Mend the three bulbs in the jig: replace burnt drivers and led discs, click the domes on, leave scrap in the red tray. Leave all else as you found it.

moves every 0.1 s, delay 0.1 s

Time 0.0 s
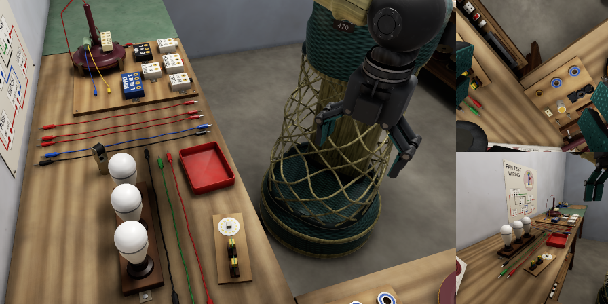C543 R554602359500600500580500441112e483532455

hold
R494501499500503500500
R483503498500507500500
R470506496500514500500
R459508495500521500500
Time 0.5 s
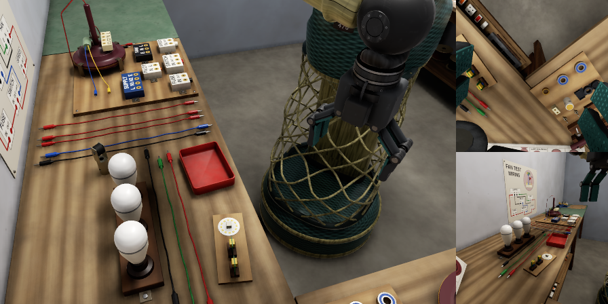C543 R547604358500600500573500432112e481532457

R454508494500525500500
R455508494500527500500
R459507495500527500500
R460507495500527501500
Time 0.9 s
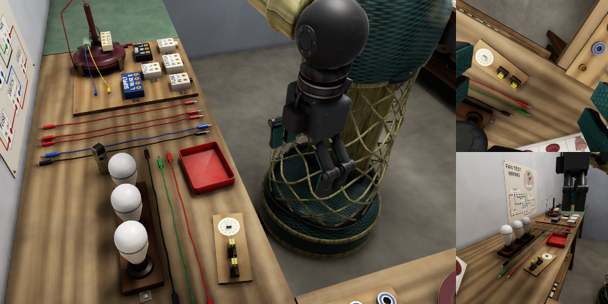C543 R528608355501600500540500408112e474534462

R462507495500526501500
R463507495500526500500
R464506495500527500500
R464506495500527501500
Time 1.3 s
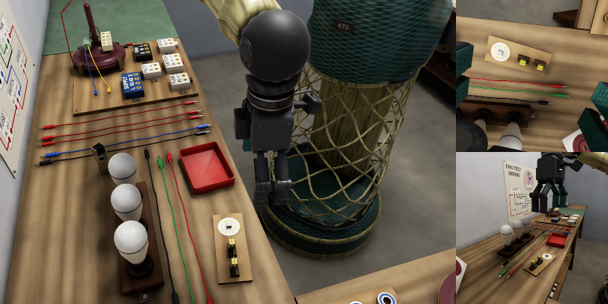C543 R513610353501600500505500400112e471534464

R465507495500527501500
R465507495499527501500
R465507495499527501500
R464506496500527500464
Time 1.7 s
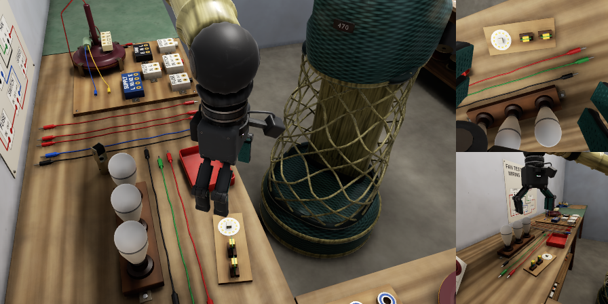C543 R497613351500600500464500407112e469535466

R463506495500527500500e498502501
R462507495500527500500
R461507495500526501500
R459508495500526501500
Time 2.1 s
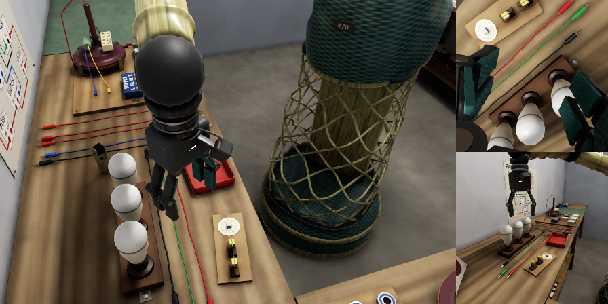C543 R478617349501600500426501433076e468538466

R456508494499526501500
R454508493499526501500
R460507494500521500500
R471506496500514500500
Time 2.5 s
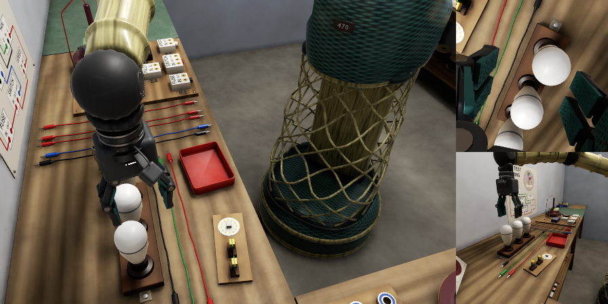C543 R461620346501600500407501462076e467542465

R483503498500508501500
R494501500
hold
hold
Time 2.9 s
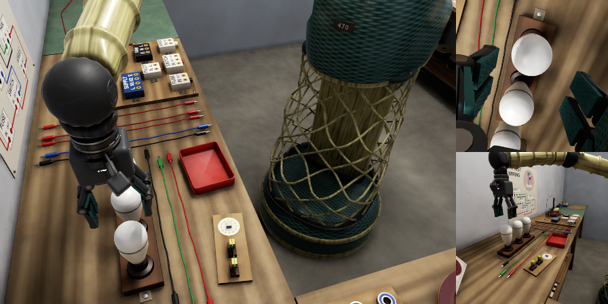C543 R454621345500600500404500472076e467545463

R502509497500499501497
R503521495
R504531495500499500500
R503534497499499500500
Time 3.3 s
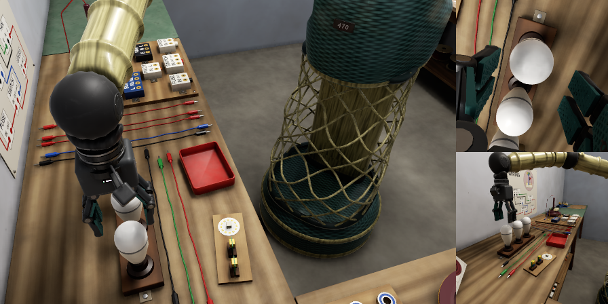C543 R455627344500600500404500471073e468548462

R502528499
R500518500
R500508500
hold
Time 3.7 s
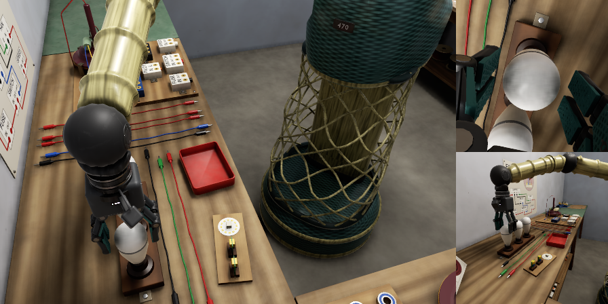C543 R456639343500600500405500470073e467554460

hold
R501499500500500500460
R501500500500500500460
R500500500500500500460
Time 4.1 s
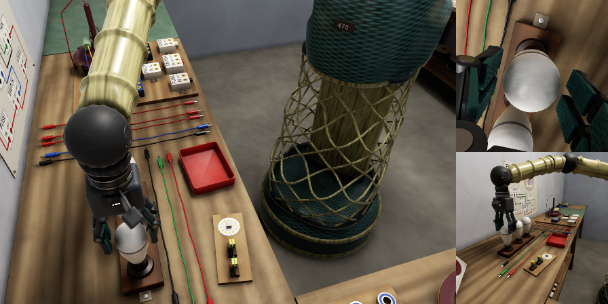C543 R456638343500600500405500470059e467554460

R500500500500500500490
R500500500500500500490
R500500500500500500490
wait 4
R500494500
R500488500
R500479500
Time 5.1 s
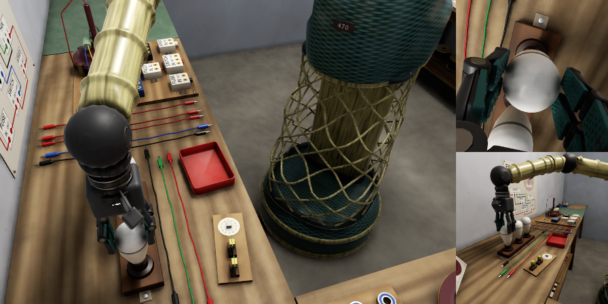C543 R455636343500600500405500470057e467553461

R499478502
R488479507
R474479512e493488512
R462484519
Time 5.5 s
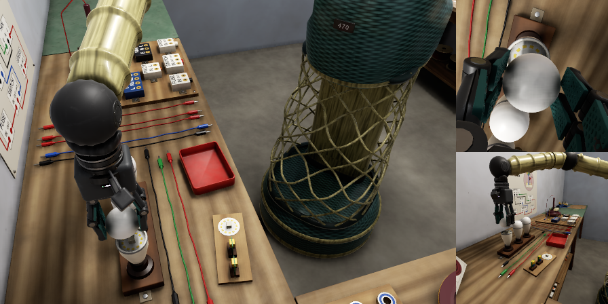C543 R450627346499600499405499470057e465548464

R456493522
R456508522
R459522520
R467535516
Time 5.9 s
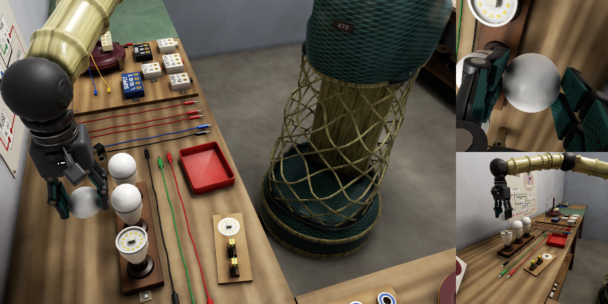C543 R433628355500600499405500470057e460549470

R476542512
R483549508
R489551505
R494550503
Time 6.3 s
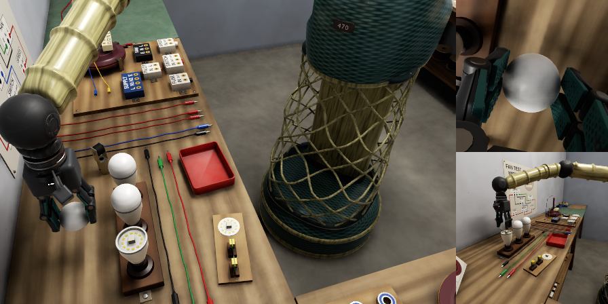C543 R422650359500600500405500470057e455563472

R497546502
R500535501
R501522500
R500509500
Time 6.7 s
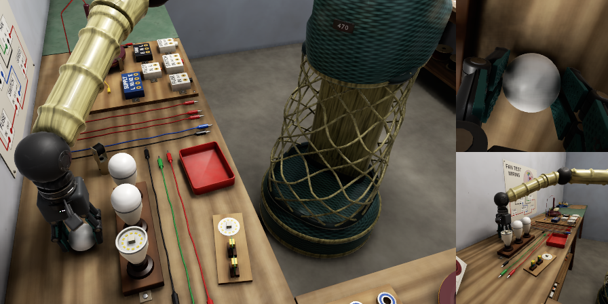C543 R422666360500600500404500470057e455572470

R500502500
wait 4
R501499500
hold
hold
hold
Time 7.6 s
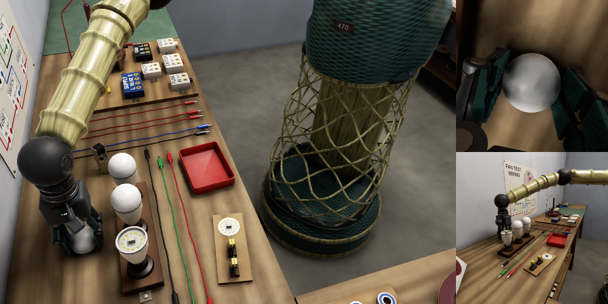C543 R422667360500600499404500470057e455573470

R501499500500500500517
hold
R500500500
hold
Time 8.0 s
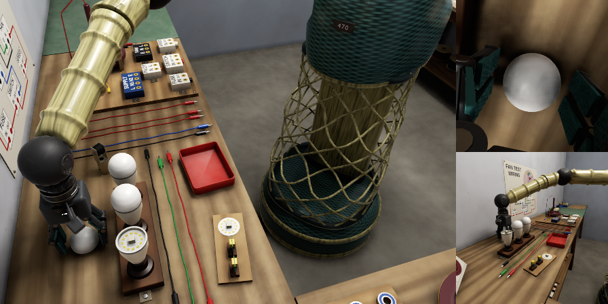C543 R422666360500600499405500470074e455573470

R500495500
R501485500
R501472500499500500500e498480506
R501461500496500499500e494472511
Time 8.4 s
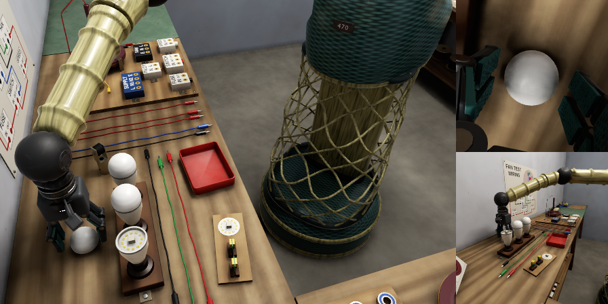C543 R422661360500600499404499470074e454568471

R503454499493500498500e489471520
R505452498490500496500
R507451495487500495500
R511453493486500495500
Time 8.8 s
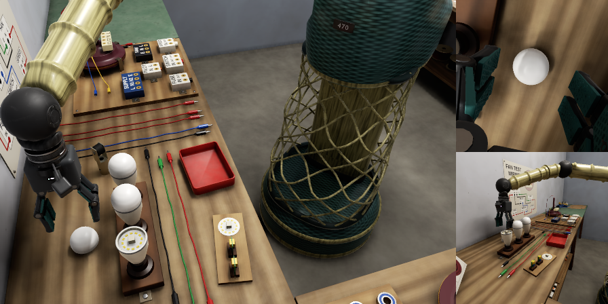C543 R424640359504599484404499471074e449556482

R519457490486500495478
R528464485485499495500
R535478481485499495500
R540494479486500495500
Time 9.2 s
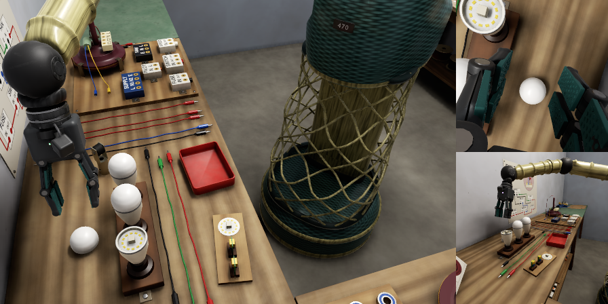C543 R433625354510593466405499470052e445551490

R543505477487500495500
R542510478488500496500
R536509481490500497500e501504497
R526506487493500498500
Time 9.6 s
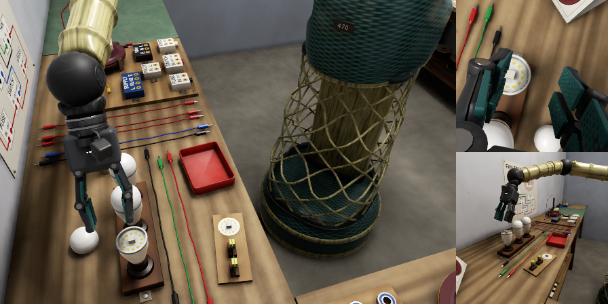C543 R452627344516584448404499470052e444553491

R516504492496500499500
R507503497
hold
R500500500
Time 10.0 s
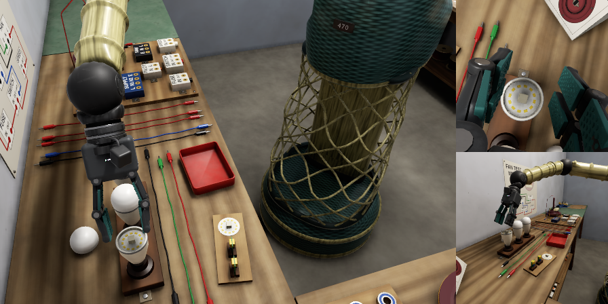C543 R456628342516582445404499470052e444553490

hold
R501506500500500499467
R501516500
R500521501
R500519500
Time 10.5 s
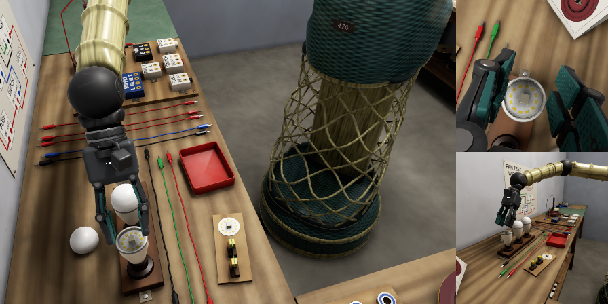C543 R457631342517582445404500470036e444555490

R500512500
hold
hold
R501500500500500500481
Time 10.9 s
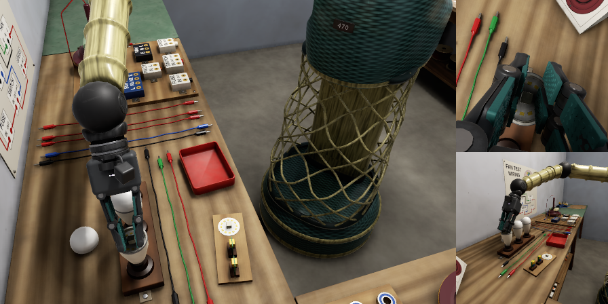C543 R456637342517582445404500470019e444558489

hold
hold
hold
hold
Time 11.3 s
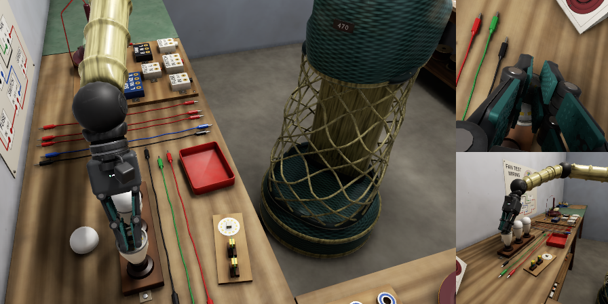C543 R456637342517582445404500470011e444558489

hold
R500493500
R499486500
R492481501
R483483501
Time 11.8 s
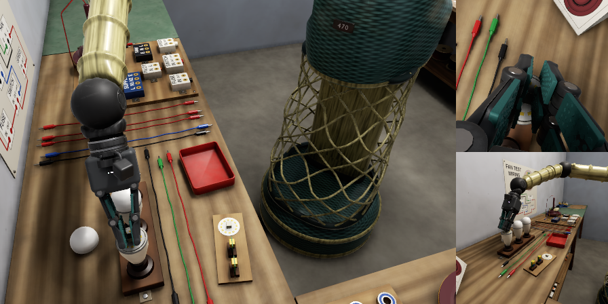C543 R456633342517582445404500470011e444556490

R469492501
R457506501
R457522501500500500500
R464534501
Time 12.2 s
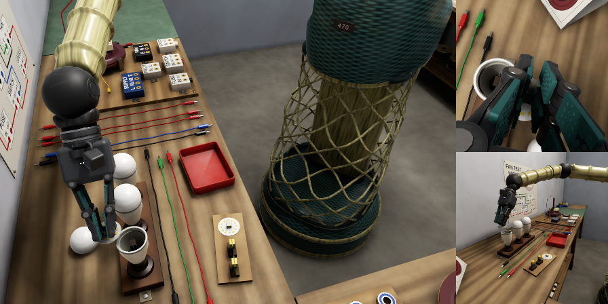C543 R441632342518582445405500470011e442564491

R476543501
R484548500
R491549500
R496546500e503523493
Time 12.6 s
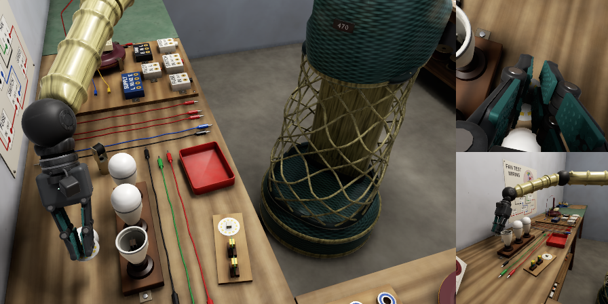C543 R431652342518582445405501470011e442578489

R499534500
R501521501
R501509501
hold
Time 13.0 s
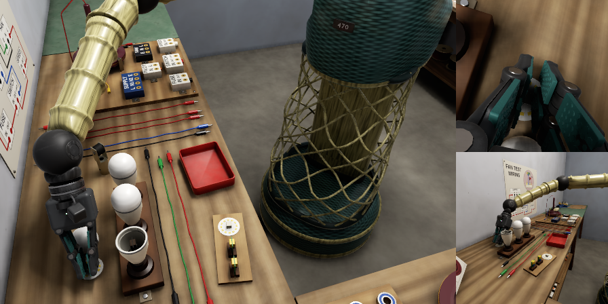C543 R430665342517582445404500470011e443583487

hold
R501500500500500500513
hold
hold
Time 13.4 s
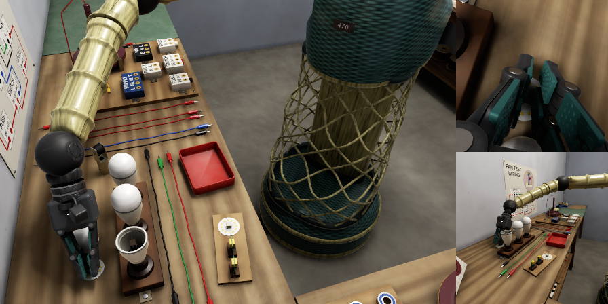C543 R430665343517582445404500470014e443583487

hold
R500494500
R500485500
R501473500500500500491
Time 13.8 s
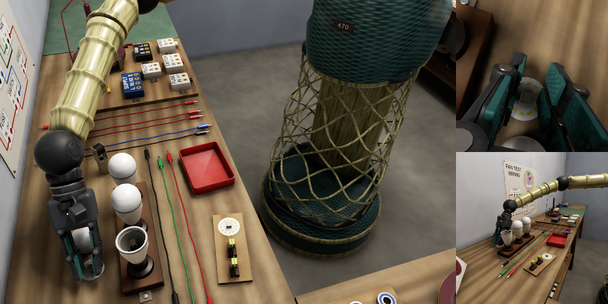C543 R430664343517582445404500471024e443582487

R503461499
R506454499
R510452500
R517456500
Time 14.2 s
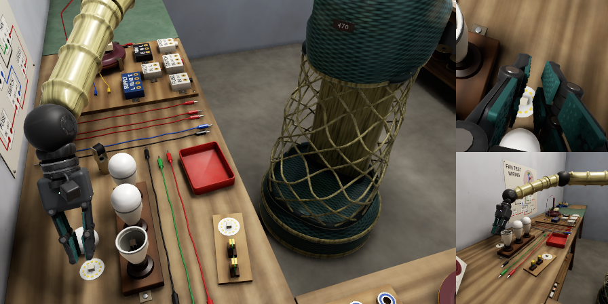C543 R432644343517582445404500471015e442570490

R527461499
R537471498
R544482497
R541495498e506481496
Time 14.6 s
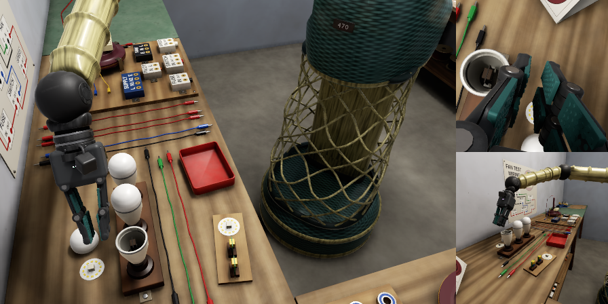C543 R447631342517582445404500471015e443559491

R531506499
R518513500
R507517500
R502518500
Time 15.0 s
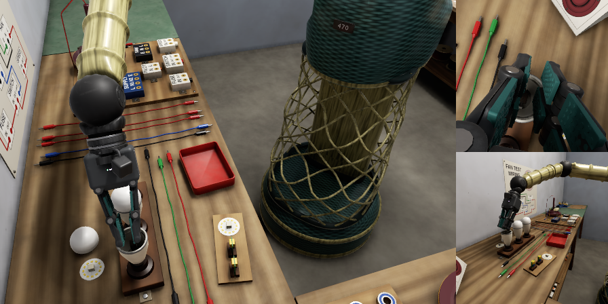C543 R456636342517582445404500471015e444557490

R500514500
R500509500
hold
hold
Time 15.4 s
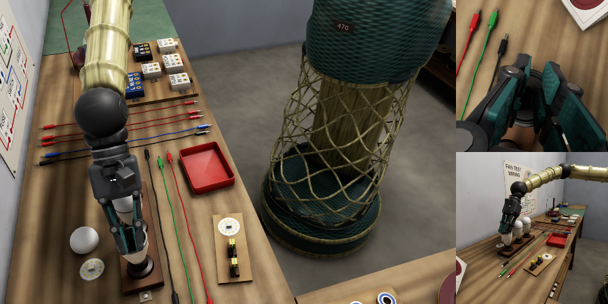C543 R456640342517582445404500470015e444560489

R501499500500500500485
hold
hold
hold
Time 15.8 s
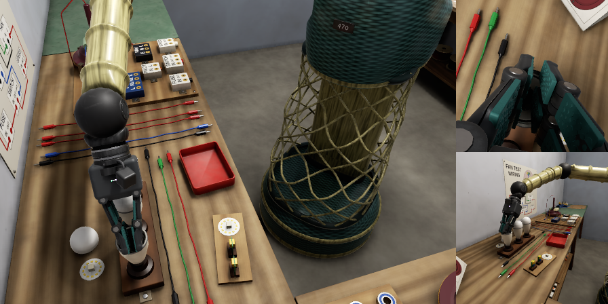C543 R456640342517582445404500470010e444560489

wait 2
R500493500
R500485500
R501475500
R501469501
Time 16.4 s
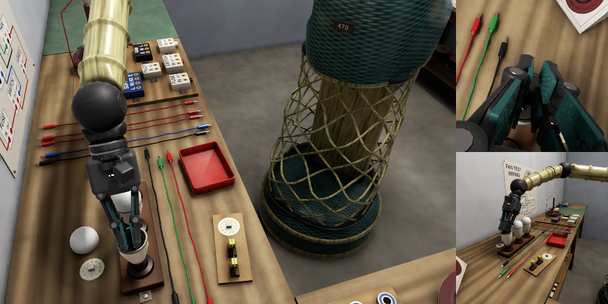C543 R456634342517581445404500470010e444557490

R503464505
R507463512
R515475526
R521490538
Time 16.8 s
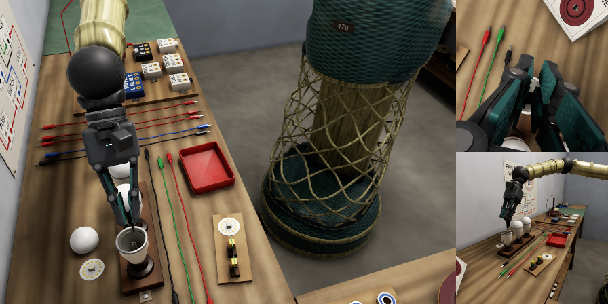C543 R460620348517582445404500471010e443547497

R525502544e491478534
R525509545
R526515545
R525518544
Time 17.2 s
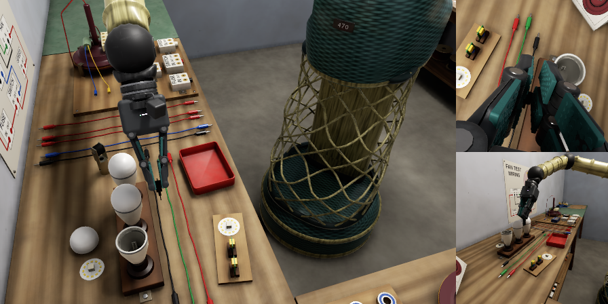C543 R469623365517581444404500471010e440540508

R525519543
R525520543
R524522543
R524524542
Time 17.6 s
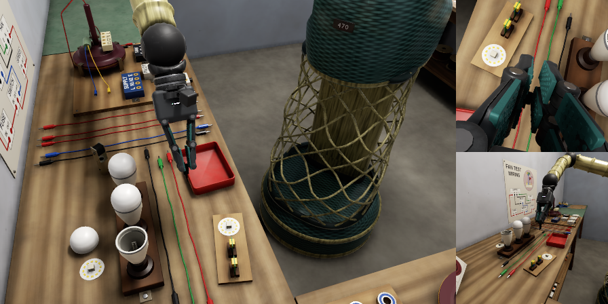C543 R481632386517581444404500471010e438534522

R523528539
R520532535
R515539526
R510542517
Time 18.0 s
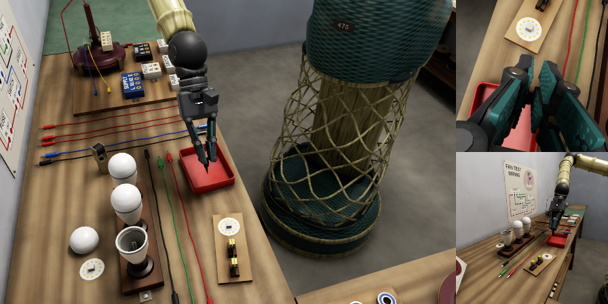C543 R489644400517581445404500471010e438533525

R505534509
R502522503
R501510500
hold
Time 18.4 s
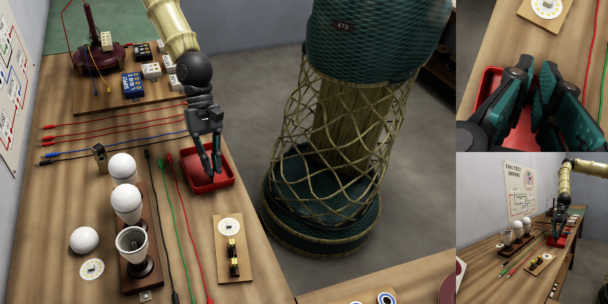C543 R491657404517582445404500470010e435542523

hold
hold
R500499500500500501520
hold
hold
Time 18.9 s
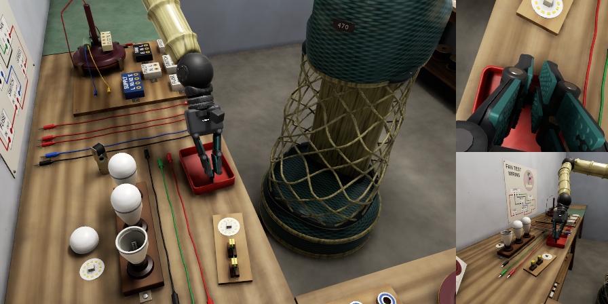C543 R491657404517582445404500470016e435542523

hold
R500499500
R501490500
R502481496
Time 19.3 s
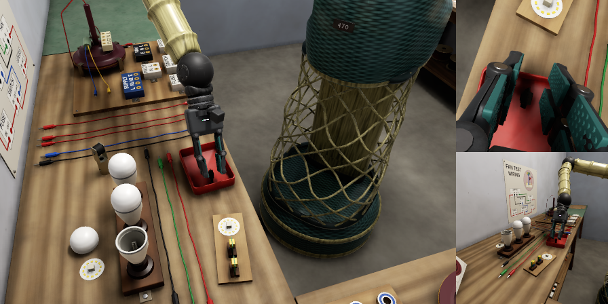C543 R491656404517582445404500470030e435541523

R504478482500502500500
R507480466500503500500
R510487454500504500500
R512491447500505500522
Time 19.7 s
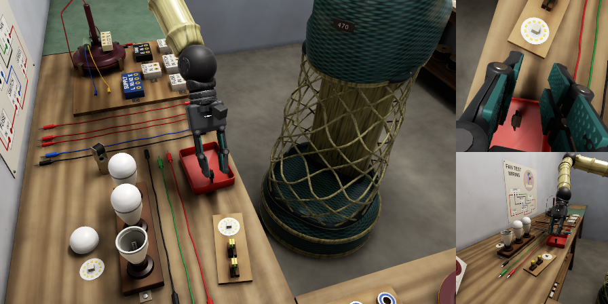C543 R493647391515582444403500474030e440535513

R512495446500506500500
R512497445500506500500
R511499445499506500500
R512500446499506500500
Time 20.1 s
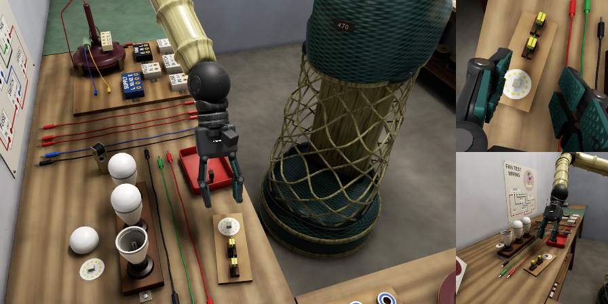C543 R498646370511582444402500482052e447535497

R511501447499506500500
R511501449499505500500
R508501459499504501500
R506501472
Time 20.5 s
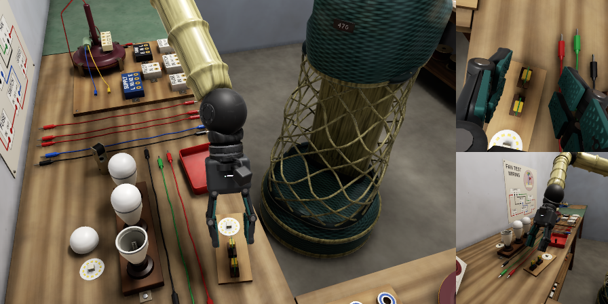C543 R503647345506582443401500490052e459540475

R502500486
hold
hold
hold
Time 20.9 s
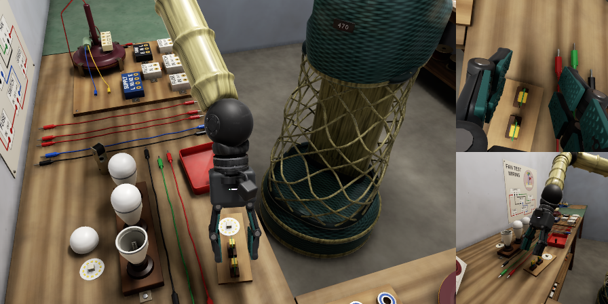C543 R504647342505582443400500491052e461541472

hold
hold
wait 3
R501511500501499500467
R501521499
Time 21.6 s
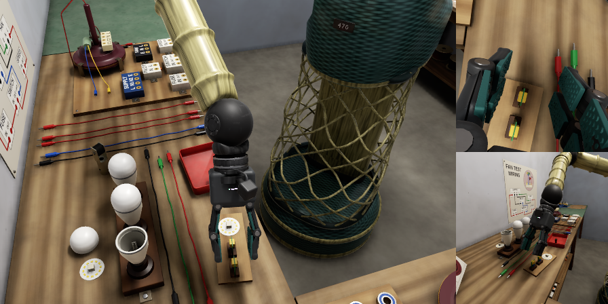C543 R504647342505582442400500490052e461541472

R500523499
R500516499
R501509501
hold
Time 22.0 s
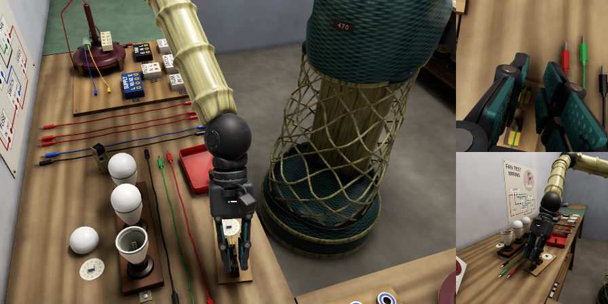C543 R504656342506582443401500490019e461547469

hold
hold
R500499500500500500481
hold
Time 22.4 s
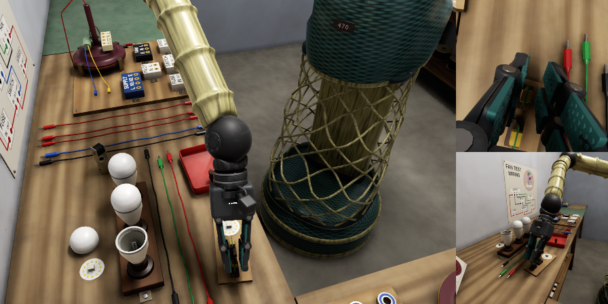C543 R504656342506582443401500490013e461547469

hold
hold
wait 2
R501493500
R499484500500499500500
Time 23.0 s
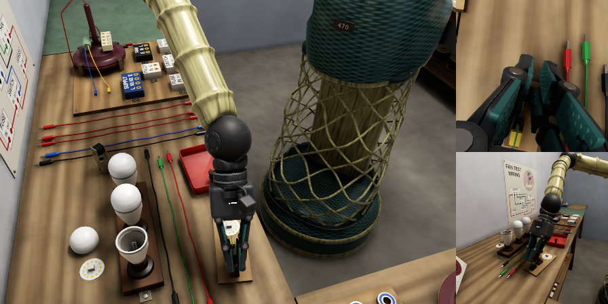C543 R504655342506582443401500490010e461546470

R493473500
R485466500500498500500
R472464500500496500500
R461466501500495499500
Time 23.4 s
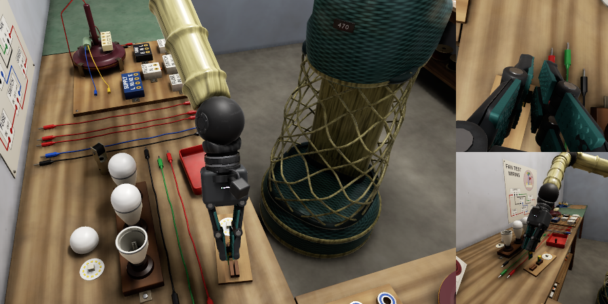C543 R499643342507582443401500487010e459542474

R455470501500494499500
R453473500500494500500
R452474500500494500500
R452477500500494500500
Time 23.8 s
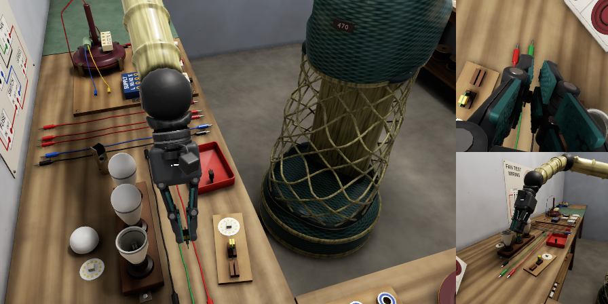C543 R479630342513582444402500478010e449546485

R451483500499495500500
R455492500499496500500
R469506500500497501500
R483520500
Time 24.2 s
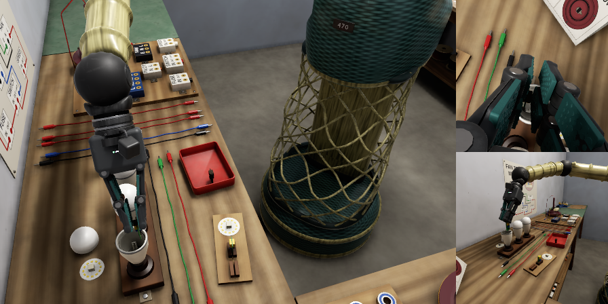C543 R459624342517582445404501471010e443554492

R494527499
R499527500500500500500
R501521500
R501515500
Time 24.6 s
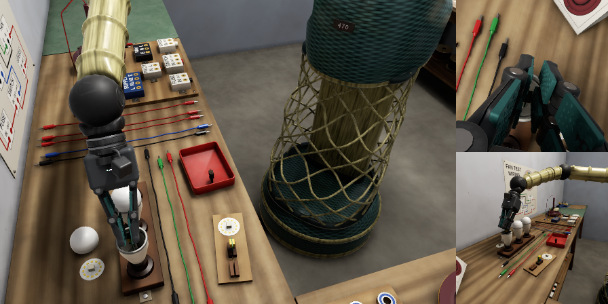C543 R456636342517582446404501470010e442562491

R501511500
R501509500
R501506500
hold
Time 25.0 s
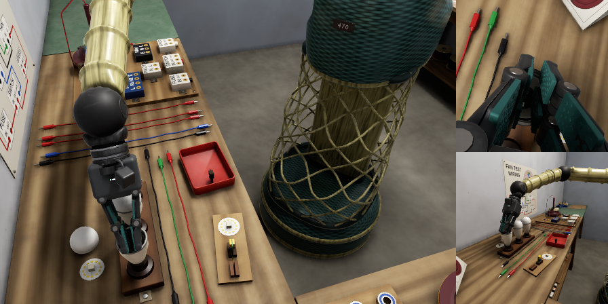C543 R456640342517582445404500471010e442564490

hold
R500502501500500500510
R500502501500500500505
hold
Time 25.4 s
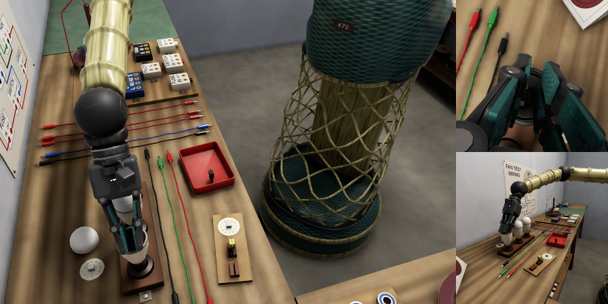C543 R456640342517582445404500471017e442564490

hold
R501494500
R500485499
R494477500
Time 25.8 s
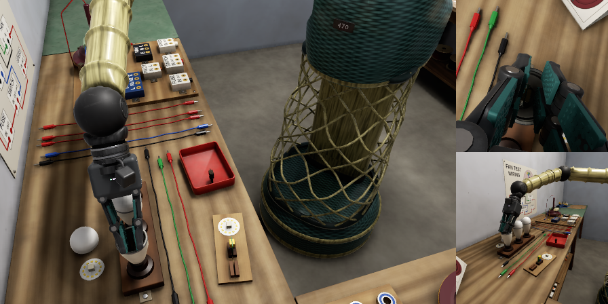C543 R456638342517582445404500471015e442563491

R484475500
R471482501
R458495501
R455512501500500500537
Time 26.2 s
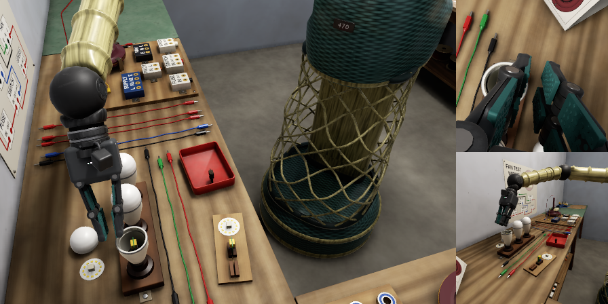C543 R446630342517582445404500470015e442562492

R461529501
R473541501
R484548500
R493543500
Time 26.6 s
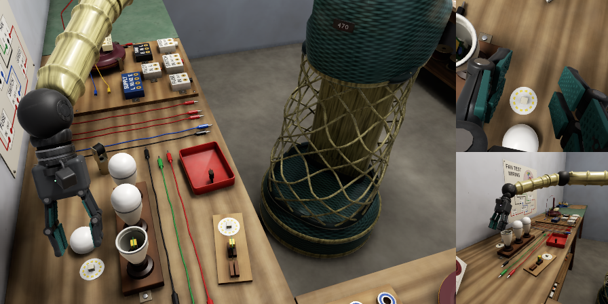C543 R431644343517582446405501470052e441573491

R498533500
R500519500
R501507500
hold
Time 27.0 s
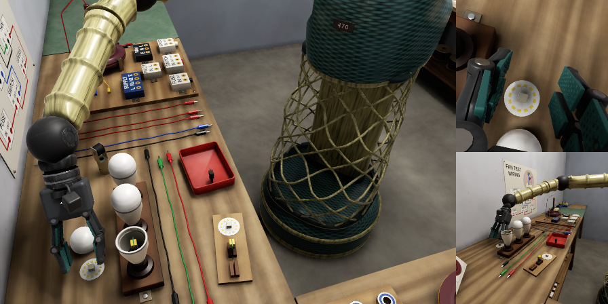C543 R430657343517582445404500470052e442582489

hold
hold
R500510501500500500470
R501520501
R501522500
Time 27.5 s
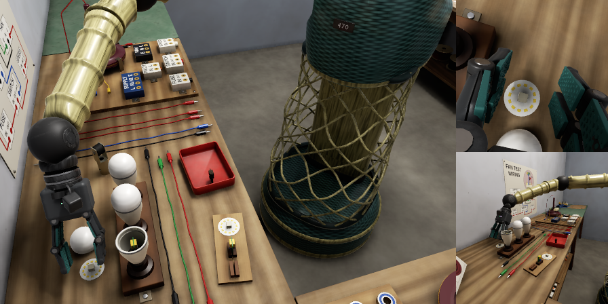C543 R430658343517582445404500471052e442582489

R500515499
R500507500
hold
hold
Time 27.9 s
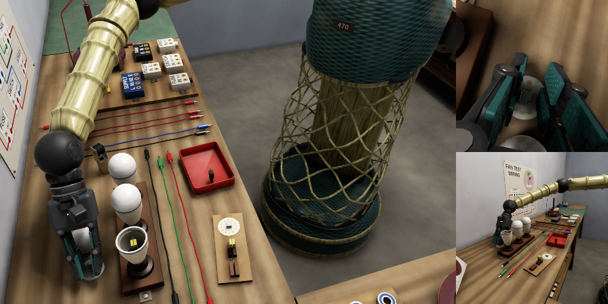C543 R430665343517582445404500471022e442587489

R501500500500500500478
hold
hold
hold
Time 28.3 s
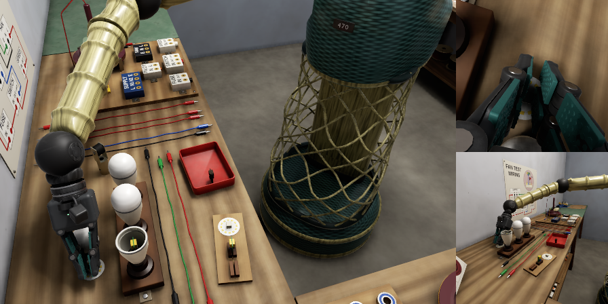C543 R430665343517582445404500471011e442587489

hold
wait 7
R501489500
R501477500
R502462500
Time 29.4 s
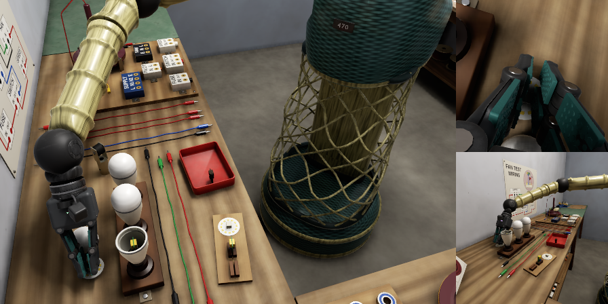C543 R430661343517582445404500471011e442584489

R506454499
R511450499
R518452499e500466504
R526456498e501468502
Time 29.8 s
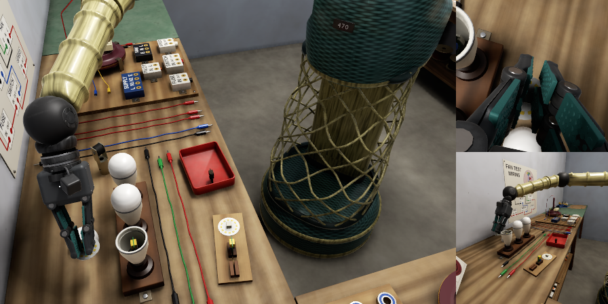C543 R435640343517582445404500471011e441571492

R535464498e502472502
R542477498
R543491498
R532505498
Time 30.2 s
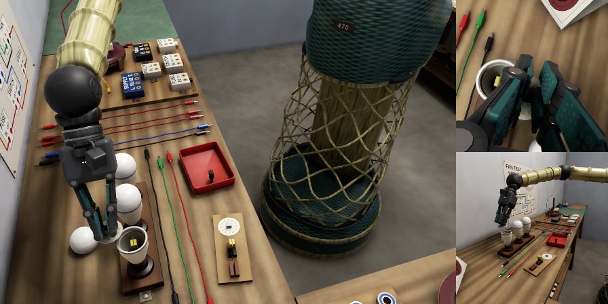C543 R449630342517582445404500471011e442562492

R518515499
R507516500
R502513501
R500509500
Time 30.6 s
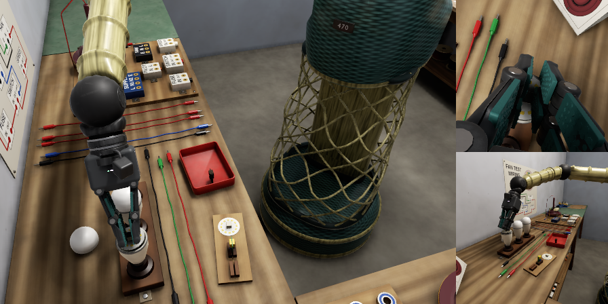C543 R456636342517582445404500470011e442562491

R500507500
R500504500
hold
hold
R500500500500500500510
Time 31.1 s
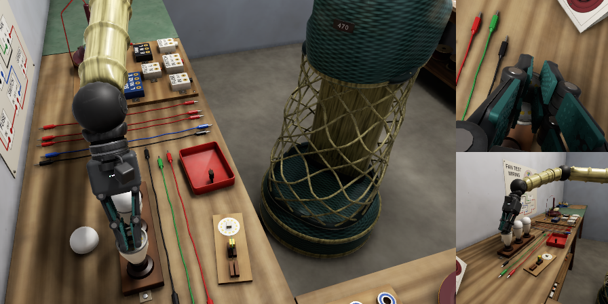C543 R456637342517582445404500470011e442563491

R501500500500500500508
hold
hold
R500494500
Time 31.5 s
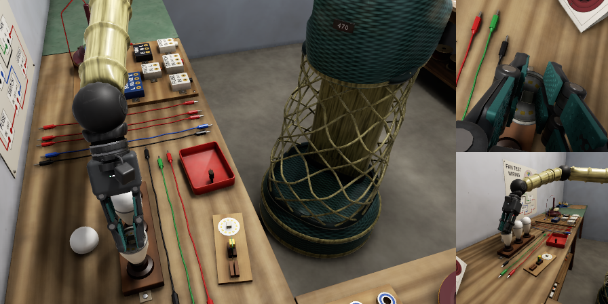C543 R456638342517582445404500471019e442563491

R499486500
R492478504503500501500
R479476511507500502500
R468479517511500503500
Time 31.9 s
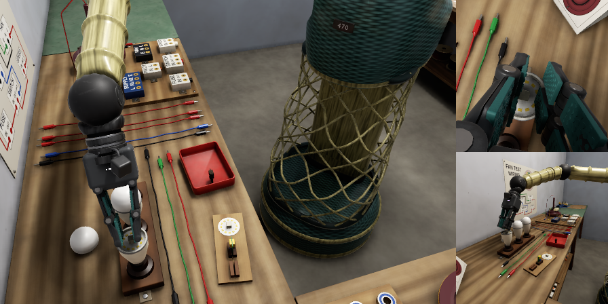C543 R454631343516584448404500470019e442559492

R459484522514500504500
R456493523516500505540
R456502524517500506540
R461515521517500506540
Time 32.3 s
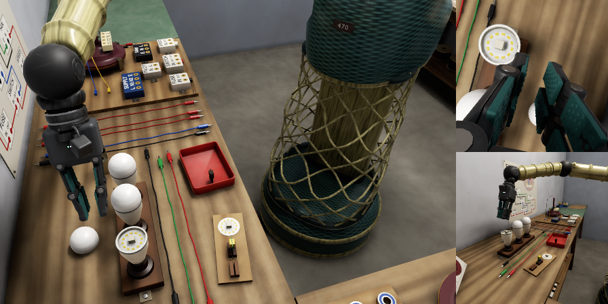C543 R436626353511594466404500470035e444555490

R469531517517500506529
R478543512517500505500
R487548508515500505500
R493544505512500505500
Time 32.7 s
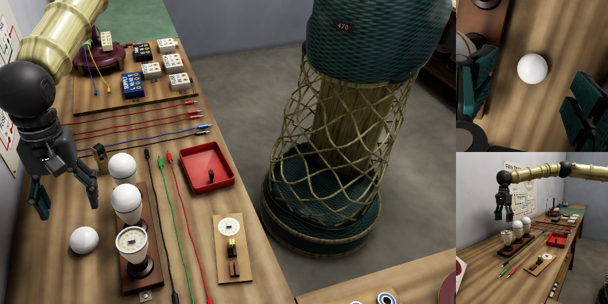C543 R424637359505599487404501470077e448559482

R498532502508500504500
R500519501504500502500
R501508500
R500501500
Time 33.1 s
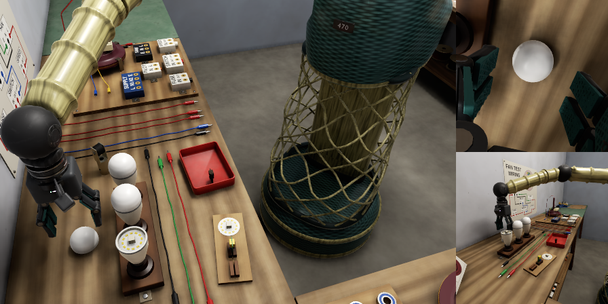C543 R422652361501600500404501470076e453567474

hold
hold
R500508499500500500497
R500517499
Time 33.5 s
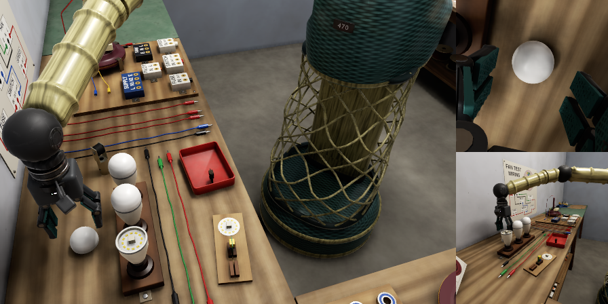C543 R422653360500600500404500470075e453568473

R501525499
R501526499
R501520500
R501513500
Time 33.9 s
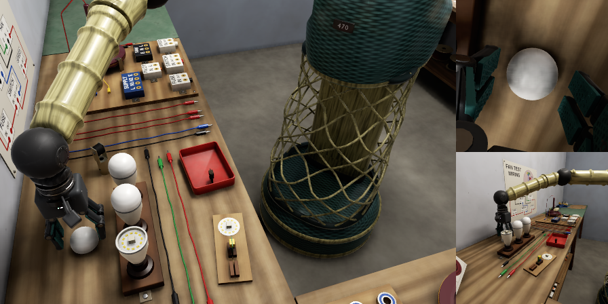C543 R422664360501600500404501470074e454574472

R500506500
hold
hold
R501499500500500500460
R501500500500500500460
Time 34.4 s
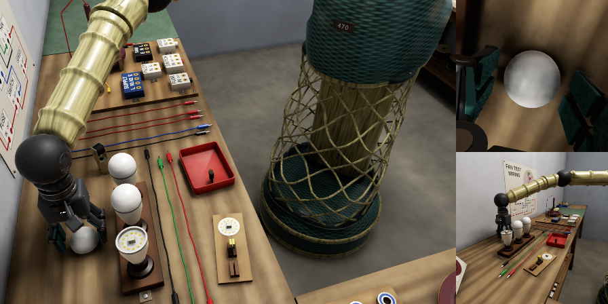C543 R422665360500600500404500470073e454575471

R501500500500500500460
R500499500500500501460
R500500500500500500490
R500500500500500500490
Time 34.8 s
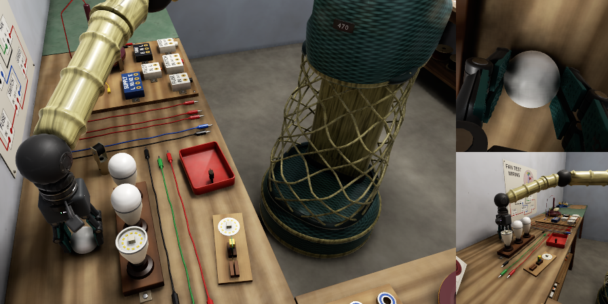C543 R422665360500600500404500470054e454575471

R501499500500500500490
hold
hold
R500500500
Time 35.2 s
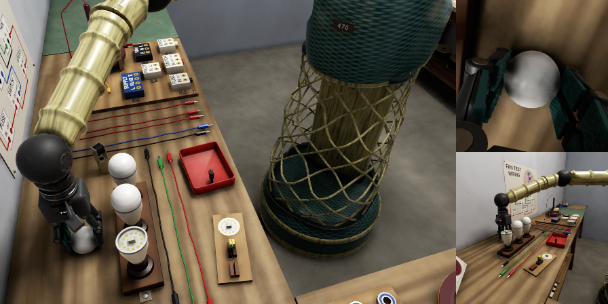C543 R422665360500600500404500470054e454575471

hold
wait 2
R500488500
R501474499
R503459498
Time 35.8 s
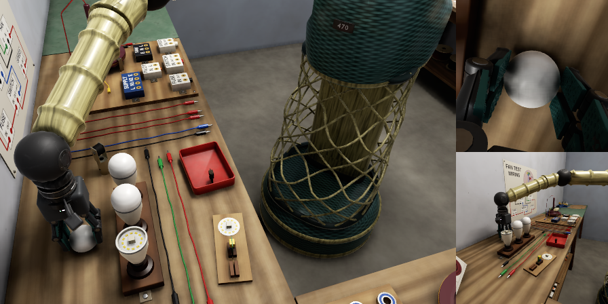C543 R422660360500600500404500470054e453572472

R506451498
R511447495e504468501
R517449492
R526454487
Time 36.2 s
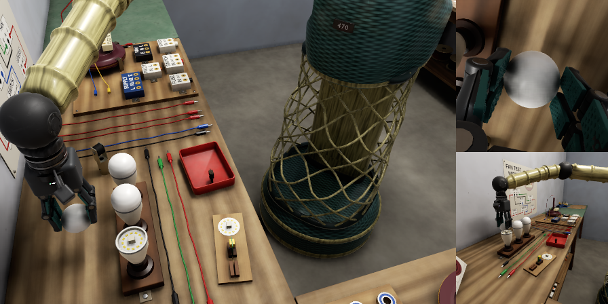C543 R425641358500600499404500470054e454562473

R534462483
R541474479
R545485478
R546497478
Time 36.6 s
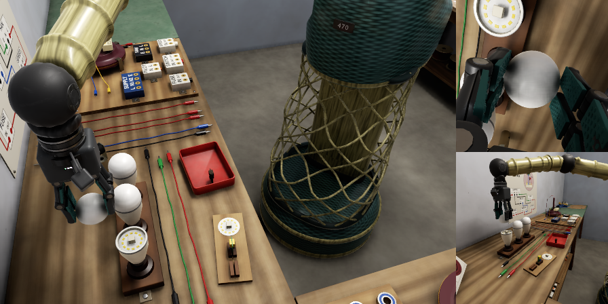C543 R444626349500600500404500470054e461552467

R541507480
R526519487
R511526495
R503522500
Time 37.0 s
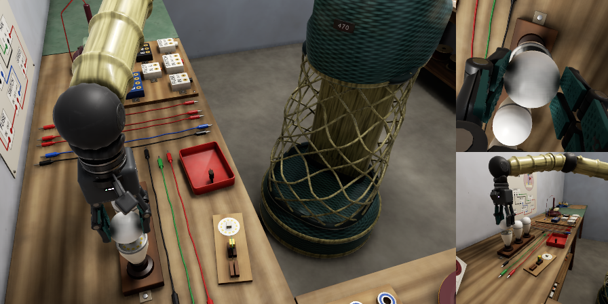C543 R456633344500600500404500470054e466555462

R500514500
R500510500
R501510500
R500512500
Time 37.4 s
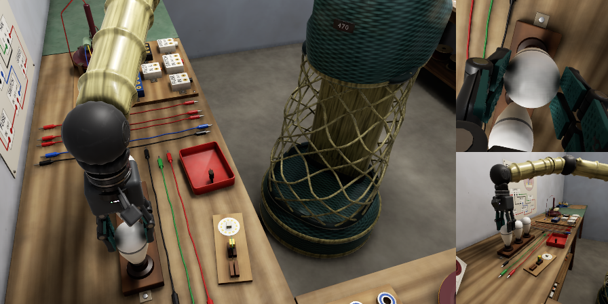C543 R456637344500600500404500471054e466557461

R500514500
R500515500
R501513500
R501509500
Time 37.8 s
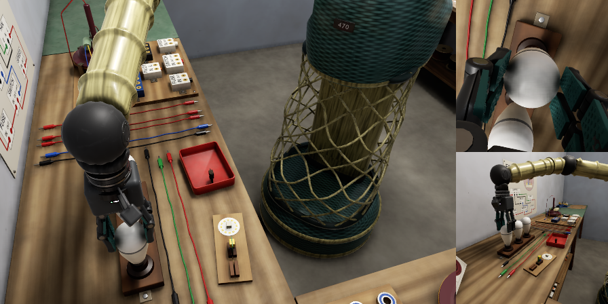C543 R456637344500600500404500471054e466557461

R501504500
R501500500
R501497500
hold
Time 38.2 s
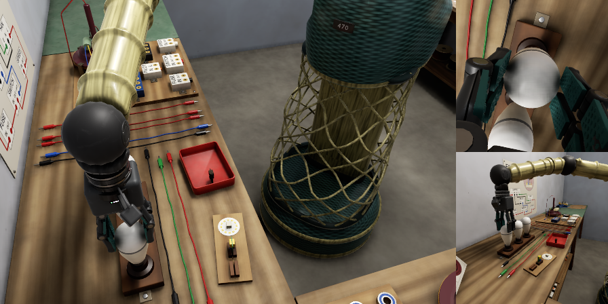C543 R456637344500600500404500471054e465557462

hold
R501497500500500500520
hold
hold
hold
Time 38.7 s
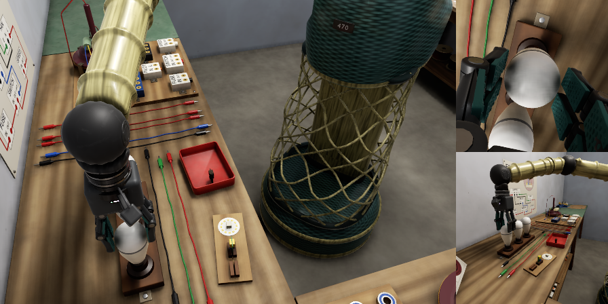C543 R456636344500600500404500471074e465557462

R500495500
R500485500
R499477503
R497473509
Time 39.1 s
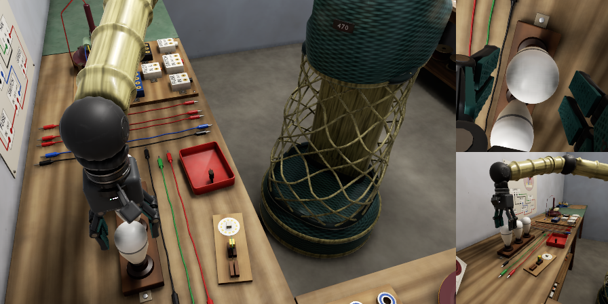C543 R456633343500600500404500470074e465555462

R493478521
R489488535
R487500542e473483539
R487510542
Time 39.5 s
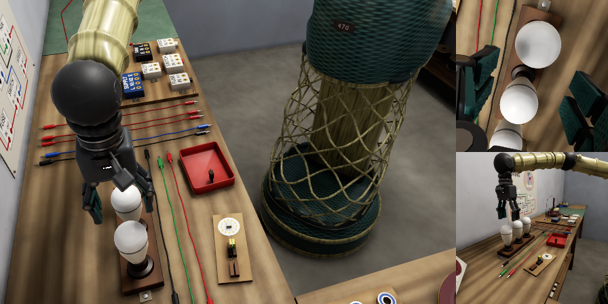C543 R453625353500600500404500471074e459548471

R491519531
R496527516
R499528505
R500521501
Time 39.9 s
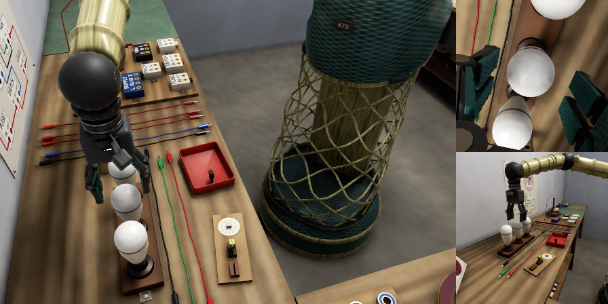C543 R449634366500600500404500470074e450548483

R501511501
hold
hold
R500500499500500500460
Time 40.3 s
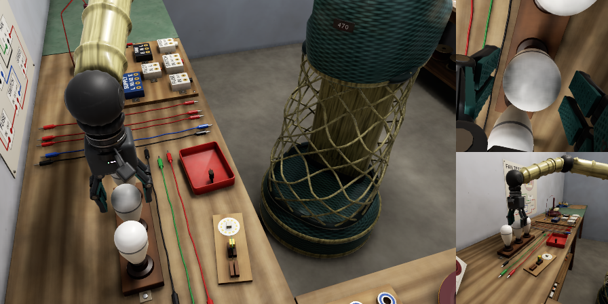C543 R449638366500600500404500471074e450549483

R500500499500500500460
R500500500500500500460
R500500500500500501460
R500500500500500501490
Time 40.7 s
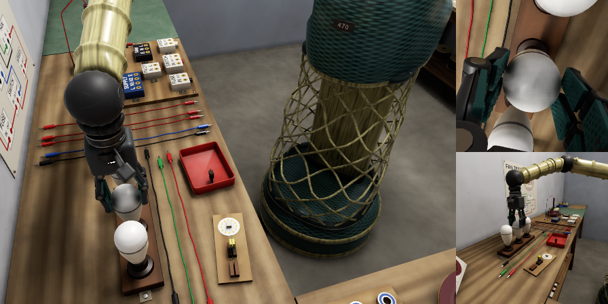C543 R449638366501600500404501471056e450549482

R500500500500500500490
R500500500500500501490
hold
hold
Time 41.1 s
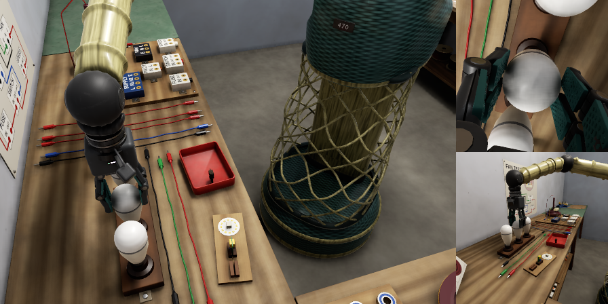C543 R449638366500600500404500470056e450549482

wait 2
R500494500
R500488500
R500480500
R498479500500500500500
R487483499
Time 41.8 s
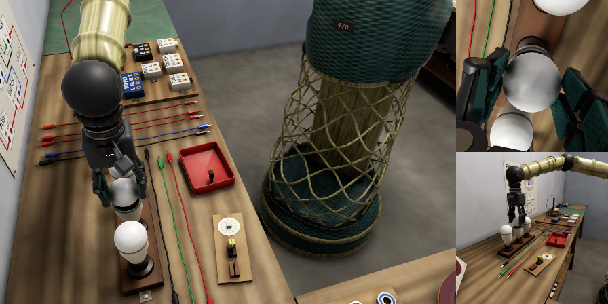C543 R449633366500600500404500470056e451547483

R473490499
R460500499
R453509498
R457524498
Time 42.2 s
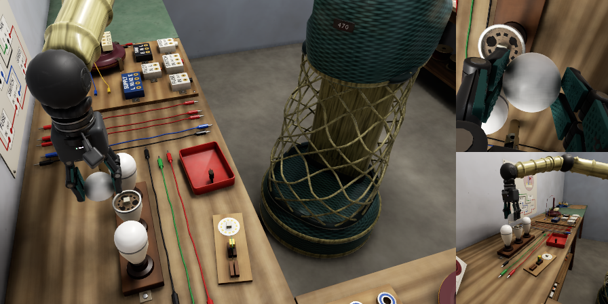C543 R432631366501600500404501471056e450550482

R467538499
R478547499
R487550499
R493552499
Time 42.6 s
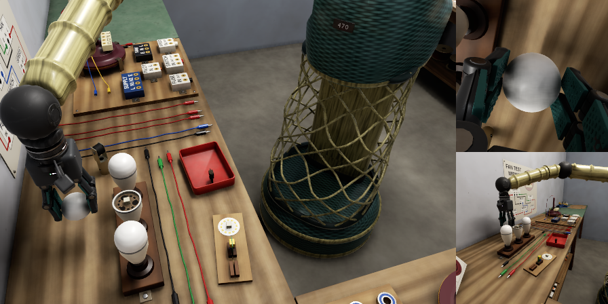C543 R421650365501600500404501471056e450564478

R497548500
R500536500
R501523500
R501510500
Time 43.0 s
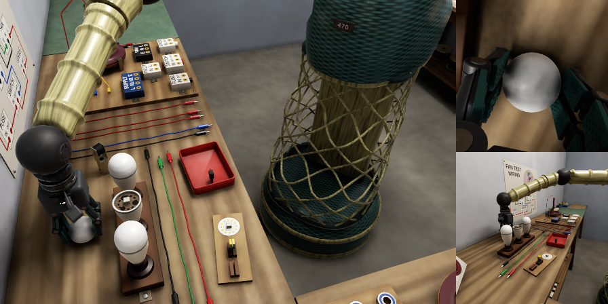C543 R420665365500600500404500471056e450572476

hold
hold
R500500500500500500517
hold
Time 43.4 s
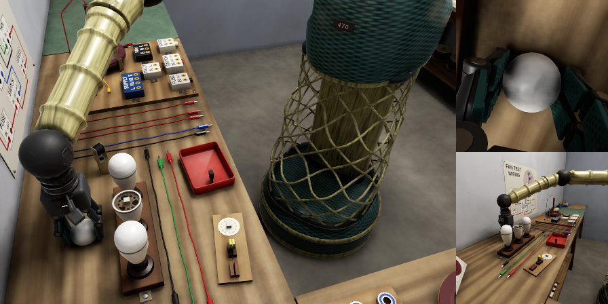C543 R420667365500600500404500471057e451573476

hold
hold
R501494500
R501485500
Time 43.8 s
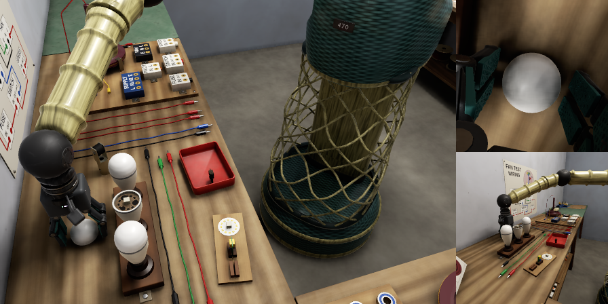C543 R420667365500600500404500471074e451573476

R501473500498500499500
R501461500494500498500
R503454499490500497500
R507454499487500496500
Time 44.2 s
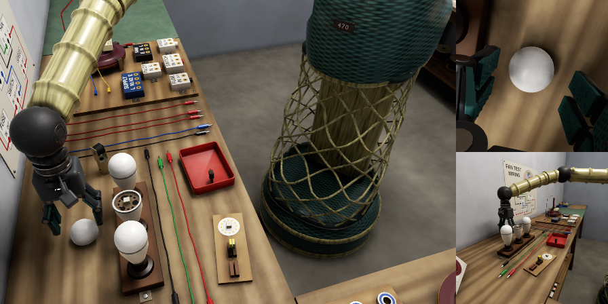C543 R421653365502600494404500471074e448567480

R512458499485500495478
R516461499484500494500
R523468500484500494500
R531476499483500495500
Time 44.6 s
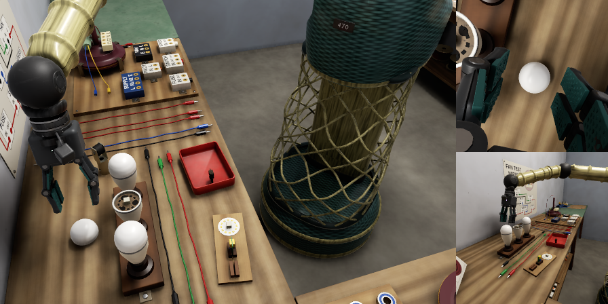C543 R426635365508595472404500471052e440558496

R538485499484500495500e488495532
R543490499485499494500
R540494500487499495500
R530497500491500497500
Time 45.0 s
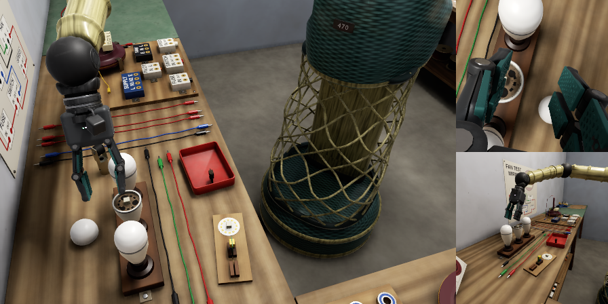C543 R445629364515584449404500471052e434556512

R519499500495500498500
hold
hold
hold
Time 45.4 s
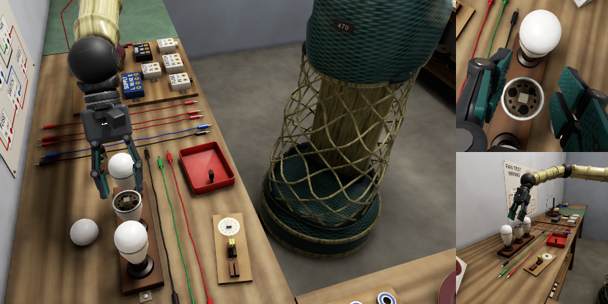C543 R449628364517582445404500471052e434556514

hold
R501511500500500500467
R501521500
R500522500
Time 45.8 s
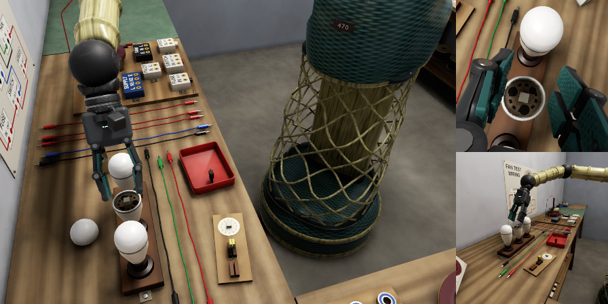C543 R450633365517582445404500471028e434558513

R500516500
R501508500
R501502500
hold
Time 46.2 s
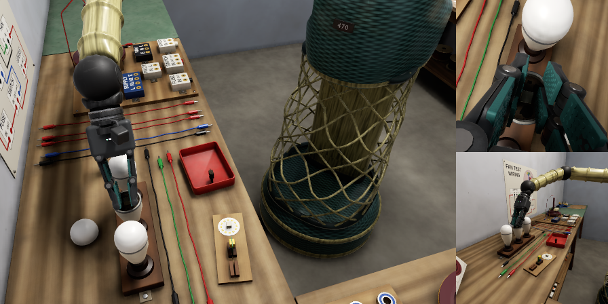C543 R449637365517582445404500471019e433560513

R500500500500500500481
hold
hold
R501499500
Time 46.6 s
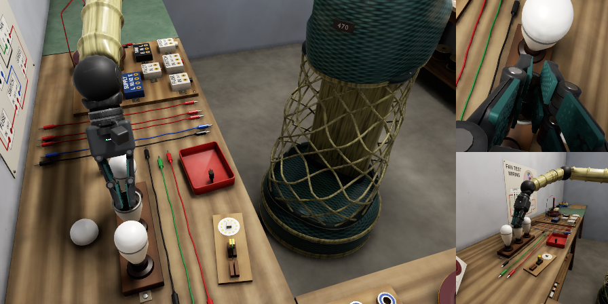C543 R449637365517582445404500471011e433560513

hold
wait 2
R500493500
R501486501
R506483508
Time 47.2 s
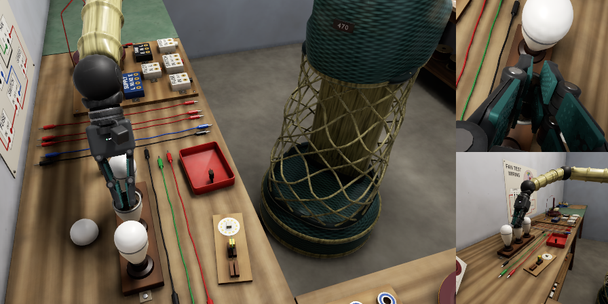C543 R449637365517582445404500471011e433560513

R511485518
R517493532
R523503542
R526510546
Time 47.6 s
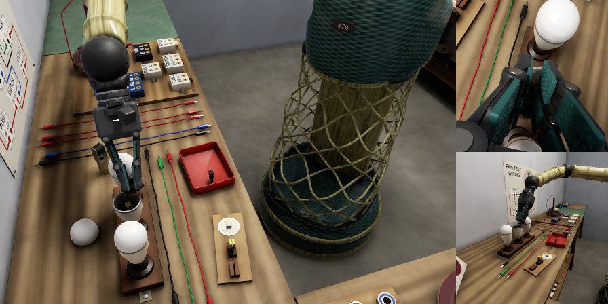C543 R455631375516582445404499471011e431553525

R526514546
R526516546
R526516545
R526518545
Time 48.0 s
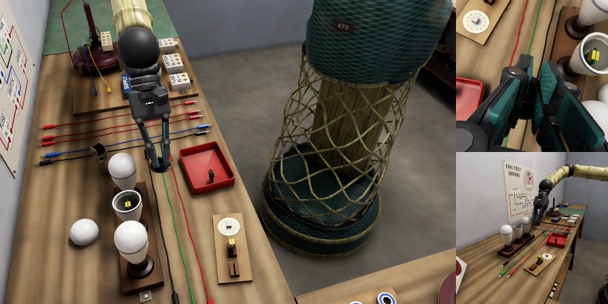C543 R466637395516582444404499471011e429552540

R525520544
R524524543
R522529538
R517537529e496520512
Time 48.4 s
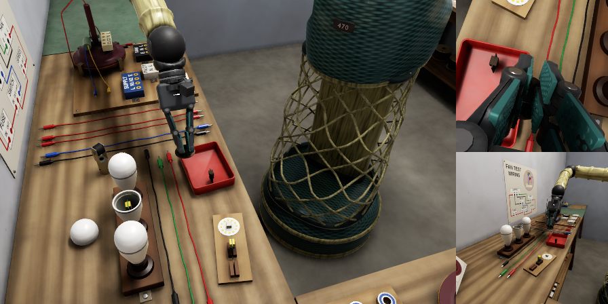C543 R477647414516582445404500471011e428555551

R511542519e496523503
R505535509e497518498
R502522502e499512494
R501510500e499504497
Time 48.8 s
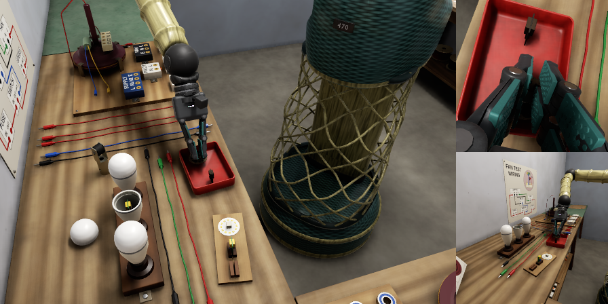C543 R481663421517582445404500471011e427563551

Re500501498
hold
hold
R500500500500500500519
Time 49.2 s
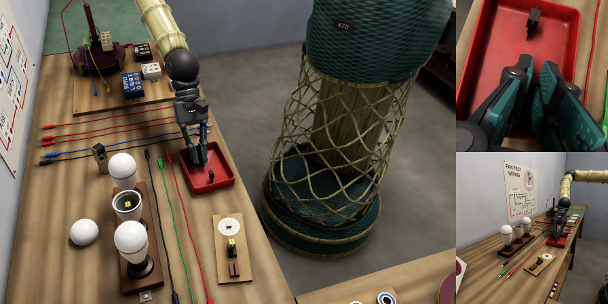C543 R481664421517582445404500471011e427563551

hold
hold
hold
R501498500
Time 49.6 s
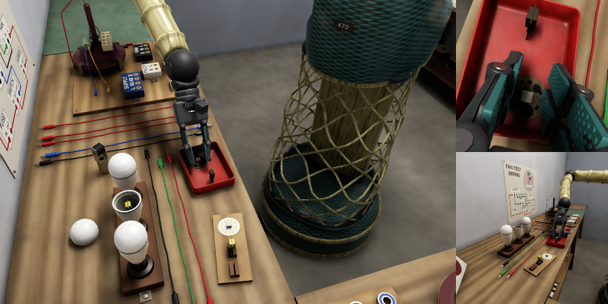C543 R481664421517582445404500471030e427563551

R501490499
R501482497
R506478486500502500500
R511480472501503500500
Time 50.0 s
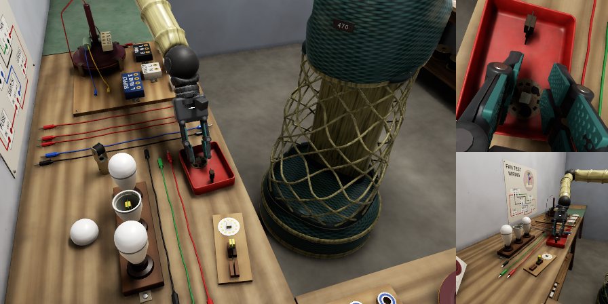C543 R481659420517582445404500471030e427559549

R515486460501503500500e504493458
R517492454500504500522
R518495452499506500500
R518497452499506500500
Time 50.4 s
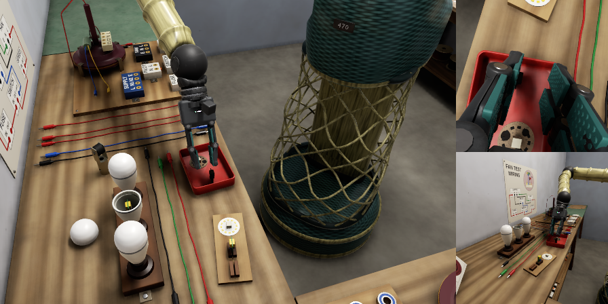C543 R488654403514582445403501477038e430557529

R519500452500506500500
R519501452500505501500
R518501453499505501500e515506453
R517501456499505500500e515508458
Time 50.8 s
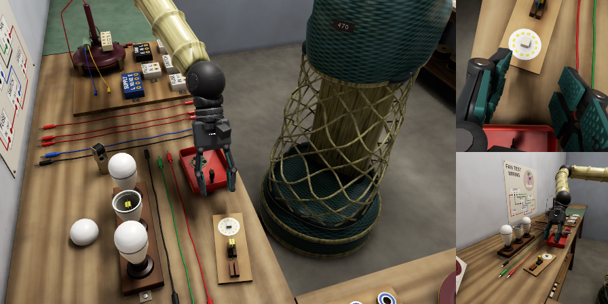C543 R495654384509582444401500484052e434557511

R513501465e513507467
R509501476
R505501489499501500500
hold
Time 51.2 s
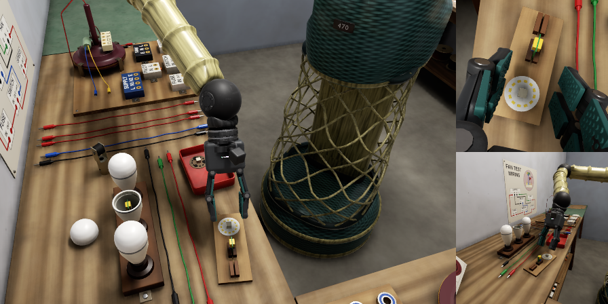C543 R501654369507582444401500488052e440559496

hold
hold
R500500499
R500506500500500501470
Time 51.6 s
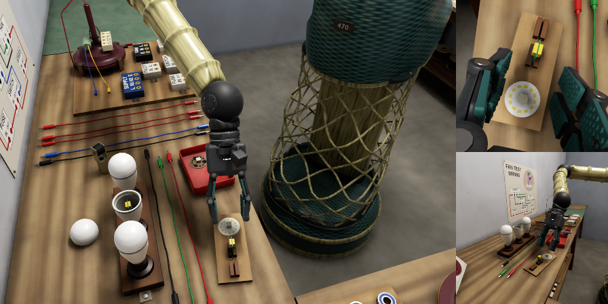C543 R501654368507582443401501489052e440560496

R500516501
R500521502
R500519501
R500513501
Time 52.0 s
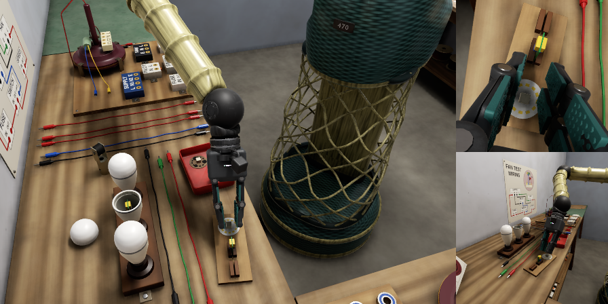C543 R501661368506582443401500489022e440564494

R500505500
hold
hold
R501500500500500500478
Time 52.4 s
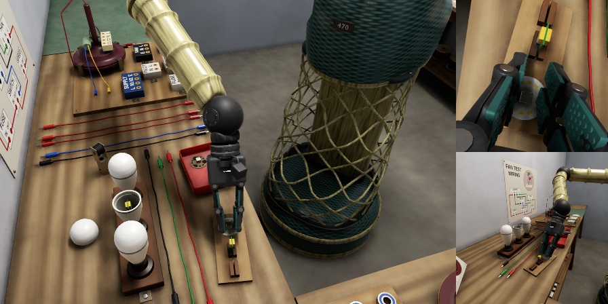C543 R501663368506582443401500489022e440565494

hold
hold
hold
hold
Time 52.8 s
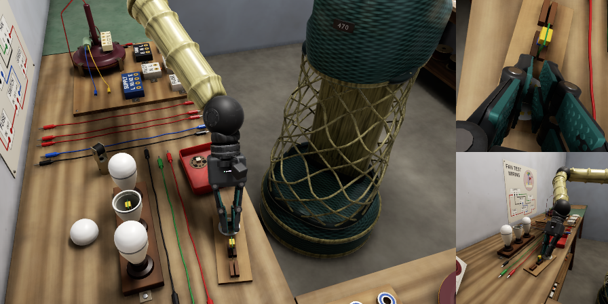C543 R501663368506582443401500489011e440565494

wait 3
R498489500
R494478500500499500500
R483468499501498500500
R472464498501497500500e495477519
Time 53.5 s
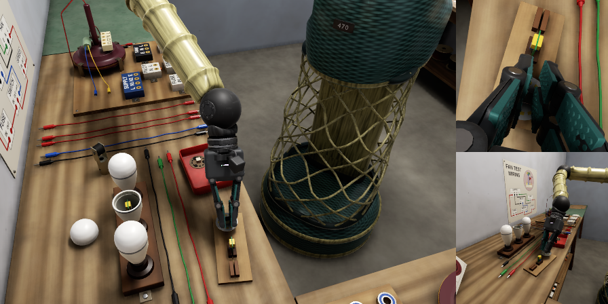C543 R498655368507582443401500488011e440559497

R463464496500495500500e493483523
R458469497500495500500e492490523
R456471496500495500500
R455472496500495500500
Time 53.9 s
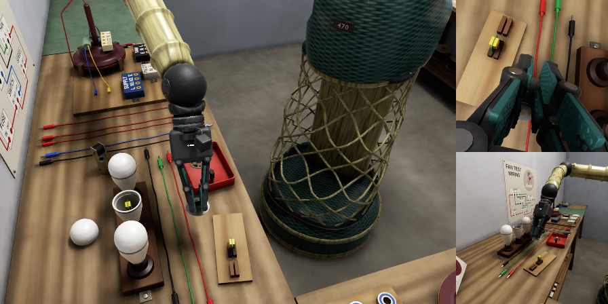C543 R480641367511582444402500481011e437554507

R455474496500495500500
R453477496500495500500
R453482496500496500500
R457489497500496500500
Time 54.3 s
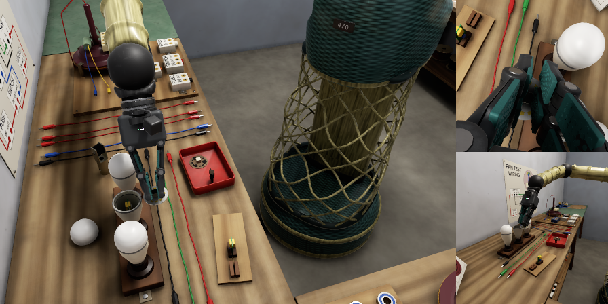C543 R462631365515582445403500474011e434556512

R469502497
R481513498499499501500
R493516499
R499512500
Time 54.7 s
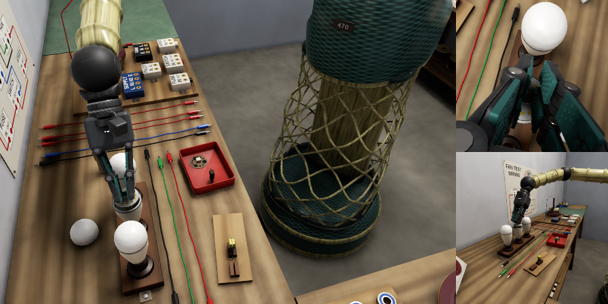C543 R449634364517582445404500471011e433562514

R501510500
R501508500
R501505500
hold
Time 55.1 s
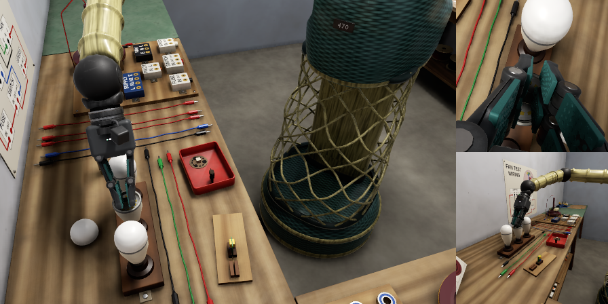C543 R449637364516582445404500471011e433563513

hold
R500501500501500500510
R500501500500500500508
hold
R501499500500500500500
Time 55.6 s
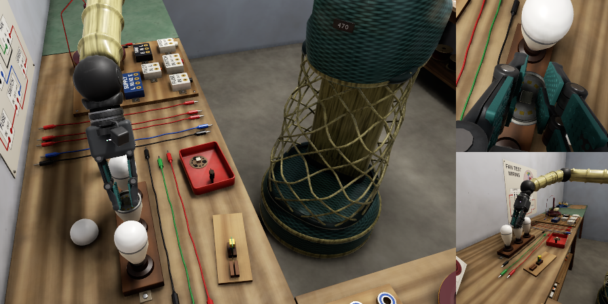C543 R449638364517582445404500471019e433564513

R501494500
R500486500501500500500
R495482500503500501500
R486484500506500502500
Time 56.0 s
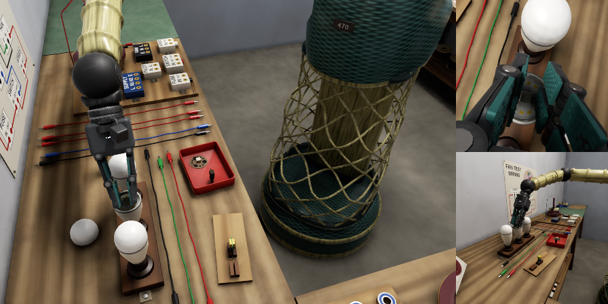C543 R449634364516583446404500471019e433561513

R477491500510500503500
R469501500513500504500
R466509500515500505540
R467513501516500505540
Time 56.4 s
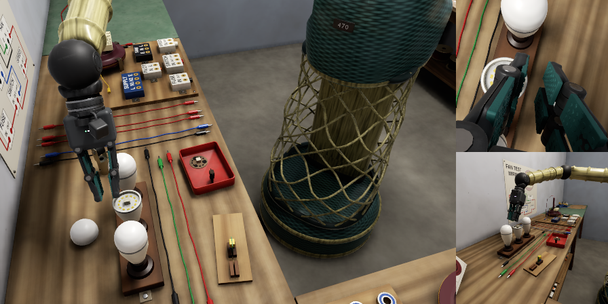C543 R440631365513589457404500471019e435559508

R470515501516500505540
R472518501516500506534
R476524501516500506500
R482531501516500506500
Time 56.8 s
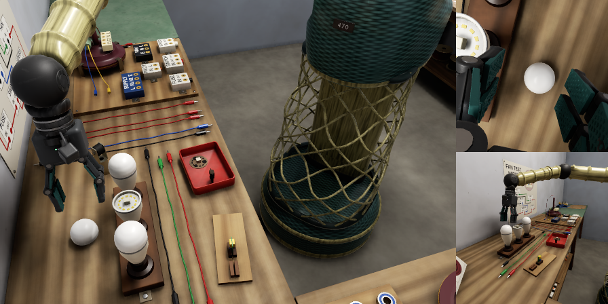C543 R424639365506598482405501470077e443561490

R490532500513500505500
R496526500509500504500
R499517501505500503500
hold
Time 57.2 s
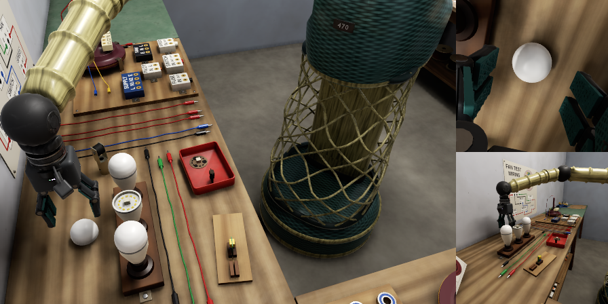C543 R420650365501600498405501470076e448566480

hold
hold
R500500500
R500504500500500500497
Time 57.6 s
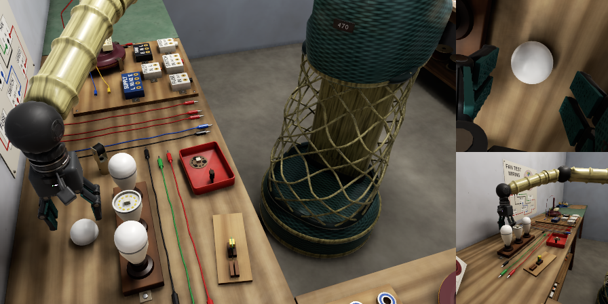C543 R420652365500600500405500470076e449567479

R500512500
R501520500
R501526500
R501524500
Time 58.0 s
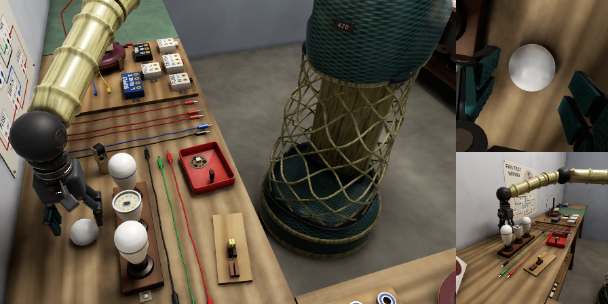C543 R420659365500600500404500470073e449569478

R501517500
R501509500
R500503500
hold
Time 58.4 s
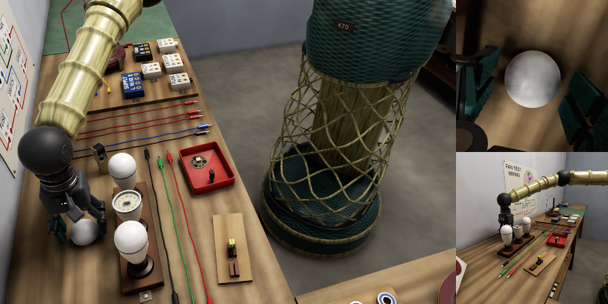C543 R420665365500600500404500470073e450574477

hold
R501499500500500500460
R501499500500500500460
R500500500500500500460
R500500500500500500460
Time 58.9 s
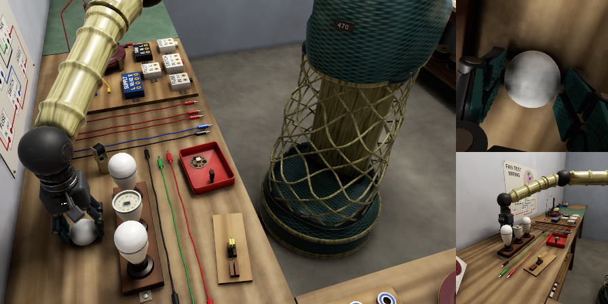C543 R420665365500600500404500470054e450574477

R501500500500500500490
R501500500500500500490
R500500500500500500490
hold
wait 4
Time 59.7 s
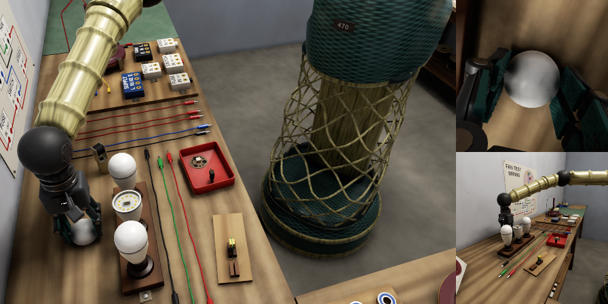C543 R420665365500600500404500470054e449574477

R501488500
R501475500
R504459500
R508451500
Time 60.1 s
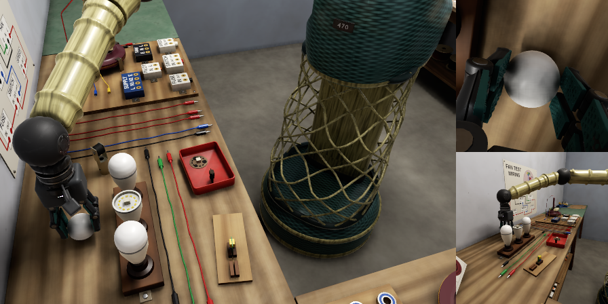C543 R421656365500600500404500470054e449568479

R514446500
R522450500
R534460501
R544470501
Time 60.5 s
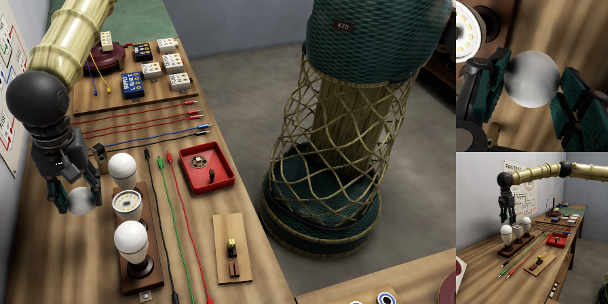C543 R431634366499600499404499470054e448555483

R547482501
R543493501
R529507501
R513517500
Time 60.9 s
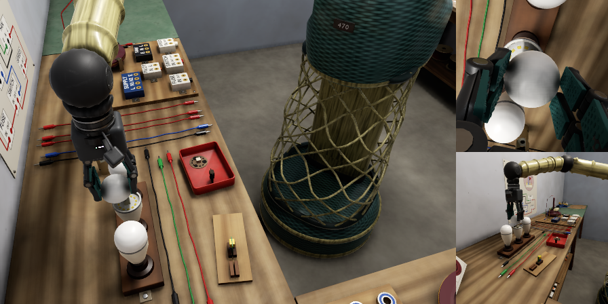C543 R448630366499600500405499470054e449549484

R504518500
R501514500
R501510500
R501510500
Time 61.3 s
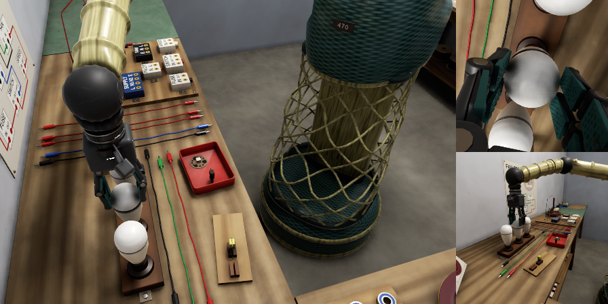C543 R449637366500600500404500470054e449552483

R500511500
R500514500
hold
hold
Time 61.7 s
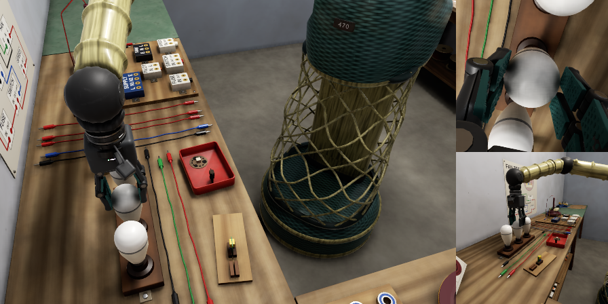C543 R449637366500600500404500470054e449552483

R500509500
R500504500
R500501500
R500498500
R500497500
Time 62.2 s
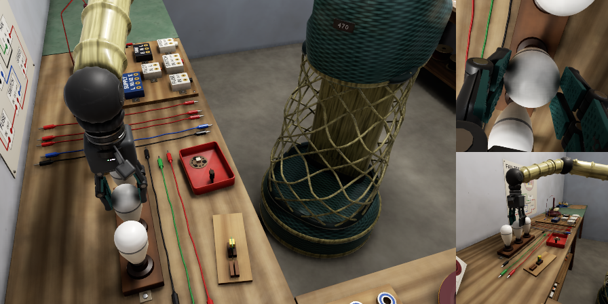C543 R449637366500600500404500470054e449552484

hold
hold
R501497499500500500520
hold
hold
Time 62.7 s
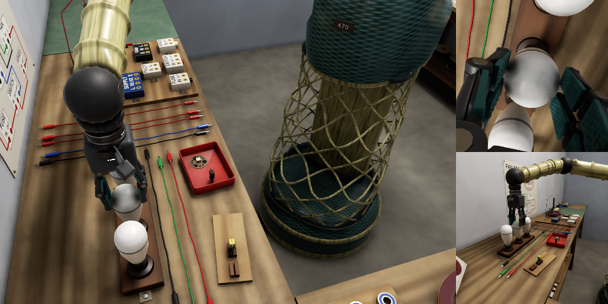C543 R449636366500600500404500470070e449552483

hold
R500495500
R500486501
R499477504
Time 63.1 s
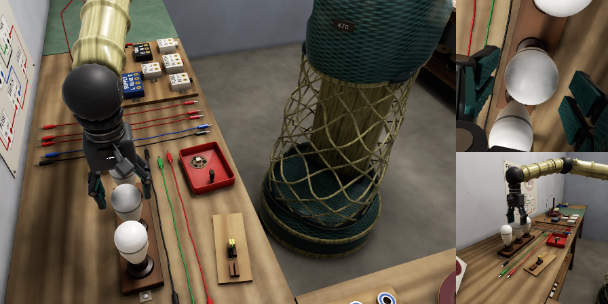C543 R449633366500600500404500470074e449550484

R498473509
R494479520
R489489535
R487501543
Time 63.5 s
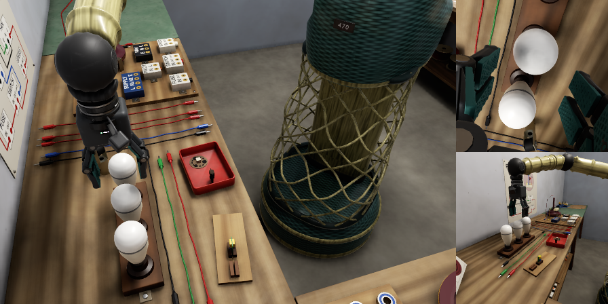C543 R446625375500600500404500470074e445544494

R487510542
R491519531
R495527516
R498527505
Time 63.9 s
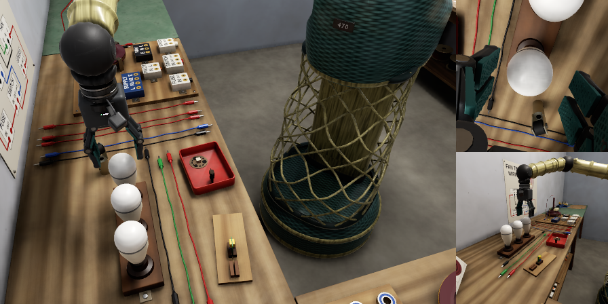C543 R442632389500600500405500470074e439546506

R500521501
R501511500
hold
hold
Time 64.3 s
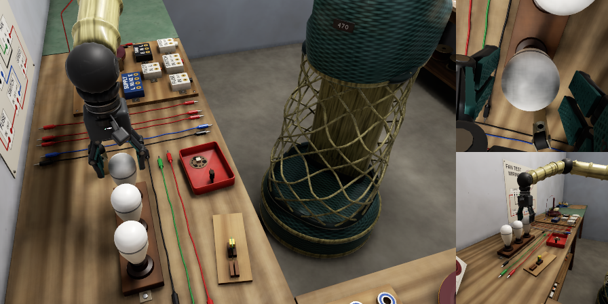C543 R442638389500600500404500470074e438549505

R501500500500500500460
R501500500500500500460
R500500500500500500460
R500499500500500500490
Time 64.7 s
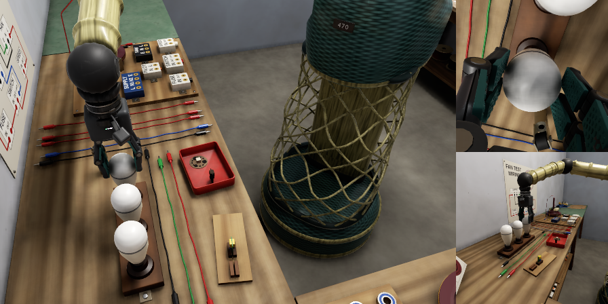C543 R442638389500600500404500470056e438549505

R500499500500500500490
R500499500500500500490
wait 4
R500494499
R500488499
R500480500
R498480499
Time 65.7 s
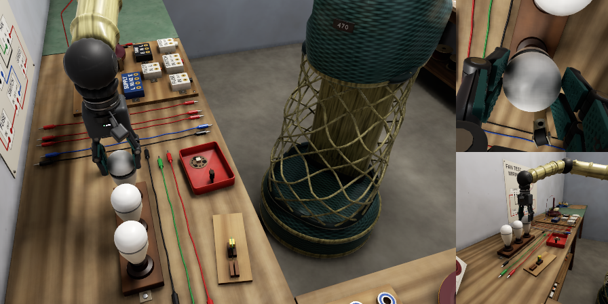C543 R442635389501600500404501470056e439548505

R488483495
R476490491
R464500487
R457510484
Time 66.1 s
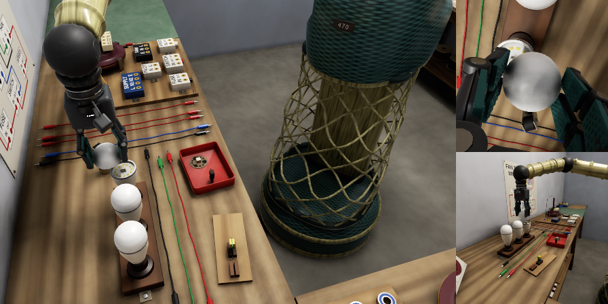C543 R432630385501600500405501470056e440548503

R461524486
R469538489
R480547493
R488552496
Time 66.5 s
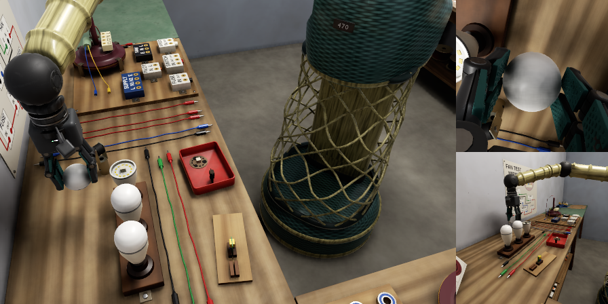C543 R418644380501600501404501470056e441559495

R494552498
R497548499
R500536500
R501522500
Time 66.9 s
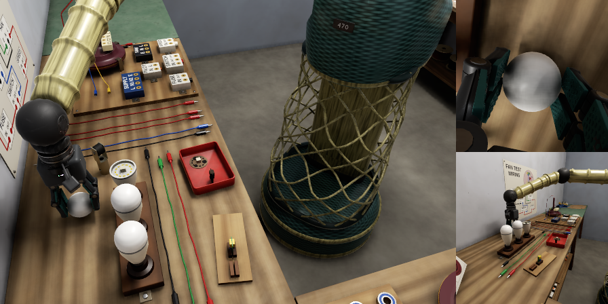C543 R416663380501600501404501470056e441568492

R501509500
hold
R501500500
hold
R501500500500500500517
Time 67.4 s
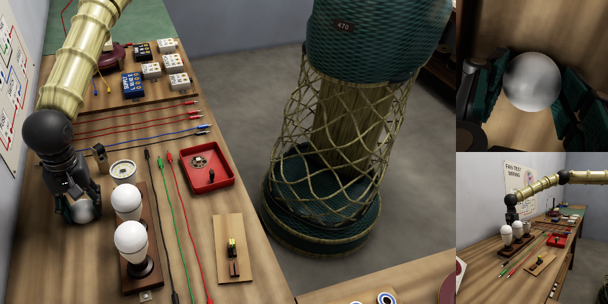C543 R416667380500600500404500470056e441571491

hold
hold
hold
R500498500
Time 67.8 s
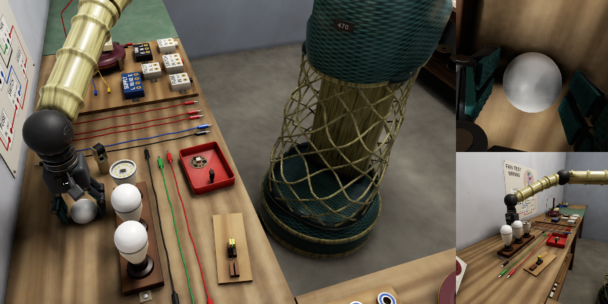C543 R416667380500600500404500470074e441571491

R500490500
R500480500
R501466500496500499500
R503458499492500498500
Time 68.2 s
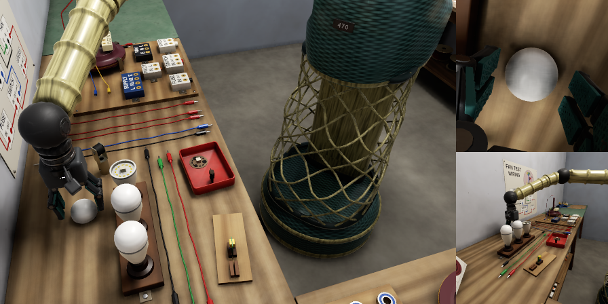C543 R416659380501600498404500470074e440567494

R504453500488500496500
R508456502486500495478
R512460503484500495500
R517464504484500495500
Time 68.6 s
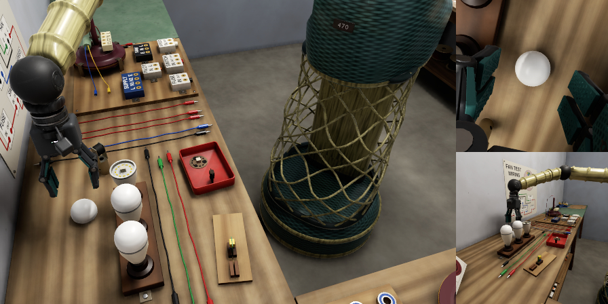C543 R418642380506598481404500470066e436560505

R524472506484500494500
R531479508484500494500
R537487511484500494500
R540492512485500495500
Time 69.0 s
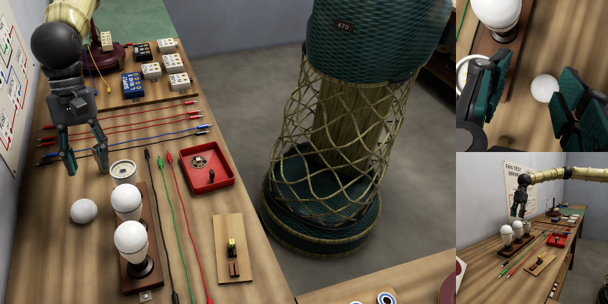C543 R432630384513588455404500471052e430558528

R533496510489500496500
R523498506494500497500
R513500503
R505501501499499499500
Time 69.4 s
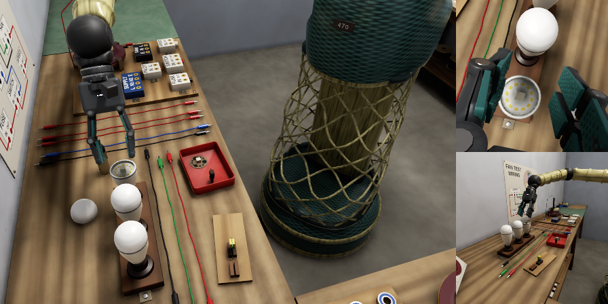C543 R443628387516582446404500471052e428559537

hold
hold
R500510500500500500467
R500520500
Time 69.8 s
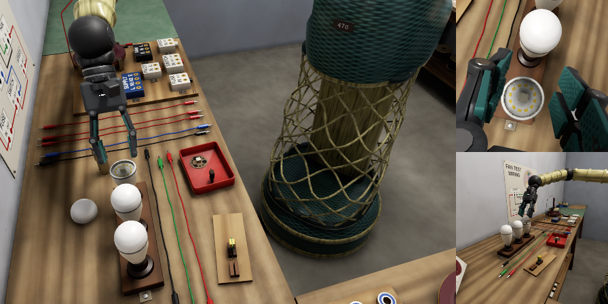C543 R443630387517582445404500471051e428561537

R500522500
R500516500
R501508500
hold
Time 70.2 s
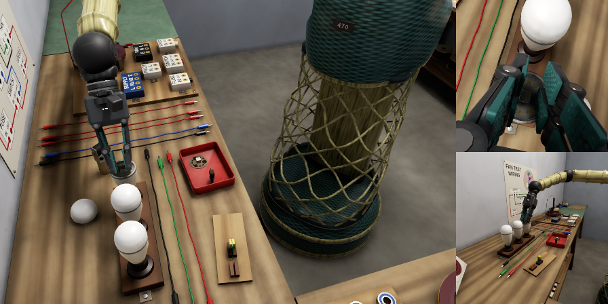C543 R442637387517582445404500470019e428563536

hold
R501500500500500500481
hold
hold
hold
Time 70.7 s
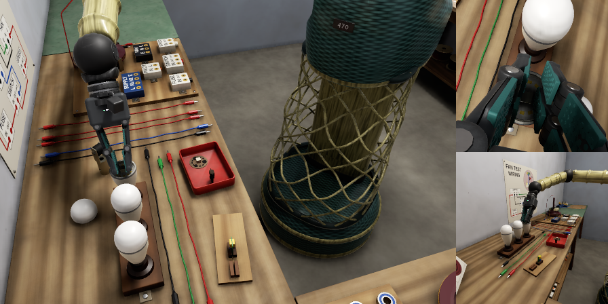C543 R443638387517582445404500470011e428563536

hold
R500499500
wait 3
R501493500
R500485499
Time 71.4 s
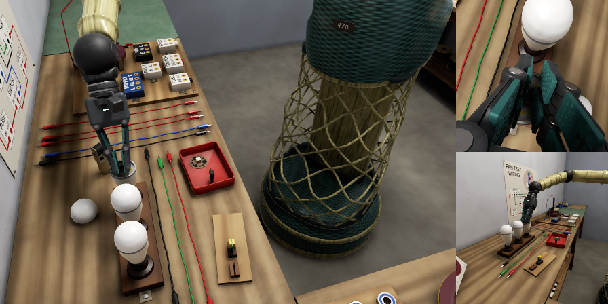C543 R442637387517582445404500470011e428563536

R495481492
R488483482
R479493470
R473505461
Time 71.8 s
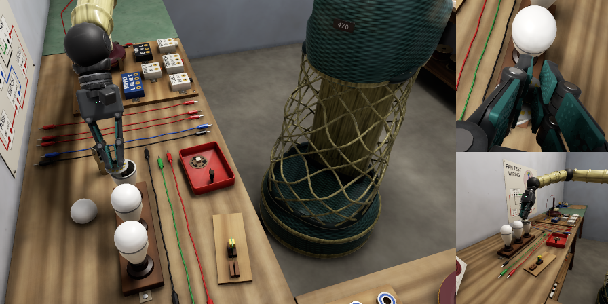C543 R439630382518582445405501470011e429562530

R472519461
R475531466
R482542475
R488549482
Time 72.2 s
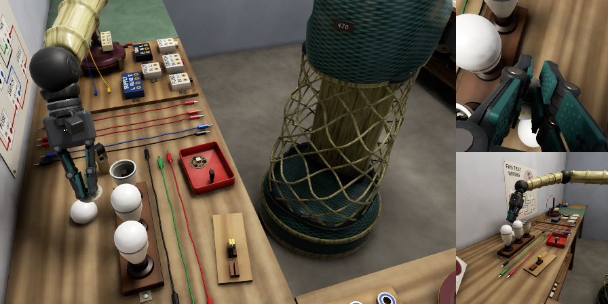C543 R427640366518582446405501470011e432572514

R493551490
R496549495
R499537499
R500523500
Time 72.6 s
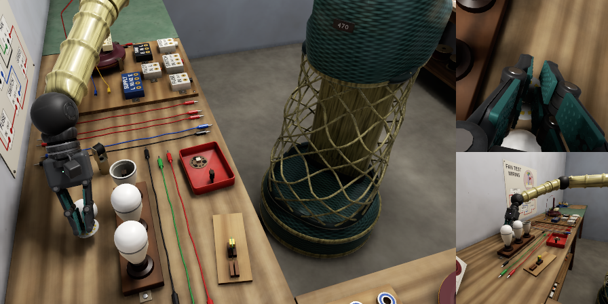C543 R424661362518582445405501470011e433583508

R500510501
R501503500
hold
hold
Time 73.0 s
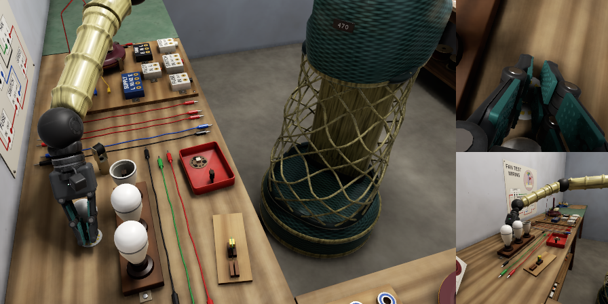C543 R424665362517582445404500471011e434585508

R500500500500500500513
hold
hold
R501499500
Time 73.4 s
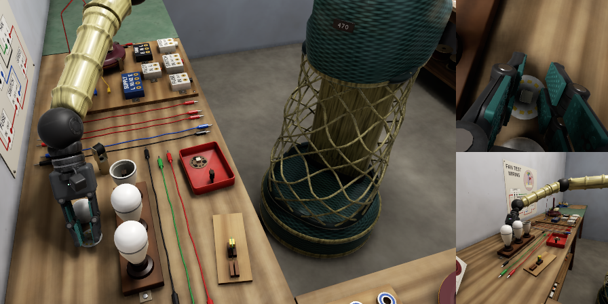C543 R424666362517582445404500471024e434585508

R501494500
R501484500
R501471501500500500491
R503460503
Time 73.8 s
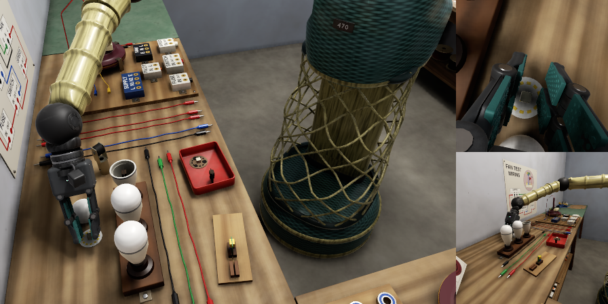C543 R424659362517582445404500471024e433581509

R507454508
R511453513
R515457520
R520464527
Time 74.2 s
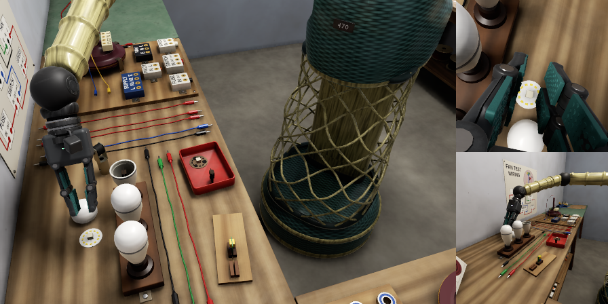C543 R427641367517582445404500471016e431572514

R524473532
R527481536
R525492534
R520504527
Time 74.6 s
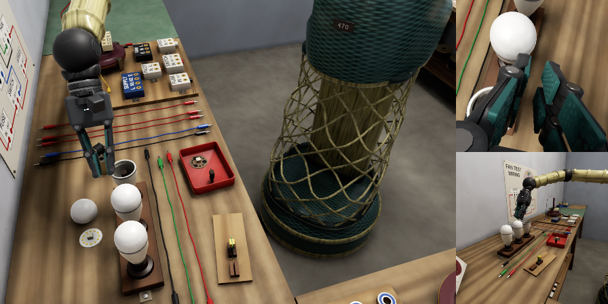C543 R439631383516582445404500471015e428561533

R513514517
R506520507
R502520501
R501516500
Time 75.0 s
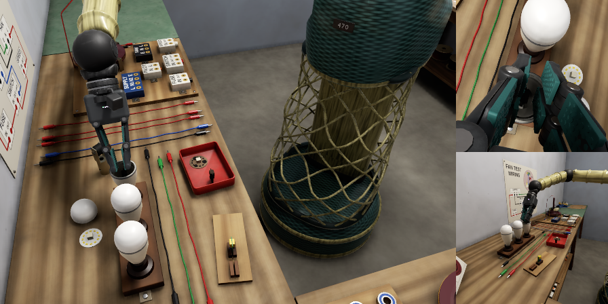C543 R442638387517582445404500471015e428563536

R501509500
hold
hold
R500500500500500500485
hold
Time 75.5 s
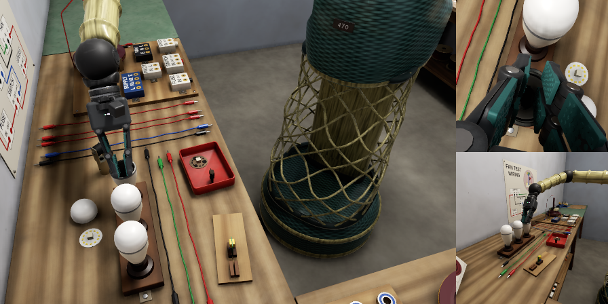C543 R442640387517582445404500471015e428565536

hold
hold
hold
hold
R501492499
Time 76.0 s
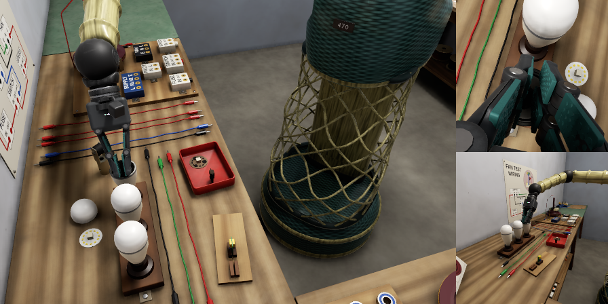C543 R442640387517582445404500470010e428565536

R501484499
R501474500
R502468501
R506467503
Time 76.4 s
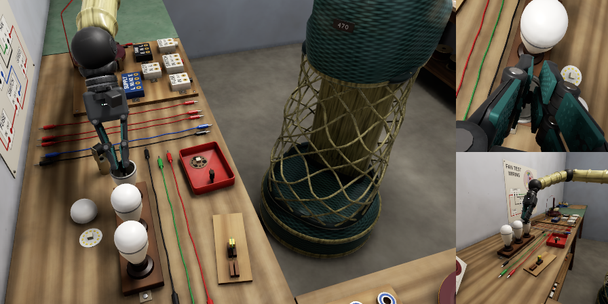C543 R443630387517582445404500471011e428560537

R513473506
R526489514
R538506520
R544517523e499500513
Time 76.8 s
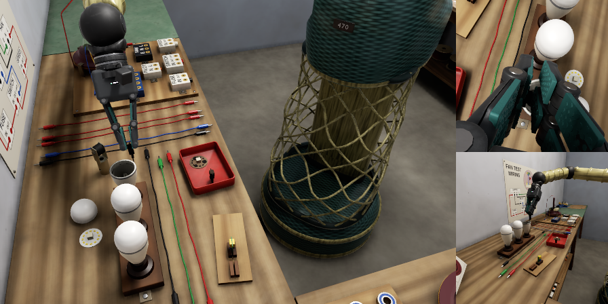C543 R451624392517582445404500471010e428556541

R544523523e499503510
R543526523e499504508
R541527523e499505505
R541529522e499506501
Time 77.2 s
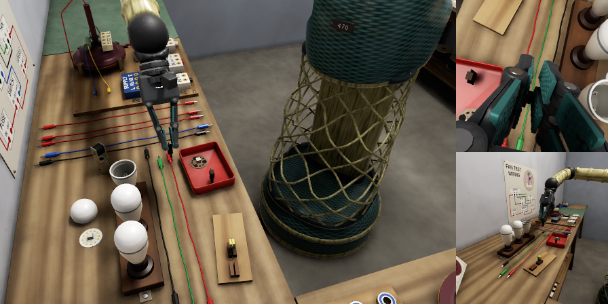C543 R470635402517582445404500471010e428557545

R539532521e499508498
R534535518e499513494
R526537514e498516493
R515531508500500500500e498515494
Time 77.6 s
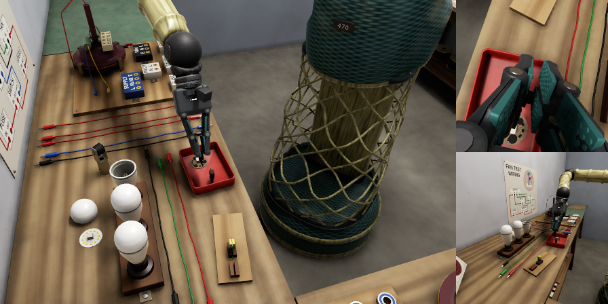C543 R485649411517582445404500471010e427561545

R505522503e499510495
R501511501e500506497
hold
hold
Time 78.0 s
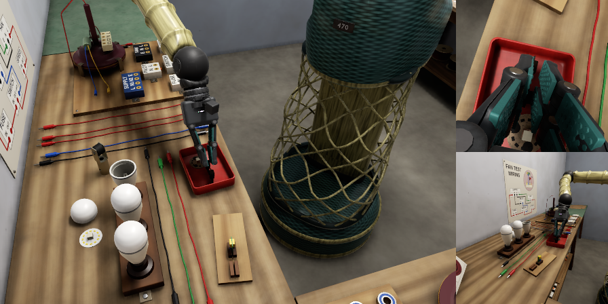C543 R488658412517582445404500471010e427566543

hold
R500500499500500500520
hold
hold
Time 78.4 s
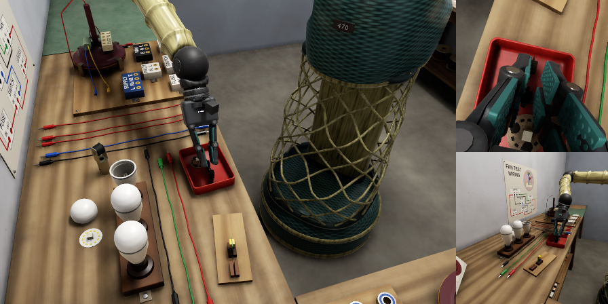C543 R488657412517582445404500471024e427565543

hold
R500498500
R500490500
R501481497
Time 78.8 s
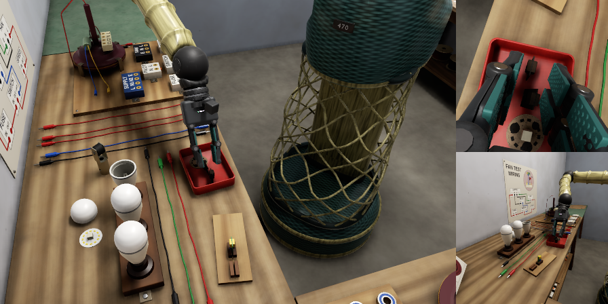C543 R488657412517582445404500471030e427565543

R505478483500502500500
R509480468500503500500
R512487455501504500500
R514492450500505500522e510496448
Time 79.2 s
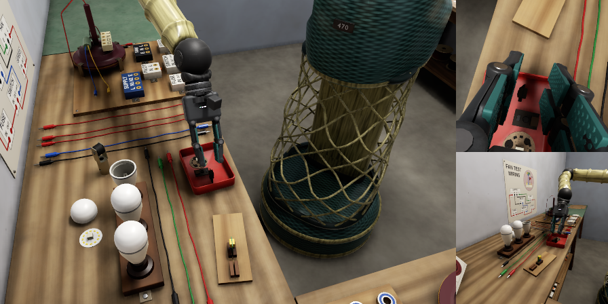C543 R491648400515582445403501475030e429559531

R514496448500505501500e512501446
R513498448500505501500
R513500448499506500500
R514500447499506500500
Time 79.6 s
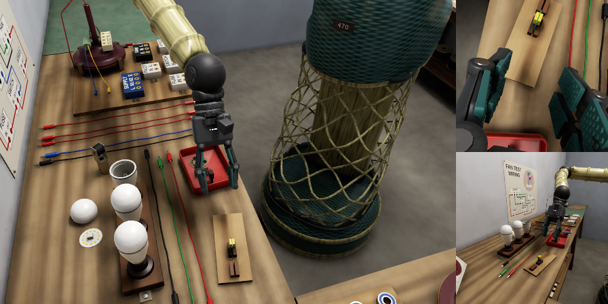C543 R496647380511582444402500481052e433559514

R514502449499505500500
R513502451499504500500
R510501461499503501500
R507500473499502501500
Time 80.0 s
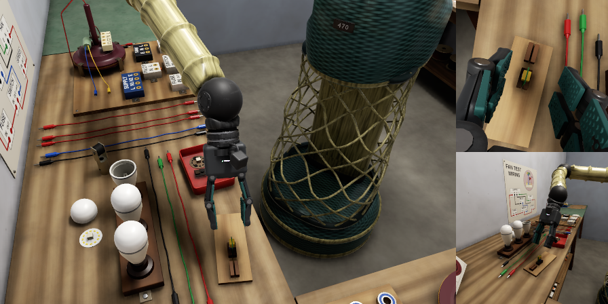C543 R502647356507582444401500488052e444560489

R503500487
R500501497500501500500
hold
R500500500
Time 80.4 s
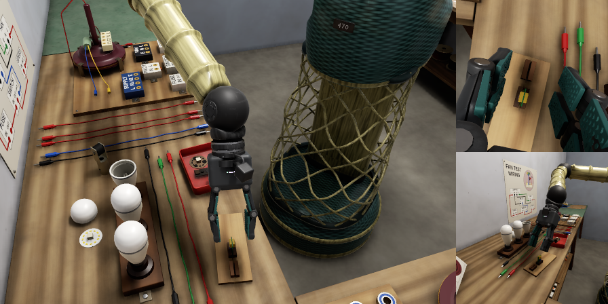C543 R503648353506582443401500490052e446561486

R500501500500500500467
R500510500
R500519500499500500500e499514498
R500520500e499515498
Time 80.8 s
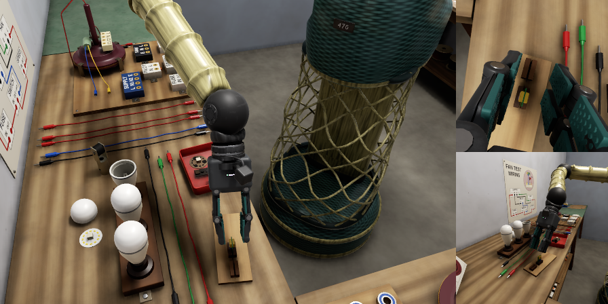C543 R503652353506582443401500490019e446564485

R500515500e500510498
R501508500e500506499
R501502500
hold
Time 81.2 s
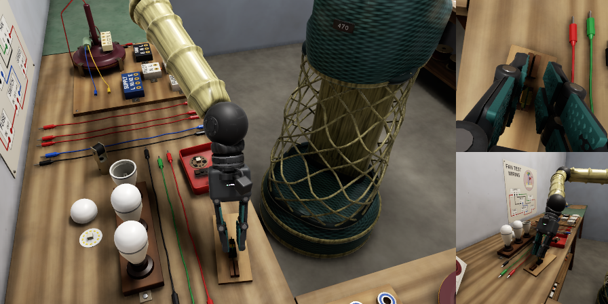C543 R503656352506582443401500490019e445567484

R500499500500500500481
hold
hold
hold
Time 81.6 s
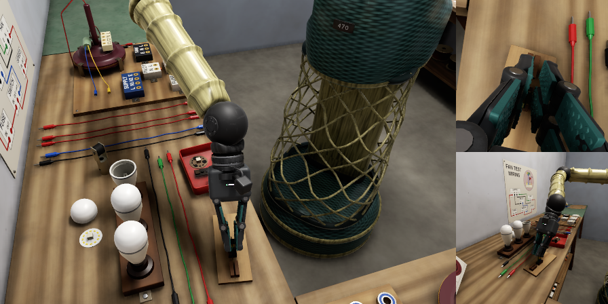C543 R503656353506582443401500490010e445567485

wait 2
R500493500
R499485501
R494475504500499500500
R486469509501498500500
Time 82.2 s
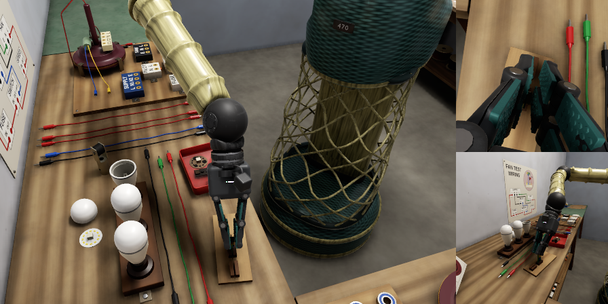C543 R502652353506582443401500489010e445563487

R474467515501498500500
R465469520500497500500
R461472522500496500500
R460475523500496500500e483497540
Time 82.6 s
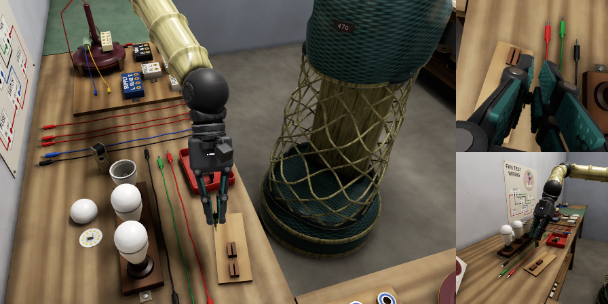C543 R490638360508582443401500485010e439556501

R458476523500496500500e484501540
R458478524501496500500
R458479524501496500500
R458480524500496500500
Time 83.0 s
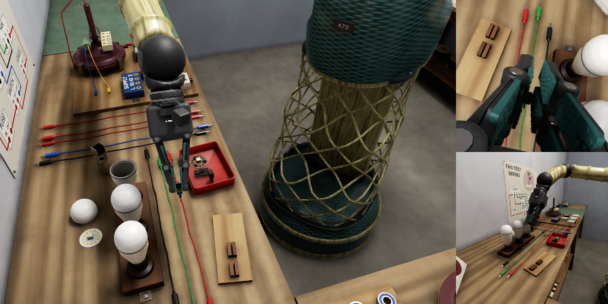C543 R471627371512582444402500479010e432556518

R457482525500496500500
R456486525500496500500
R458495524500496500500
R462506521500497500500
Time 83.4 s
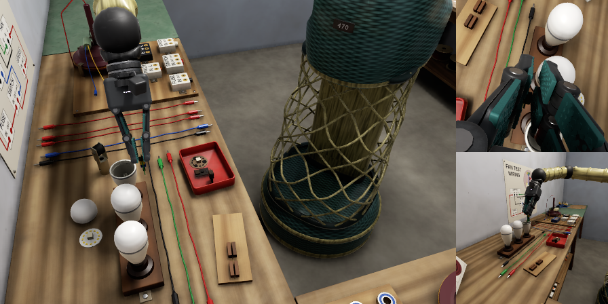C543 R452620382515582444404500473010e429559534

R475520514
R488530507501499500500
R496532502
R500528500e498516500
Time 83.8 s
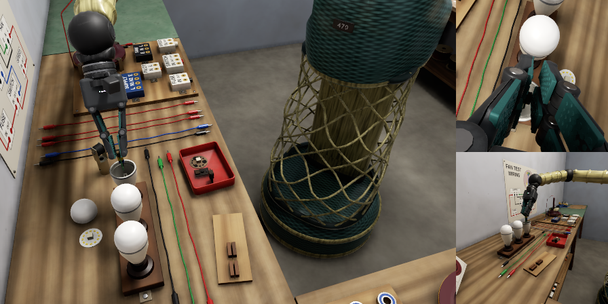C543 R443628387517582445404500471010e428563538

R501519500e499511498
R501514501
R501511500
R501510500
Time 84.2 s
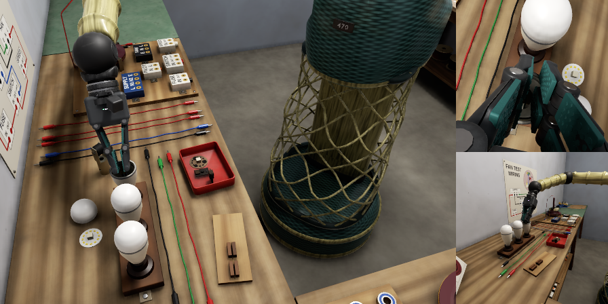C543 R442638387517582445404500471010e427568537

R501506500
hold
hold
R500502500500500500510
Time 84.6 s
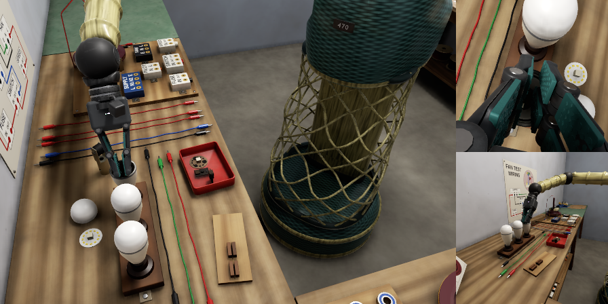C543 R443640387517582445404500471010e427568537

R500502500500500500505
hold
hold
R501495499
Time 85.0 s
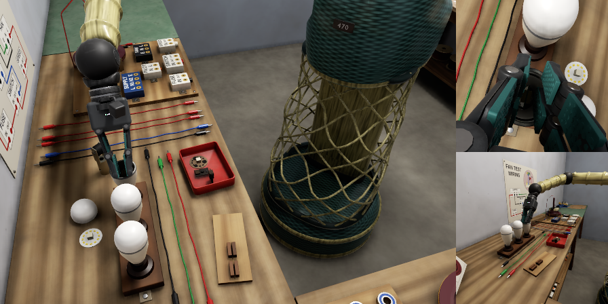C543 R442641387517582445404500471015e427569537

R501486499
R499479497
R494477491
R487481481
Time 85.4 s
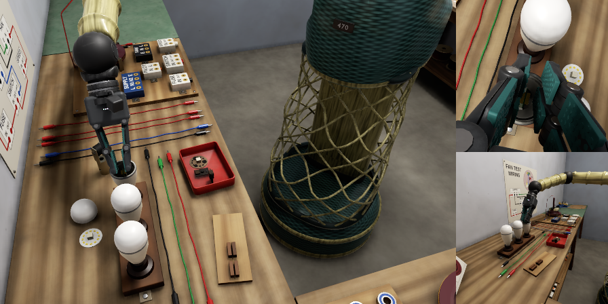C543 R442634386517582445404500471015e427566536

R479489470
R475499464500500500537
R473509463
R477521468
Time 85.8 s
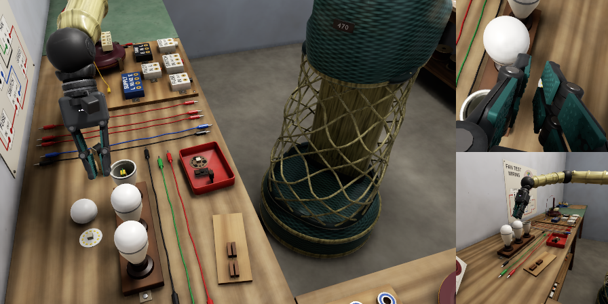C543 R432631373517582445405500470018e430568522

R482532474
R487540482
R492544489
R496539495
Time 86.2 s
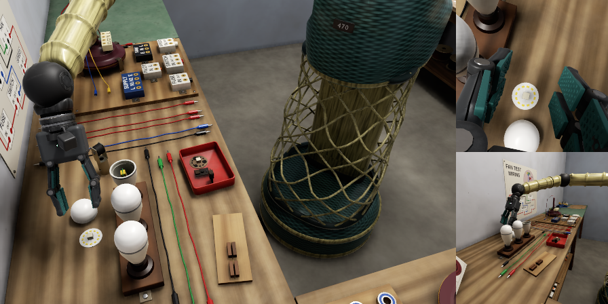C543 R425643364517582446405501470052e432575512

R499529498
R500517500
R501507500
hold
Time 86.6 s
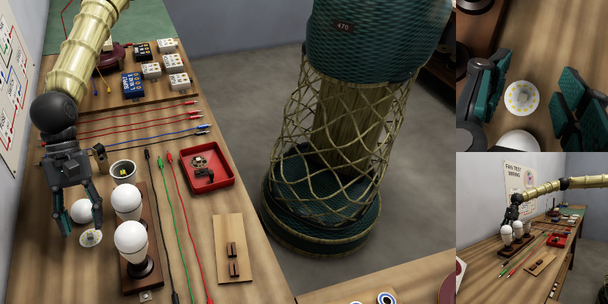C543 R424656362517582445404500471052e433582509

hold
hold
R501510500500500500470
R501519500
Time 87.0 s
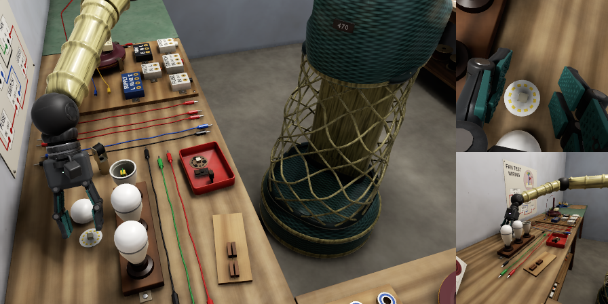C543 R424657362517582445404500471052e433582509

R501521500
R500515500
R500508501
hold
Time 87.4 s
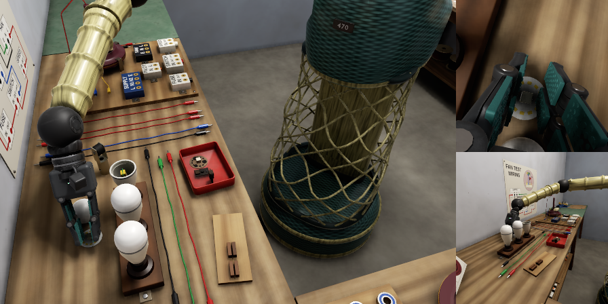C543 R424665362517582445404500471022e433587508

hold
R501499500500500500478
hold
hold
hold
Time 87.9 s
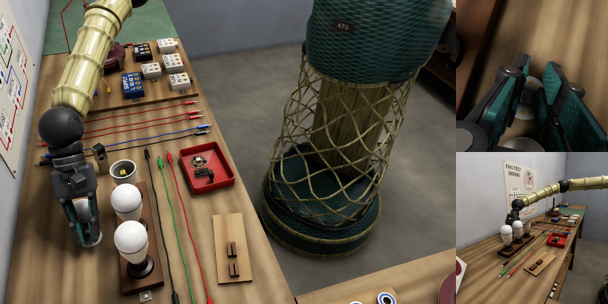C543 R424665362517582445404500471011e433587509

hold
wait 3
R500489500
R500476500
R502461502
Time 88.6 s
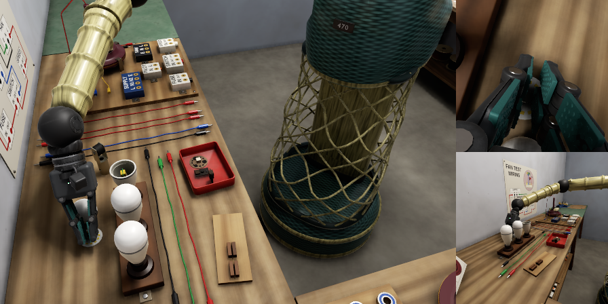C543 R424662362517582445404500471011e433584509

R506453505
R509449511
R513452517
R519460526
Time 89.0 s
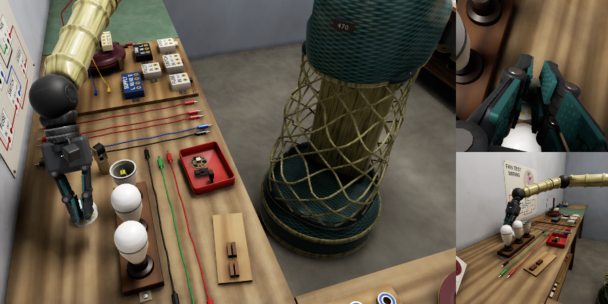C543 R427642366516582445404499471011e431572517

R524471533
R528481538
R529491538
R523502529
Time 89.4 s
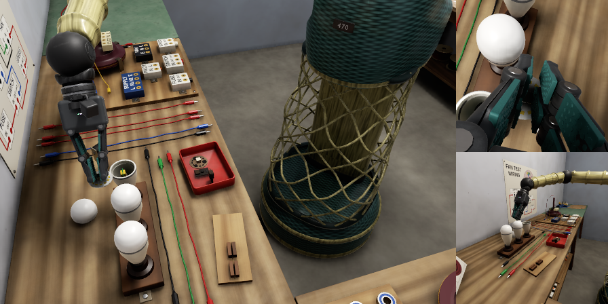C543 R437631381516582444404499471011e428565533

R514510518
R507514507
R502513502
R501511500
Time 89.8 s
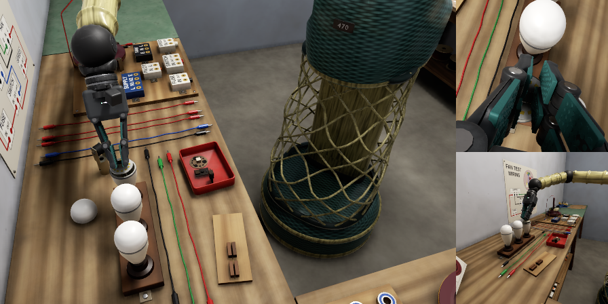C543 R442635387517582445404500471011e427566537

R501508500
R501504500
R500501500
hold
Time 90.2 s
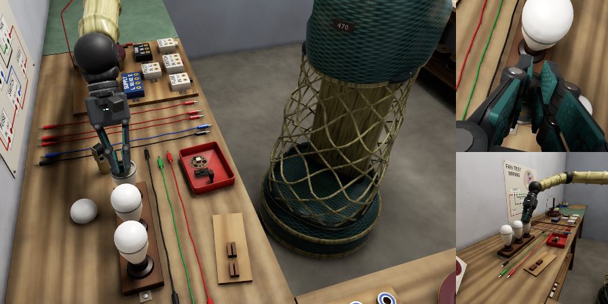C543 R442637387517582445404500471011e427567537

hold
R500501500500500500510
R501501500500500500508
hold
hold
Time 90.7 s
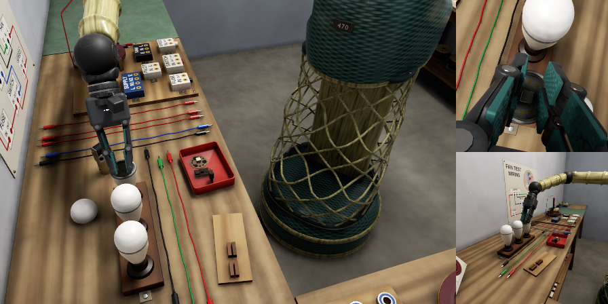C543 R443638387517582445404500471019e427567537

R500493499501500500500
R499482499502500501500
R492477497505500502500
R480479494509500503500e504489482
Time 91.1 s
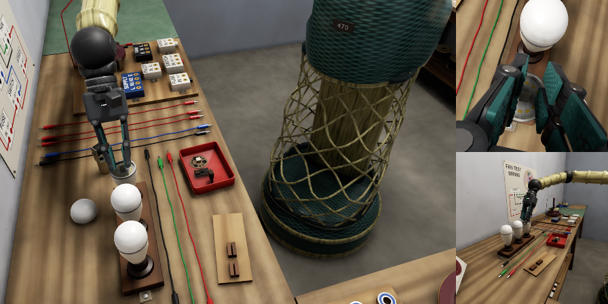C543 R441632387516584448404500471019e428563535

R469487490513500504540
R462500488517500505540
R462513488519500506540
R466523489519500506534
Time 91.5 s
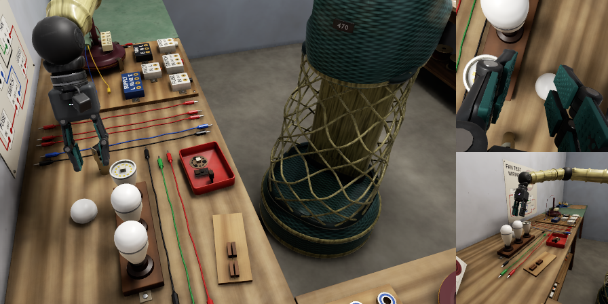C543 R426631382510595469405501470059e432560519

R473532492518500507500
R481541495518500507500
R488541497516501506500
R495533499511501505500
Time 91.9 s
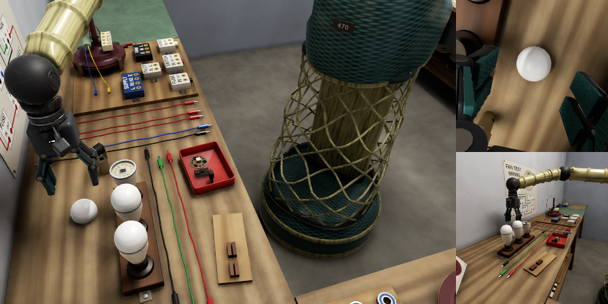C543 R416647380503600494404501471076e438564499

R499521500506500503500
R500509501
hold
hold
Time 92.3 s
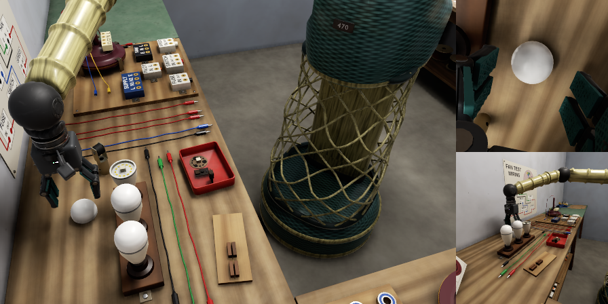C543 R416652380501600500404500471076e440566494

hold
R501508500500500500497
R501517499
R500524499
R500525500500500501500
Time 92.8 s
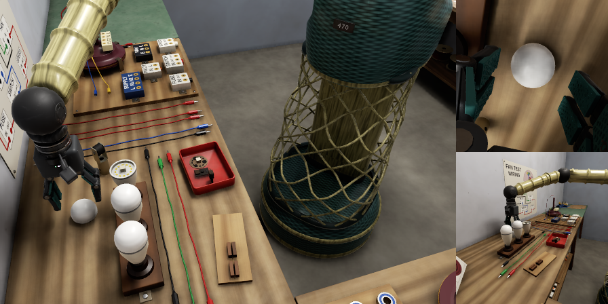C543 R416656380501600500404501471073e440568494

R501521501
R501513500
R500505500
hold
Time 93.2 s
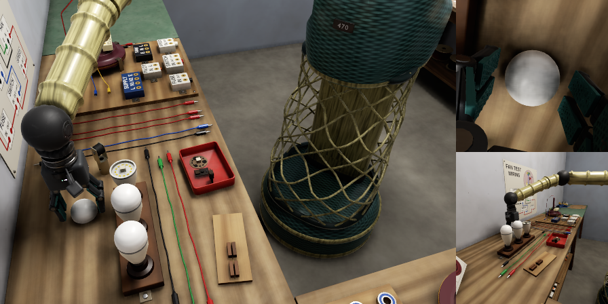C543 R416665380500600500404500471073e440572492

R501500500500500500460
R501500500500500500460
R501500500500500500460
R500500500500500500490
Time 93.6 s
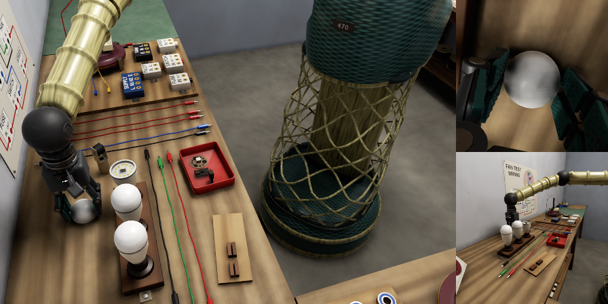C543 R416665380500600500404500471055e440572492

R500499500500500500490
R501499500500500500490
hold
hold
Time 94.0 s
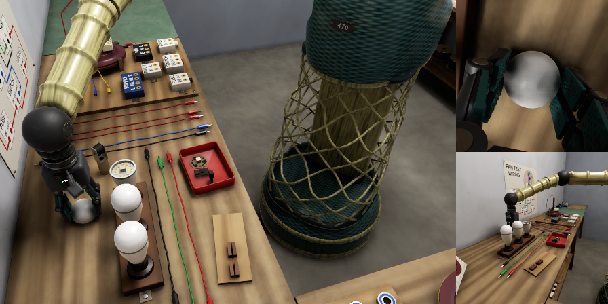C543 R416665380500600500404500471054e440572492

R500500500
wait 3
R501488500
R501474500
R503459501
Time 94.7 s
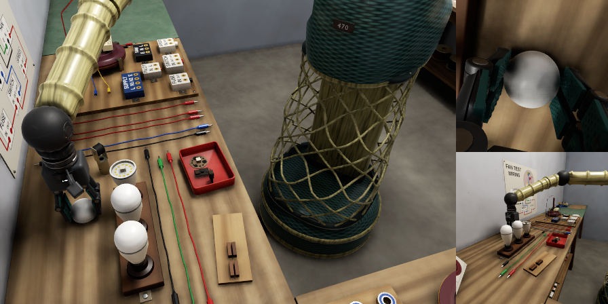C543 R416664380500600500404500471054e440571493

R507450502
R514448504
R521450507
R531458511
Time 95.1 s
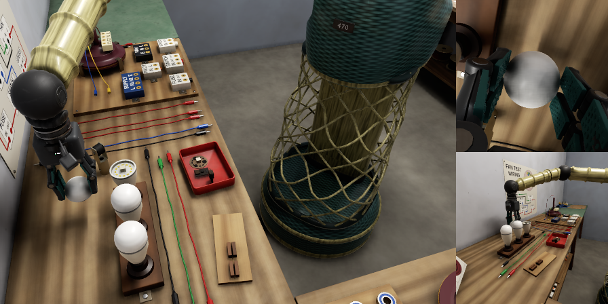C543 R420641381499600499404499471054e439557499

R539468514
R543483515
R540496514
R526508509
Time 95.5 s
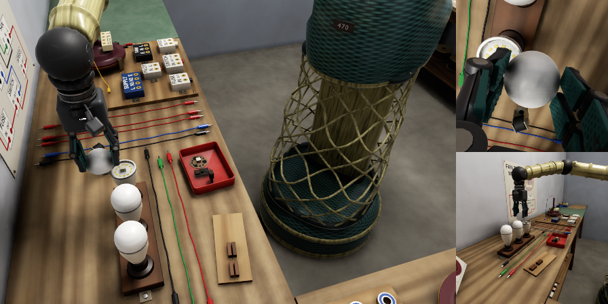C543 R437630387499600499404499471054e438549506

R512516504
R504518501
R502514500
R501511500
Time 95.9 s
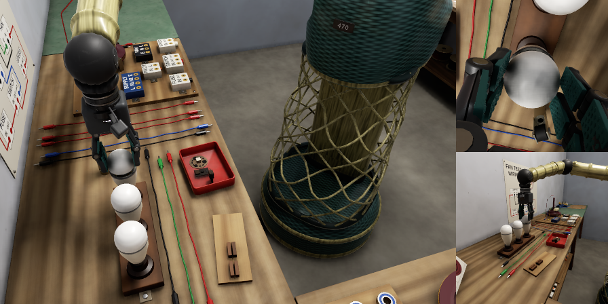C543 R442635389500600500404500471054e438550506

R500510500
R500511500
R500514500
R500515500
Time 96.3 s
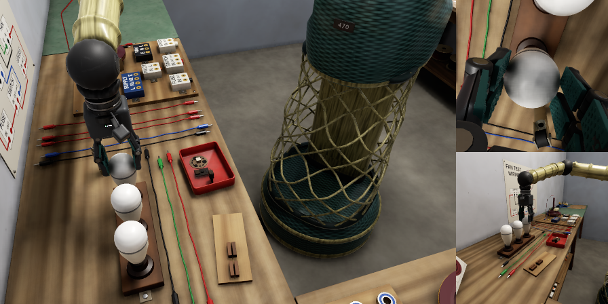C543 R442637389500600499404500471054e437551506

R500514500
R500510500
R500505500
R500501500
R500498500
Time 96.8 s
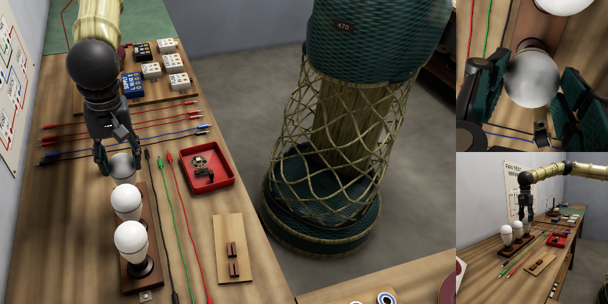C543 R442637389500600500404500471054e437551506

hold
hold
R501497500500500500520
hold
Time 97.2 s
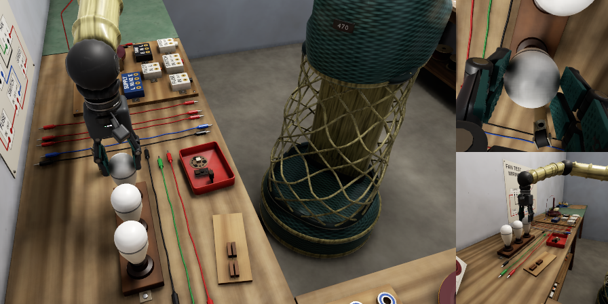C543 R442637389500600500404500471055e437551506

hold
hold
R500497500
R500490500
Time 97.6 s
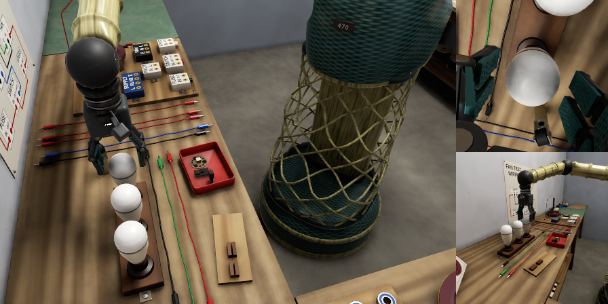C543 R442636389500600500404500471074e438551506

R500479500
R501470500
R501466499e502489503
R501465499
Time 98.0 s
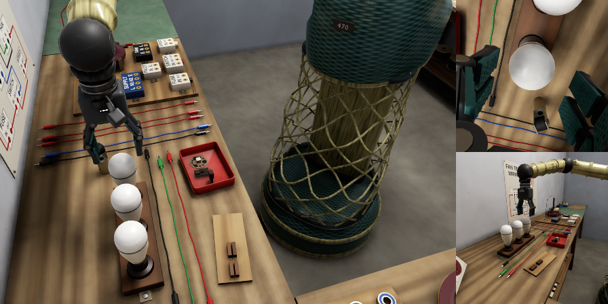C543 R442624389500600499404500471074e438546508

R500470500
R500478500
R500487500
hold
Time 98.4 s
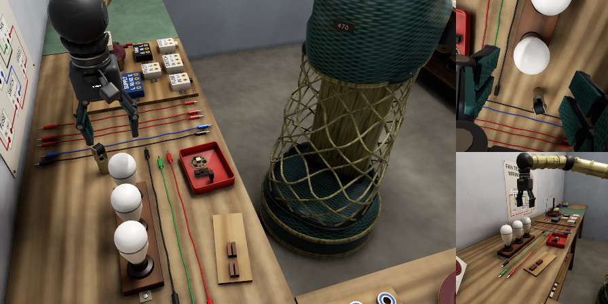C543 R442614389500600500404500471074e439542509

hold
R501500499
hold
R501499500
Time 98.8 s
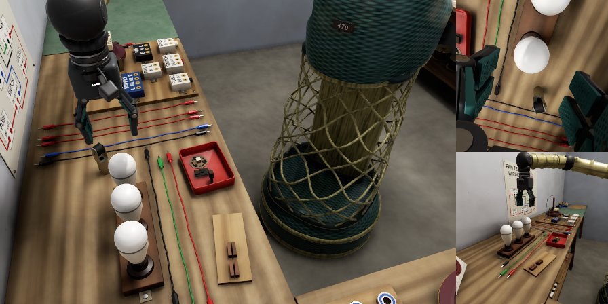C543 R442614389500600500404500471074e439542509

hold
hold
hold
hold
hold
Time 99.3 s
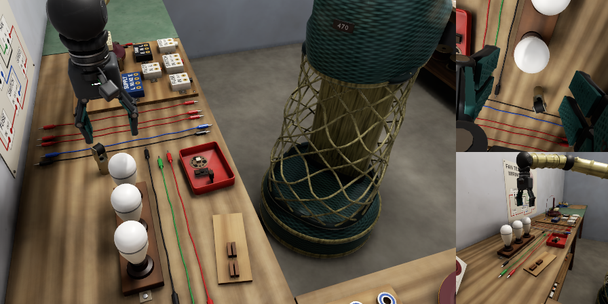C543 R442614389500600500404500471074e439542509

hold
hold
hold
hold
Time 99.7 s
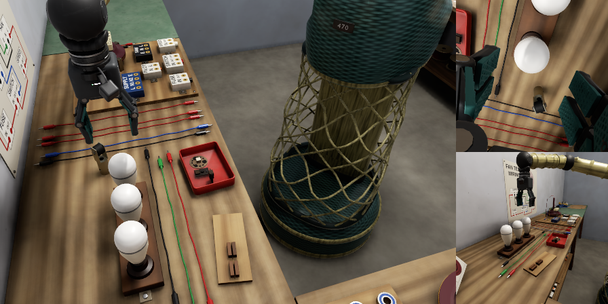C543 R442614389500600500404500471074e439542509

done
